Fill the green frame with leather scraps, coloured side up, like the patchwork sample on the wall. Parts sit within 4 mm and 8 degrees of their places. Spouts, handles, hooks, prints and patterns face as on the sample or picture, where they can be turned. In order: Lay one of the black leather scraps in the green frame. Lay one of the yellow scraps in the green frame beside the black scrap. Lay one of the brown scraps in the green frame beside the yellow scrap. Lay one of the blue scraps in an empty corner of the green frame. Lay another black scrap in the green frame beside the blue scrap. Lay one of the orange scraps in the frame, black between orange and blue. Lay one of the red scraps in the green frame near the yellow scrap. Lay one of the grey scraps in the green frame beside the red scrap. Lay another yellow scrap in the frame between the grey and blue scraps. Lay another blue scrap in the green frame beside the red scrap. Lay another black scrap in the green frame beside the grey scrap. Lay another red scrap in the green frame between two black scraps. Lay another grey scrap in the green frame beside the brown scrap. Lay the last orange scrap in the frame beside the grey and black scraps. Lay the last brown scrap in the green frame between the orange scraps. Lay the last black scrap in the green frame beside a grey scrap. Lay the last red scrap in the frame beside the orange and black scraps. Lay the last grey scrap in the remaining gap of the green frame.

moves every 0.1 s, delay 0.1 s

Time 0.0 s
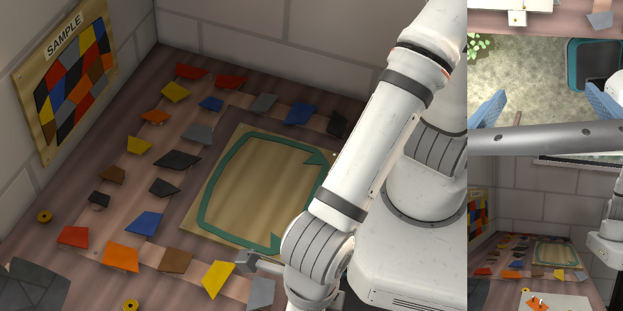C549 R525722356500600501527499596110e574616420

hold
R496500506
R490500515
R482500527500501500500
R475500538500502500500
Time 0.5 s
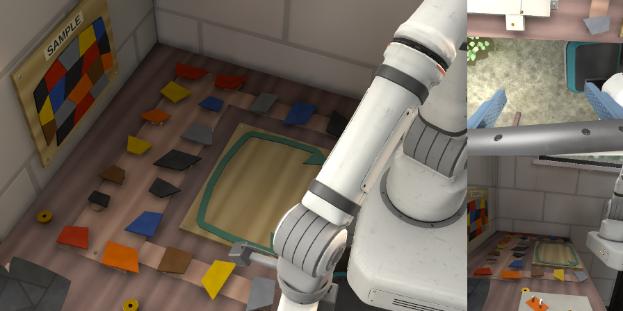C549 R522722360500600500527499596110e573616422

R470500544500502500500
R469500545
R469500545500502501500
R469500545
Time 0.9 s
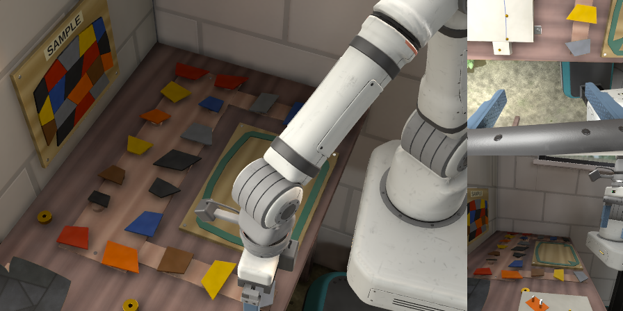C549 R510722378501600500530500595110e572615428

R469499546501502501500
R469500546
R469500545501501500500
R468500545500502500500
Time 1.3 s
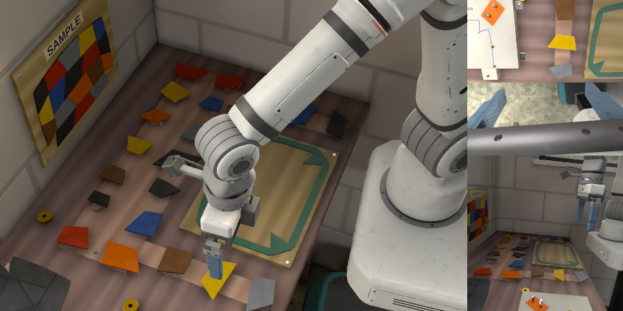C549 R496722400500600500532500595110e568615433

R468500545
R469500546
R471500543501501501500
R473500539501502501500
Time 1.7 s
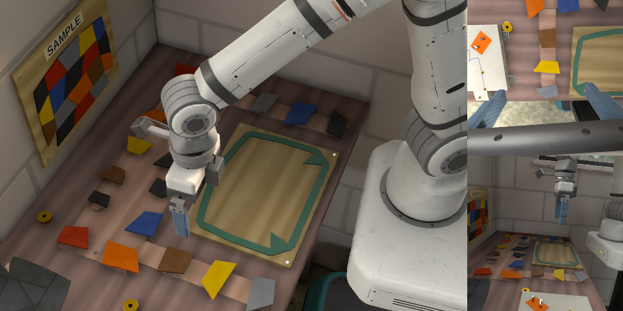C549 R483722418500600499534501594110e561616437

R480500529501502500500
R489500517
R495500506
hold
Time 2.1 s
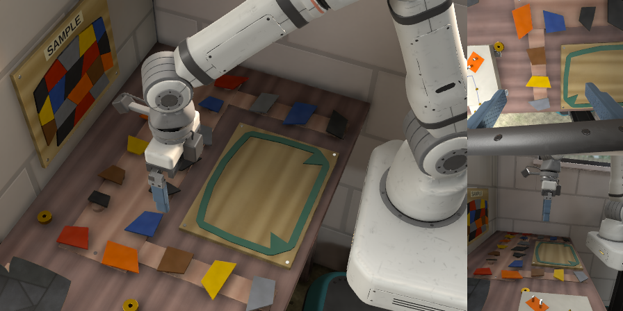C549 R477722427501600500536500593110e557618439

R500500500
hold
hold
B496500496
B485500487
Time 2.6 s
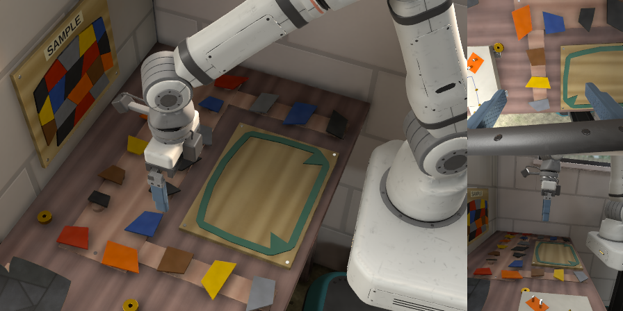C549 R477722427501600500536500593110e558618438

B472501473
R503498500500501501500 B462501461
B460500458
B465500457
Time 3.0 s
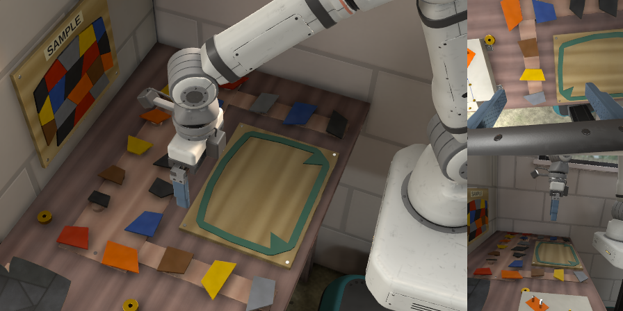C549 R490722429500600500542500591110e571618437

B477500464
hold
hold
R498501499
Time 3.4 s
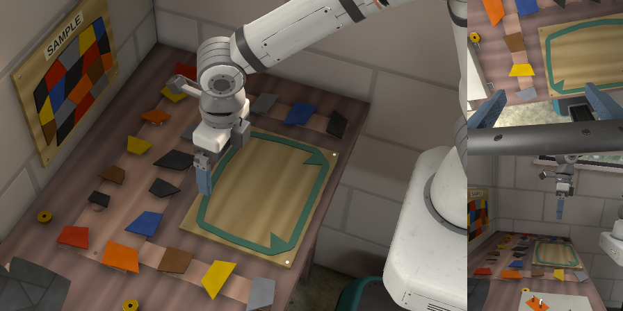C549 R495722435500600500547500588110e577618438

hold
hold
hold
hold
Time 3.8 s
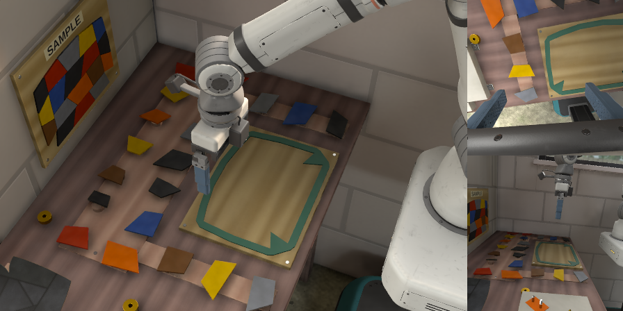C549 R495722435500600500547500588110e577618438

R493506503499504500496 B500500500
R484512507497508501500
R473520512495513501500
R467525515493515501496
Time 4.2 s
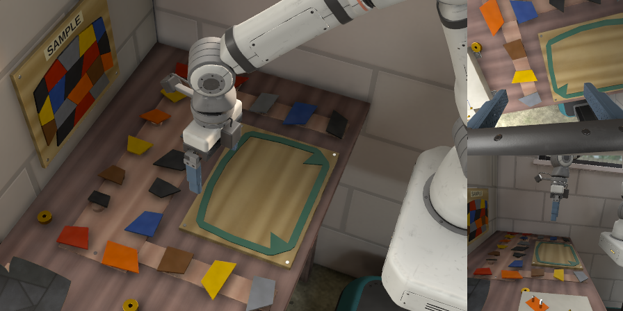C549 R489727437499600496556504583106e570620439

R464528516493517501500
R463528516493517501496
R463528516493517501500
R463528516493517500496
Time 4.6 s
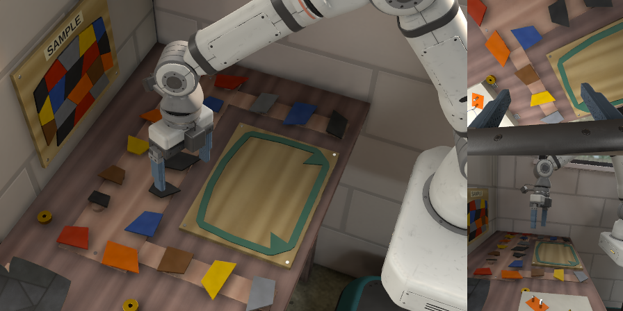C549 R474739444496599486575512565098e554630445

R464528516492517500500
R464528516492517499496
R464527516492517499500
R463527516492517499496
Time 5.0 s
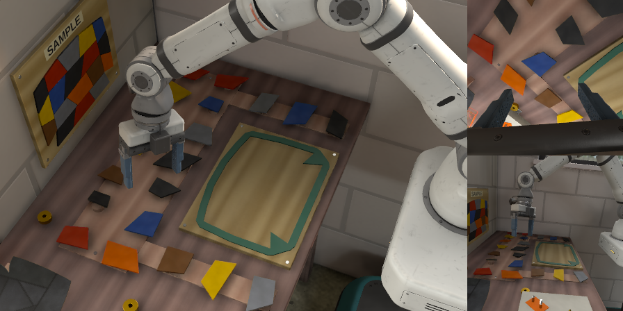C549 R458751451494597476589516543090e539643451

R463527516492516498500
R464528516492516497496
R464529516492516497500
R464529515492516497496
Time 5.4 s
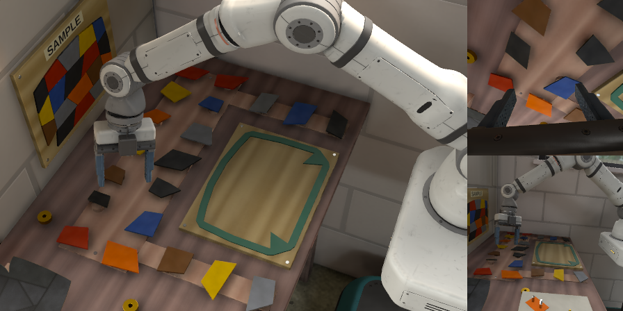C549 R443763457491594467597516519082e527661458

R468527514492516497500
R474524511493516496496
R484517507495513496500
R492510503497510497496
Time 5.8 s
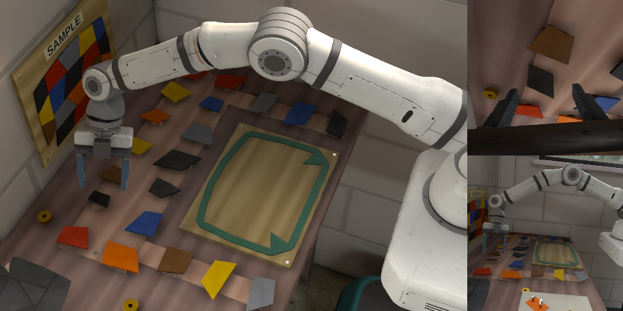C549 R432773462489591460599510496074e520679464

R497503501
R499500500500502500496
hold
R500500500500500500496
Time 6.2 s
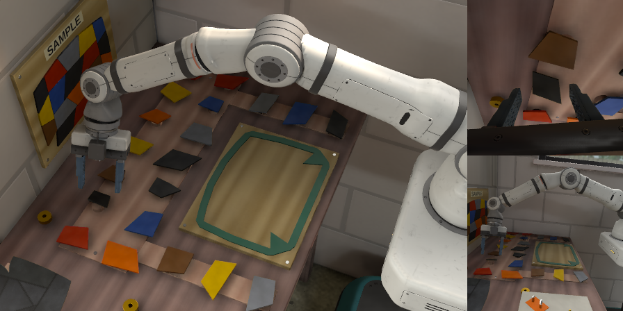C549 R431774462488591460599509491066e519680464

hold
R501500500500500500496
hold
R500499500500500500496
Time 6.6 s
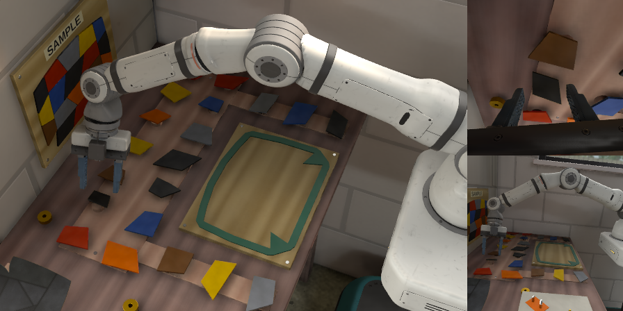C549 R431774462488591460599509491058e519680464

hold
hold
R500504494501502501497
R499508489501504501500
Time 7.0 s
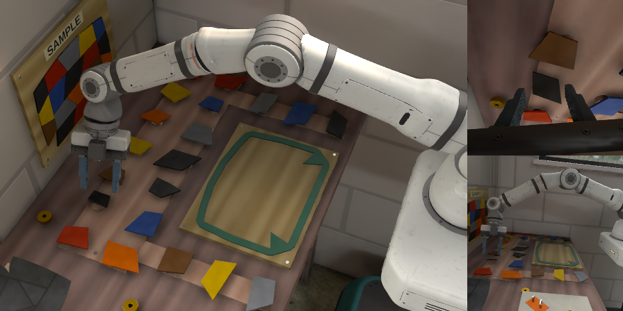C549 R431774462488591460599509490051e519681464

R499509491
R499509498500501500497
R500508501
R500505500500500500497
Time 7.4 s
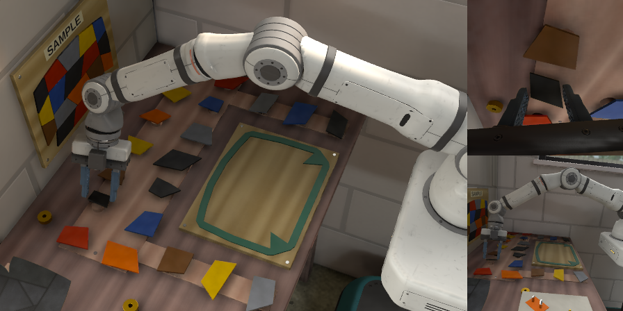C549 R430779460486591461599510487048e519681462

R500502499
R500501500500500500497
hold
hold
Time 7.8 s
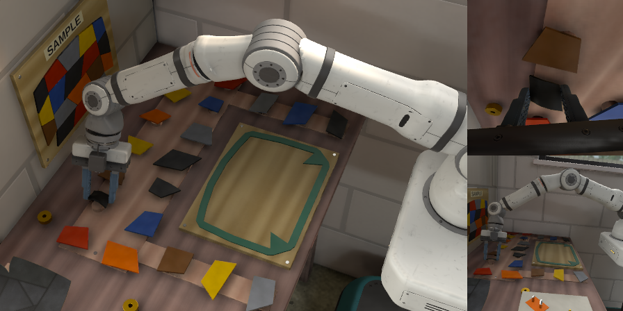C549 R430779460486591461599510487042e518682462

R505489499501500500500
R512480497503500499500
R528476494506500498500
R544481491508499497500
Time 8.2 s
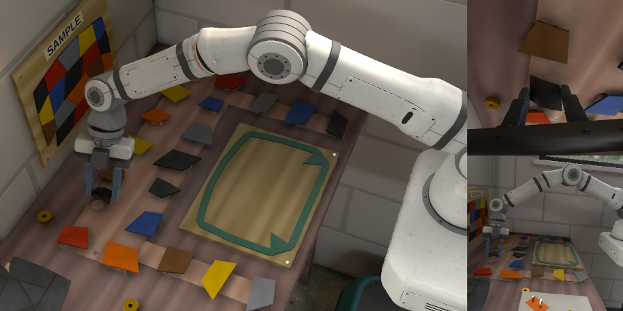C549 R434774459487592464599509487042e520676462

R553486489510499497500
R555491488510500496500
R555496488510500495500
R555500489510499495500
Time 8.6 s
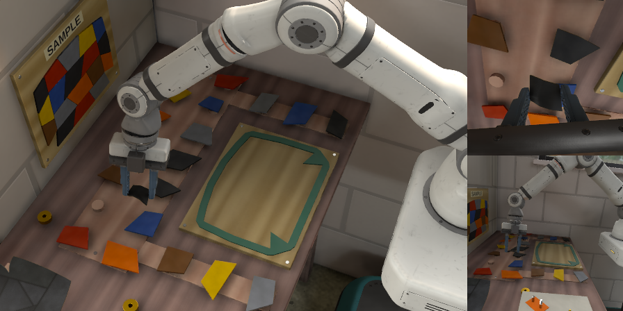C549 R458769454492597478599506489042e533651454

R555503489511499496500
R554506488511499496500
R553510488510500496500
R550513490509500496500
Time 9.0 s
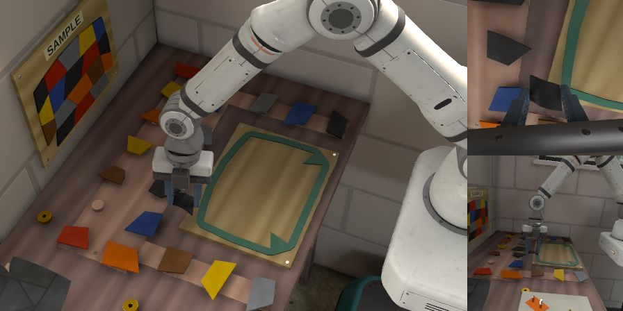C549 R481771449497600493600502491042e541640447

R536514493507499497500
R520512496504499498500
R507507498
R502502500500500499500
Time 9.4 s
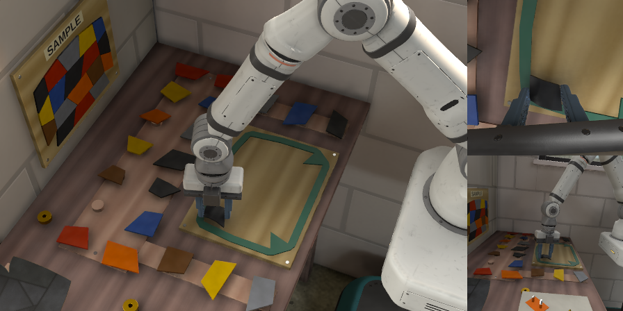C549 R492776447500600500600500492042e542639444

hold
hold
R499504500
R499507500500501500500
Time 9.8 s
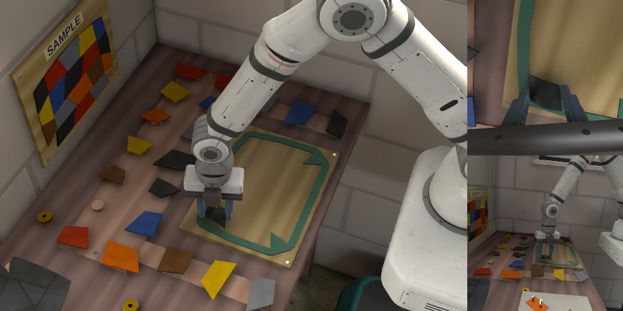C549 R492777447501600500600500492042e542639444

hold
R500502500
hold
hold
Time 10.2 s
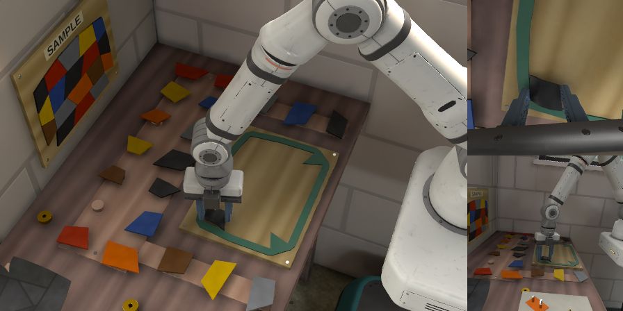C549 R491778447501600500600499491042e541640444

R500500500500500500505
hold
hold
hold
hold
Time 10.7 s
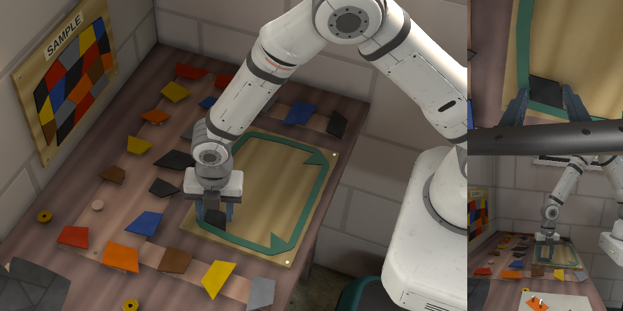C549 R491778447501600500600499491047e541640444

hold
R499491502500495500500
R496482505500490500500
R488480514500485500500
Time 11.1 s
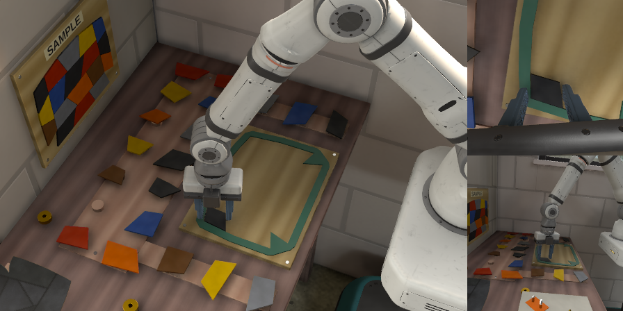C549 R491776448501600500600499495047e542640444

R479484523500482500500
R472489530500481500500
R470492533500480500500
R469496534500480500500
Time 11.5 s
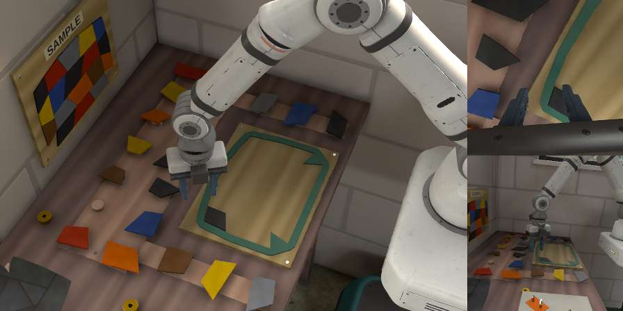C549 R482770458501600500598500521047e542639448

R468499534500480500500
R468500534500480500500
R469500534501480500500
R469500534501480500500
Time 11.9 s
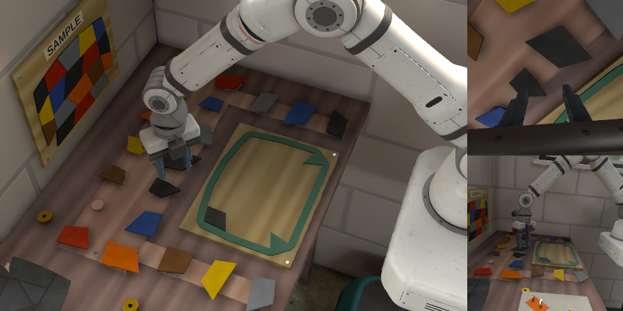C549 R468769472501600499587499549047e536647456

R468500534500480501500
R468501534500480501500
R469503533500480500500
R472505531500480500500
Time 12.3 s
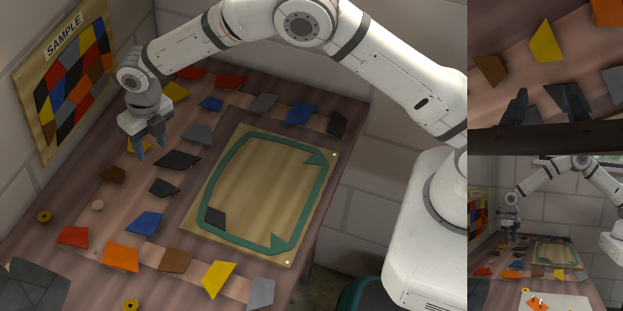C549 R453770488501600500567500574047e528662465

R475506527500480501500
R484506518501483501500
R492506508501488501500
R497503502500494500500
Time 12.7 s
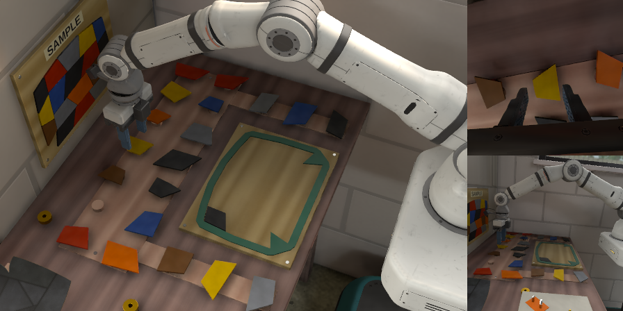C549 R446772496501600500548500588047e525671469

R499501501500498500500
hold
hold
hold
hold
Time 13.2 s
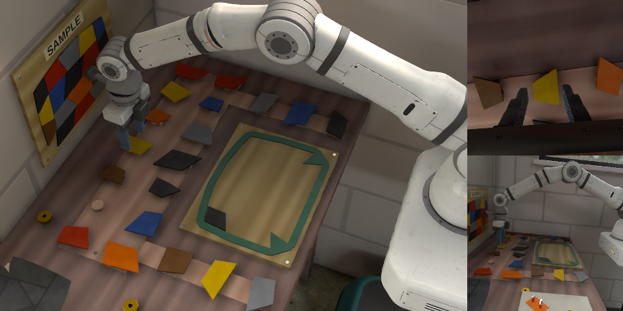C549 R445773496501600500545500589047e524672469

R501507499
R501513499500500500497
R501514500500500500496
R501510500
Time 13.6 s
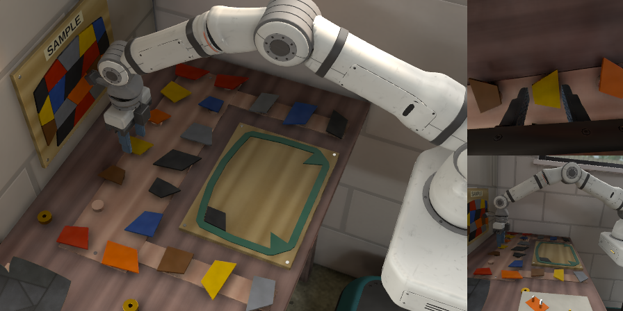C549 R446777496501600500545500589043e523674469

R501505500500500500497
hold
R500499500500500500497
R500499500
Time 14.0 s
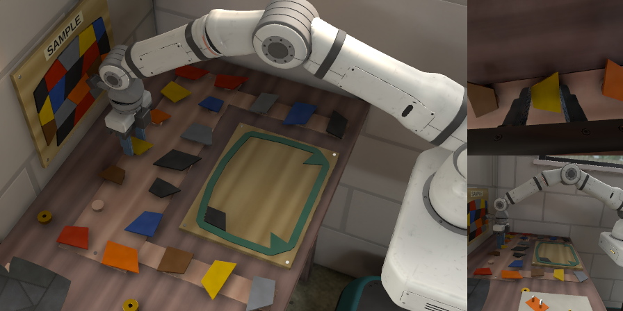C549 R446778496501600500545500589039e523675469

hold
hold
R502491498
R506482494
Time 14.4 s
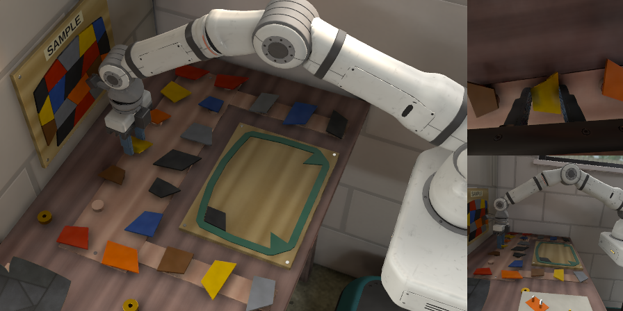C549 R446778496501600500545500589038e523675469

R516479484
R526483475
R533488467
R537492464500501500500
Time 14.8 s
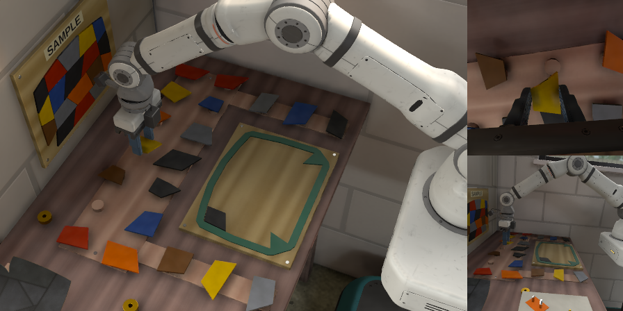C549 R456770487500600500545500589038e529659464

R538496462
R539498462
R539500462
R539500463
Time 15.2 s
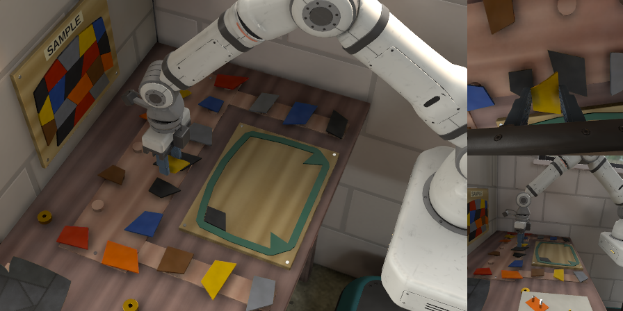C549 R472769471500600500546500589038e538646456

R538500463
R538500462500501500500
R538502462
R538505463
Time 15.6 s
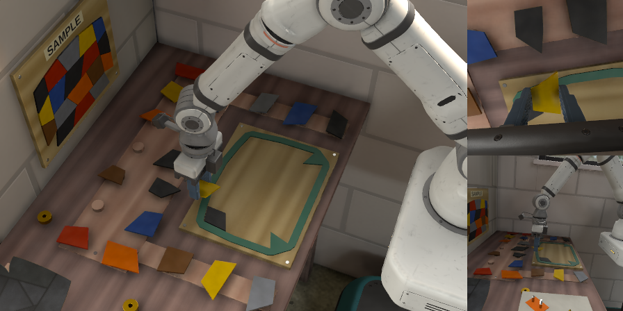C549 R486769457500600501547500588038e543639449

R535510466499501499500
R530514470
R520514480
R510512490
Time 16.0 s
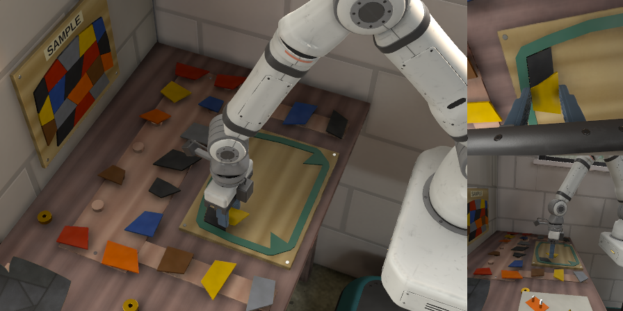C549 R500774443500600500547500588038e547635441

R503510497
R501508499
R500504500
hold
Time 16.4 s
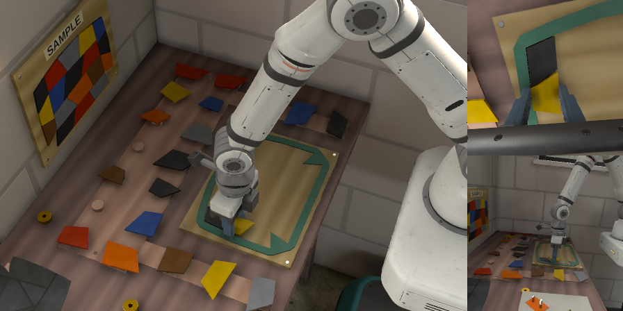C549 R502778442501600500547500588038e545636441

hold
hold
R500500500500500500505
hold
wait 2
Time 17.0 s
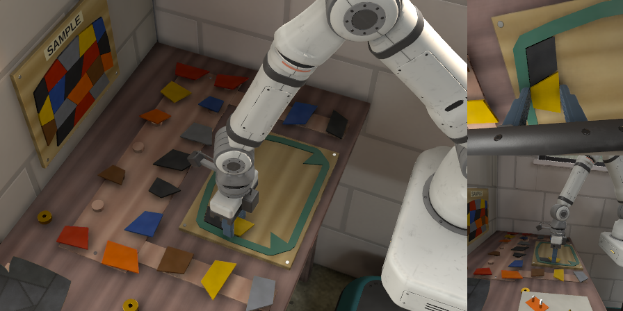C549 R501778442501600500547500588043e545636441

hold
hold
R497491502
R491483505500500500503
R477481512
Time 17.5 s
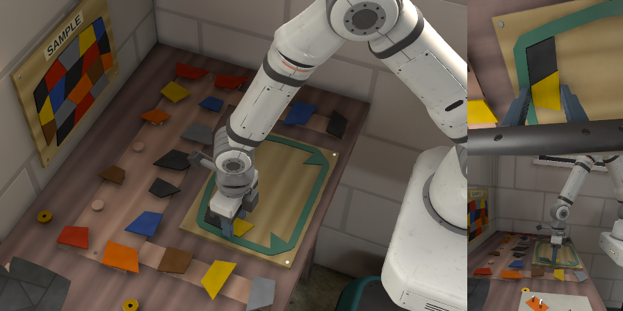C549 R501777442501600500547500588043e546636441

R463485519
R453489525
R451493527
R451496527
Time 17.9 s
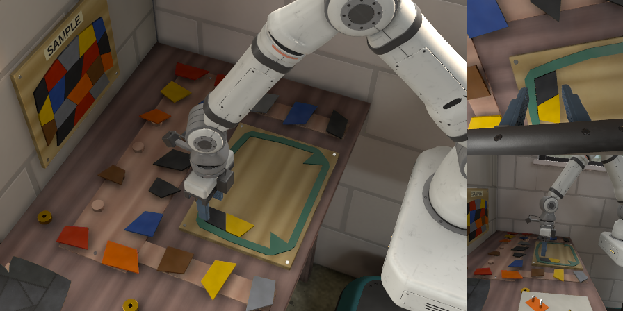C549 R484770451501600500547500588046e542640446

R450499526
R450500526500499500500
R450500527
R450501527
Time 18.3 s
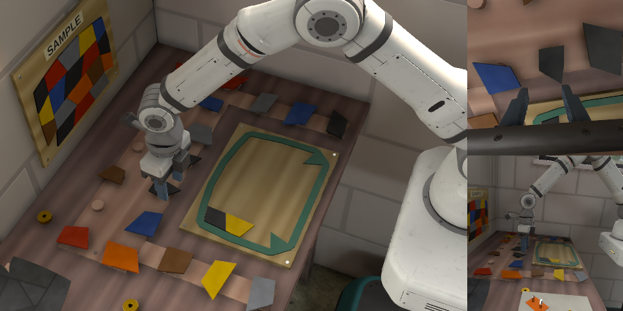C549 R463769462501600499547500588046e532652452

R450503526501500501500
R452505525
R456506523
R470506516
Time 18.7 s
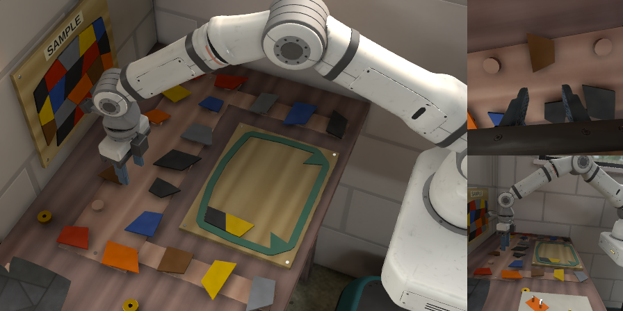C549 R445770471501600500547499588046e524665456

R484505508500499501500
R494502502
hold
hold
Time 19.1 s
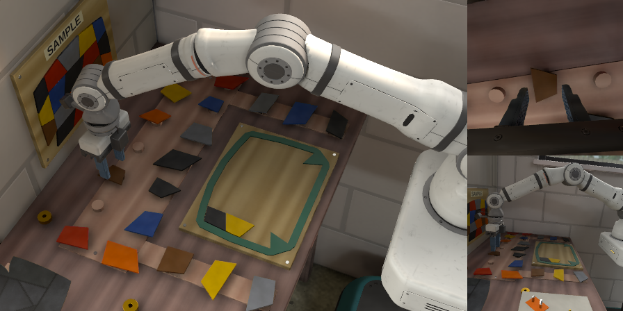C549 R436773476501600500546500589046e519676458

hold
hold
hold
R500507500
R500514500500501500497
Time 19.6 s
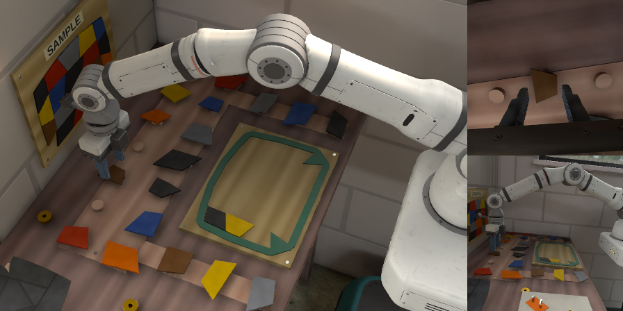C549 R436773476501600500546500589046e519676458

R500515500
R500510500
R501504500500500500497
R501502500
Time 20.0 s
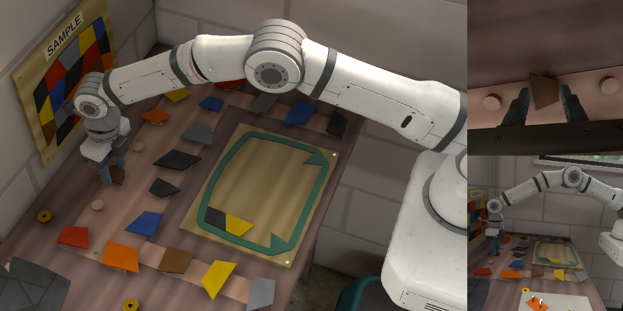C549 R436778476501600500547500588040e518679459

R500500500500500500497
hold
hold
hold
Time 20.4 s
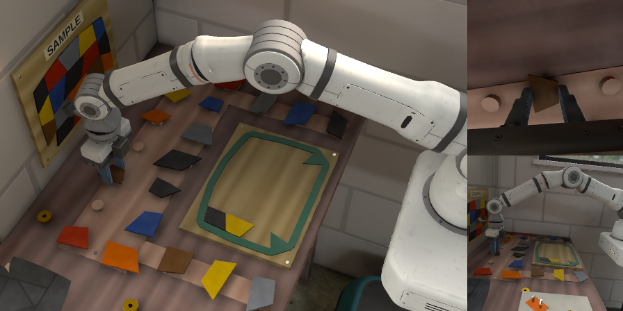C549 R436778476501600500547500588037e518679459

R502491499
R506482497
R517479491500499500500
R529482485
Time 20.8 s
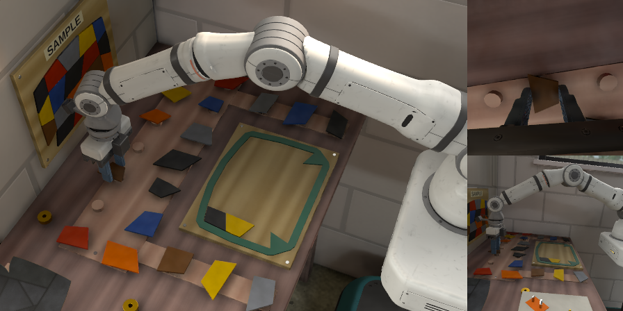C549 R438774475501600500547500588038e521672458

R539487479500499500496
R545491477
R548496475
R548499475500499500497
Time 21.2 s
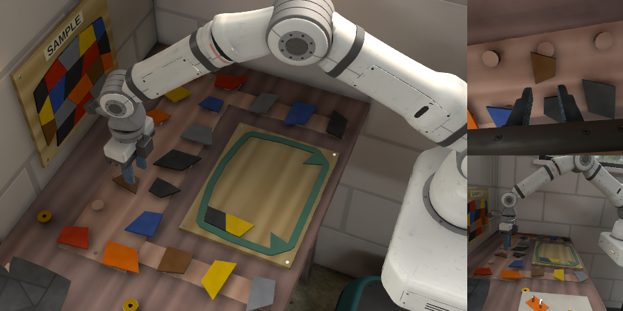C549 R455769466500600500546500589034e531654453

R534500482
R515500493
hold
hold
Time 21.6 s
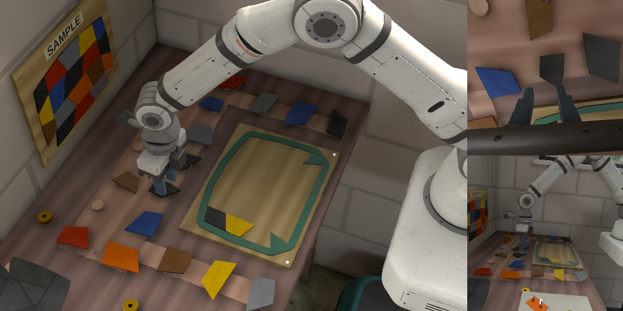C549 R466769461500600500545500589031e535648450

R500499500
R499500501500500501515
R493500504500500504500
R486500508501501507500
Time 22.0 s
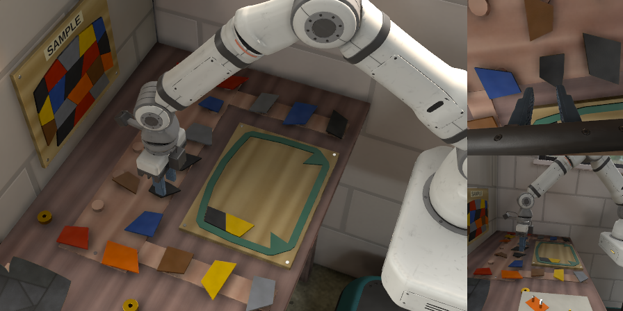C549 R466769461499600500545500589038e535648451

R477500513501502511500
R470501517501502515500
R467504520501502517500
R469506518501502516500
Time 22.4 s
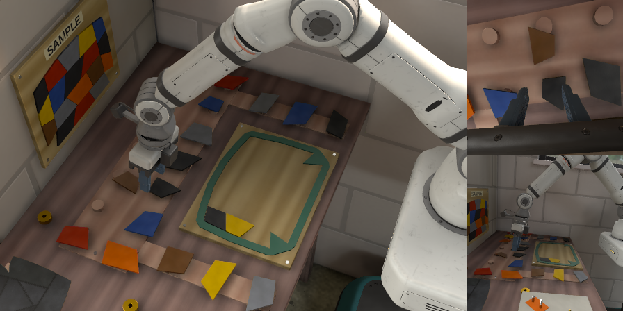C549 R455770467482598502546507588046e534650454

R478509513501502511500
R488509507501501506500
R495506502500500503500
hold
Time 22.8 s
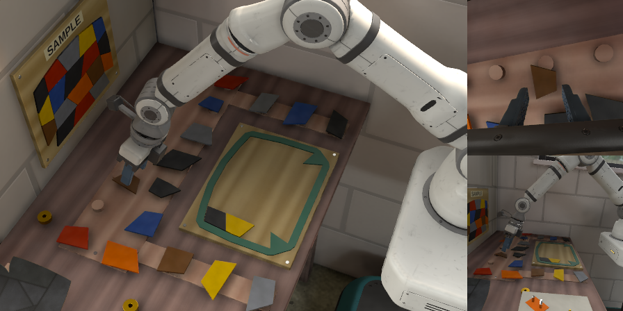C549 R447773471469595503547513588046e532653456

hold
hold
hold
R497505501502500497500
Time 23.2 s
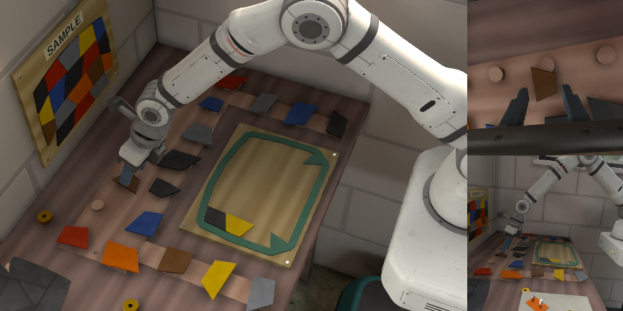C549 R447773471468595503547513588046e532653456

R494509501502501495500
R494512501502501496500
R498511501501500498497
R501509500500500499496
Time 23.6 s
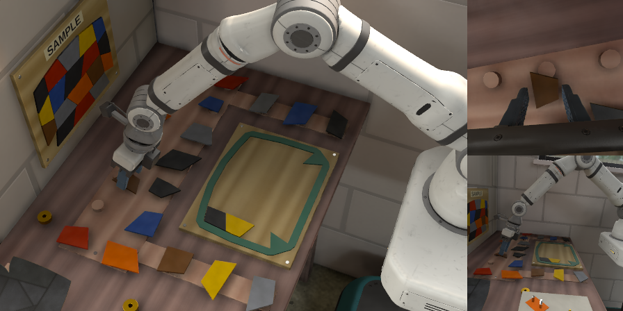C549 R445778472473596505548509588046e528658455

R500507500
R499503500500500500497
R500501500
R501500500500500501497
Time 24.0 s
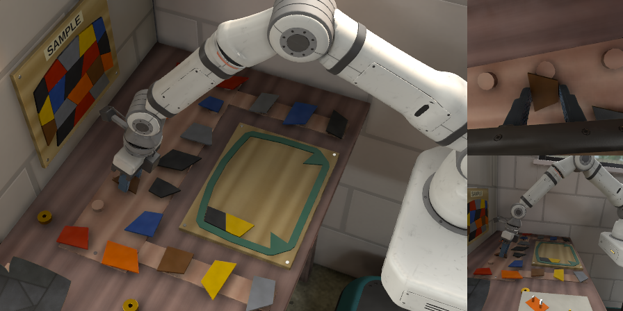C549 R445780472473596505548509588039e527659455

hold
R500499500500500500500
hold
hold
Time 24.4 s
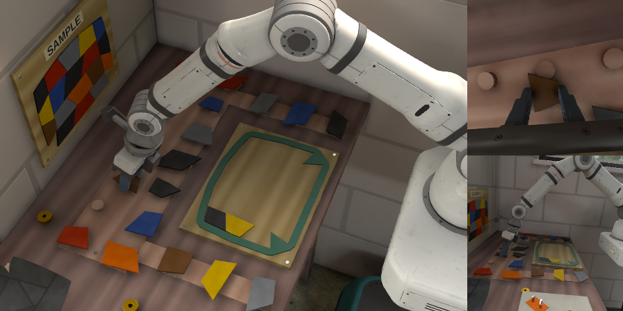C549 R445780472473596505548509588036e528659456

hold
R503489499
R508479496500500499500
R520475490500499498500
R532480483499499496500
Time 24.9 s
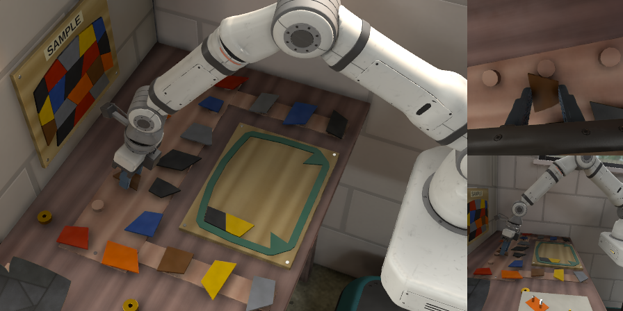C549 R446775471473596505548509588036e530656455

R541486478499499495500
R546491476499499494500
R547496475499499494500
R547499475499499494500
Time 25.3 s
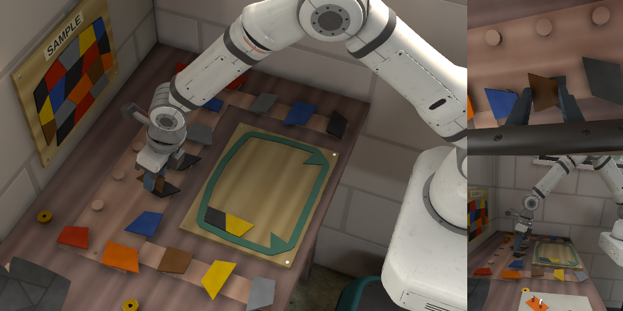C549 R465769461480598504547506588036e540642449

R548501475499498494500
R548501475499498494500
R548500475499499494500
R548500475499499494500
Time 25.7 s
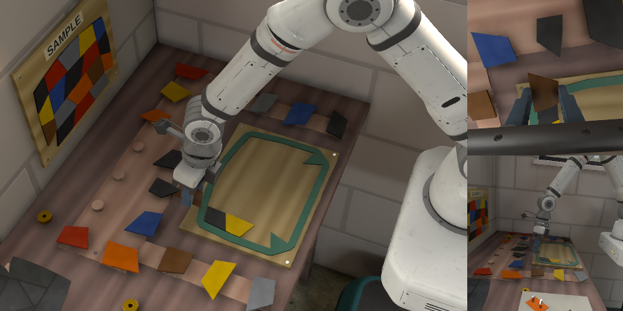C549 R485769451488599502545503589036e548634444

R548503475499499494500
R547507476499499494500
R543511477499499494500
R537514480499499495500
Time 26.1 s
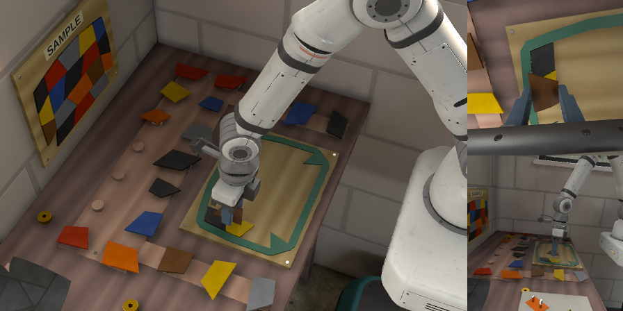C549 R505771441496600501544501590036e553630439

R525514487499499496500
R513513494
R504510498
R501508499
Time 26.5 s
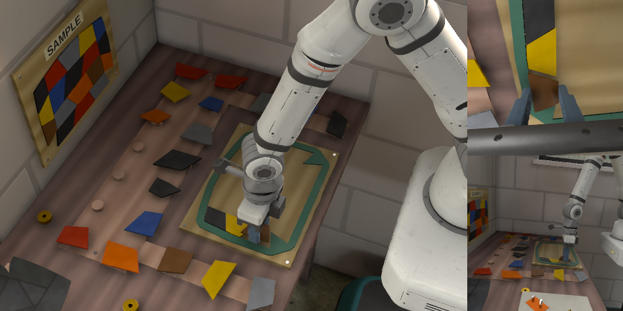C549 R514776436501600500543499590036e550632437

R500504500
hold
hold
hold
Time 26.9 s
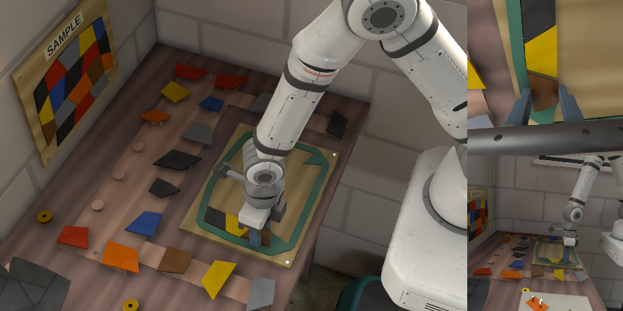C549 R514778436501600500543500590036e549633437

R500500500500500500504
hold
hold
hold
hold
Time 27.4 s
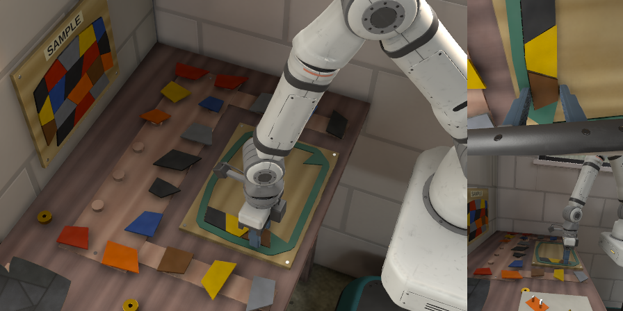C549 R514778436501600500543499590040e549633437

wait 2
R499491502
R498483506500500500505
R496480516
R493484527
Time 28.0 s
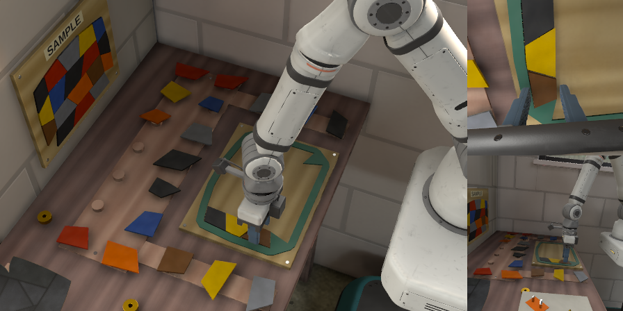C549 R514774437501600500543500590040e552631438

R490489540500501500500
R488493548
R486496552500501500500
R486499553
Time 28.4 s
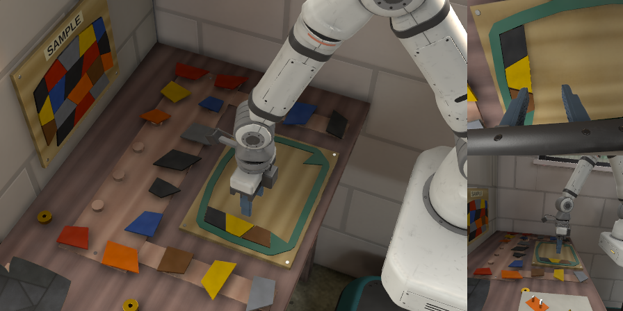C549 R510769452500600500544500590045e555629446

R486500553
R486500553501501500500
R486500552
R486500552
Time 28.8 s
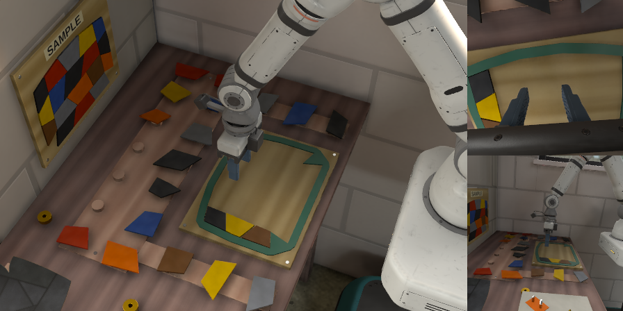C549 R503769475501600499545500589045e553633458

R486500552
R486499552500501500500
R486500552
R486500552
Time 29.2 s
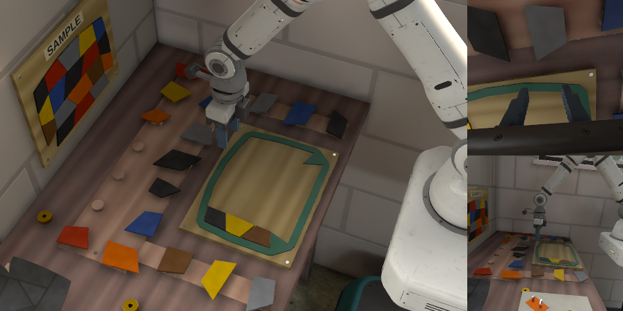C549 R497769499501600499546500589045e550640473

R486501552501501500500
R487502551
R489505544
R491506535
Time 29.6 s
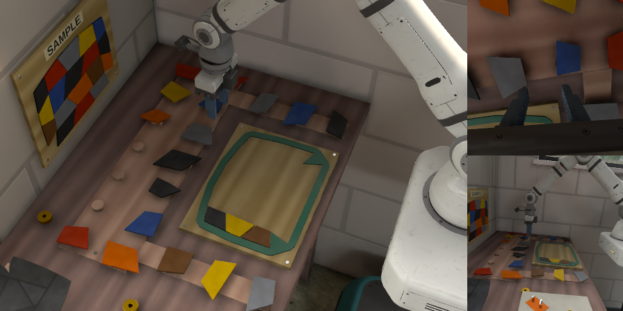C549 R491770521501600499547500588045e547649484

R494506521500501501500
R497505509
R500504502
R500501501501500500500
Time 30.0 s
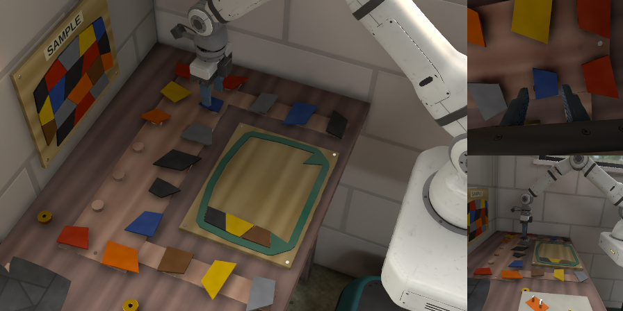C549 R489773528500600499547501588045e546653487

hold
hold
R500507499
R500514499500500500497
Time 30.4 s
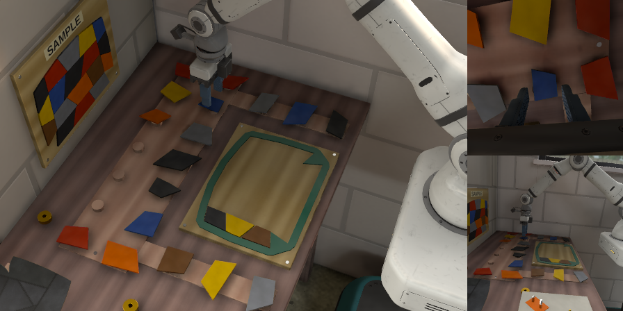C549 R489773529501600500547500588045e546653487

R500515500500500500496
R500510500
R500504500500500500497
hold
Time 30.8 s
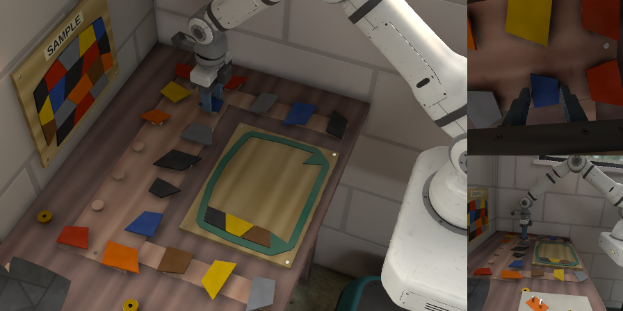C549 R489778529501600500547500588038e544656488

R500500500500500500497
hold
hold
hold
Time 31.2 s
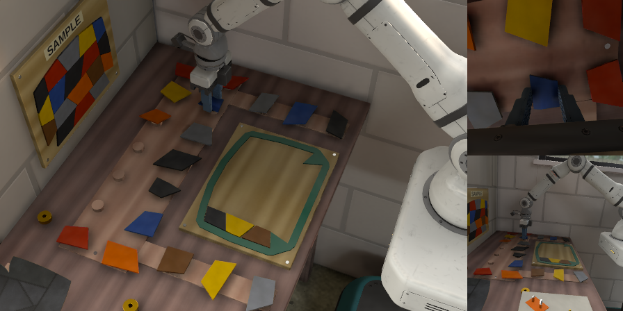C549 R488778529501600500547500588036e544656488

R502491497500499500500
R506482492500498500500
R514479482500497500500
R522483472500496500500
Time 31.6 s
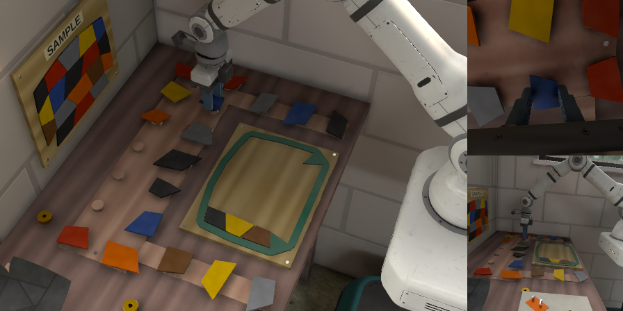C549 R489775527501600500546500589036e545653487

R526488467500495500500
R528492465500495500500
R528499465500496500500
R527505466500496500500
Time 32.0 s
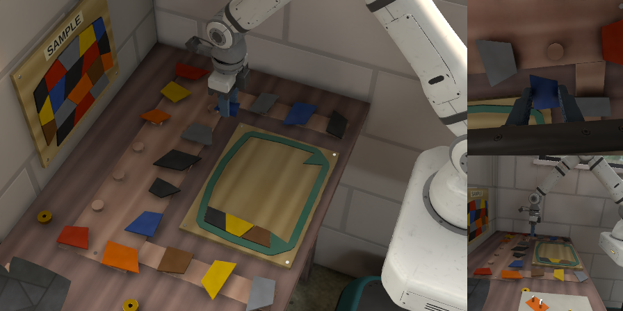C549 R501769513500600500540500592036e553640477

R526510466499495499500
R525513469499496499500
R518515478500497500500
R510513488500497500500
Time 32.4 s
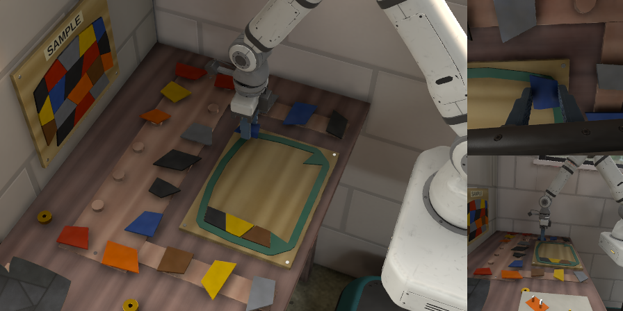C549 R512774499501600500534500594036e555636473

R504510495
R501507499
R500504500
hold
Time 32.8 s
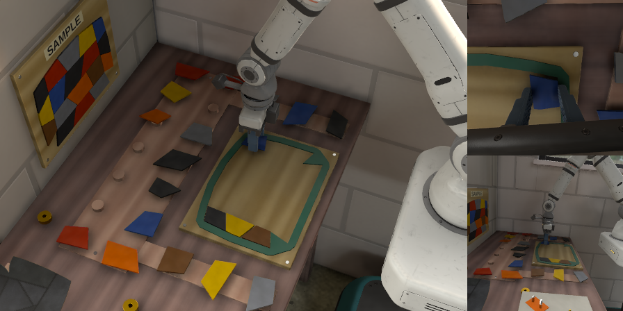C549 R514778497501600500532500595036e553638474

hold
R500500500
R500500500500500500505
hold
hold
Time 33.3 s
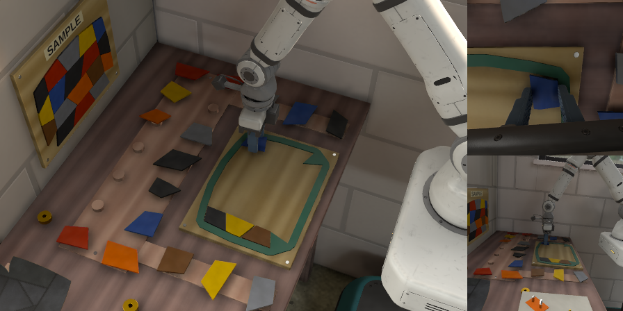C549 R513778497501600500532500595041e553638474

hold
hold
hold
R497491498500501500500
R490483494500503500507
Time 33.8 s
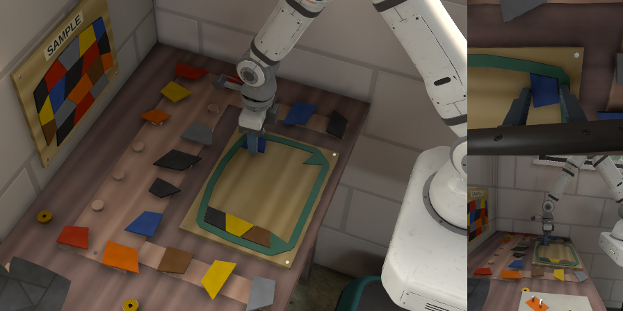C549 R513778497501600500532500595041e553638474

R476480485500504500500
R462484478500504500500
R455489474500505500500
R454493473500505500500
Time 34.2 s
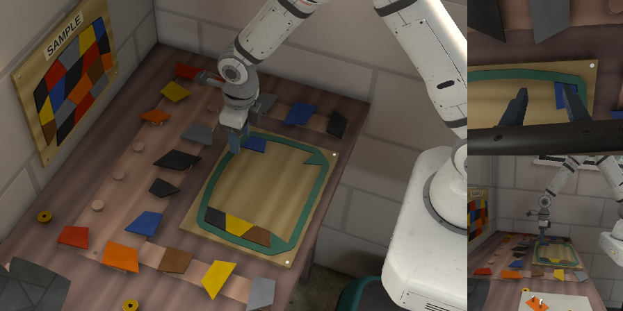C549 R502770490501600500538500593048e552636468

R454496472500505501500
R453499472500505501500
R453501473500505500500
R454502473499505500500
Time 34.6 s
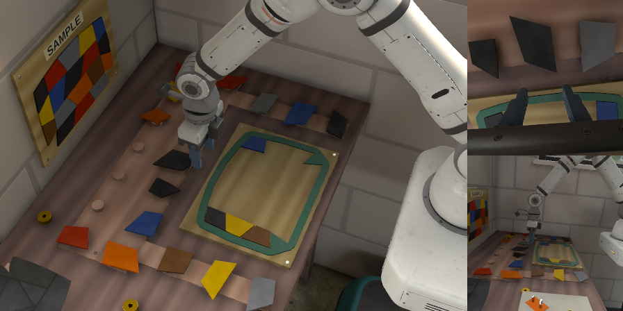C549 R480769477501600501545499589048e541643459

R455505473499505501500
R458506475500505501500
R470507482500504500500
R483506491500503500500
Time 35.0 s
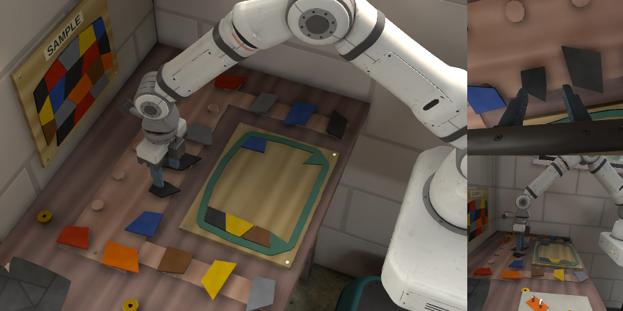C549 R464771468501600500551499586048e534650455

R494503497
hold
hold
hold
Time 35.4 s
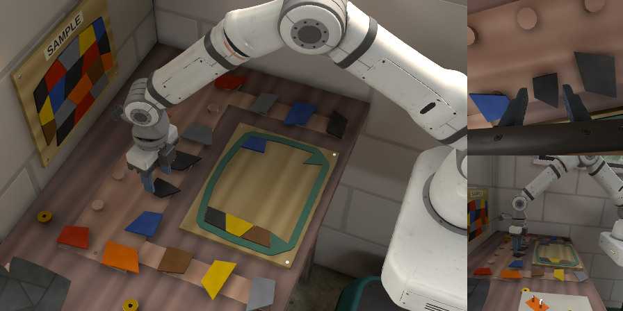C549 R461773466501600500553499585048e531653454

hold
hold
R500507500
R500514501499500501497
R500515501
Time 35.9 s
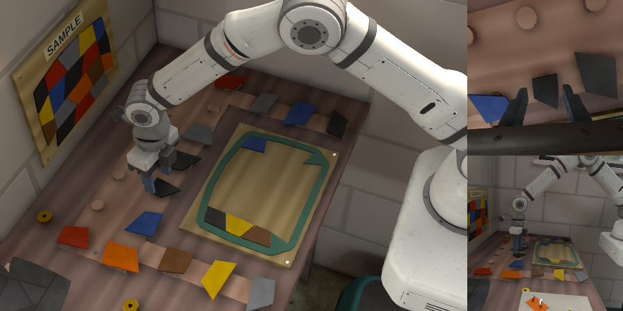C549 R461775467500600500553500585048e530655454

R501511500
hold
R500501500500500500497
hold
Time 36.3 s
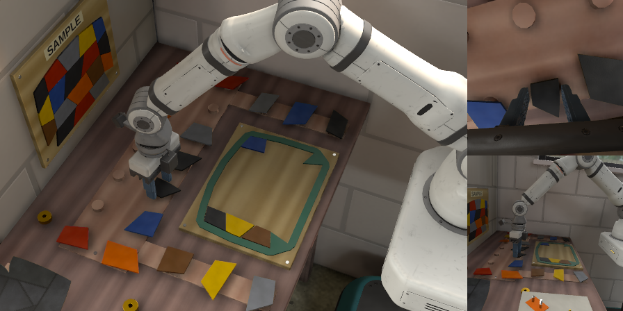C549 R461778467500600499553501585042e529656454

R500500500500500500497
hold
hold
hold
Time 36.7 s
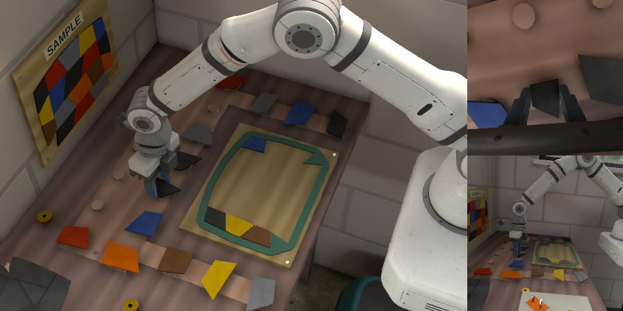C549 R461778467500600499553501585039e529656454

R504491502500499500500
R509482504500498500500
R522478510501497500500
R536482516501496500500
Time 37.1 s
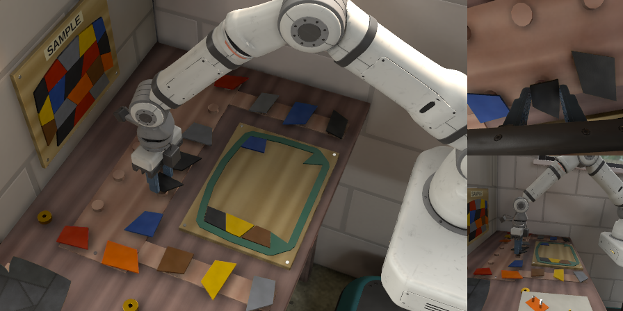C549 R464774468500600499551501586039e531653455

R545487519500496500500
R548492520500496499500
R548497521500496499500
R548499521500495500500
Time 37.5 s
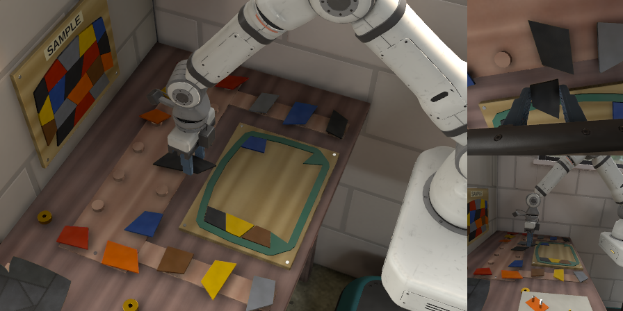C549 R485769477500600500545500589039e544640459

R548500521500495500500
R548500521500496499500
R548503521500496499500
R548506521500496499500
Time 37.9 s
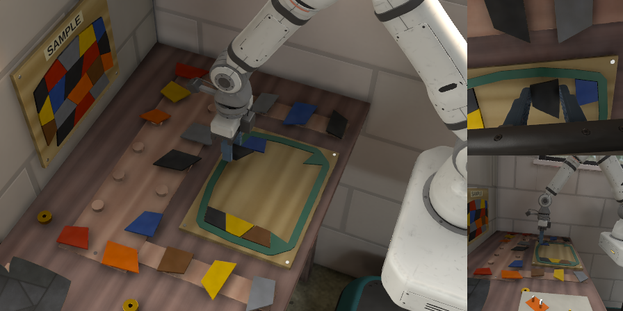C549 R503769485500600499540501592039e551635463

R546510521501496500500
R542514519501496500500
R528514512500496499500
R515513506500497499500
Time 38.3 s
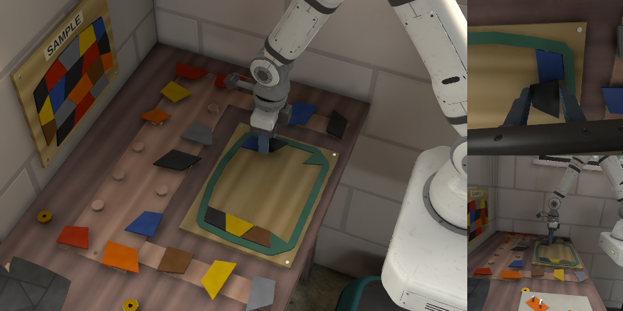C549 R522774493500600499534501594039e559633471

R505510502
R502508501
R500504500
hold
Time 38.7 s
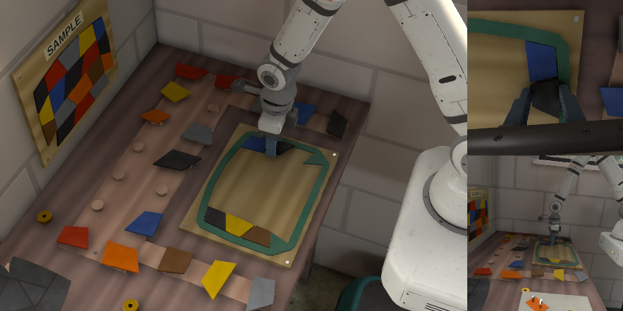C549 R523778494501600500532500595039e557635473

hold
hold
R500500500500500500504
hold
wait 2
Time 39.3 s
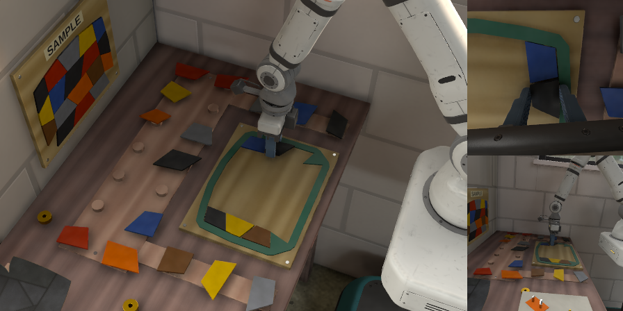C549 R523778494501600500532500595042e557635473

hold
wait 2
R496491501500501500500
R490483504500502500503
R476481509500502500500
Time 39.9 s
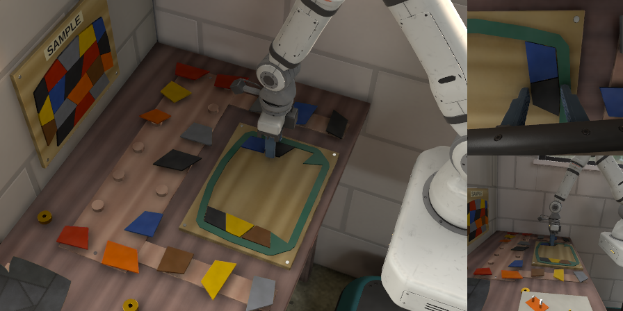C549 R522776494501600500533500594043e558633472

R462484514500503500500
R451489518500504500500
R449493519500504500500
R448496520500504500500
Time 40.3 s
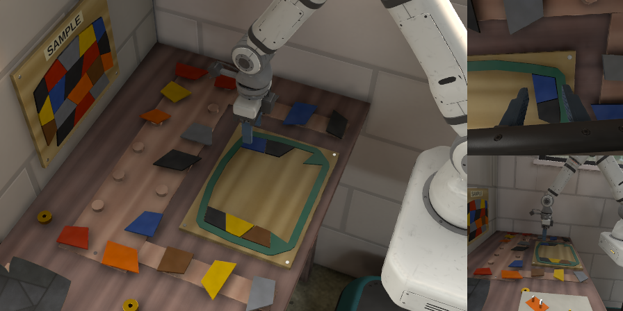C549 R506770500501600500538500593046e553638473

R448498520500504501500
R448500519500503501500
R448500519500503500500
R448501520500504500500
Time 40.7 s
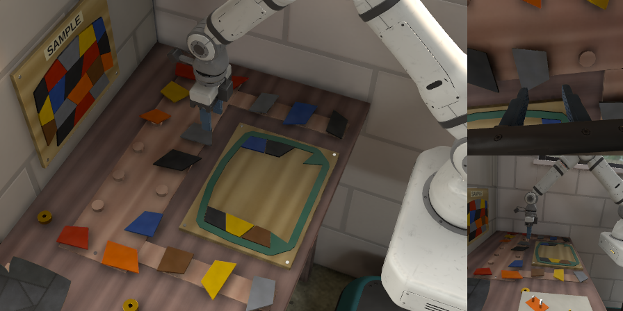C549 R484769508501600499542500591046e542649476

R448503520500504501500
R450505519500504501500
R455506516501504501500
R469506511501503501500
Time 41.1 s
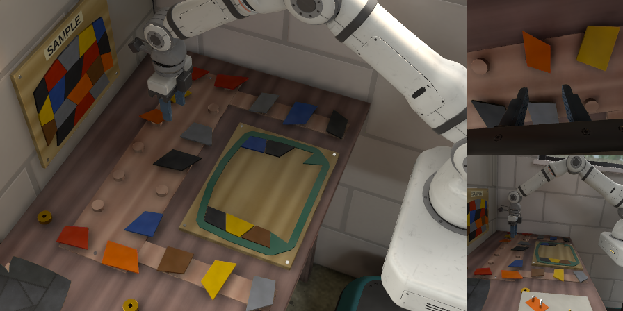C549 R462771516501600499548500588046e532666480

R484505506500502501500
R494502503
hold
R500500500
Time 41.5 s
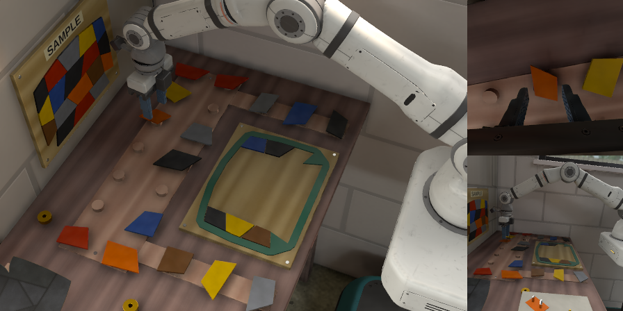C549 R456773519501600499550500587046e529672481

hold
R501501500
R501507500501500500500
R501514500501500500497
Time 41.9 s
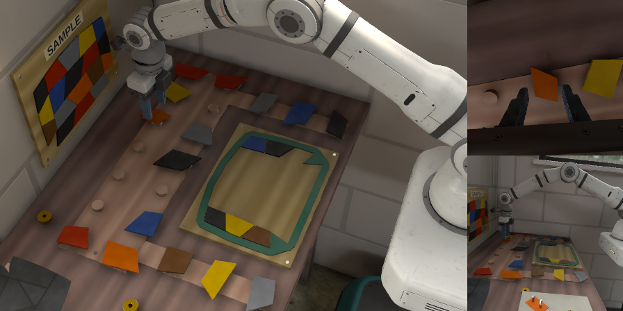C549 R456773519500600500550500587046e529672481

R500514500
R500510500
R500505500500500500497
hold
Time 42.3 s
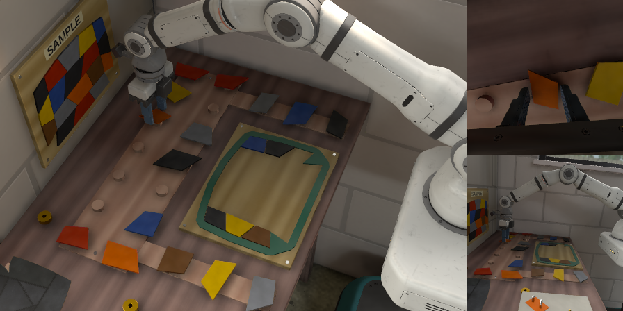C549 R456778519500600500550500587040e528674481

R500500500500500500497
hold
hold
hold
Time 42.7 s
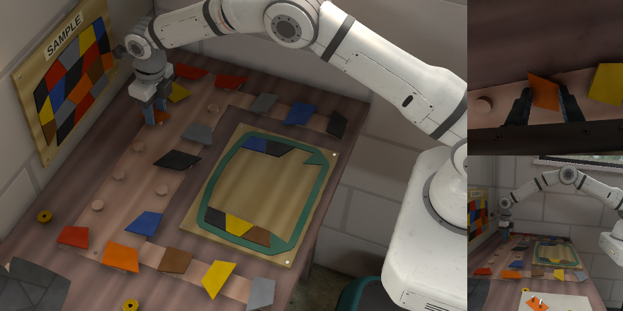C549 R456779519500600500550500587037e528674481

R502490499
R506481498
R518478494500499500500
R531482489500498500500
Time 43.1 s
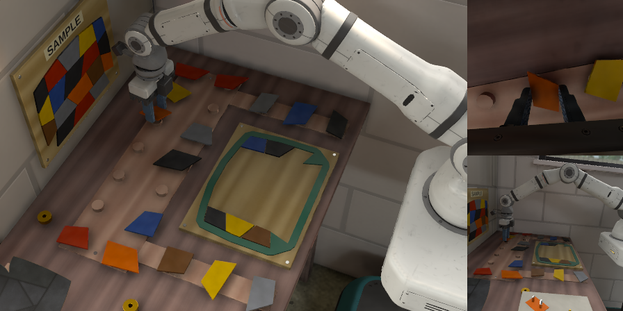C549 R458774518500600500550500587037e531668480

R541487484500497500500
R547491482
R550496481500498499500
R550499481500498499500
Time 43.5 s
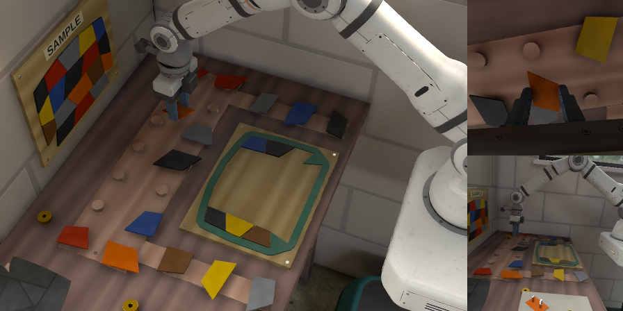C549 R475769512500600500547500588037e541650476

R550500481499497499500
R550500481
R551500481500498500500
R551500481500498500500
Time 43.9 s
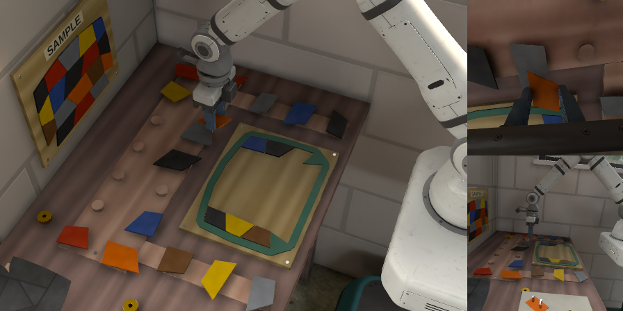C549 R494769505500600500544500590037e549641474

R550500481500498500500
R550500481500498499500
R550503481500498499500
R549506481499498500500
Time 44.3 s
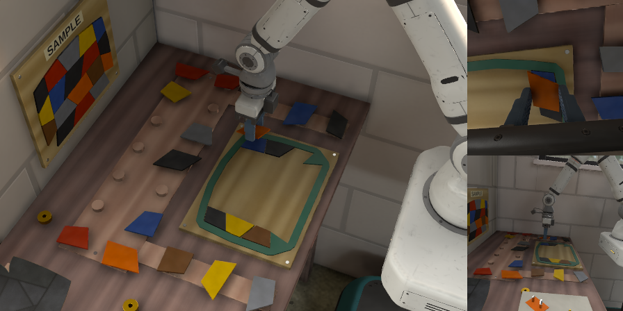C549 R518769496500600500541500591037e561630470

R543510483499497500500
R536514487
R523515492500498499500
R511513496
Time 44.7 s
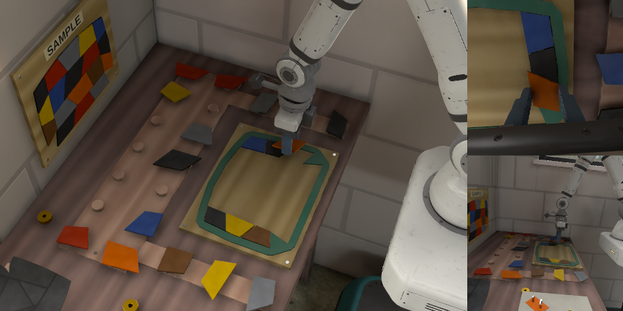C549 R533773490500600500538500592037e565628470

R503510498
R501508499
hold
hold
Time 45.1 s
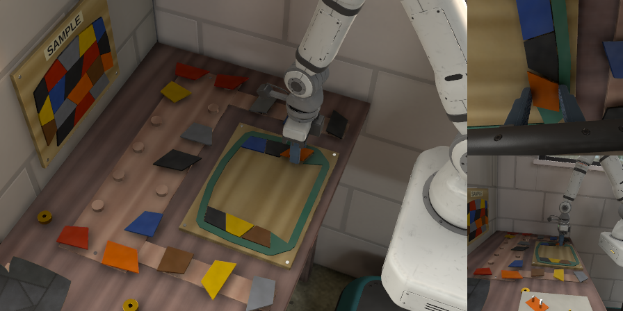C549 R536778489500600500537500593037e562631472

hold
R500500500500500500503
hold
hold
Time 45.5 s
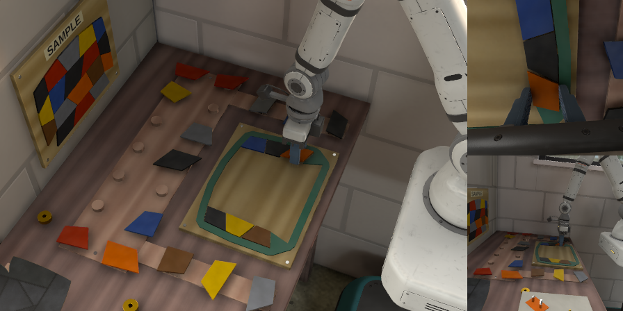C549 R536778489501600500537500593040e562631472

hold
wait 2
R499491500500499500500
R496483499500499500513
R489481495500498500500
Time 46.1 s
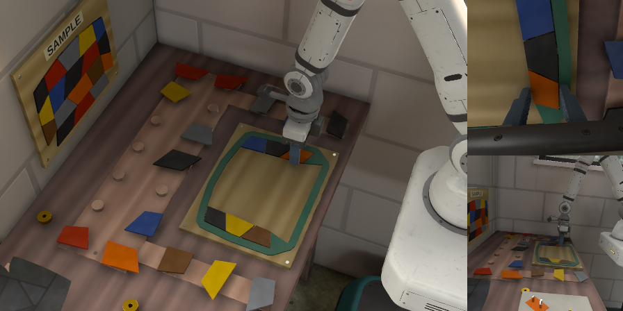C549 R536777489501600499537500593040e563630471

R480485490500498500500
R468489485500498500500
R459493482500498500500
R453497479500498500500
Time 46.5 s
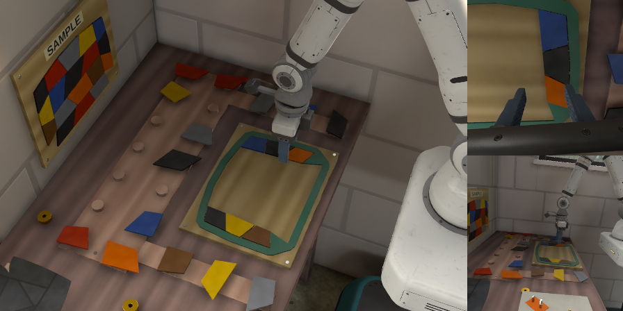C549 R526770484501600500534500594053e562628464

R450499477500498500500
R450499477500498501500
R450499477500498501500
R450500477499498500500
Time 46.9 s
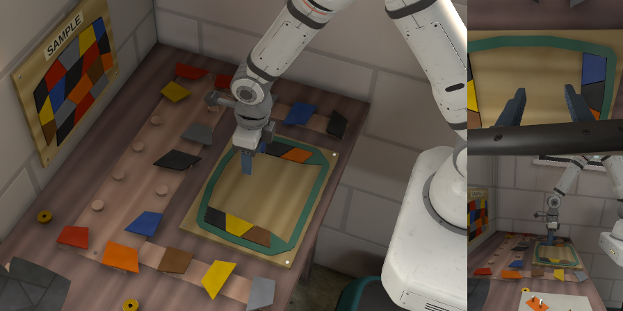C549 R505769475501600500531499595053e552633457

R449500477499498500500
R449500477500498501500
R450499477500498501500
R450500477500498500500
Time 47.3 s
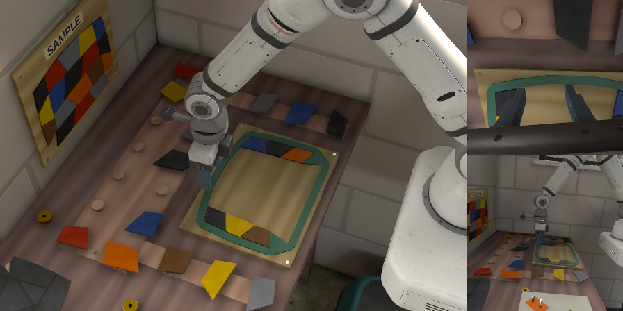C549 R484769465501600500529499596053e542641452

R449500477500498500500
R449500477500498501500
R450499477499498501500
R450499478499498501500
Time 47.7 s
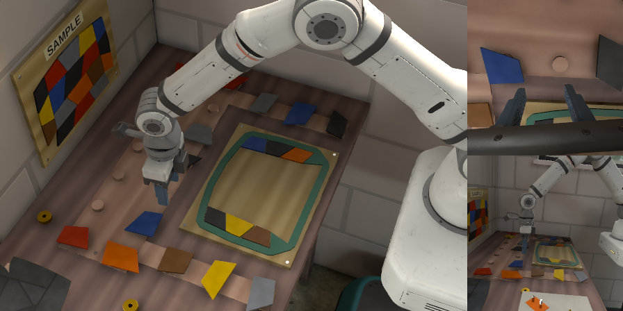C549 R462769455501600500526499597053e531651447

R450500477500498500500
R450500477500498500500
R450500477500498501500
R451501478500498501500
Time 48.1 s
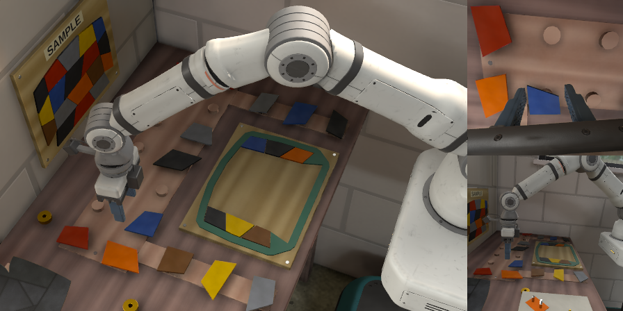C549 R441769445501600500523500597053e521668442

R454502480500498501500
R463504484500498501500
R473506489500498501500
R485506493500498501500
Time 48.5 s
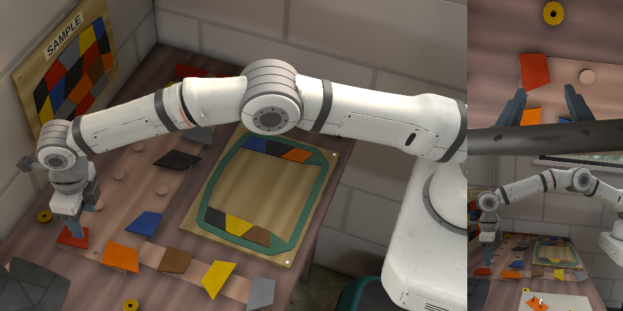C549 R424771437501600500520499598053e513690438

R493505496
R497502499
hold
hold
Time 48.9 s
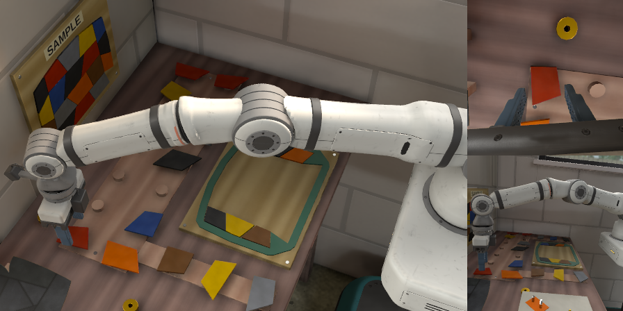C549 R421773436501600500519499598053e512695437

hold
hold
hold
R501507500
R501514500499499500497
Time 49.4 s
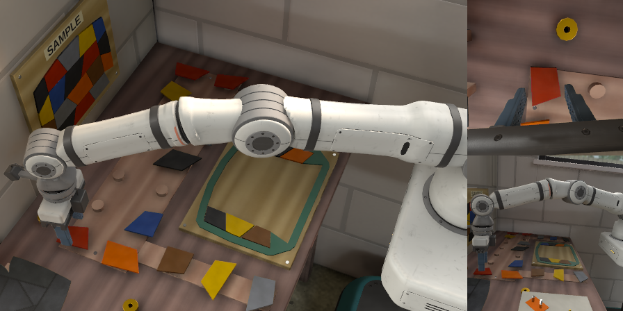C549 R421773436500600500519500598053e512695437

R500515500
R500510500
R500505500500500500497
hold
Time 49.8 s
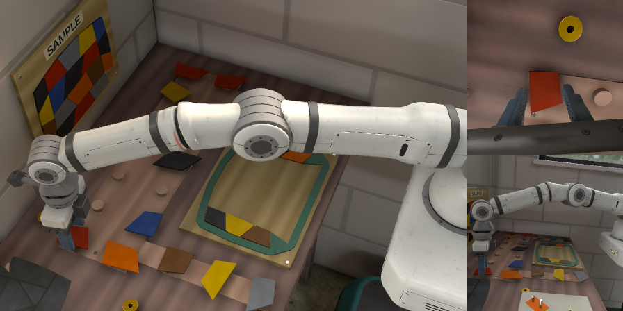C549 R421778436501600499518500598047e512698438

R500500500500500500497
hold
R500499500500500500497
hold
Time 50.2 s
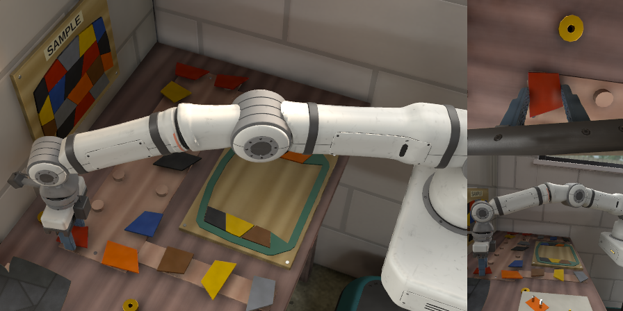C549 R421779436501600499518500598042e512698438

hold
R501499500
hold
hold
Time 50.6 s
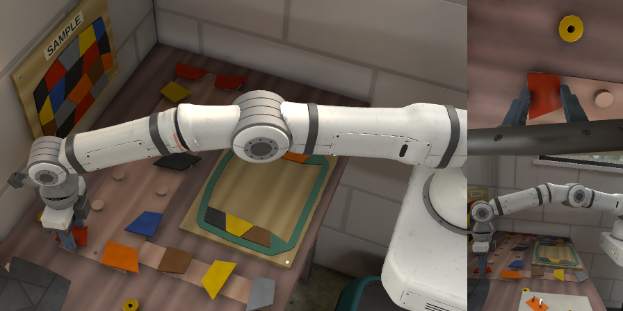C549 R421779436501600499518500598042e512698438

R501491500500496500500
R504482501500491500500
R513478504500486500500
R522481507500483500500
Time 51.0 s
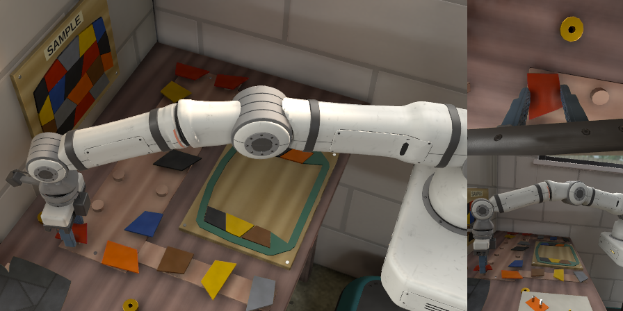C549 R423774436501600499509500600042e513690438

R532486511500481500500
R539491513500481500500
R542496513500481500500
R542499513500481500500
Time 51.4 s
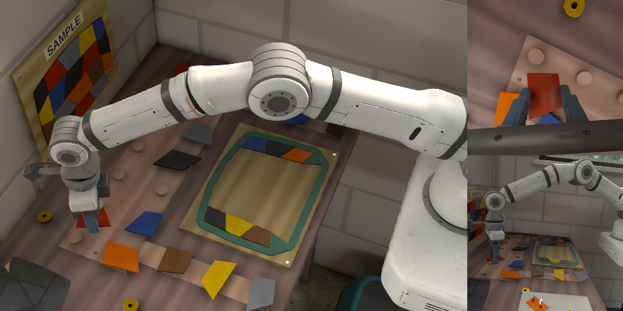C549 R434769440500600499486501599042e519672440

R542500513501481500500
R542500513501481500500
R542500513500481499500
R542500513500481499500
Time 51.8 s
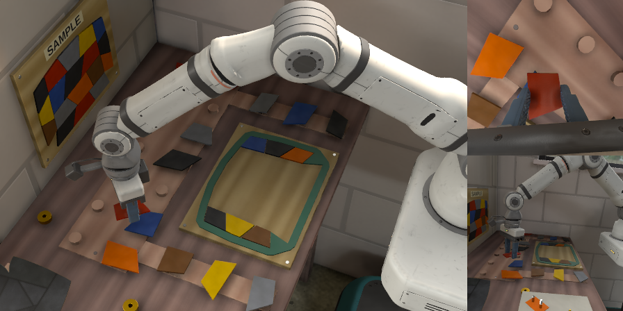C549 R452769446500600500459500591042e528656443

R542500513500481499500
R542500514500481500500
R542500514500482500500
R542500513500482499500
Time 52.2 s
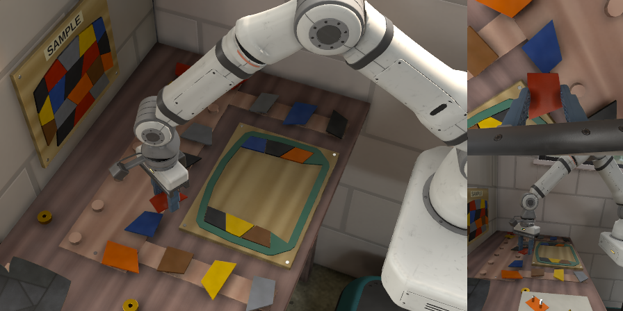C549 R469769452500600500435500576042e536645446

R541503513501481499500
R540506513501481500500
R535511511500481500500
R527513508500481500500
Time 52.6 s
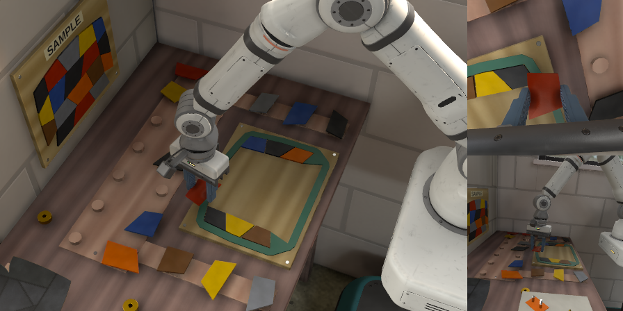C549 R488771458500600500415500553042e545637450

R516515505500484499500
R508513503500489499500
R503510501500494500500
R501507500
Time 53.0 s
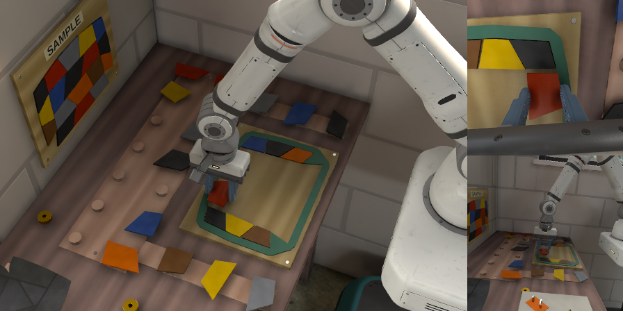C549 R494776460501600500406501535042e544638451

R500504500
hold
hold
hold
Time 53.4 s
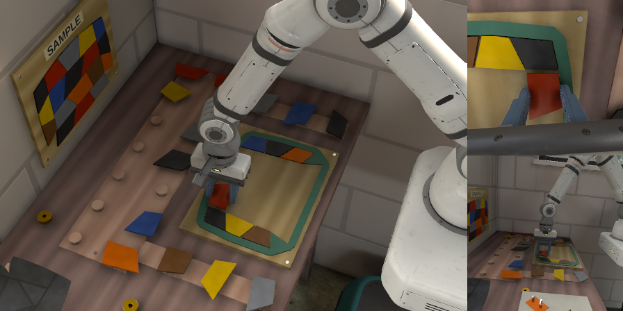C549 R495778460500600500406500533042e543640451

R500500500500500500507
hold
hold
hold
hold
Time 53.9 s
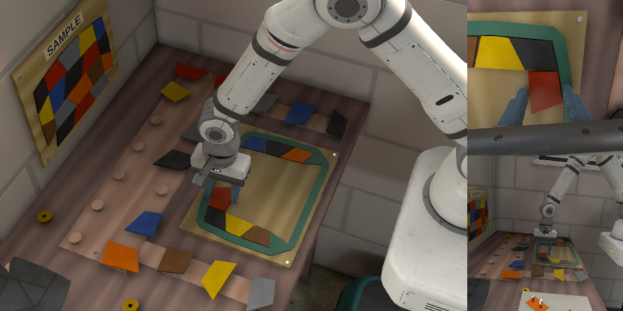C549 R495778460500600500406500533049e543640451

hold
R500491500500504500500
R500482502500509500509
R499480506500515500500
R497484511500518500500
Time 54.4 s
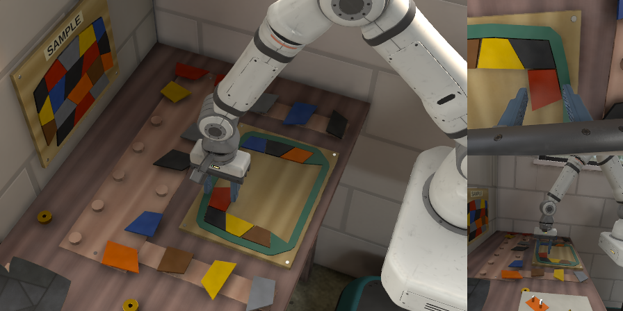C549 R494773461500600500409500541055e546637451

R495488517500519499500
R494492521500520500500
R494496523500520500500
R493499523500520500500
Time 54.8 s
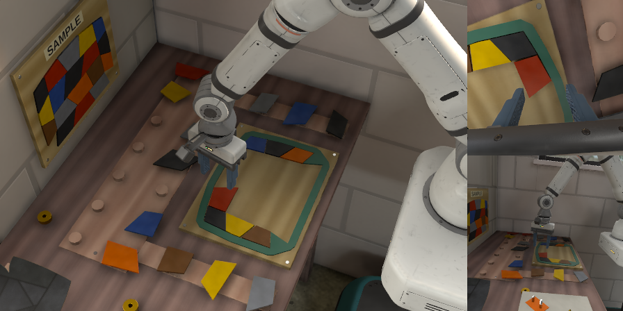C549 R492769468500600500425500566058e547636455

R493500523500520500500
R493500524500519500500
R494500524500519500500
R494500523500520500500
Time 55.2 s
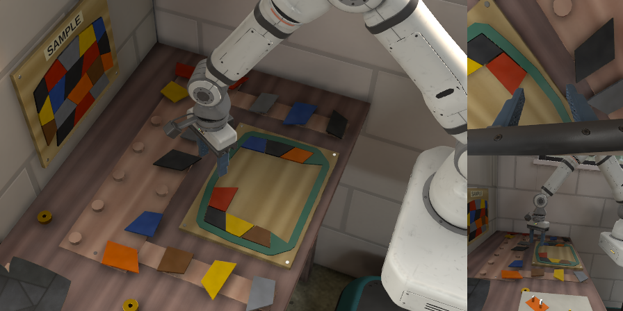C549 R489769478500600499446501584058e546639460

R494500523501520500500
R494500523501519500500
R493500524500519500500
R493499524500520500500
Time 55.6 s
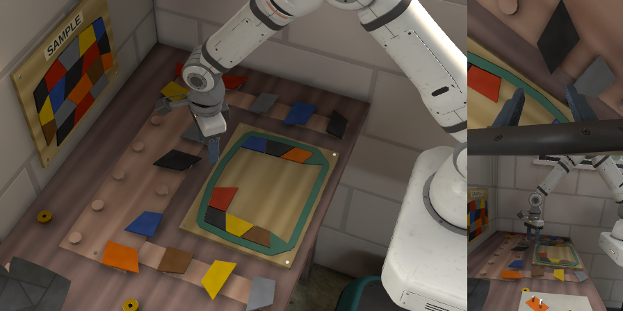C549 R487769488501600500472500596058e545642465

R494499524500520500500
R494500523500519500500
R493501523500519500500
R494503522500520500500
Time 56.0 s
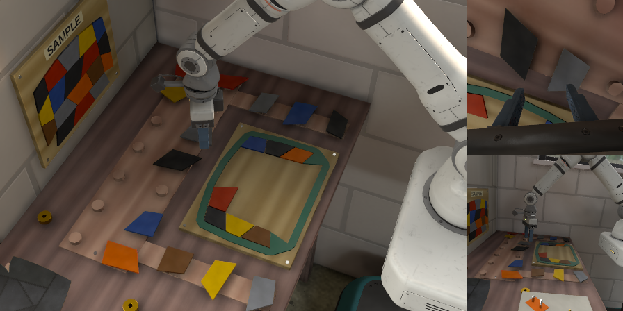C549 R484769496501600500498500600058e544644469

R495505518500520500500
R496506514501519500500
R498506508501516500500
R499506503500512500500
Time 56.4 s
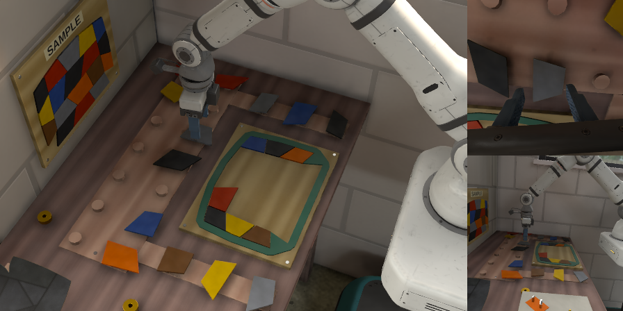C549 R482771505501600500529500596058e542649474

R500503501500506501500
R500501500500502500500
hold
R500500500500500500500
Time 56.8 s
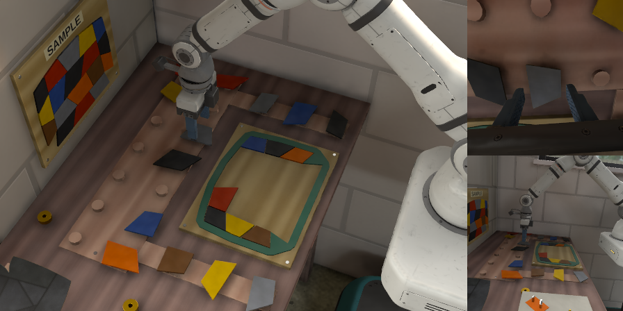C549 R481772505501600500537500593058e541649475

R500501500
R501507500
R500514500500499500497
R500515500
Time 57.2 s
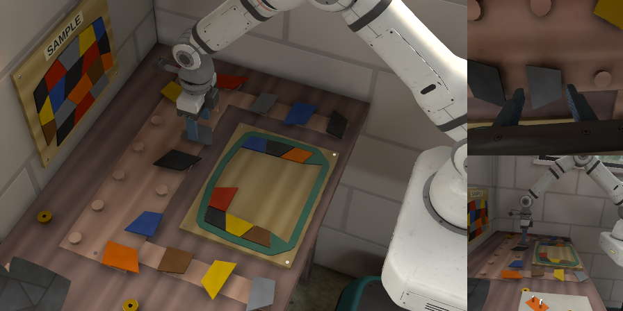C549 R482775505501600500537500593058e541650475

R500510500
R501505500
R500502500500501500497
hold
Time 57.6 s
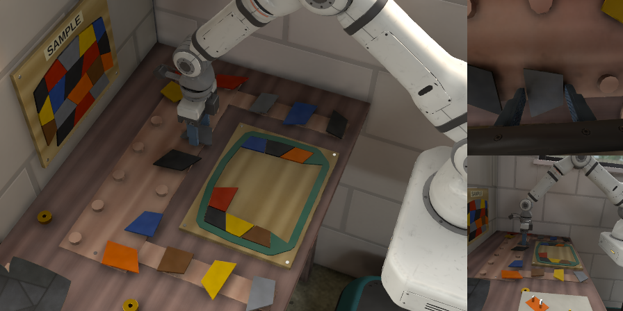C549 R482778505501600500536500593052e539652476

R500499500500500501497
hold
R500499500500500500497
R500500500
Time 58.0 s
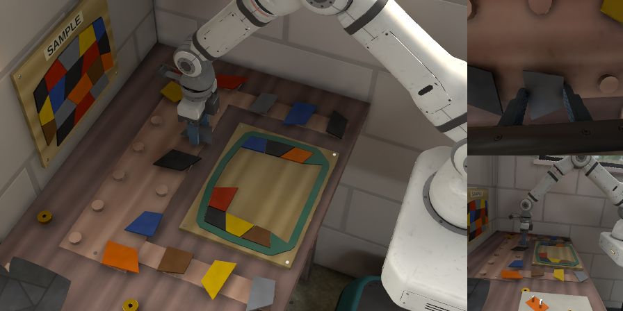C549 R482778505500600500537500593046e539652476

hold
hold
R501490499500504500500
R501482498500509500500
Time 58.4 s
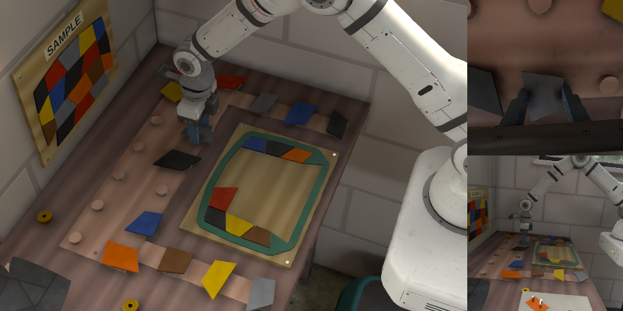C549 R482778505500600500537500593046e539652476

R503479496500514500500
R505483492500518500500
R507488488500520500500
R508492486500520500500
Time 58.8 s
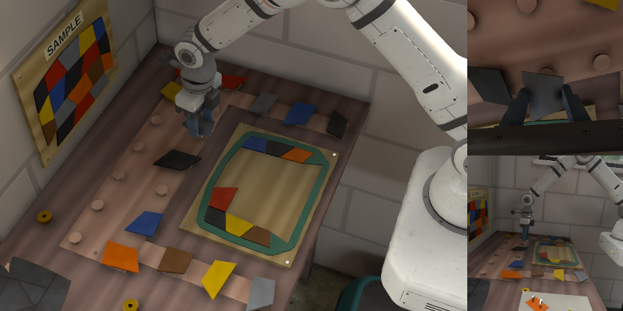C549 R483770503500600500557500582046e543647473

R509496484500520500500
R509498484500520500500
R510500484499519500500
R510500484499519500500
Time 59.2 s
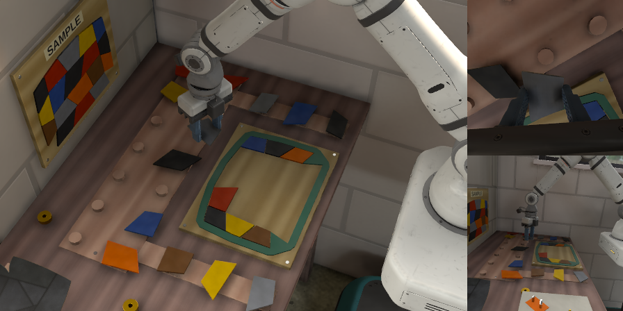C549 R487769496500600500580500560046e546642469

R510500483500520499500
R510500483500520500500
R510499484500520500500
R510500484500519500500
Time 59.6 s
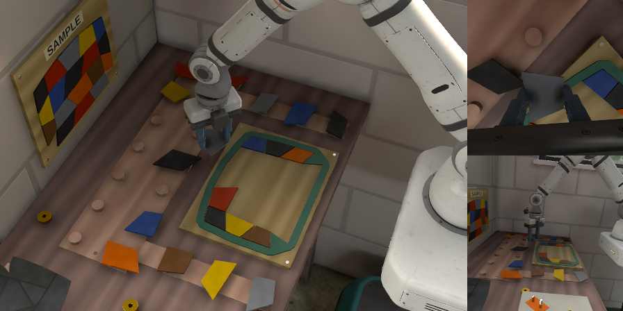C549 R492769489500600500594500534046e547639465

R509500483500519500500
R509500483500520500500
R510499484499520500500
R510500484499520500500
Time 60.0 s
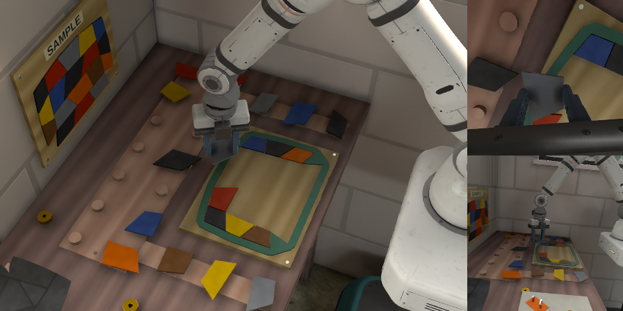C549 R496769482500600500600500506046e549636462

R510503484500520500500
R509506485500519500500
R507510487500519500500
R506513491500519500500
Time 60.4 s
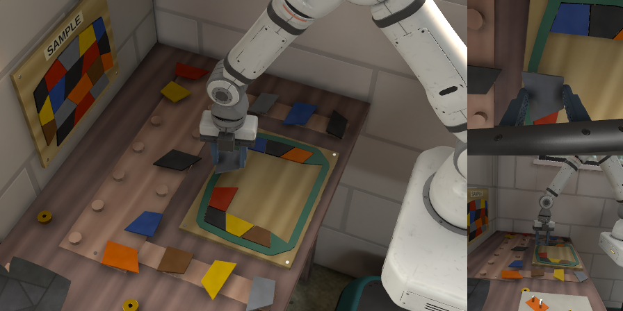C549 R499771476500600500598500481046e550635460

R504515494500516500500
R501513497500512500500
R500510499500507500500
R500508500
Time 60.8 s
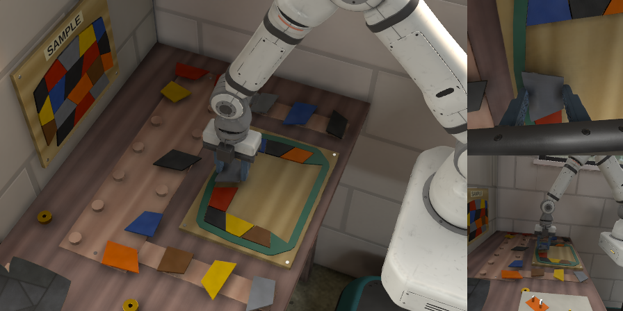C549 R500777474500600500592500460046e546638459

hold
hold
hold
hold
R500500500500500500507
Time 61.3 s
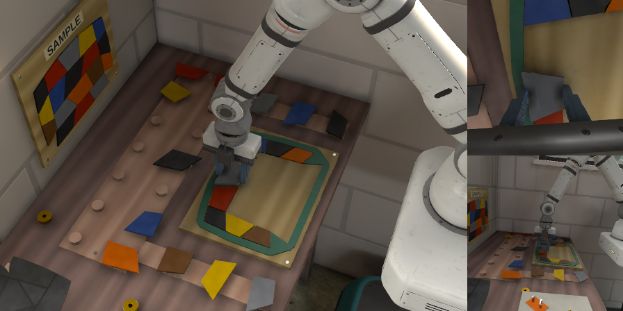C549 R500778474500600500591500460046e546639460

hold
hold
hold
hold
hold
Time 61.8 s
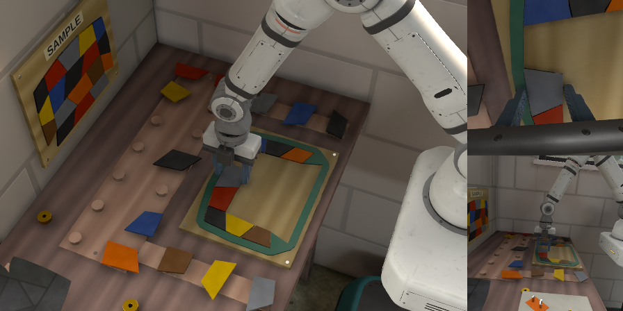C549 R500778474500600500591500460053e546639460

R500491502500496500500
R498483505500491500503
R493480514500486500500
R487484524500483499500
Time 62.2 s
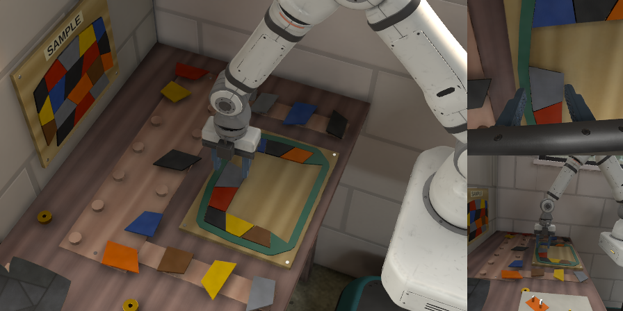C549 R499773476500600500596500471056e548636460

R482489534500482500500
R480493538500482500500
R480496540500482500500
R479499541500481500500
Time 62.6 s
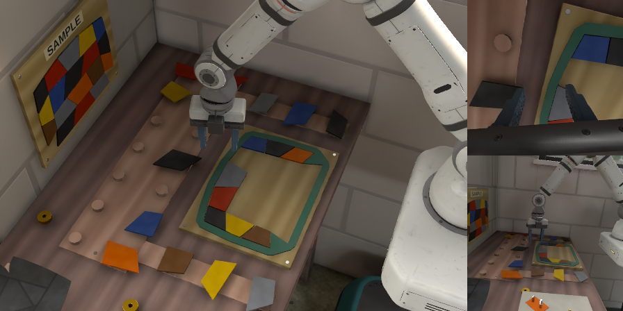C549 R492769489501600500600499493056e548639465

R479500541500481500500
R478500540500482500500
R478500540501482500500
R479500541501481500500
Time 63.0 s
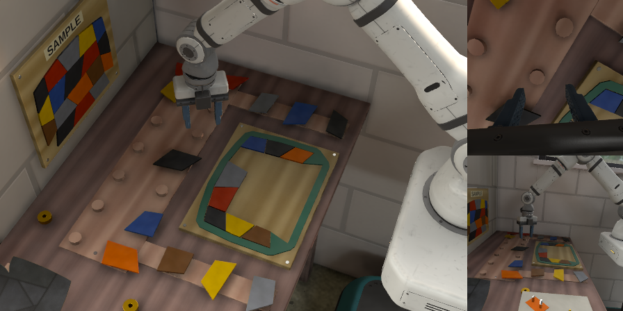C549 R481769509501600499597499524056e543649476

R479499540500481500500
R479500540500482501500
R479501540500482501500
R480503540501482500500
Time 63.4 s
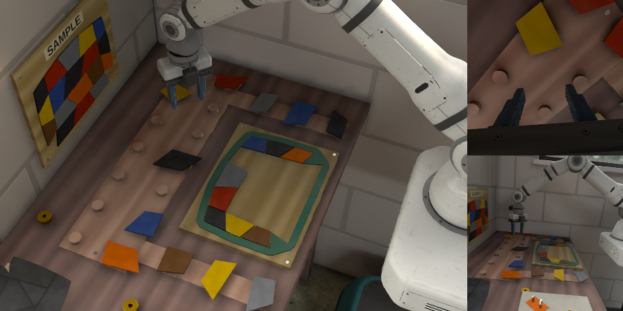C549 R472769526501600499587500549056e539660485

R481505535501481500500
R484506529500482500500
R490506519500485501500
R495506509501489501500
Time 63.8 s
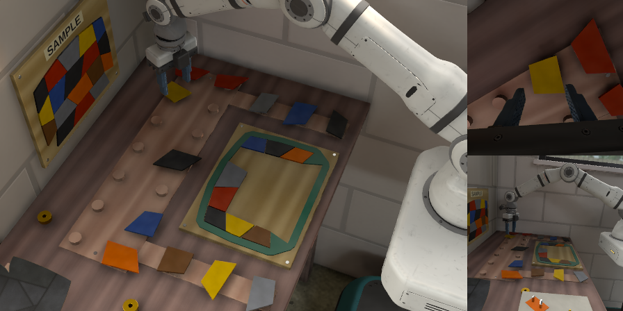C549 R466771537501600499574500568056e535670490

R499503502501494500500
R500500500500498500500
hold
hold
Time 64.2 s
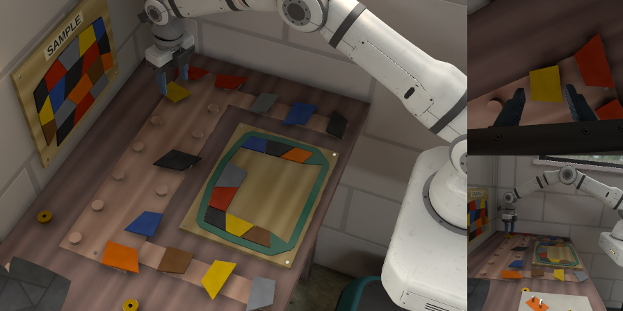C549 R465773539501600499568500573056e535674491

R500508500
R500515500500500500497
R501516500500500500496
R500509500
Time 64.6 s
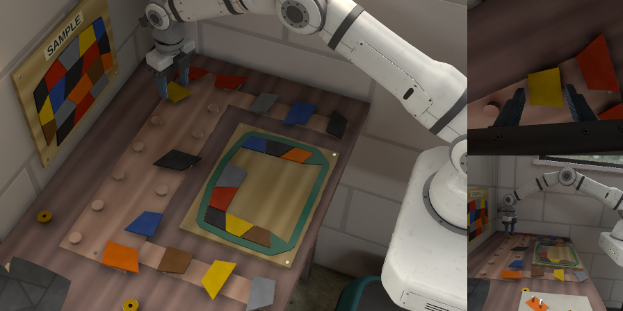C549 R465777539501600499568500573055e534676492

R501504500
R500502500500500500497
hold
R500500500500500500497
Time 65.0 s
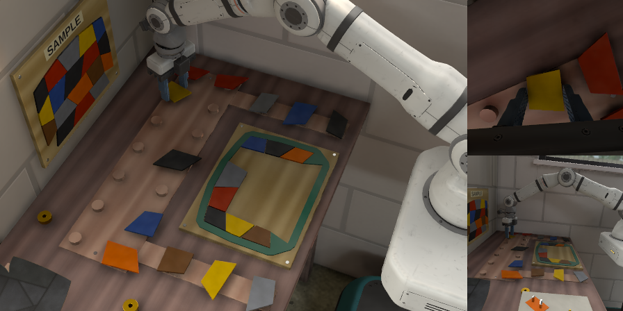C549 R466779539501600500568500573049e534677492

hold
hold
R502490498500505500500
R504481495500510500500
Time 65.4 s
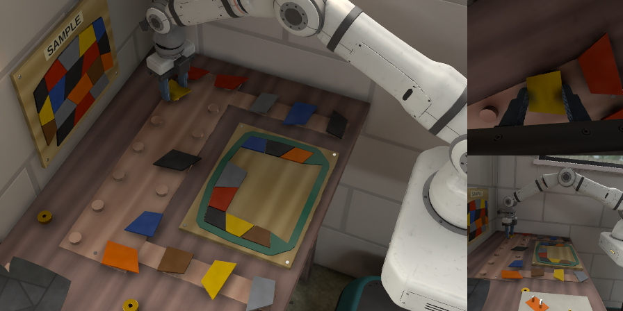C549 R466778538501600499570500571046e534676492

R509478488500514500500
R515482481500517500500
R521487474500519500500
R524491469500520500500
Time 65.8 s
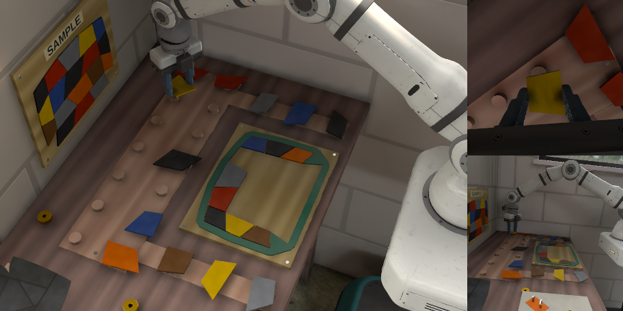C549 R471770531500600500585500553046e538663487

R526496467500520500500
R526499468500520500500
R526500468500520500500
R526499468499520499500
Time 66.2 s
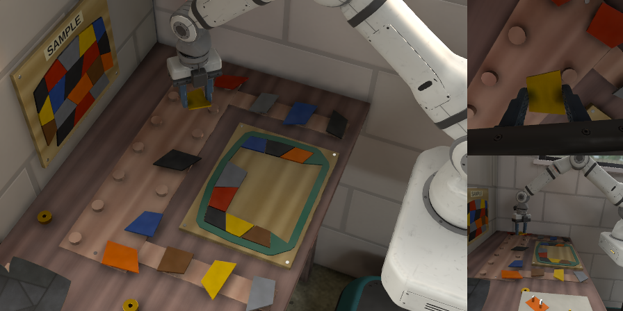C549 R482769518500600500597500526046e544650480

R525499467499519499500
R525500468500519500500
R526500468500520500500
R526500468500520500500
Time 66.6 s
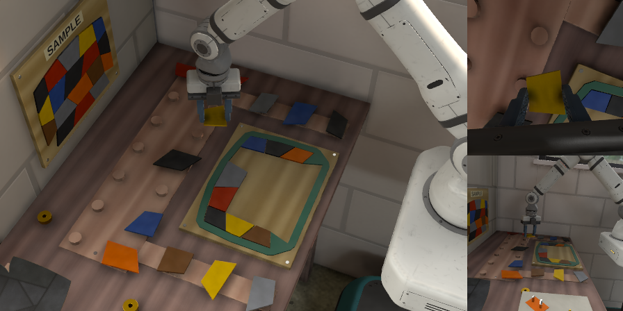C549 R493769504500600500600500497046e549641473

R526503468499519500500
R525506468499519500500
R522510472500520499500
R518514477500519499500
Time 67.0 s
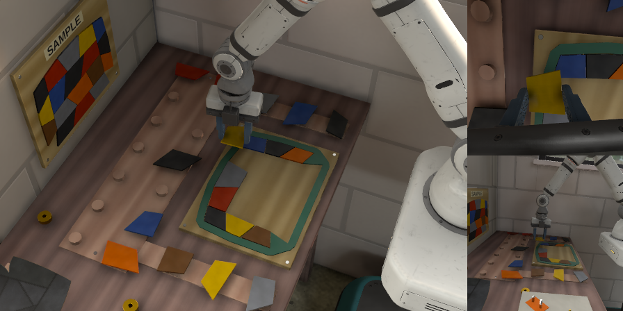C549 R504771491500600500595500469046e552636468

R512515485500516500500
R506513493499512500500
R502510498499507500500
R500507500
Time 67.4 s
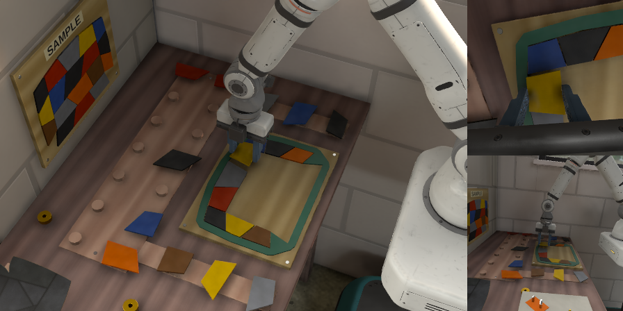C549 R507776487501600500588499453046e550637467

R500504500
hold
R500500500
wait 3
R500500499501500500500
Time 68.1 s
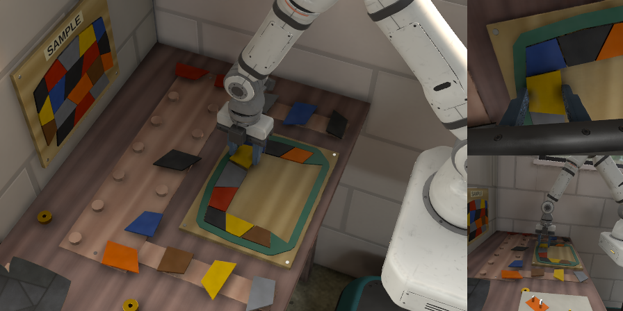C549 R507778487501600499588499452046e549638468

hold
hold
hold
R500499501500500500505
hold
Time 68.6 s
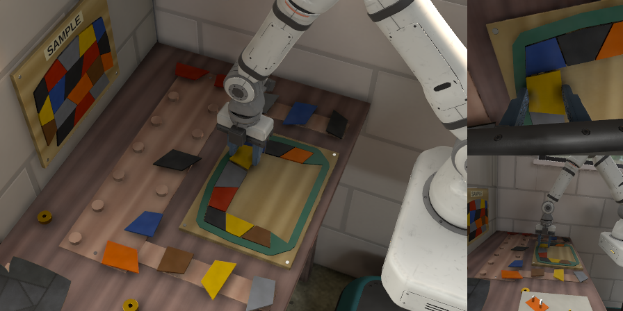C549 R507778487501600500588500452046e549638467

R500500500
hold
hold
hold
R500491500500496500500
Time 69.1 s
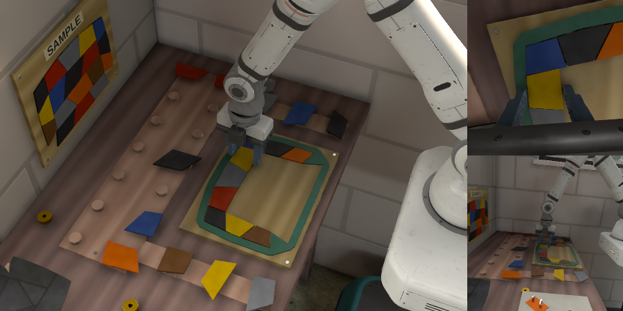C549 R507778487501600500588500452051e549638467

R498483499500491500513
R495480495500486500500
R491484492500482500500
R487489488500481500500
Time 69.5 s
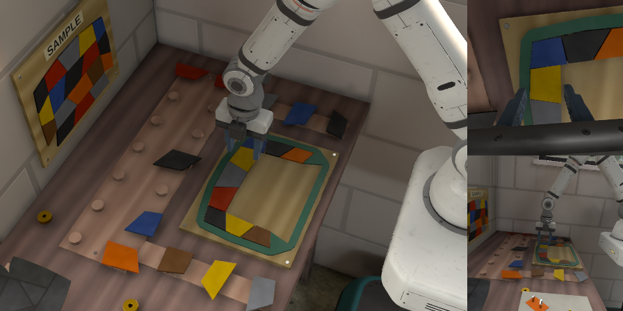C549 R505772486500600500594500466058e552635464

R483492485500481500500
R480496482500481500500
R478499481500481500500
R478500481499481500500
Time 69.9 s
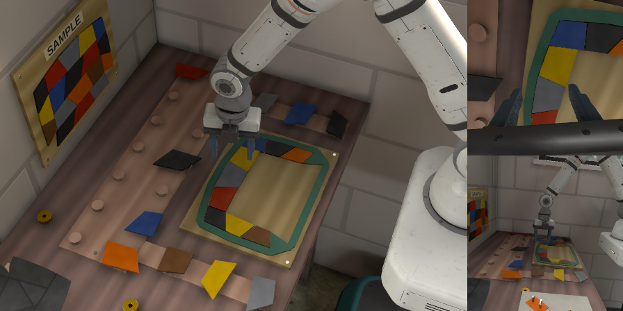C549 R499769480500600501599500490064e551635461

R477500481499481500500
R477500481500481500500
R478500481500481500500
R478500481500481500500
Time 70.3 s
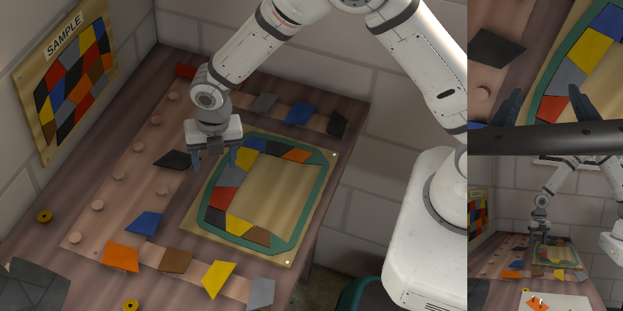C549 R490769472501600500598499518064e546638457

R478499482500482500500
R477499481500482500500
R478500481500481500500
R478500481500481500500
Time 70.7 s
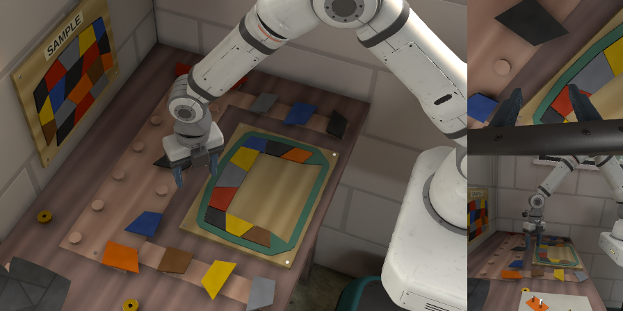C549 R480769464501600500590499544064e541641452

R478500481499481500500
R478500481499481501500
R478500481500481501500
R478499481500481500500
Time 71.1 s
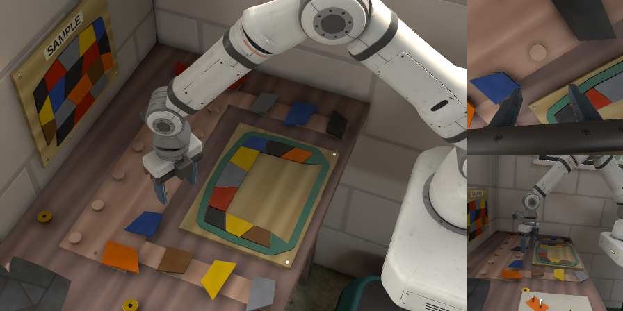C549 R470769455501600500572500570064e536646447

R478499481500481500500
R479501483500482500500
R481503484500481500500
R484505487500481500500
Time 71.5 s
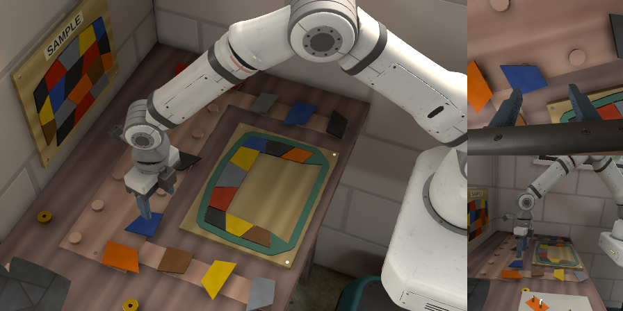C549 R462769448501600500553499585064e532650444

R488506490500482500500
R494506494500485500500
R498506497500488501500
hold
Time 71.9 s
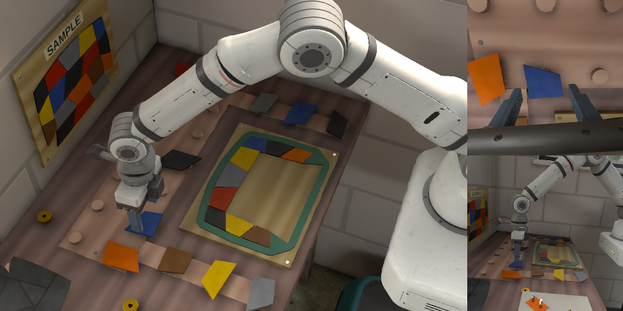C549 R456772444501600500527499596064e529655441

R500501500500498500500
hold
hold
R500507501
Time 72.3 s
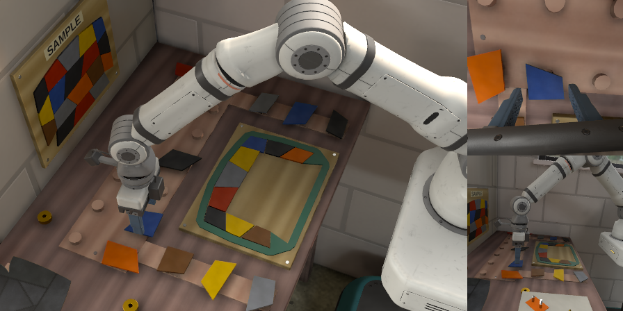C549 R456773444501600500524499597064e529655441

R500515501499501500497
R500516500499501500496
R500510500
R500504500500500500497
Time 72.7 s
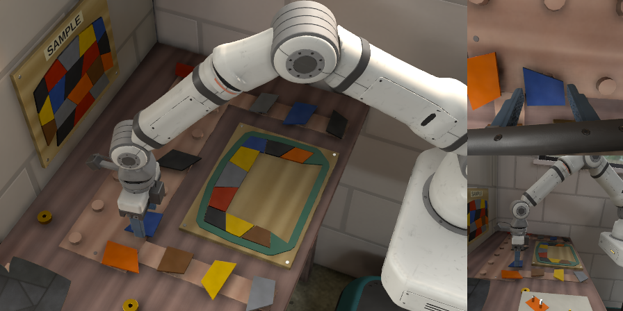C549 R456777444501600500525500597060e527658442

R500501500
R500500500500500500497
hold
hold
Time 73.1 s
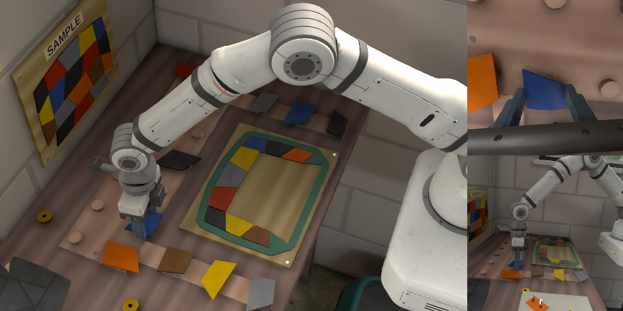C549 R456779444501600500524500597054e526658442

hold
R501490500500504500500
R502481500500509500500
R506479501500514501500
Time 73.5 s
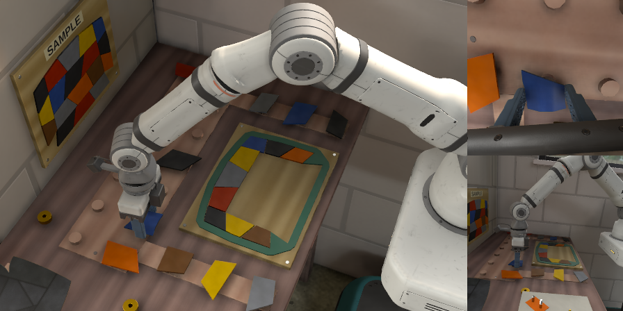C549 R456776444501600500528500596054e528656442

R511483502500517500500
R516487503500519500500
R520492504500520499500
R522496504500519499500
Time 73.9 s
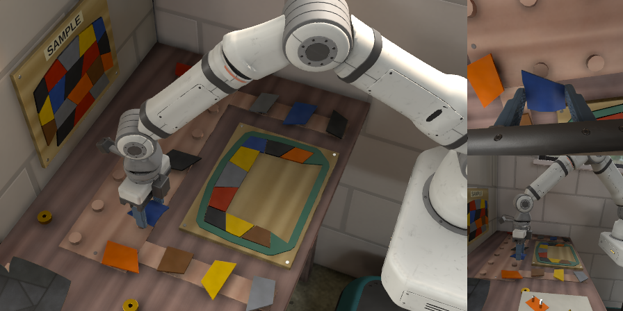C549 R462769445500600500551500586054e533649442

R523499504500519500500
R524500504500519500500
R524500504500519500500
R523500504500519500500
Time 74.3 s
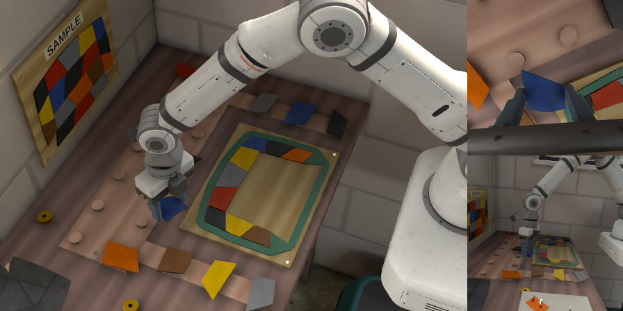C549 R471769447500600500573500568054e538644443

R524500504500520500500
R524499505500520500500
R524500505500519499500
R524500504500519499500
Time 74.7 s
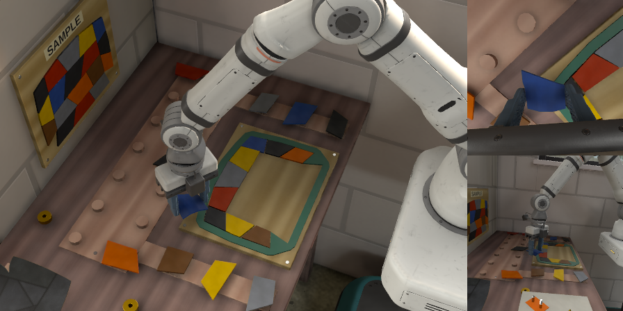C549 R481769449500600500590500544054e543639444

R523500504500519500500
R524499504500519500500
R524500504500519500500
R523500504500519499500
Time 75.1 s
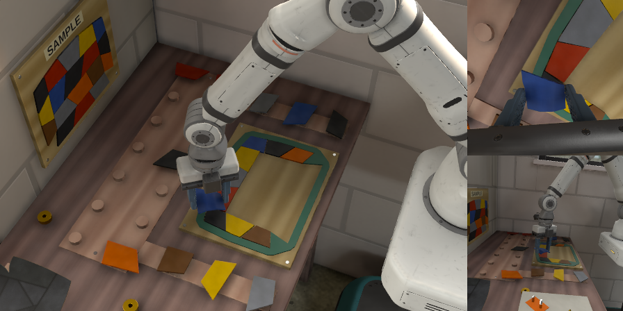C549 R491769450500600500598500518054e547635445

R523500505500519499500
R522502504500519500500
R522506504500519500500
R518510503500519500500
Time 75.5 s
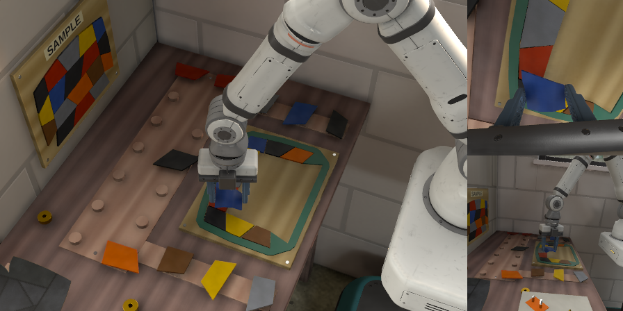C549 R500769452501600500600499493054e550632446

R513513502500519500500
R507514501501516500500
R503513501500512500500
R501510500500507500500
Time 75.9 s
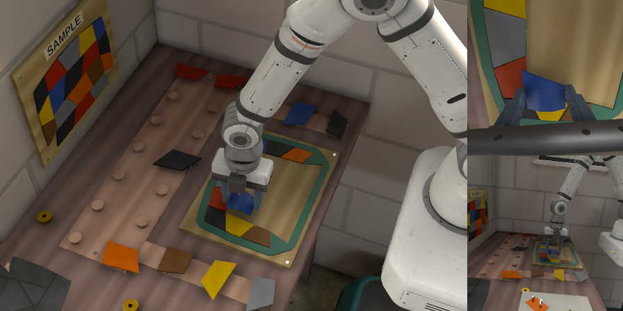C549 R505774453500600500594500467054e549633447

R500507500
R500504500
hold
hold
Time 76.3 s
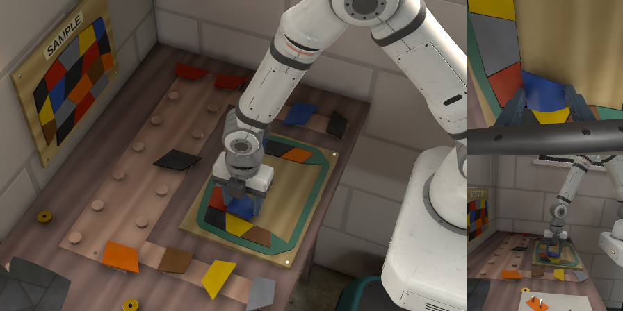C549 R506778453500600500592500461054e547635448

hold
R500499500500500500505
hold
R500500500
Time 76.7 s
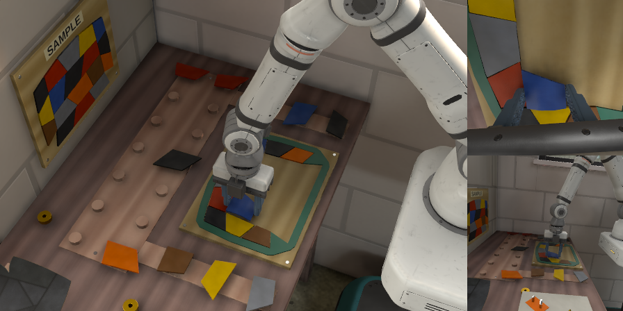C549 R506778453500600500592500461059e547635448

hold
hold
hold
R500491500500495500500
R499483501500490500497
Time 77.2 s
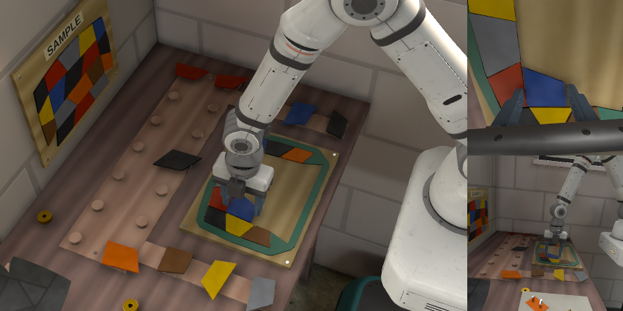C549 R506777453500600500592500462059e548635447

R496481504500485500500
R491484508500482500500
R486489512500480500500
R484493515500480500500
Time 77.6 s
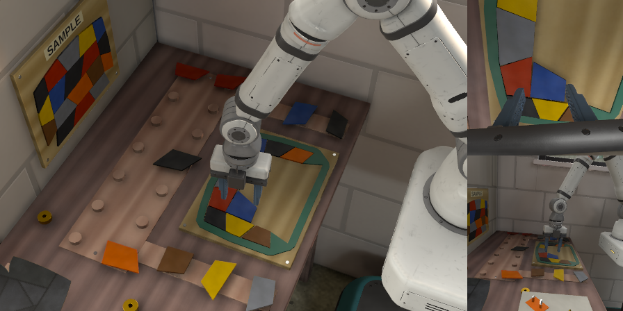C549 R504771455500600500598500480056e551632448

R483497517500480499500
R482499517500480500500
R482500516500480500503
R482500517500480500500
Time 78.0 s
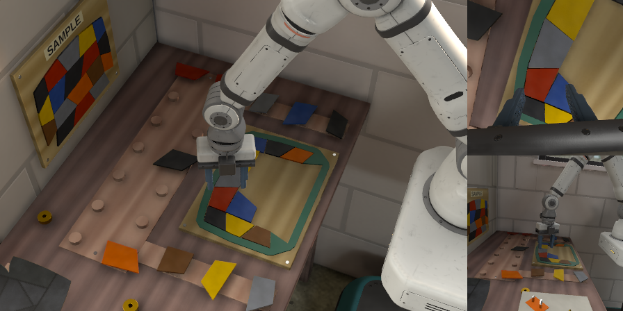C549 R496769461501600500600499510056e549634451

R482499517500480500500
R482500517500480500500
R482500517501480500497
R482500517501480500500
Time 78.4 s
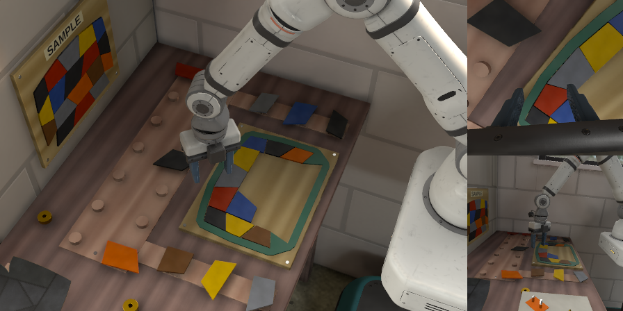C549 R488769469501600499591499542059e544639456

R482499516500480500500
R482499517500480500500
R482500517500480501500
R482500516500480501500
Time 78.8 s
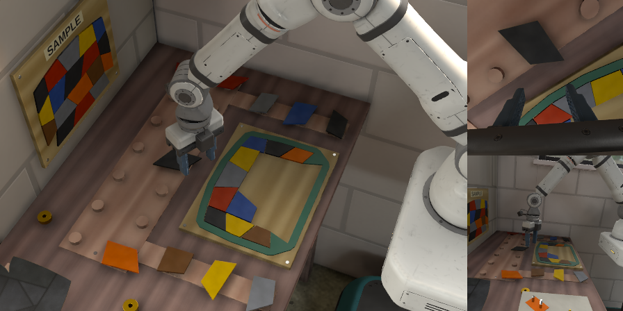C549 R480769477501600500575499566056e541643459

R482501516500480500500
R483503516500480500500
R485505513500480500503
R489506510500481500500
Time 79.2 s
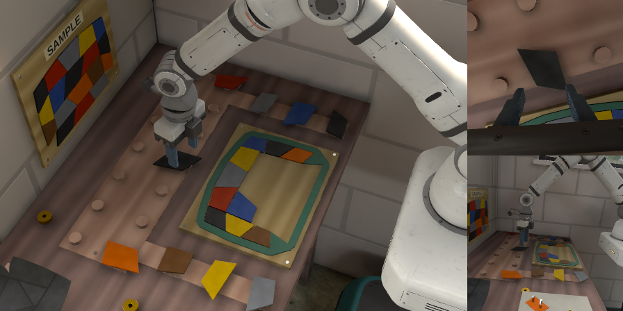C549 R472770483501600500552500585056e537648463

R494506506500484500500
R498506503500488500500
R499503501501493501497
hold
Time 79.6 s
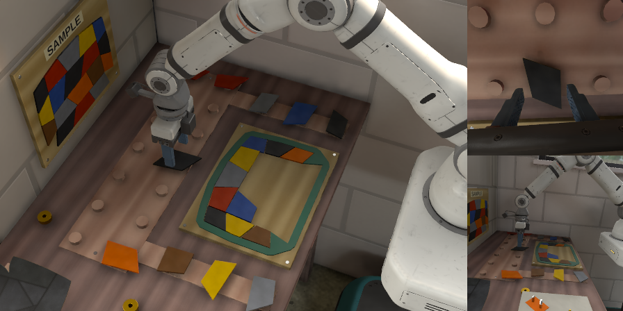C549 R470772485501600499534500594059e535651464

R500500500500500500500
hold
hold
hold
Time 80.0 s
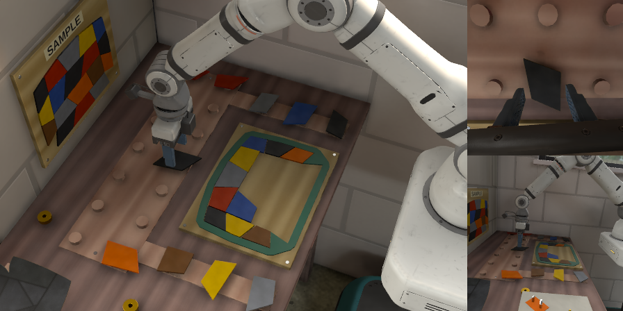C549 R470773485501600500532500595056e535651464

R501507499
R501514499500500500497
R500515499500500500496
R500510500
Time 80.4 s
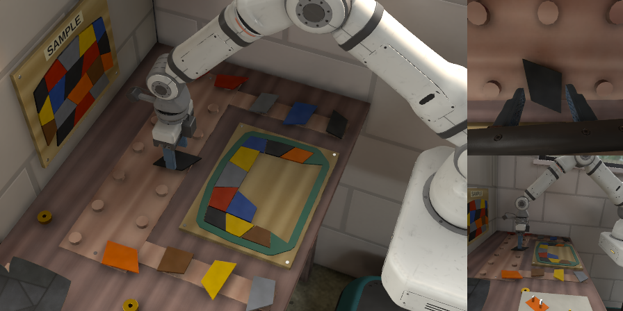C549 R470776485501600500532500595052e534653464

R500505500500500500497
hold
hold
hold
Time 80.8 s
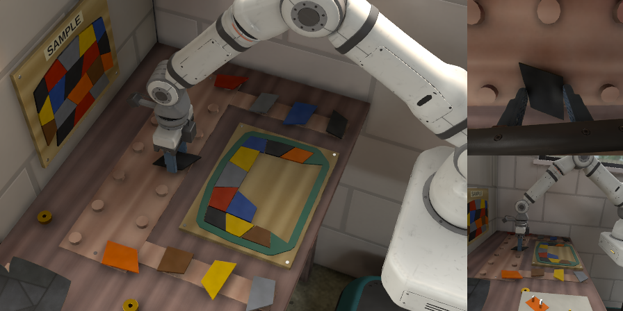C549 R470778485501600500532500595050e533654465

hold
hold
R501491500500496500500
R503482499500491500500
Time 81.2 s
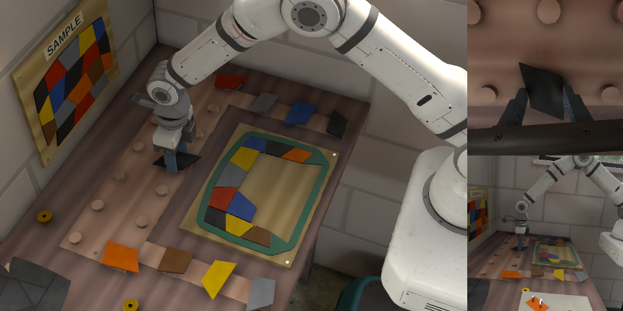C549 R470778485501600500532500595050e534654464

R506478497500486500500
R510482495500483500500
R515488494500482500500
R519492492500482500500
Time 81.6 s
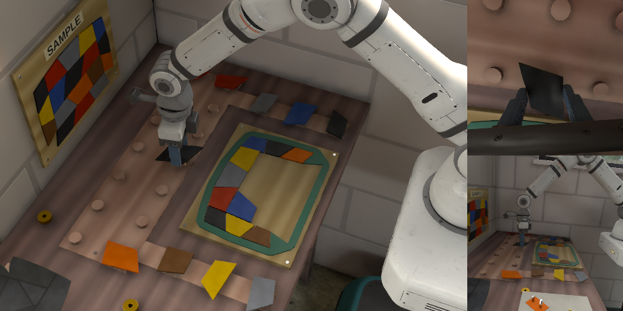C549 R472771484501600500514500599050e537649463

R521495491500482500500
R521498490500482500500
R522500490500481500500
R521500490500481500500
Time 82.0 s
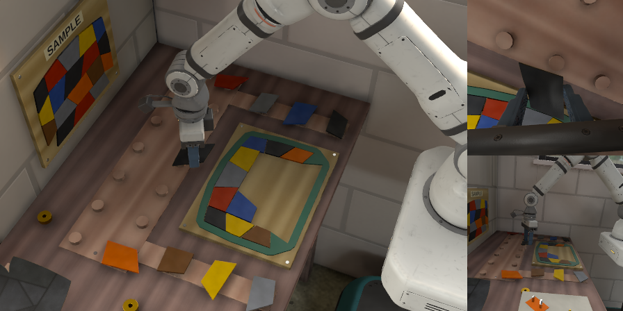C549 R482769480500600500484500599050e543641460

R521500490500482499500
R521500491500482499500
R522500491500482500500
R522500490500482500500
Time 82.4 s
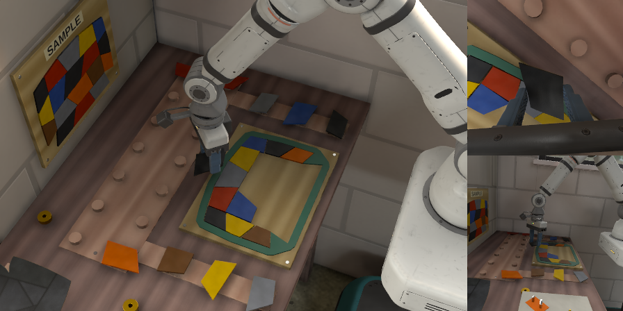C549 R490769477501600500461500592050e546638459

R521500490500481500500
R521500490500481500500
R521500491500482500500
R521500491500482500500
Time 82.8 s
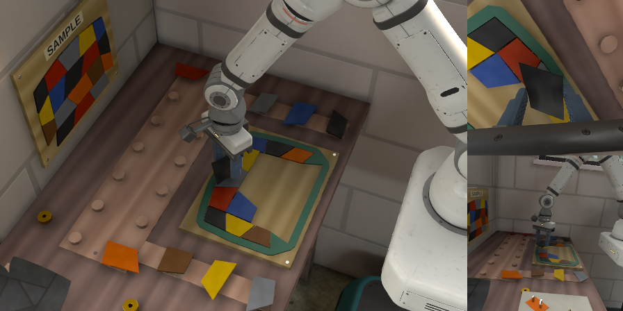C549 R499769473500600500438500578050e550634457

R521502491500482499500
R520505491500482499500
R517510492499482500500
R513514494499482500500
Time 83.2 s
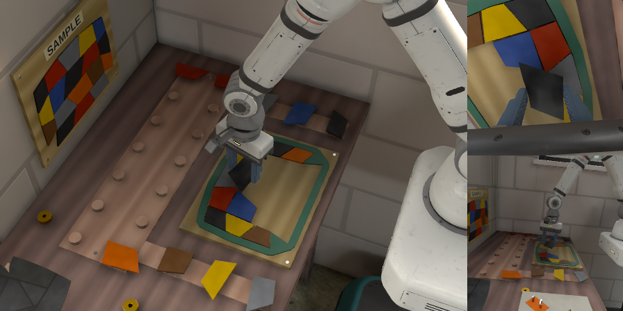C549 R507770469501600500419501559050e554631455

R508514497500485500500
R504513498500488500500
R501510499
R500507500500498500500
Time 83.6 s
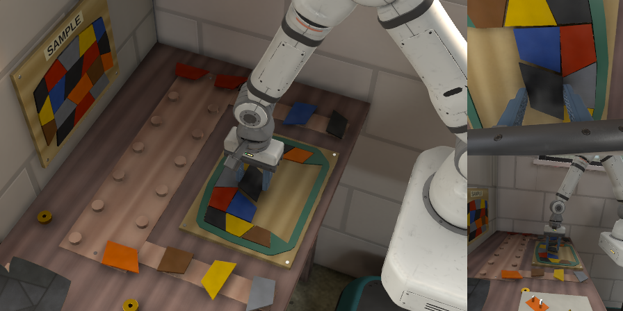C549 R511776467501600499408501538050e550634456

R500504501
R500501500
hold
hold
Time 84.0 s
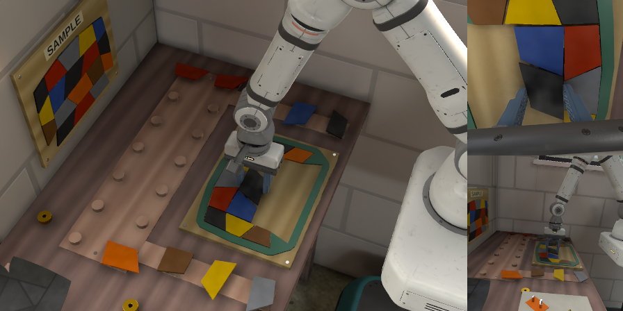C549 R511778467501600500407501538050e550635456

hold
R500500500500500500504
hold
hold
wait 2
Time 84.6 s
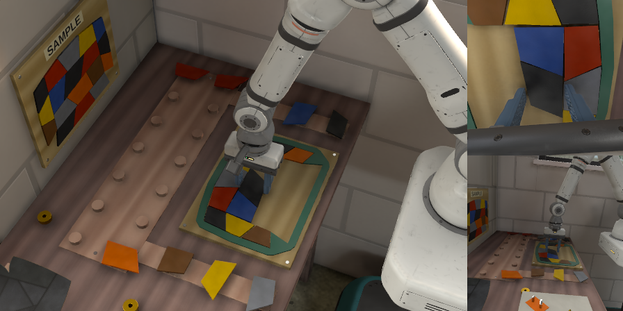C549 R511778467501600500407501538054e550635456

hold
R500491502500504500500
R500483505500509500497
R498481514500514500500
R497484524500517500496
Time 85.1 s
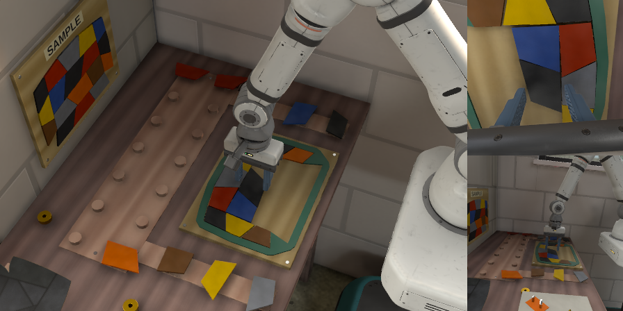C549 R511774468500600500410501543053e552633456

R494489535500519500500
R494493542500519500500
R493497545500519500500
R493499546500519500500
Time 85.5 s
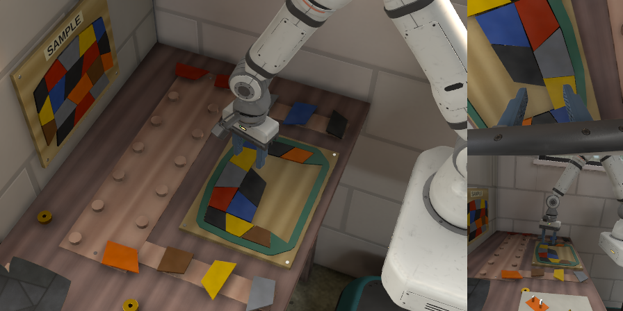C549 R509769481500600499424501565049e555632462

R493500545501519500500
R493500545501519500503
R493500545500519500500
R493500546500519500500
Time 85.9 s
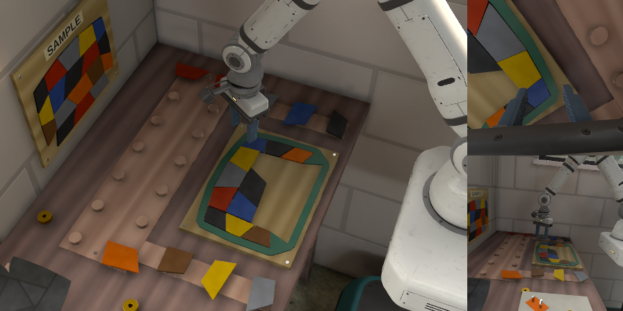C549 R506769500500600500445500584049e555636472

R493499546501519500500
R493499545501519500500
R493500545500519500500
R493500545500519500500
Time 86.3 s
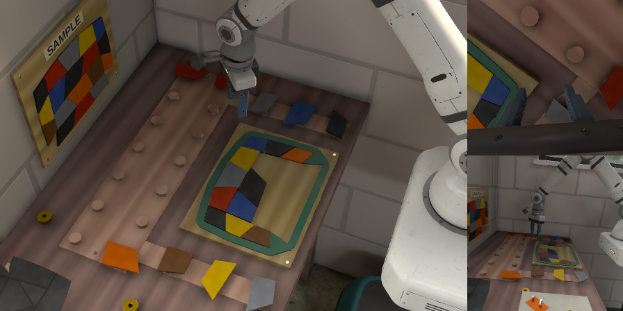C549 R502769522500600500474501597052e553644484

R493501545500519500500
R493502544501519500500
R494505538501519500500
R496507530500518500500
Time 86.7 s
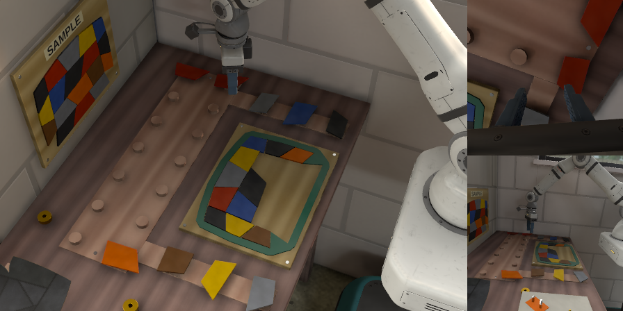C549 R499770541501600500502500600052e552652494

R497507518500515500500
R499505509501511500500
R499503502501506500500
hold
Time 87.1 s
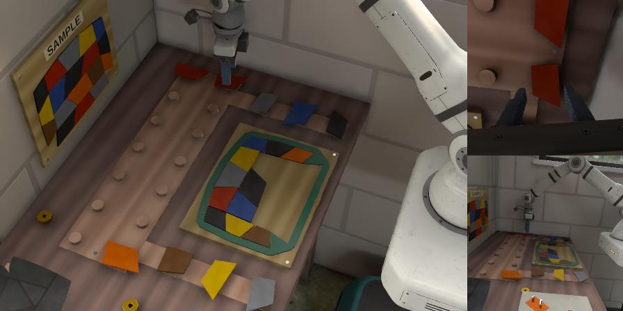C549 R498772547501600500522500598052e551656497

hold
hold
R501507499
R501514500500500500497
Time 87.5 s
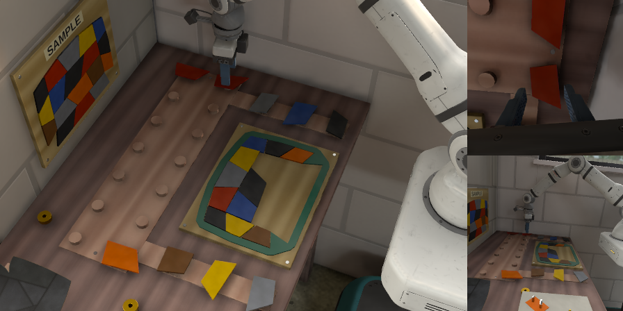C549 R498774547501600500522500598052e551657497

R501515500
R500510500
R500504499500500501497
hold
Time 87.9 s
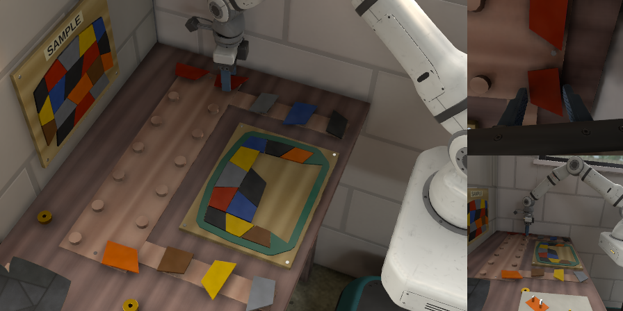C549 R498778547500600500522500597046e550659498

R500500500500500500497
hold
R500500500
hold
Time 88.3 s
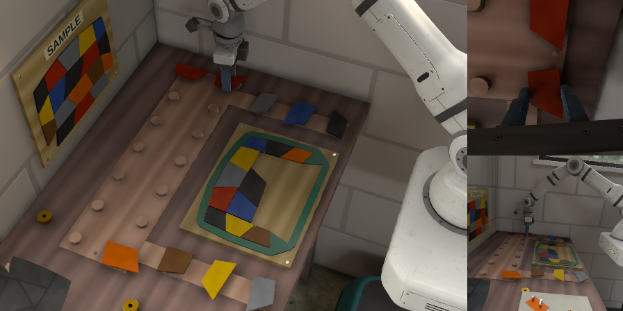C549 R498778547500600500522500597043e549659498

hold
R501491499500505500500
R501482498500510500500
R502479493500514500500
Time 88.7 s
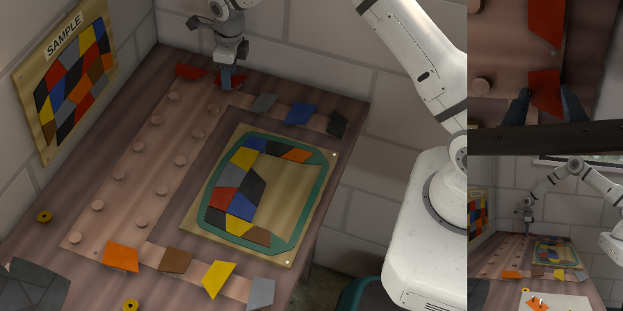C549 R498775547500600500529500596043e551657497

R504482487500517500500
R506487480500519500500
R508492474499519500500
R509496470499519500500
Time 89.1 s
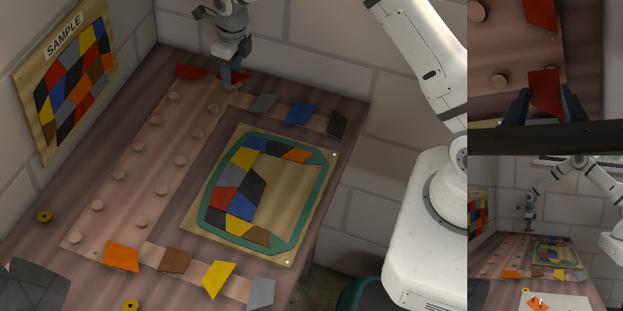C549 R501769539500600499553500585043e553650492

R508499469500519500500
R509500468500519500500
R509500468500520500500
R509500469500520500500
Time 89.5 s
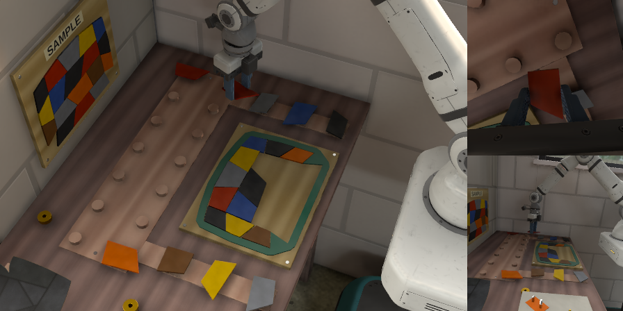C549 R504769526500600500575500567043e555643485

R509500469500519500500
R509500469499519500500
R509499469499519500500
R509500469500519500500
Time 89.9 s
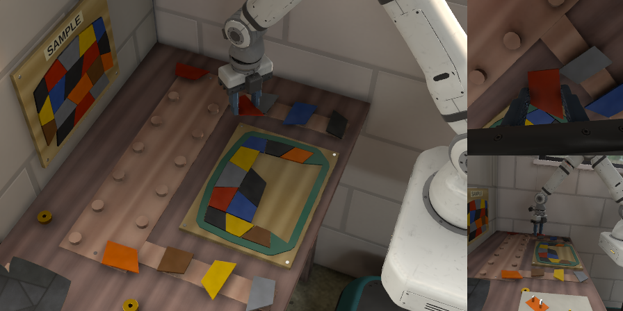C549 R508769513500600500590500543043e556638478

R509500469500519499500
R509500468499520500500
R509500469499520500500
R510499469500519500500
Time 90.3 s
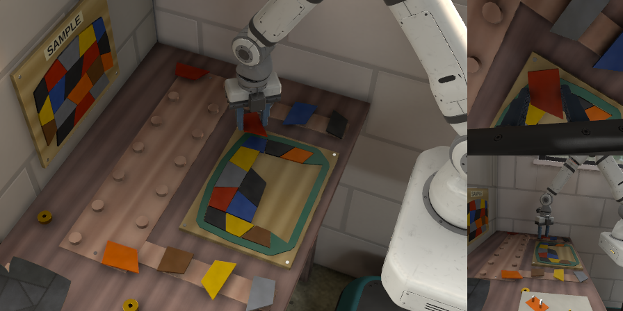C549 R512769500500600499599500516043e558634472

R509500469500519500500
R509502470500519500500
R508506472500519500500
R506510477499519500500
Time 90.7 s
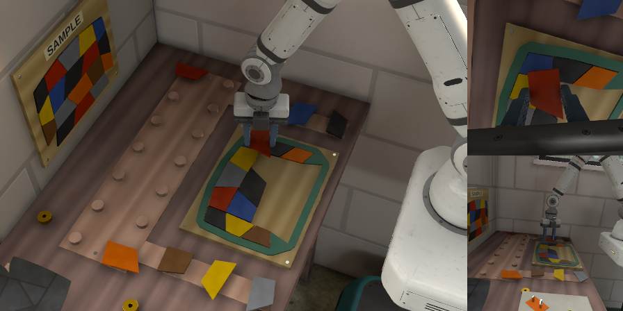C549 R516770487500600500599500488043e558631466

R504513483499519500500
R503514490500516500500
R502513495500512500500
R501510499500507500500
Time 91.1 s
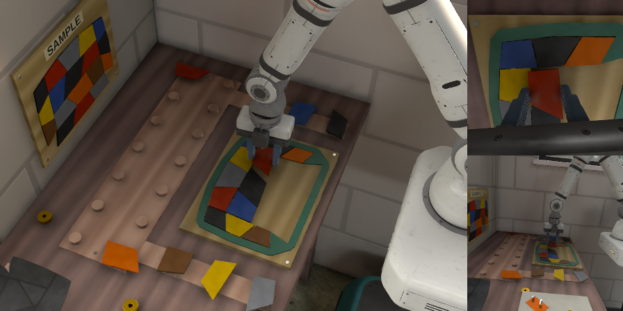C549 R517776482500600500594500465043e555633465

R500507500
R500504500
hold
hold
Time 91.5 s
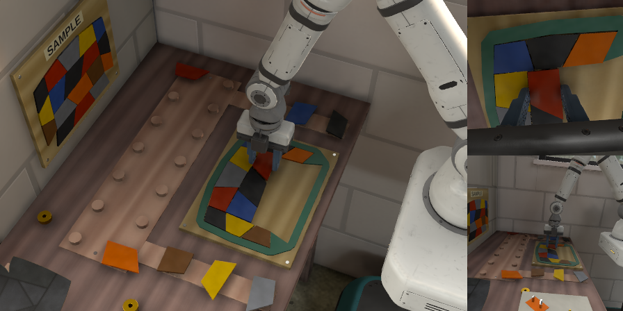C549 R517778482500600500593500463043e553634465

hold
R500499500500500500504
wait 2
R500500500
hold
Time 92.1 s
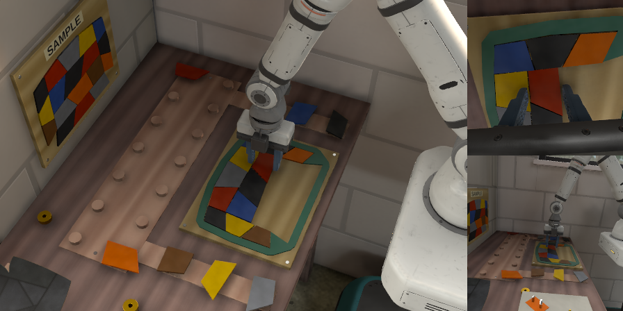C549 R517778482500600500593500463047e553634465

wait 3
R500491497500499500500
R500483492500498500505
R499481478500497500500
R498484464500497500500
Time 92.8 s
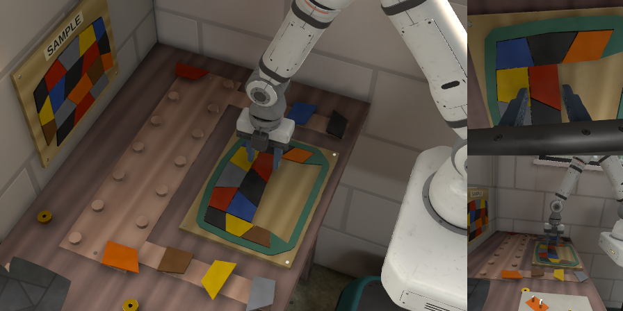C549 R517773480500600500594500465047e557631461

R497489453500497500500
R498493447500497500500
R498496445499497500500
R498499445499497500500
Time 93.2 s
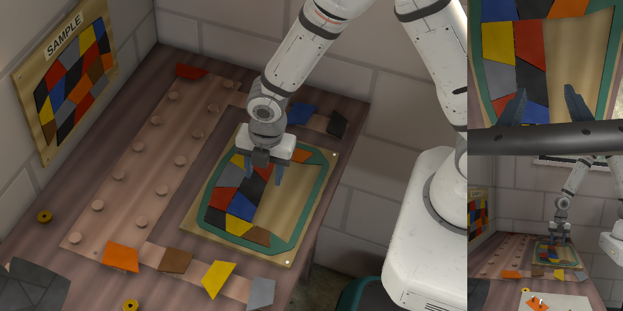C549 R516769463500600501595500469052e558628452

R497500446499497500500
R497500445500497500500
R497500445500497500500
R498500445499496500500
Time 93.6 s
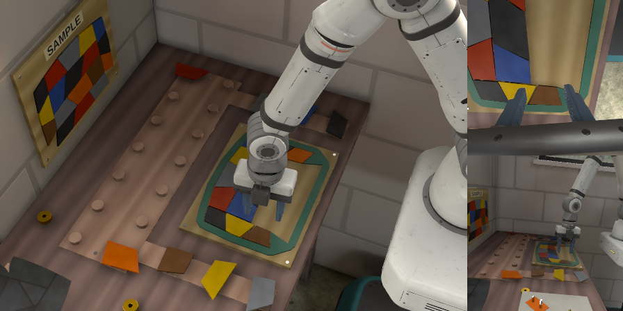C549 R516769440500600501596500473052e558627439

R498501445499497500500
R497503446499497500500
R497505450499497500500
R498507457499497500500
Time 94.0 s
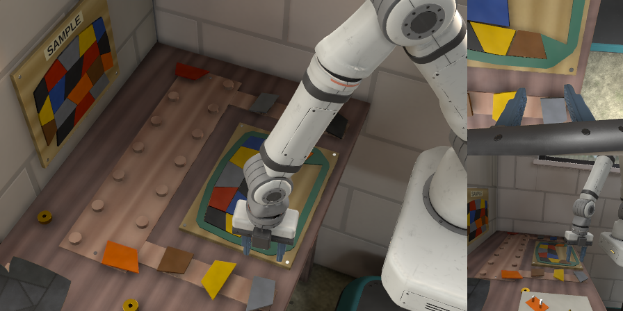C549 R515769417500600501597500477052e557628426

R498506471499497500500
R499506485
R499503495500499500500
hold
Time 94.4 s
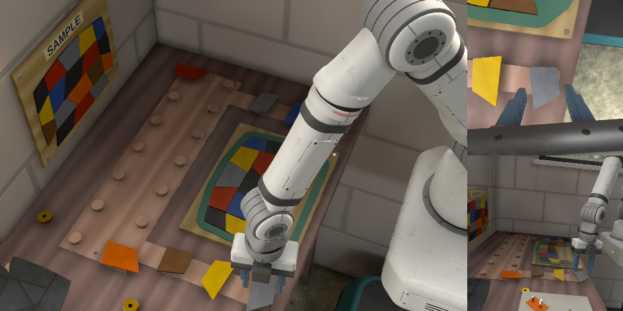C549 R514772404501600500598499481052e555631418

R500500500
hold
hold
hold
R500507500
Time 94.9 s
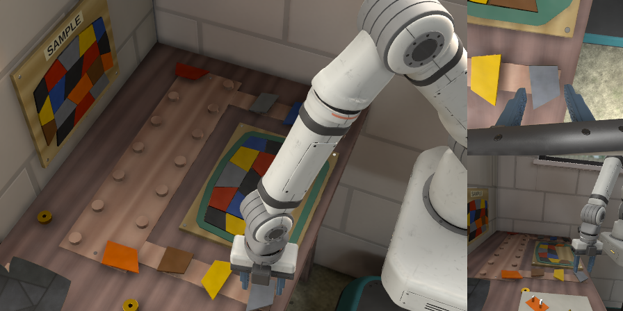C549 R514772404501600501598500481052e555631418

R500514500499500500497
R500515500
R500511501
R501505501500500500497
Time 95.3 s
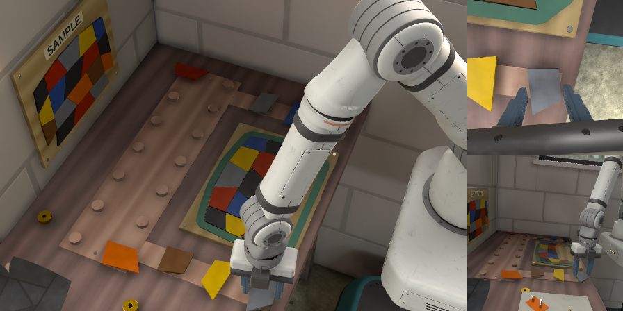C549 R514777404501600500598499481049e552634418

R500501500
R500500500500500500497
R500500500
hold
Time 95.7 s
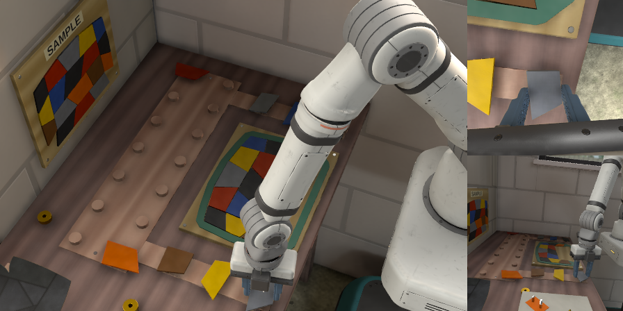C549 R514778404501600500598499481044e551635417

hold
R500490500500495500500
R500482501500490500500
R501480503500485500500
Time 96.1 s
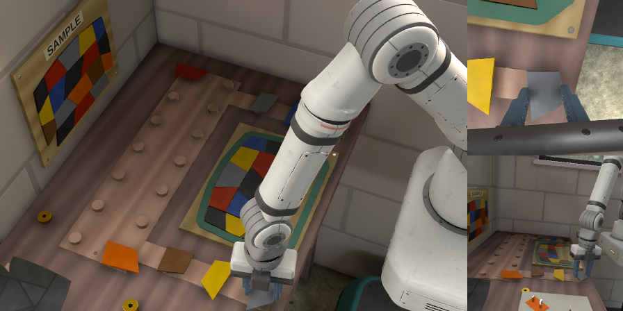C549 R514776404501600500599499486044e553632418

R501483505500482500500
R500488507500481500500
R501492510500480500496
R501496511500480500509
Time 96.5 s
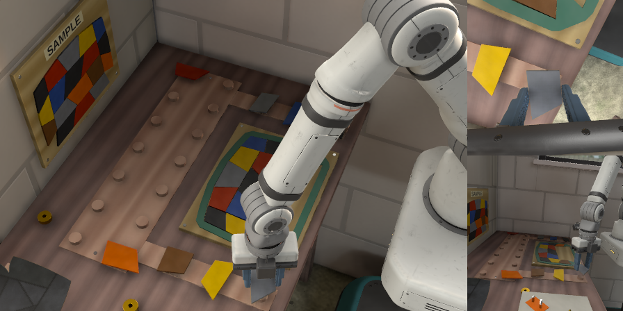C549 R514769406501600500599499512045e557629421

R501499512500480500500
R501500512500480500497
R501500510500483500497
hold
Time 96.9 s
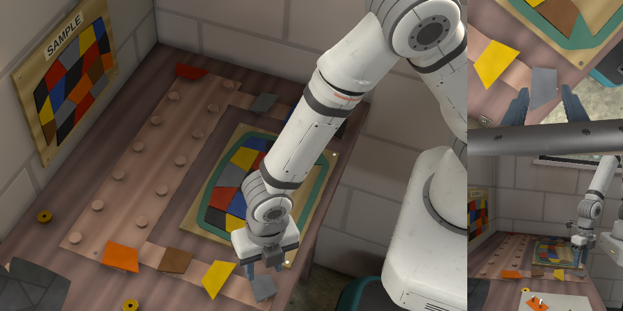C549 R515769411501600499593499537044e558628423

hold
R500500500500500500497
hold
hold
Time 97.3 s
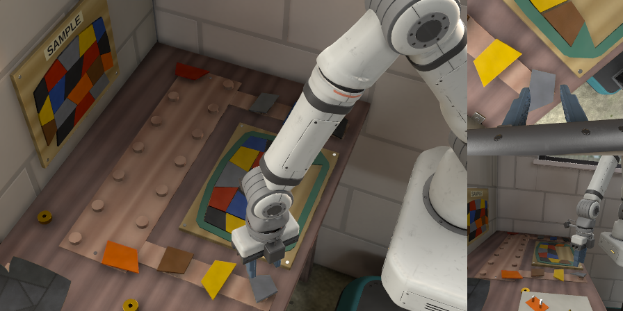C549 R515769412501600499590500544041e558628424

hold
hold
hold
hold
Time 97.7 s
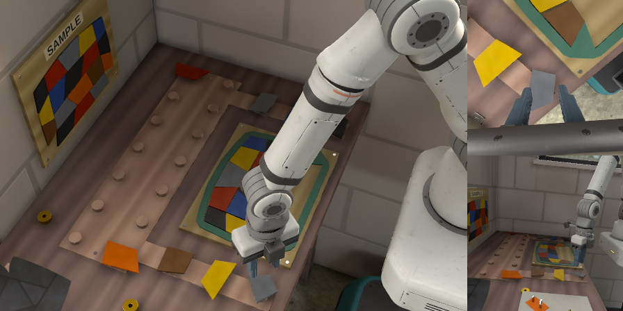C549 R515769412501600499590499544036e558628424

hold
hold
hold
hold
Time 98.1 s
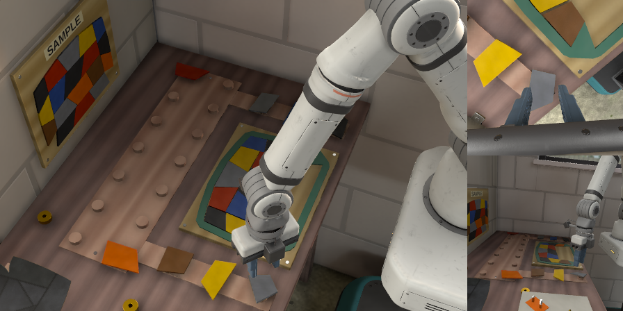C549 R515769412501600499590499544036e558628424

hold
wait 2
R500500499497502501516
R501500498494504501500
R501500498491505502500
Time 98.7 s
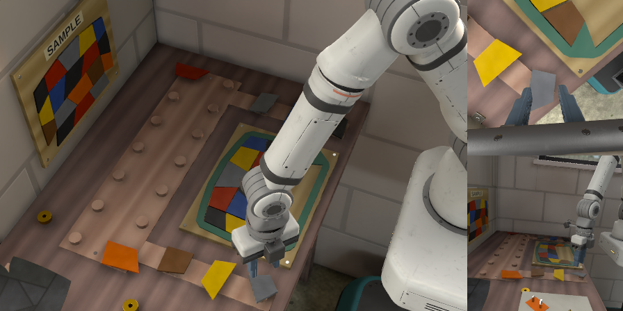C549 R515769412500600497591501542040e558628425

R501500497488506503500
R501500497487507502500
R500501497486508502500
R501505497486508502500
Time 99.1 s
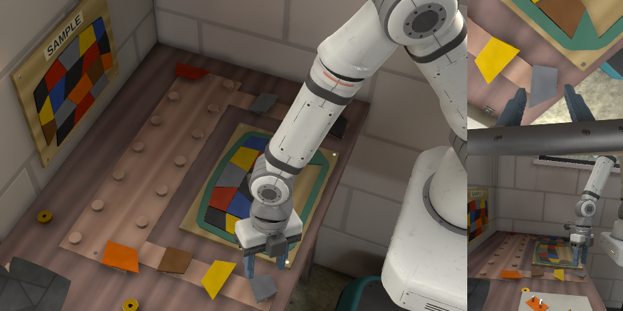C549 R515769410496598480594510533052e557628430

R500507497487507501500
R500508498491506500500
R499508499495505500500
hold
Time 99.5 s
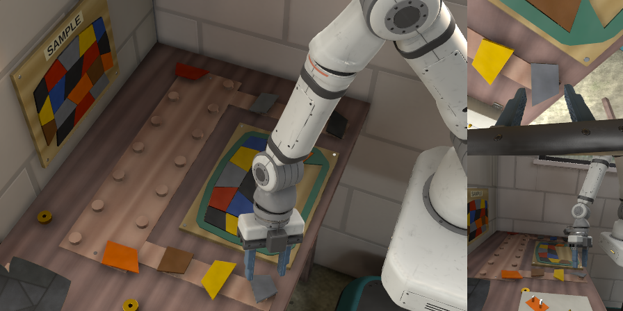C549 R515772409492594466597515521052e553630433

hold
hold
hold
R499505496
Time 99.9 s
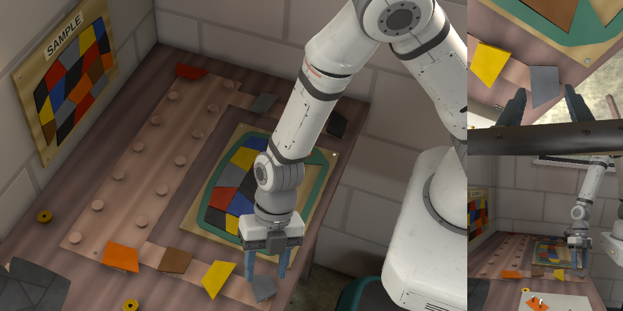C549 R515773409492593465597516520052e553631433

R499509493499500500500
R499511494
R499511498500500500497
R500509500500500501496
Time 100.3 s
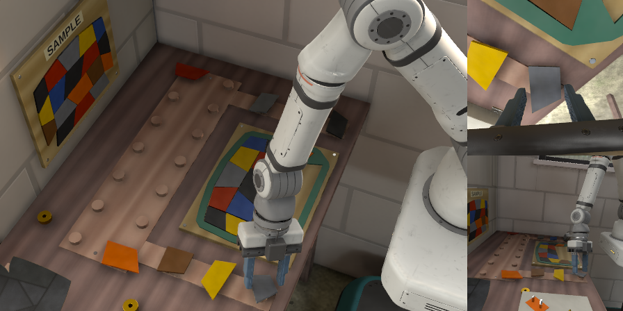C549 R515777407492593464597516519052e549634432

R500506500
R500503501500500500497
hold
R500500500500500500497
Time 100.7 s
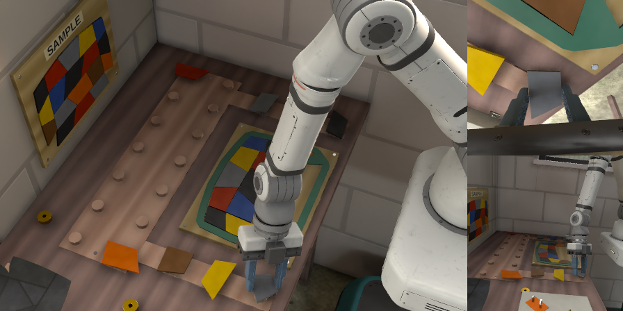C549 R515779408492593464597516519046e547635432

hold
hold
hold
R500490500501497501500
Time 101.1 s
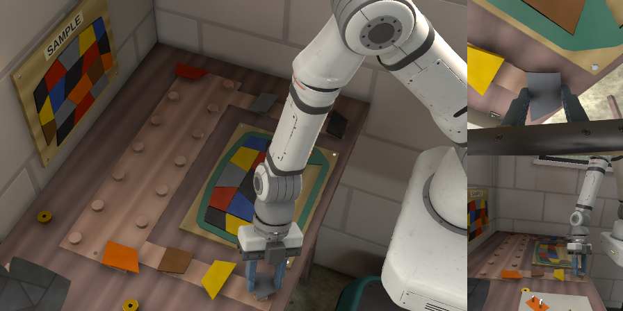C549 R515779407492593464597516520043e547635432

R500480501501492503500
R501477503502487505500
R501481505502484506500
R500487507503483506500
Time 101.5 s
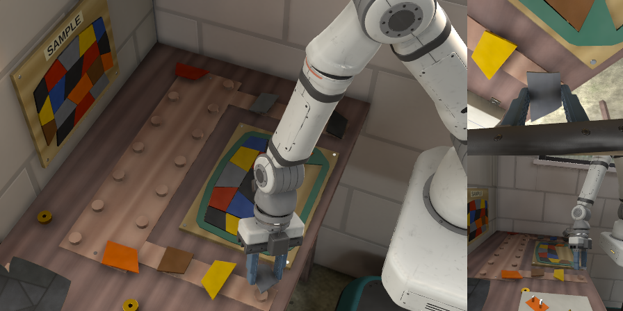C549 R515771409492593465591522536043e555629433

R501492509504483505500
R501496510505483505500
R501499511505483505500
R501500512504483505500
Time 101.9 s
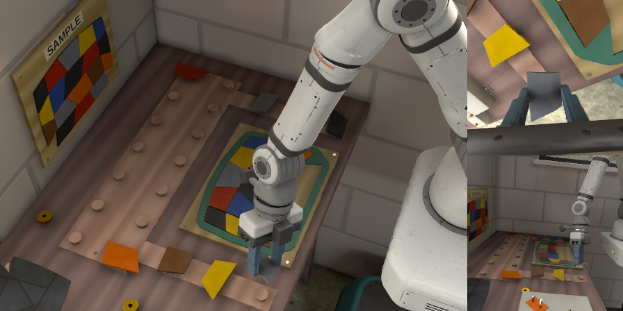C549 R515768412492595468579525556043e557628434

R501500512504483505500
R501500511505483504500
R501500511505482504500
R500500512504482504500
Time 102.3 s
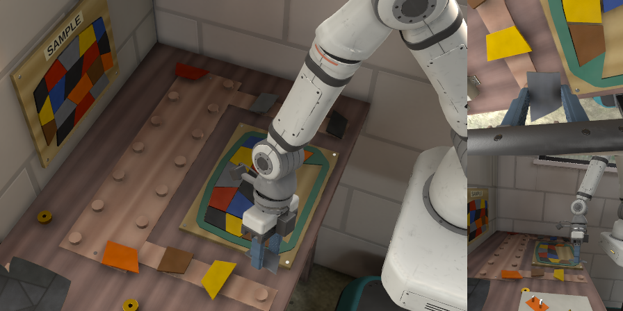C549 R516769417494596473561526575043e558627435

R500500512504483504500
R501501512504483504500
R501501511505482504500
R501500512505482503500
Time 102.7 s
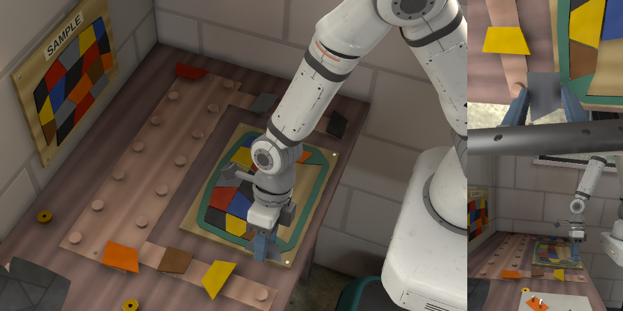C549 R516769423495597477534523591043e558627437

R501500511504482503500
R501500511504483503500
R501500512504483503500
R501500512504482502500
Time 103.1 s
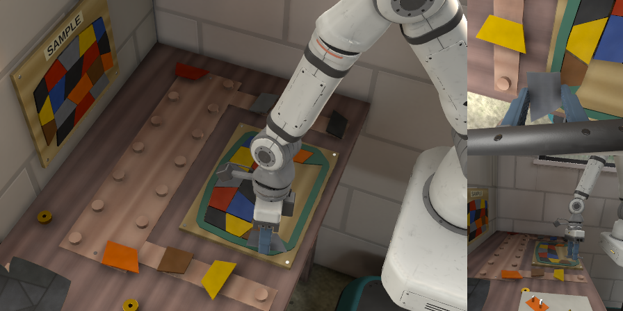C549 R516769427496598481509519598043e558627439

R501500511504482502500
R501500511504482502500
R501500512504482502500
R501500512504482502500
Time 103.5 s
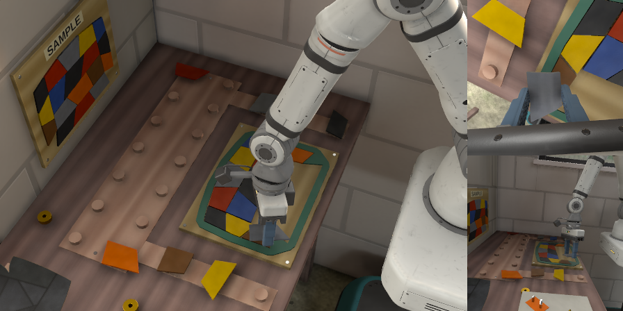C549 R516769432497599486482513597043e559626440

R501500511503482502500
R502500511503482501500
R502500512504482501500
R501500512504482501500
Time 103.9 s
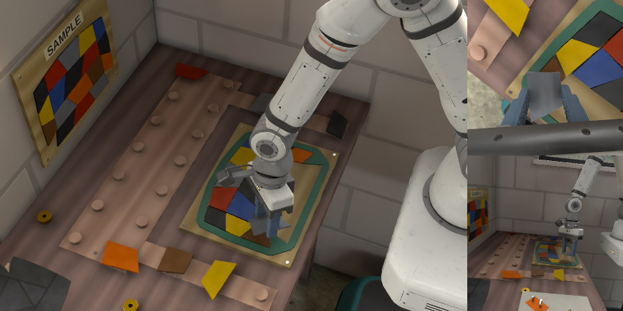C549 R517769437498599490456508590043e559626441

R501500511504482501500
R501500511503482501500
R501500512503482500500
R501500512503482500500
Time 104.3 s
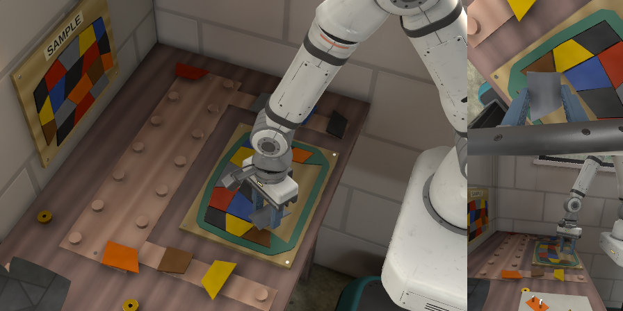C549 R517769442499600494434504575043e559626443

R501501512504482500500
R501503511503482500500
R500505510503482500500
R500510508502482500500
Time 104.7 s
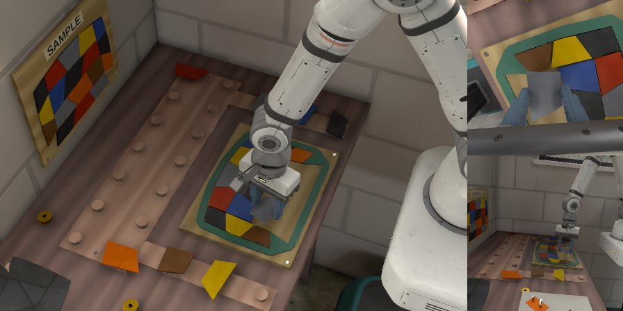C549 R518770447500600498417501555043e558627444

R500513506502482500500
R500514504501485500500
R500512502501489500500
R501510500500494500500
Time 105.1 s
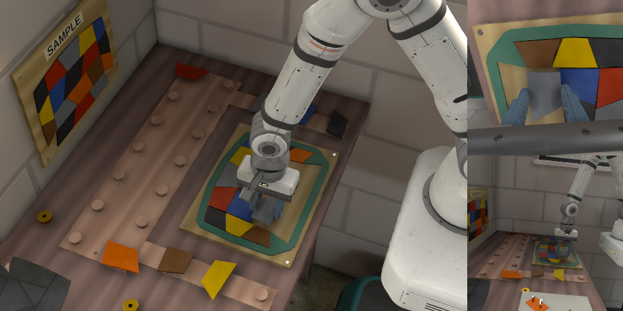C549 R517775448501600500407501537043e554630445

R500507499
R500504500
hold
hold
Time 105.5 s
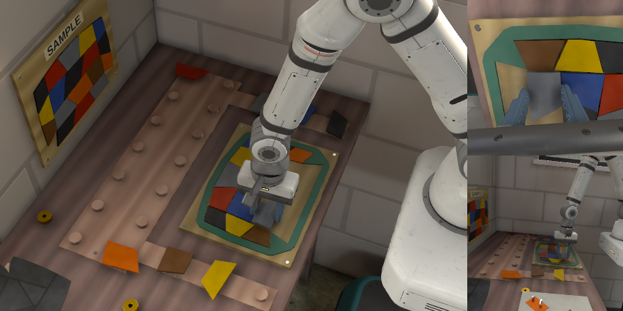C549 R518778448501600500406501534043e551632445

hold
R500499500500500500505
hold
R500500500
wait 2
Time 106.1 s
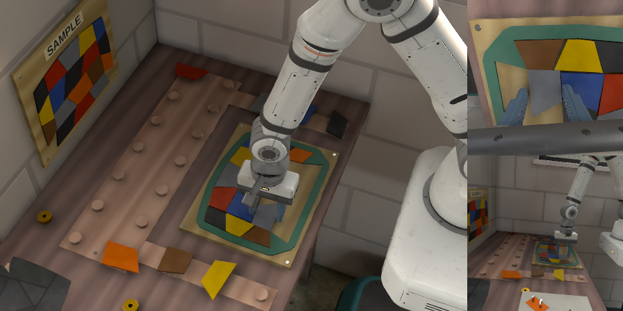C549 R518778448501600500406501534048e551632445

hold
R499491499500504500500
R497483499500509500510
R491481497500514500500
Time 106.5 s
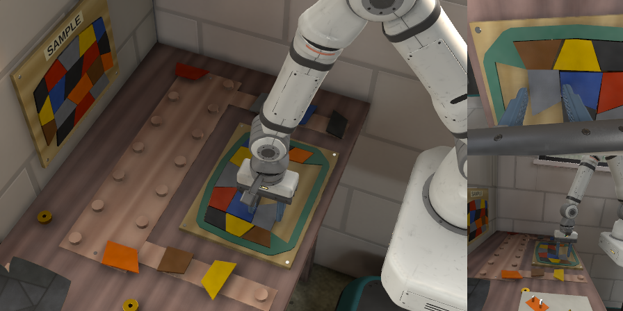C549 R517774448500600500408501540048e554630445

R483485494500517500500
R473489491500519500500
R467492489500519500500
R464496488500519500500
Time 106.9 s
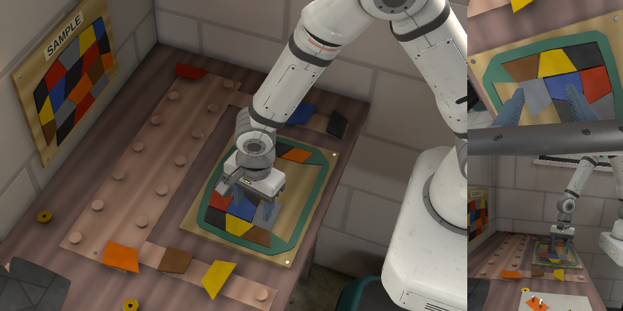C549 R509770445500600500420500559058e555629443

R463499487500519500500
R462500487500519500500
R463500488500519500500
R463500488500519500500
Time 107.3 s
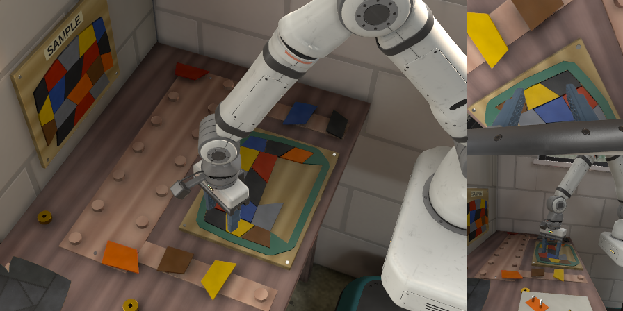C549 R491769439501600500442500581058e546635439

R463500487500519501500
R463500487500519501500
R463500487500519500500
R463500488500519500500
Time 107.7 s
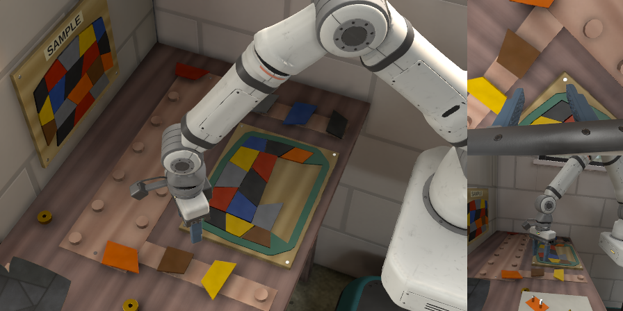C549 R476769434501600500467500594058e539642436

R463500488500518500500
R463499487500518501500
R463499487500519501500
R463501488500519501500
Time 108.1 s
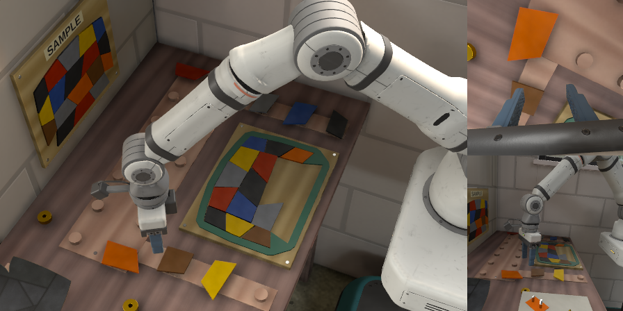C549 R460769429501600501494499600058e531651433

R465503489499519500500
R471505490499519500500
R478506492500518501500
R487506495500515501500
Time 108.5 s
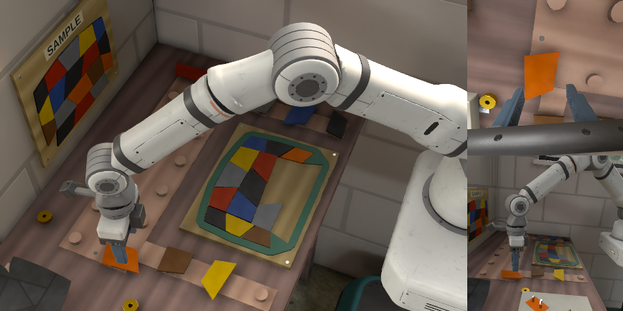C549 R447771424501600500521500598058e525661431

R494505498500512500500
R498503500
R500501500500502500500
hold
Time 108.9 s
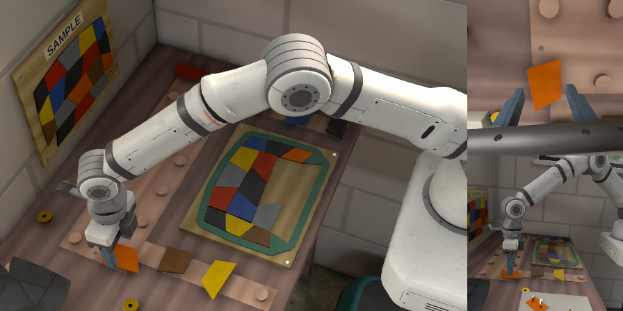C549 R446773424501600500532499595058e523664431

hold
R500507501
R500515501500500501497
R500516501
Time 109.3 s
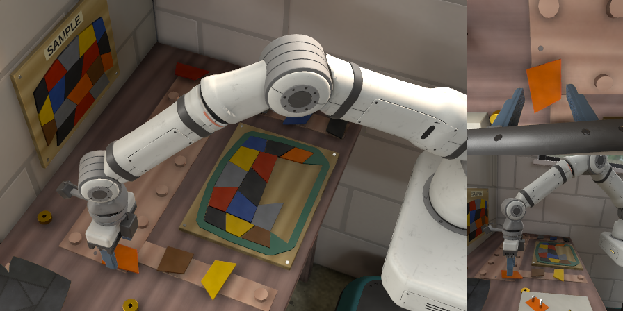C549 R446775424501600500532500595058e523664431

R500511500500500500497
R500505500
R500502500500500500497
hold
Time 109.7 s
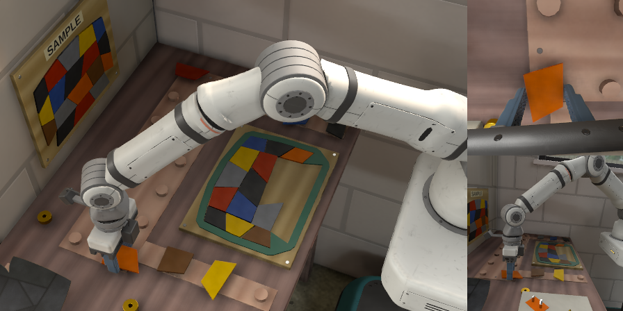C549 R446779424501600500532500595050e522667431

hold
hold
hold
R502490501500504500500
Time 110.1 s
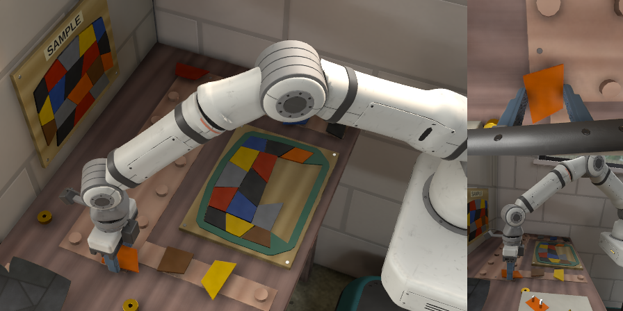C549 R446779424500600500532500595049e522667431

R504481502500509500500
R511477505500514500500
R519482509500518500500
R529487515500520500500
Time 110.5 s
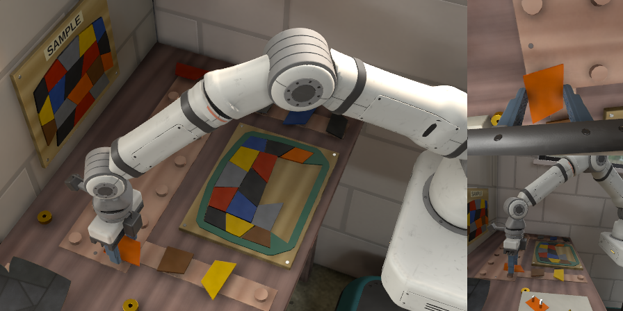C549 R449772426500600500546500589049e525662432

R536491519500520500500
R540496520500520500500
R540499521500520500500
R541500521500520500500
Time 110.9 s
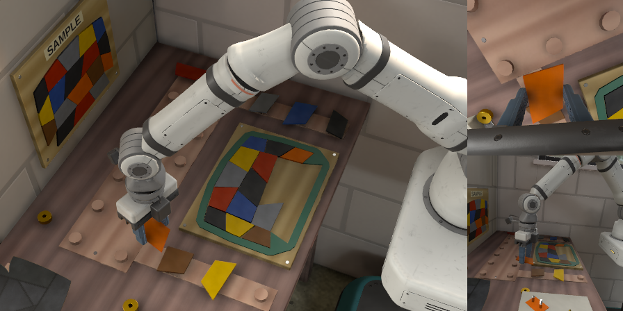C549 R466769435500600500572500569049e535647437

R541499521500520499500
R541500520500519499500
R540500520500519500500
R540500521500520500500
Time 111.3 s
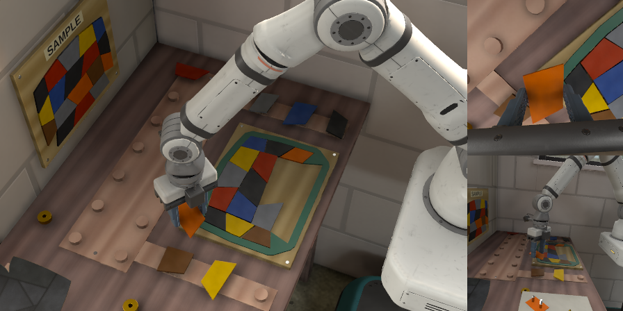C549 R483769443500600500589500546049e543638441

R541499521500520499500
R541500521500520499500
R541500521500520500500
R541500521500520500500
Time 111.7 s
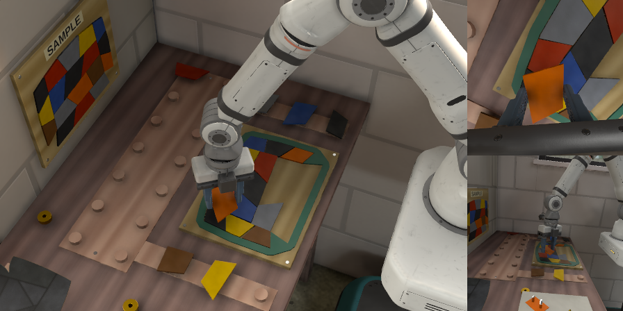C549 R498769451500600500598500521049e549633445

R540500521500519500500
R540503520500519499500
R538506520500520499500
R532510517500520499500
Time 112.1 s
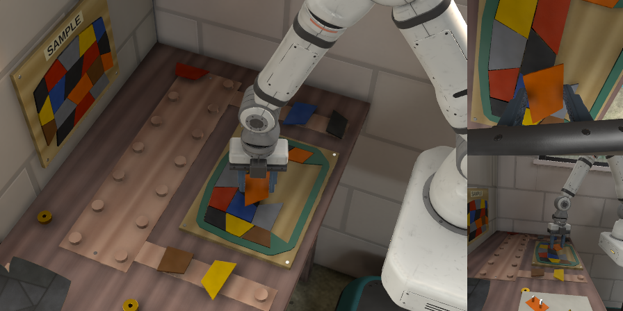C549 R517770461500600499599500489049e558628452

R524513513500519500500
R515514507501516500500
R507513503501512499500
R502510501500507499500
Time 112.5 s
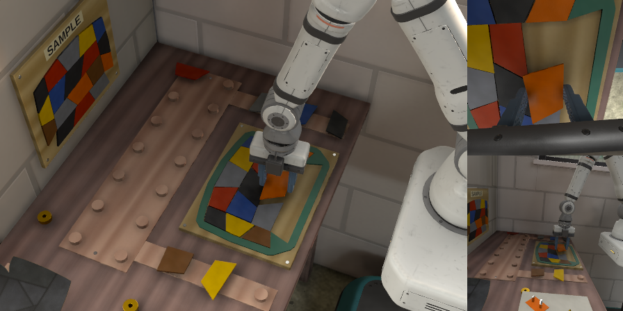C549 R524775465500600500595500467049e557629455

R500507500
R500504500
hold
hold
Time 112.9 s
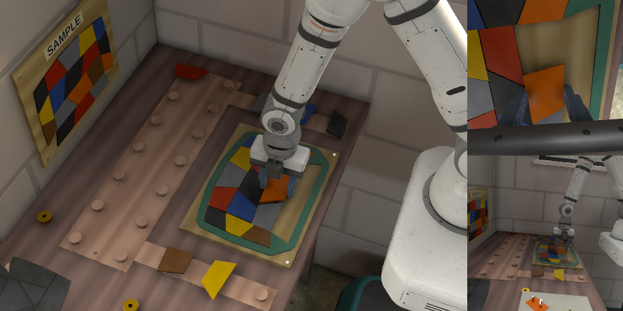C549 R524778465501600500593499464049e554631456

hold
R500499500500500500504
hold
R500500500
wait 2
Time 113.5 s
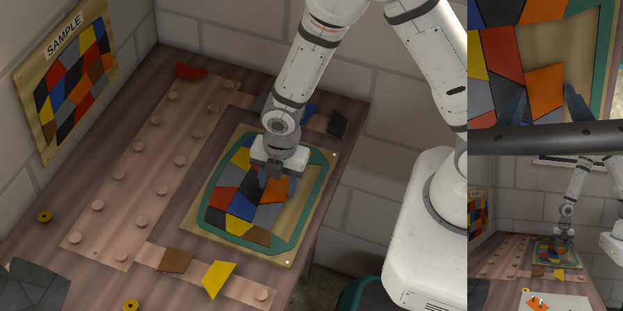C549 R524778465501600500593499464053e554631456

hold
R498491498
R493483494500499500509
R481481484
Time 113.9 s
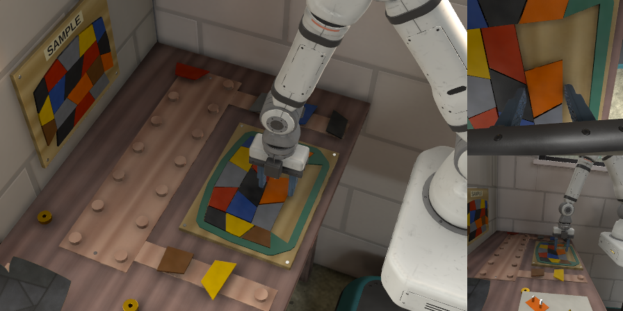C549 R523774464501600500593499464053e557629454

R470484475
R463489469
R461493467
R460497466
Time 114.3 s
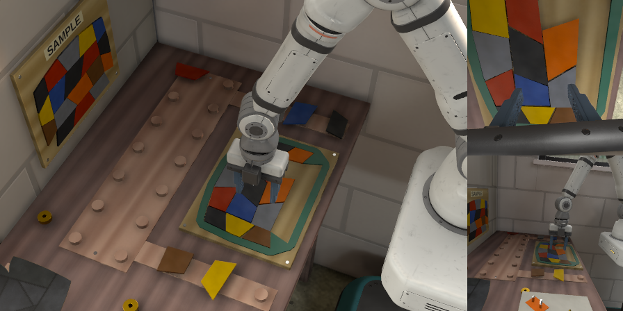C549 R511769454501600500593499464062e556629448

R459499466
R460500467
R460500467500499501500
R460501467
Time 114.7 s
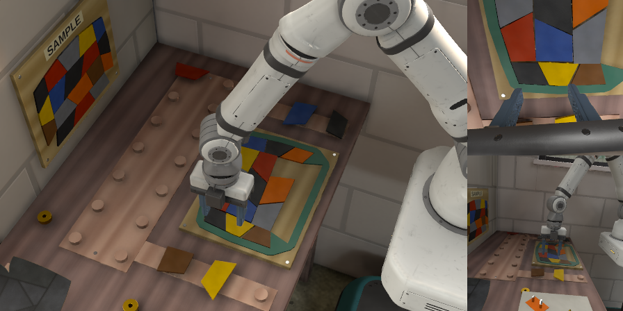C549 R492769438501600500594499465062e547635438

R460502467
R462504468
R466506471
R477507480
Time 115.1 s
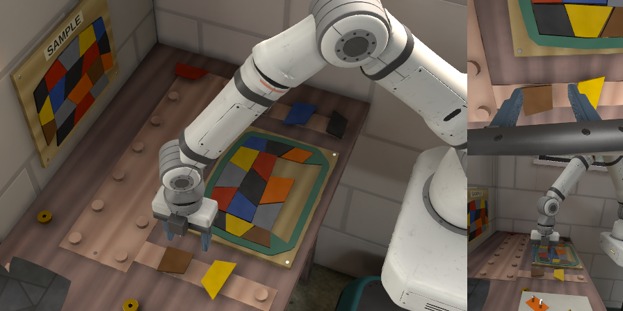C549 R476771424501600501594499465062e538643431

R488506490
R496503497
hold
hold
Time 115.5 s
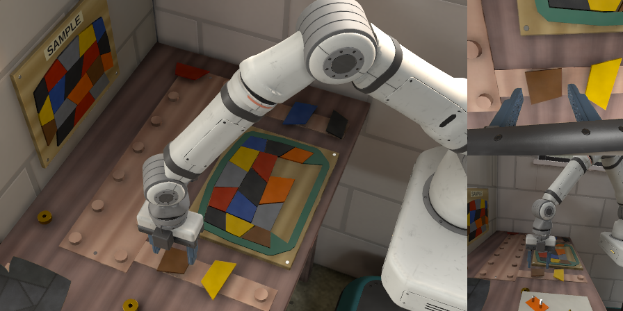C549 R473773421500600500594500465062e536646429

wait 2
R500507500
R500515500500499500497
R500516500
R500511500
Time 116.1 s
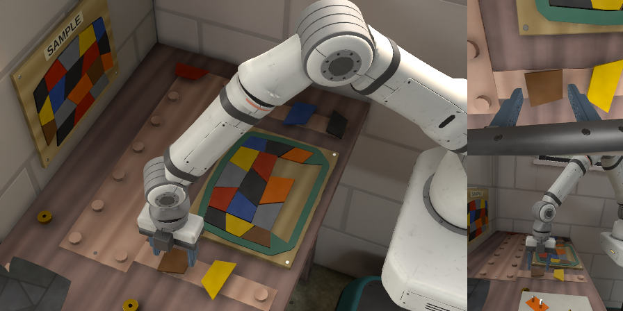C549 R473775422500600500594500466062e535648429

R500505500500500500497
hold
R500500500500500500497
hold
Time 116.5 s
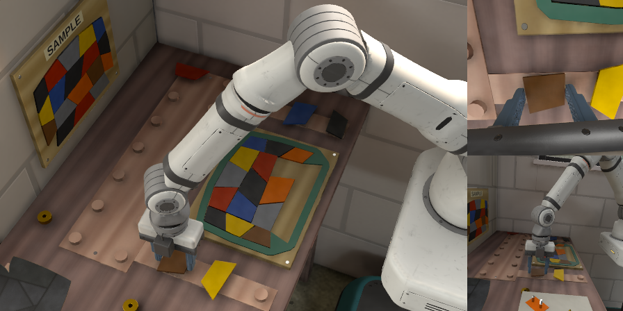C549 R472779422501600500594499466056e533649429

hold
hold
R502491502
R506481506
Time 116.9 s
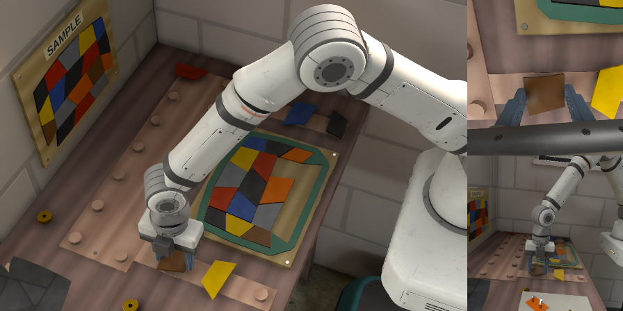C549 R473778422501600500594500466053e534649429

R517478516
R527482527
R534487535500501500500
R538492538
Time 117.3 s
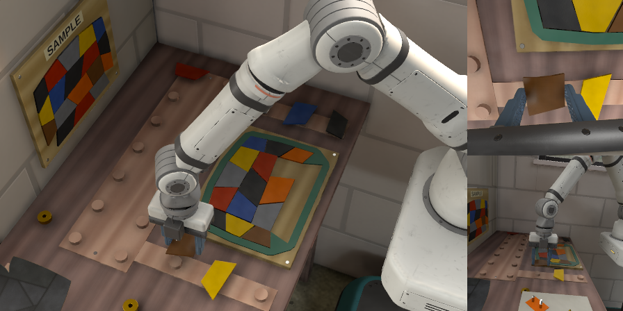C549 R479771428500600500594500466053e540642433

R540496539
R540499540
R540500540
R540500540
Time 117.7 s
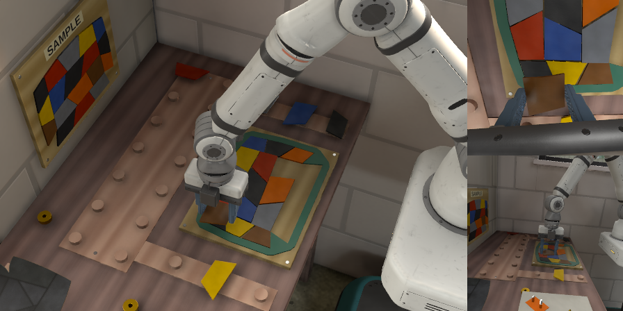C549 R497769446500600500594500465053e550632444

R540500540
R540501540
R540503540
R539505540
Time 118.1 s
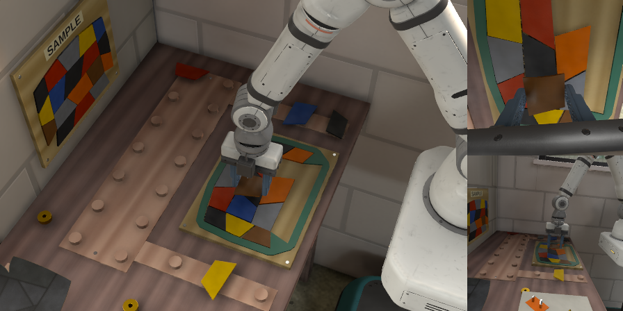C549 R512769461500600500594500465053e556629451

R536510537
R531514532500501499500
R521514521
R511512510
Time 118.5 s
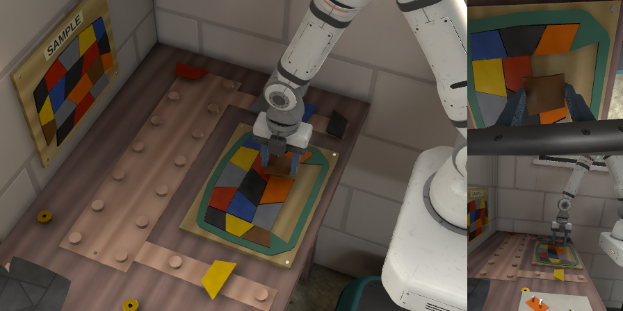C549 R528774478501600499593499464053e560629464

R503510503501500500500
R500508501
R500504500
R500501500
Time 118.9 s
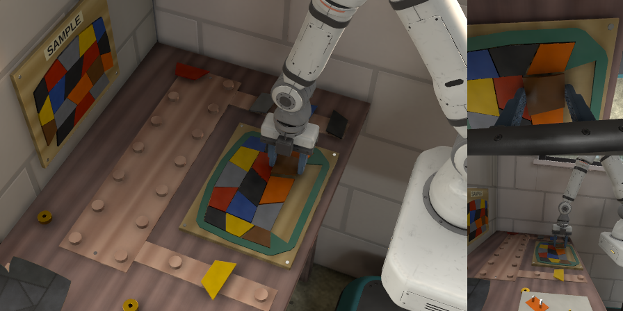C549 R530778479501600500593499465053e558631465

hold
hold
R499500500500501500500
R499499499
R500499499500501500500
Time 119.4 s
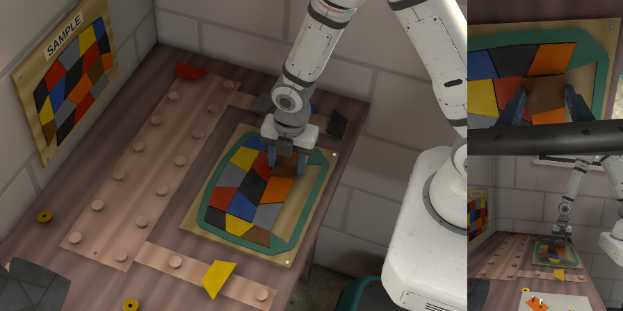C549 R529778479501600500593499464053e558631465

hold
R500500500
hold
R500500500500500500504
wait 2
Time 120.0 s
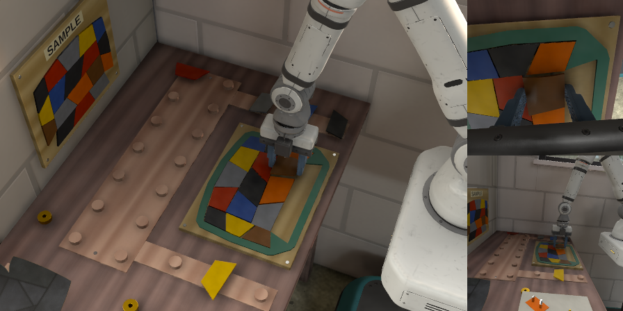C549 R529778479501600500593499463053e558631465

hold
hold
hold
hold
R503491503
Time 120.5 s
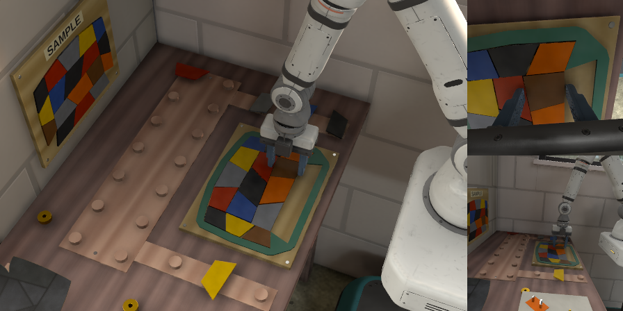C549 R529778479501600500593499463057e558631465

R507483508500500500497
R518481518
R528484528500499500500
R533489534500499500497
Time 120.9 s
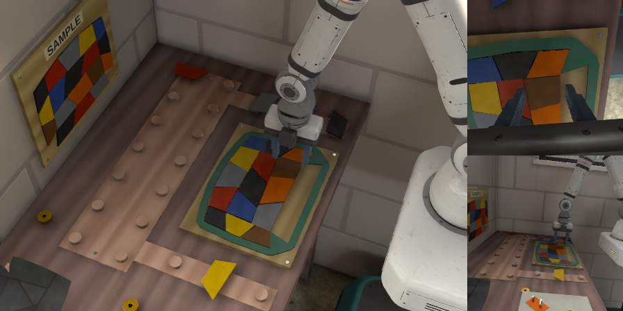C549 R533772483500600500593500463054e564627465

R534493535
R535498535500499499497
R535502535
R534505535
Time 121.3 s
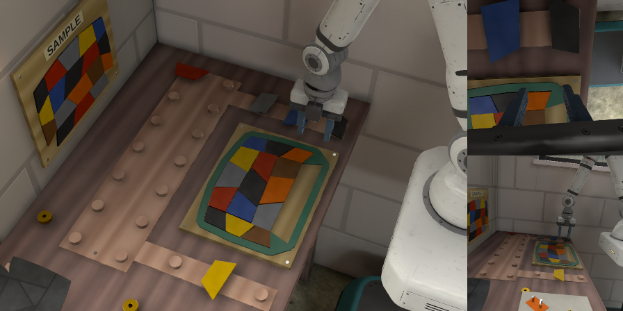C549 R549769499500600499594499465048e576625475

R532507533501499500500
R523507524
R512506513
R504504504
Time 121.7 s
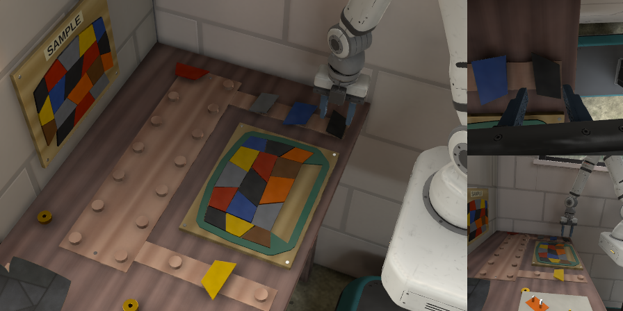C549 R560772511500600499594500466048e581627482

hold
hold
hold
R500508500
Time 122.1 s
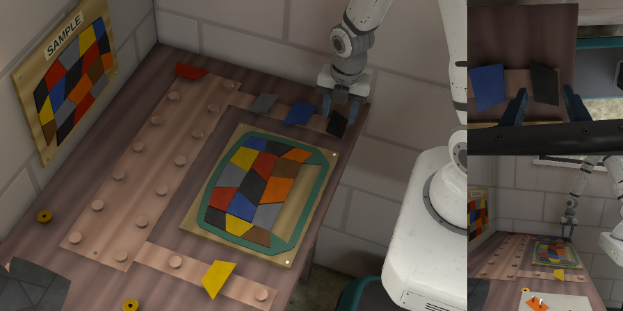C549 R560772511500600500594500466048e580627483

R500515500500500500497
R500516500
R500511500
R500505500500500500497
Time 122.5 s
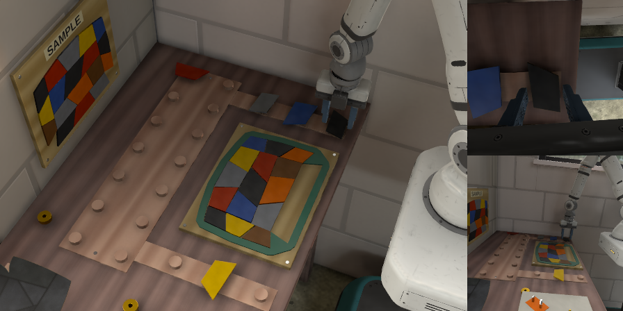C549 R560778511500600499594500466045e577631487

hold
R500500500500500500497
hold
hold
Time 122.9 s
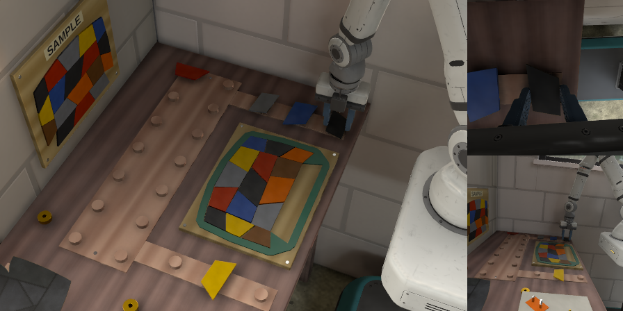C549 R560778511500600500594500466040e577631487

hold
R499490498
R497481493
R491479481500501500500
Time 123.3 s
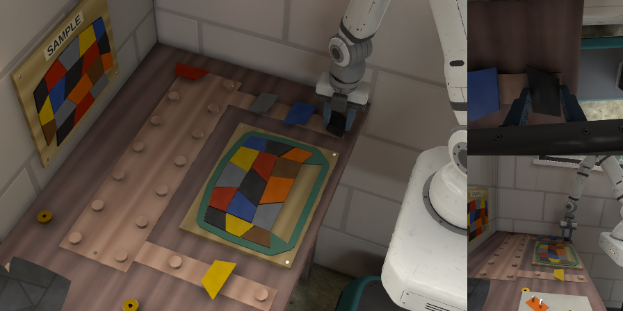C549 R560776511500600500594500466040e579628484

R484483468
R479488459500501500500
R478492454500501500500
R477496453
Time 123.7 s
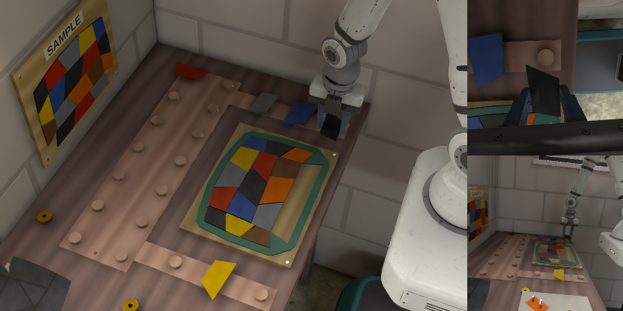C549 R553769497501600500593499464040e577623471

R476499453499501500500
R476500452
R476500452
R476500452500501501500
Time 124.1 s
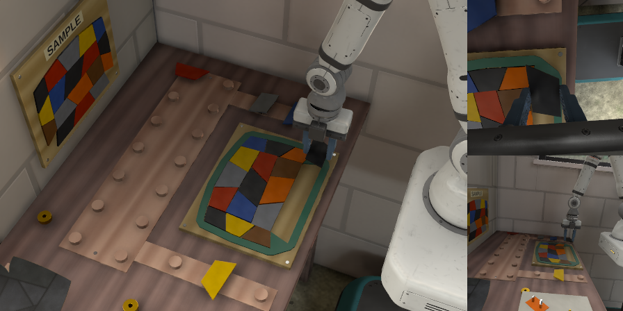C549 R544769477501600500593499463040e571622460

R476501452
R476503452
R476506453499501500500
R477510457
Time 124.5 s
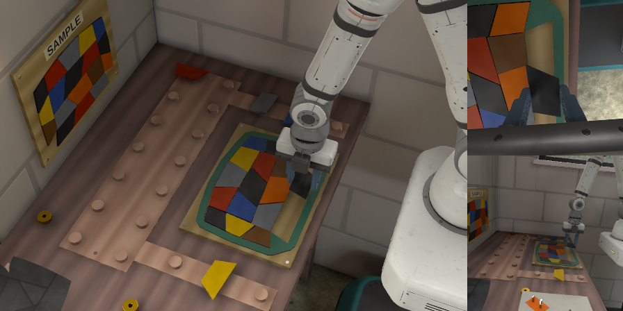C549 R535769459501600501593500463040e566623451

R481513462499501500500
R487514474
R493513487499501501500
R497510496
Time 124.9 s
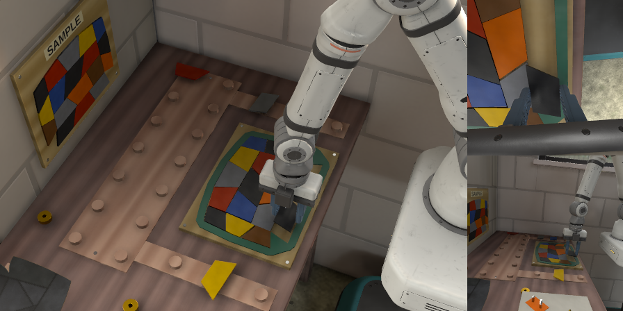C549 R528774444501600500592499461040e558627442

R499508499
R500504500500500500500
hold
hold
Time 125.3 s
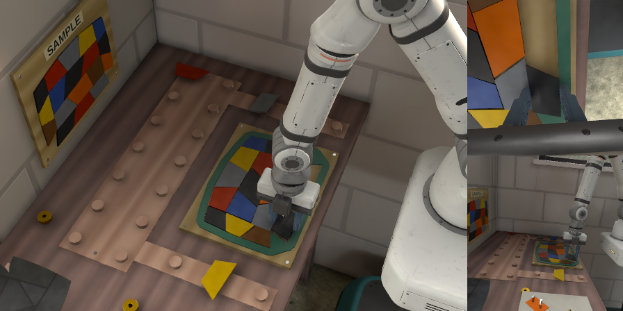C549 R527777443501600500592499460040e554629442

hold
R500500500500500500504
hold
hold
hold
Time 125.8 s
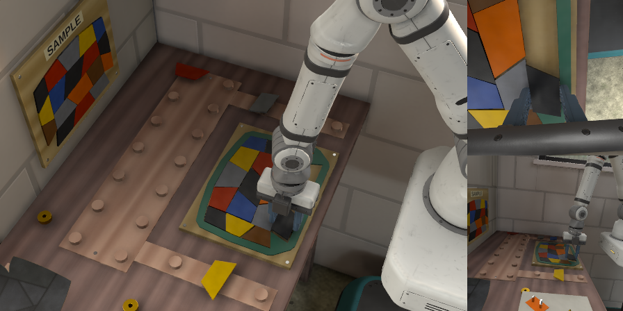C549 R527777443501600500592499460044e554629442

hold
hold
R500492501500496500500
R499484504500492500504
R495481511500488500500
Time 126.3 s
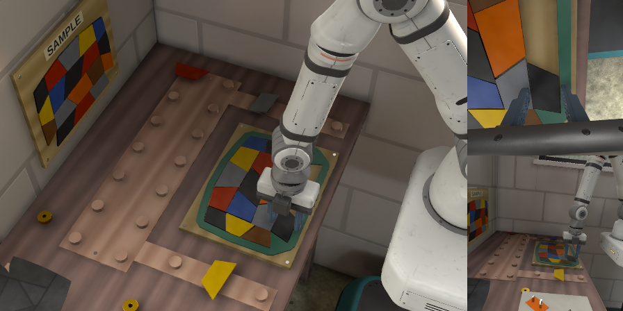C549 R527775443501600500593499464044e557627442

R491485520500485500500
R485490531500484500500
R481493540500484500500
R479496547500483500500
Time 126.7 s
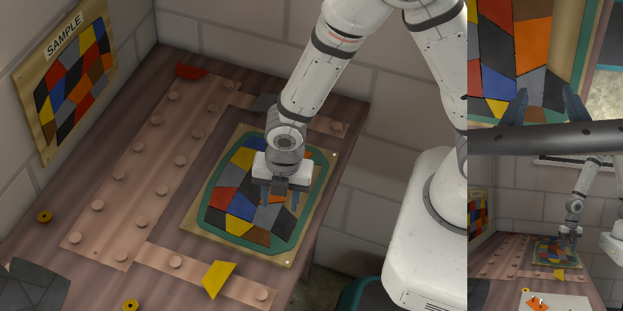C549 R522770453500600499599499485048e560626449

R478499549501483500500
R477500550501484500500
R476500550501484500500
R477500550500483500500
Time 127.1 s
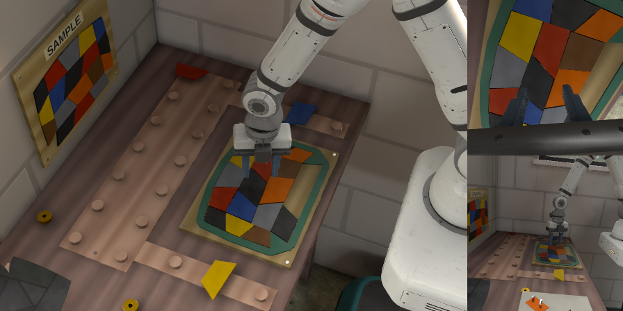C549 R512769474501600500600500508048e556631460

R477500550500483500500
R477499550501483500500
R477499550501484500500
R477500550501484500500
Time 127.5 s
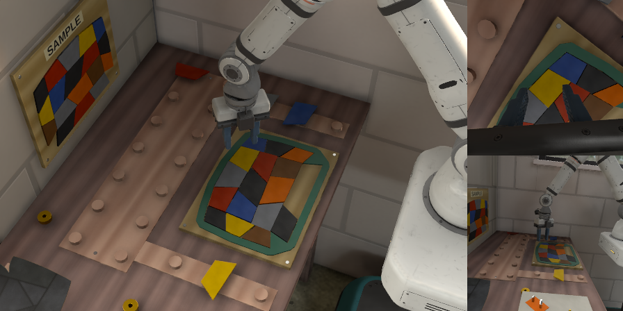C549 R504769492501600499595499530048e553635468

R477500550500484501500
R477500550500483501500
R477499550501483500500
R477500549501484500500
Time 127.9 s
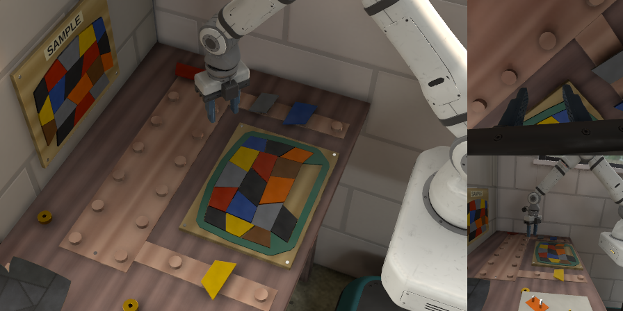C549 R493769516501600499584500554048e548647481

R476500549500484500500
R477500550500484501500
R477500550501483501500
R478501547501483500500
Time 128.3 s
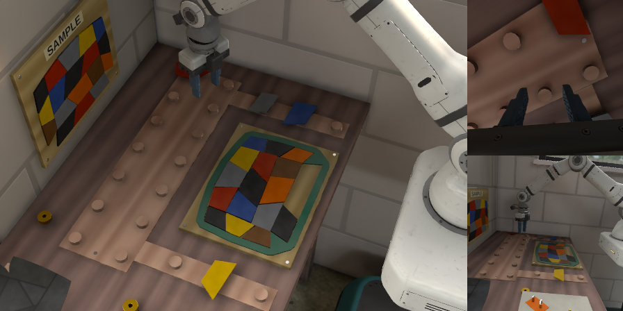C549 R484769534501600499571500571048e544656489

R479502543501484500500
R483505535500484501500
R488506526500484501500
R494506515501487500500
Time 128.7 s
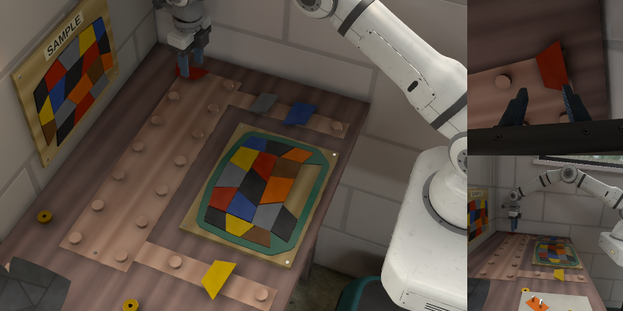C549 R475771553501600499549501587048e540676499

R497505507501490500500
R498502502
hold
R500500500
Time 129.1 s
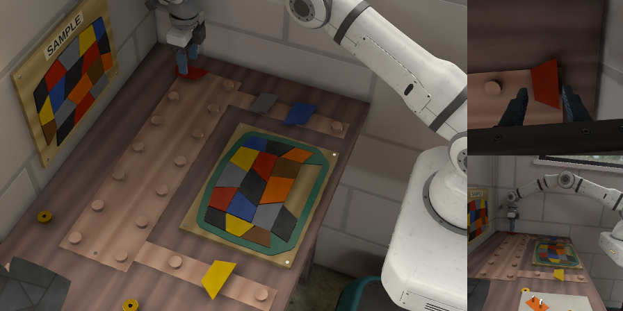C549 R473773556501600499538500592048e539679500

hold
R500501500500499500500
R501508500
R501515499500499500497
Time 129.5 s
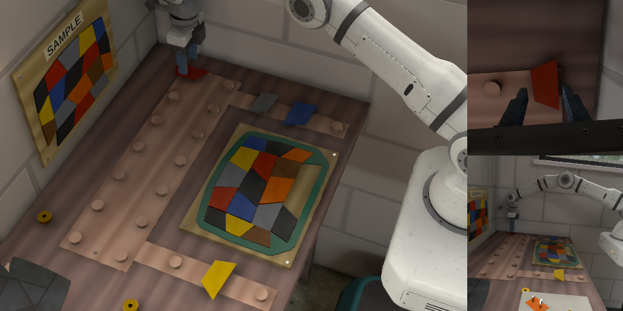C549 R473774556501600500538500593048e539680501

R501515499500500500496
R500510500
R500505500500500501497
hold
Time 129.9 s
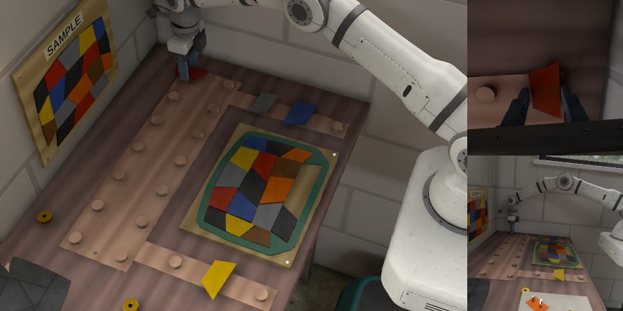C549 R473779556501600500537500593041e538682501

R500500500500500500497
hold
hold
hold
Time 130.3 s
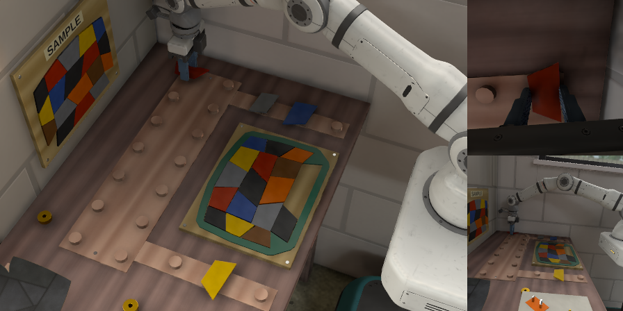C549 R473779556500600500537500593038e538682501

R501490499500504500500
R503481496500509500500
R507477489500513500500
R512481480500516500500
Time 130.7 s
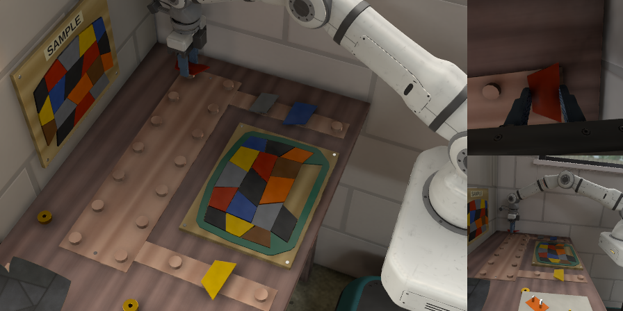C549 R475773554500600500547500588038e540676499

R519486470500518500500
R524491461500518500500
R527495456500518500500
R528498453500518500500
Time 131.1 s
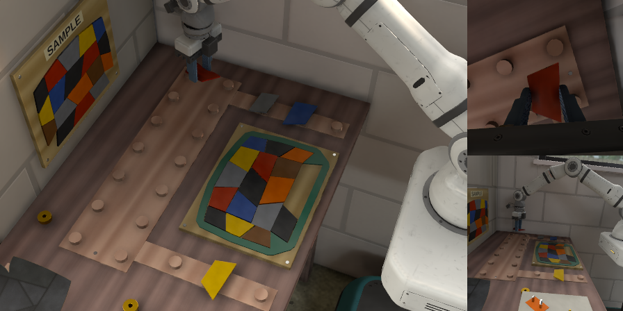C549 R482769542500600500566500575038e543662494

R529500453499518499500
R530500453499517499500
R529500453499517500500
R529500453500518500500
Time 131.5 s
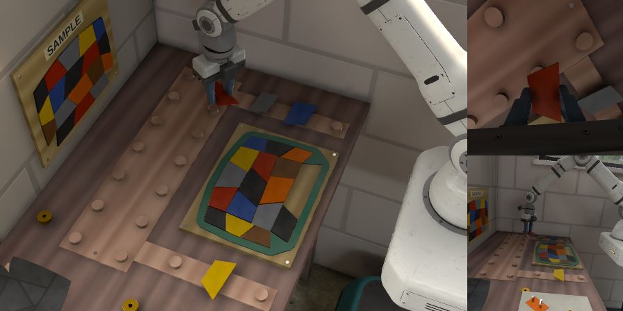C549 R496769519500600500585500553038e551644481

R529500453500518500500
R529500453499518499500
R528500453499518499500
R528500453500518500500
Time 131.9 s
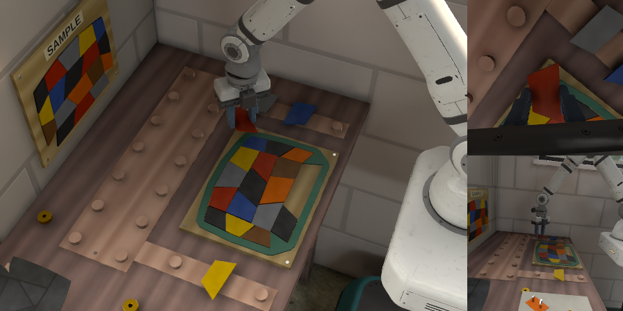C549 R508769500501600500596499528038e556635472

R529500453500518500500
R529500453499518500500
R529500454499518500500
R528500454499517500500
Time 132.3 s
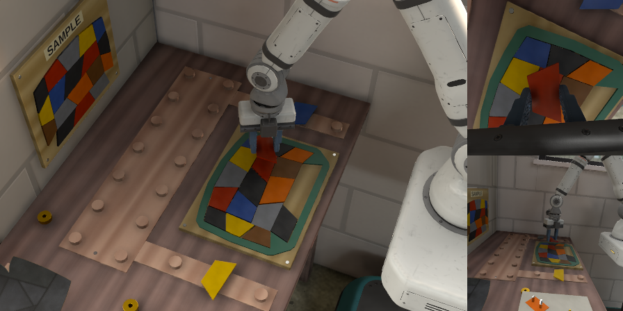C549 R519769482500600500600500506038e560629464

R528502455499517500500
R526506458500518499500
R521511466500518499500
R515513474499518500500
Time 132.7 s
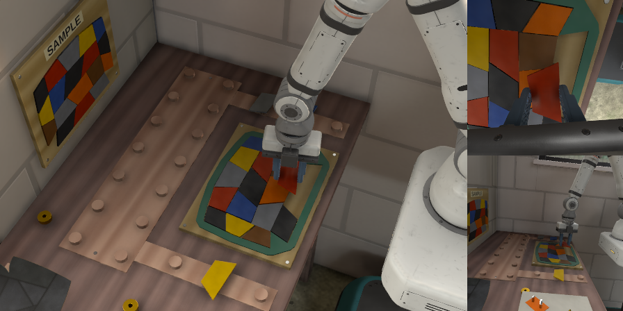C549 R531770464501600501598499480038e563625455

R509514485499515500500
R504512493500511500500
R501510498500506500500
R500508500
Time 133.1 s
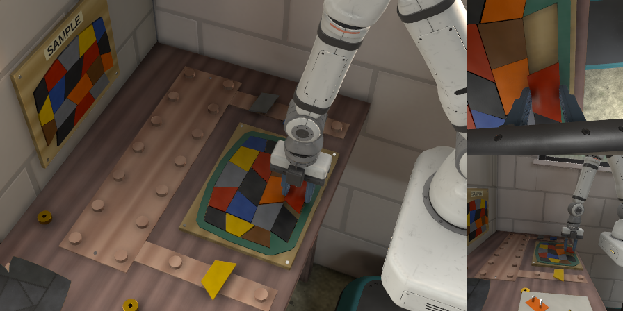C549 R534776459501600500592500461038e558628452

hold
hold
hold
R500500500500500500505
R500500500
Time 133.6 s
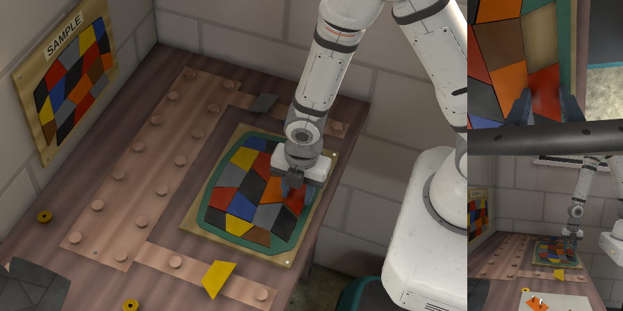C549 R534777459500600500592500461038e557629453

hold
hold
hold
hold
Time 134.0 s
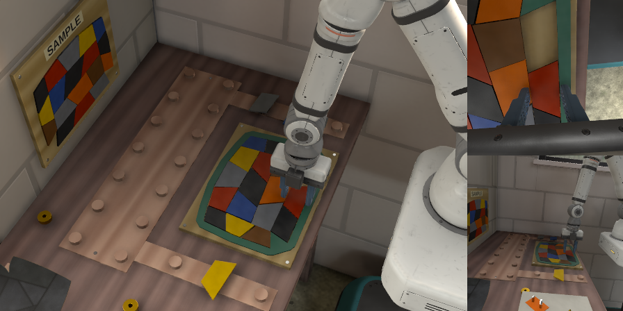C549 R534777459501600500592500461043e557629453

R499491503
R498483510500501500505
R496481526500502500500
R492485541500502500500
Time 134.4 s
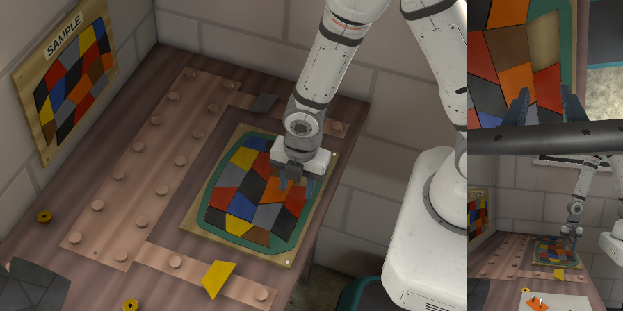C549 R533772464500600500592500460048e562626454

R489489551500502500500
R489493554500502500500
R489496554500502500500
R489499555500502500500
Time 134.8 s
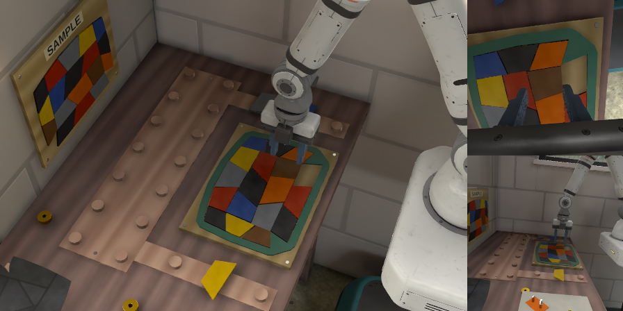C549 R528769486500600499590499457048e565627465

R489500555501502500500
R489500555501502500500
R489501555501502500500
R489503554501502500500
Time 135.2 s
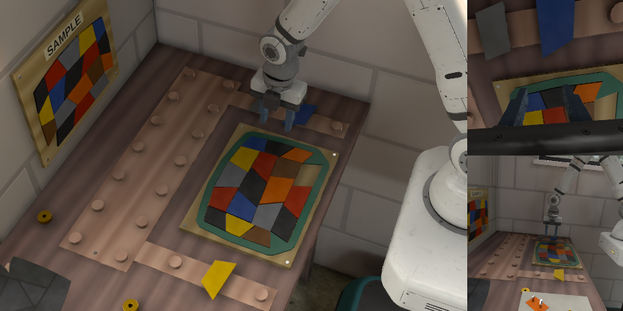C549 R523769509500600499589499454048e563632477

R489505552501502500500
R490506547500502500500
R494507533500502500500
R497506517
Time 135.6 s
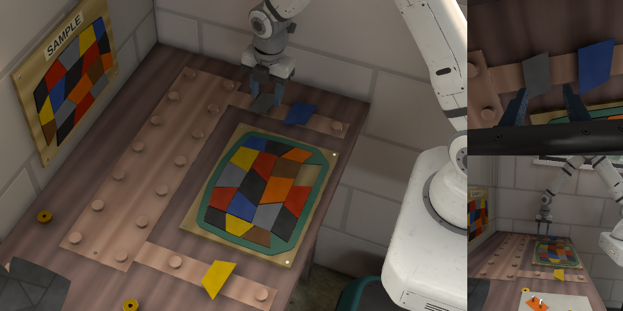C549 R519772528500600499587499452048e561640488

R499503505
hold
hold
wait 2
R499507500
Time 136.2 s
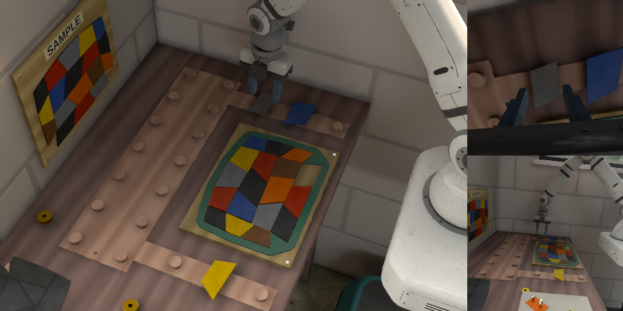C549 R519773529500600499587499451048e561641488

R499515500500501500497
R500516500
R500511499
R500505499501500500497
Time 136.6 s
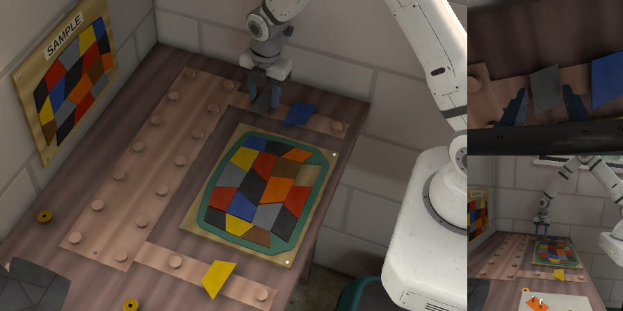C549 R519778529500600499587499451045e558644491

hold
R501500500500500500497
hold
hold
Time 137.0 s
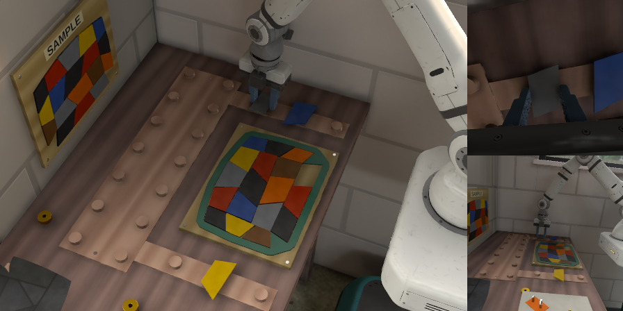C549 R519779529500600500587500451039e558644491

hold
R501491496500499500500
R504482490
R510478475500498500500
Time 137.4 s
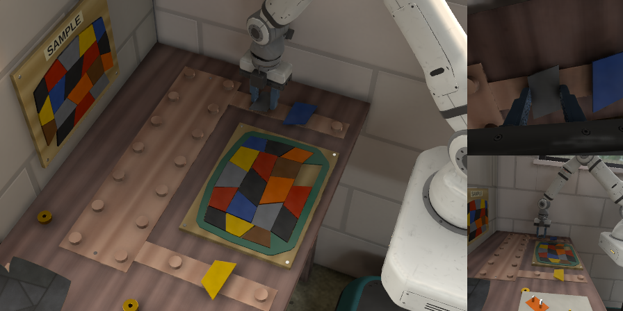C549 R519777528501600500587499451039e559643490

R516482460500498500500
R519487453500498500500
R519492452500498500500
R519496452499498500500
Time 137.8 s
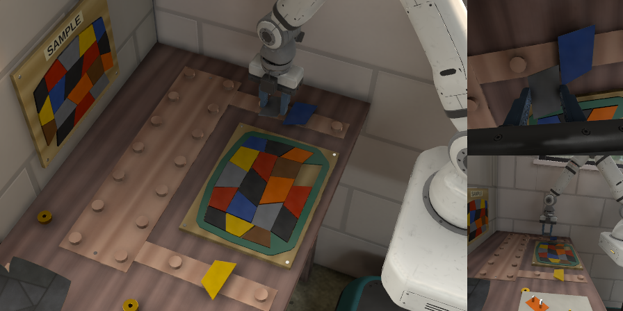C549 R526769512500600500589500454039e565631477

R519499451499497499500
R519502451
R519506452500498500500
R519511453500497500500
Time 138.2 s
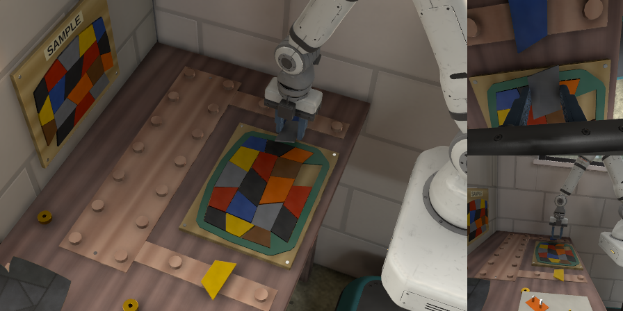C549 R533769494501600500590499456039e567627470

R518514455499497500500
R512514468
R507512483499499500500
R503510494
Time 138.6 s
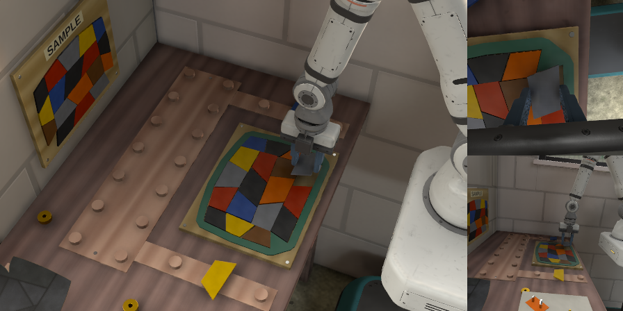C549 R540775476501600500591500459039e564627463

R501507498
R500504500
hold
hold
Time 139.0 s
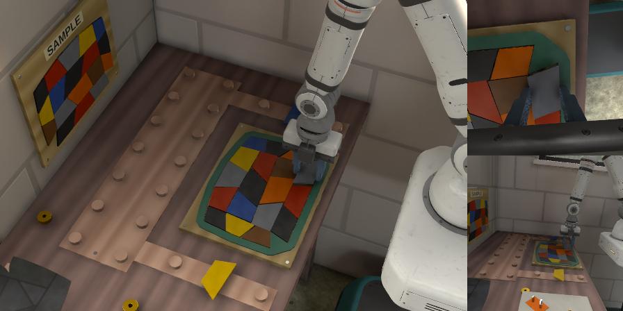C549 R541778475501600499592499460039e562628464

hold
R500499500500500500504
hold
R500500500
hold
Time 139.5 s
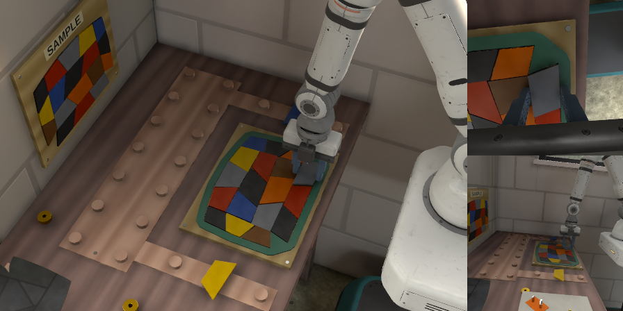C549 R541777475501600499592499460043e562628464

hold
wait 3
R499494499
R498487498500500500540
R494478494500500500540
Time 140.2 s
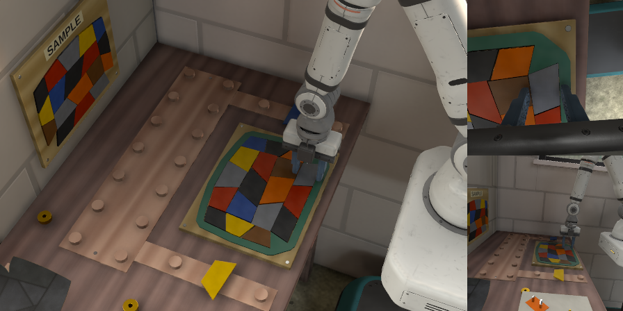C549 R541777475501600499592499460043e562628464

R489472491500500500540
R485469488500500500540
R483468486500500500540
R480468483500500500540
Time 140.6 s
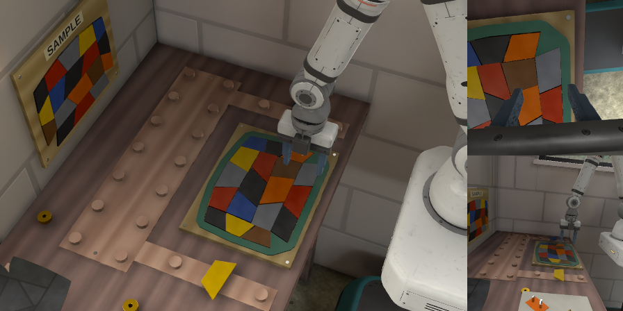C549 R536764471501600500592499460071e573620454

R478469481500500500535
R476469480
R475469480
R474469478
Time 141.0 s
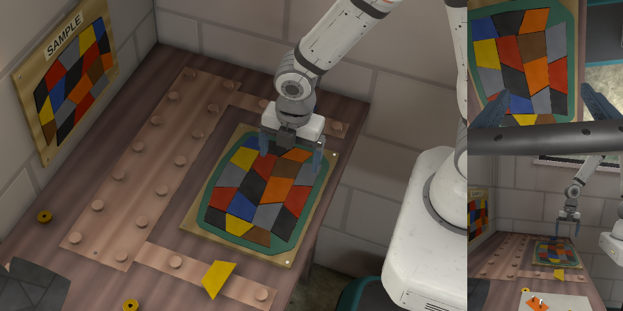C549 R526751463501600500592499460107e580617447

R472469476
R470468475
R470470476
R475476480
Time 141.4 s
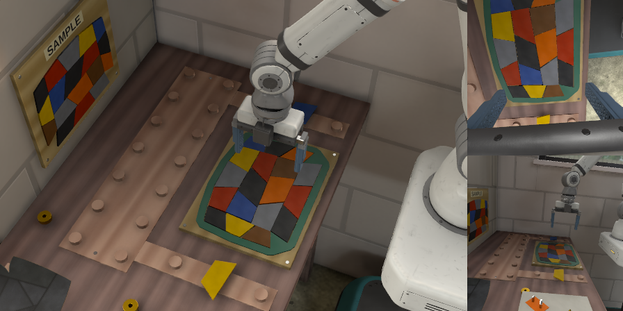C549 R514738453501600500592499460110e582616442

R483483485
R491491492
hold
hold
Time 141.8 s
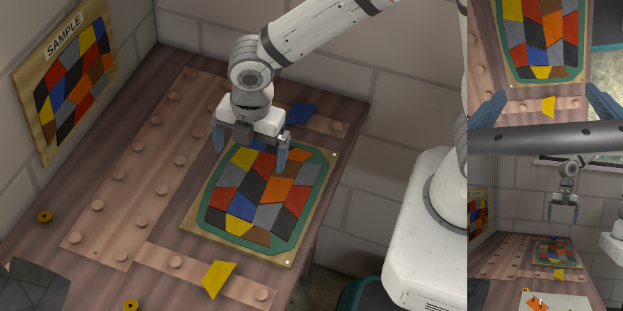C549 R508732447501600500592499460110e581616441

hold
hold
hold
hold
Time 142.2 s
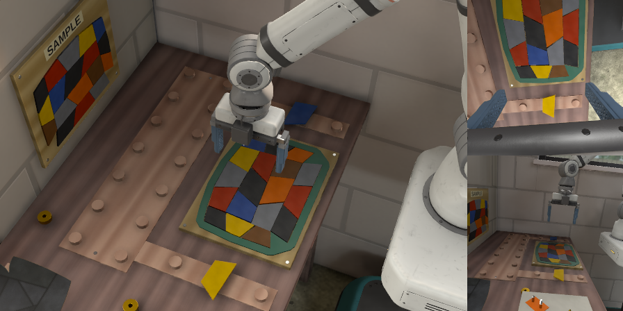C549 R508732447501600500592499460110e581616441

hold
hold
hold
hold
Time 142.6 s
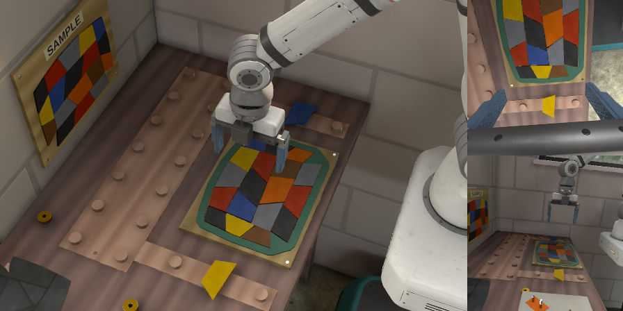C549 R508732447501600500592499460110e581616441

done
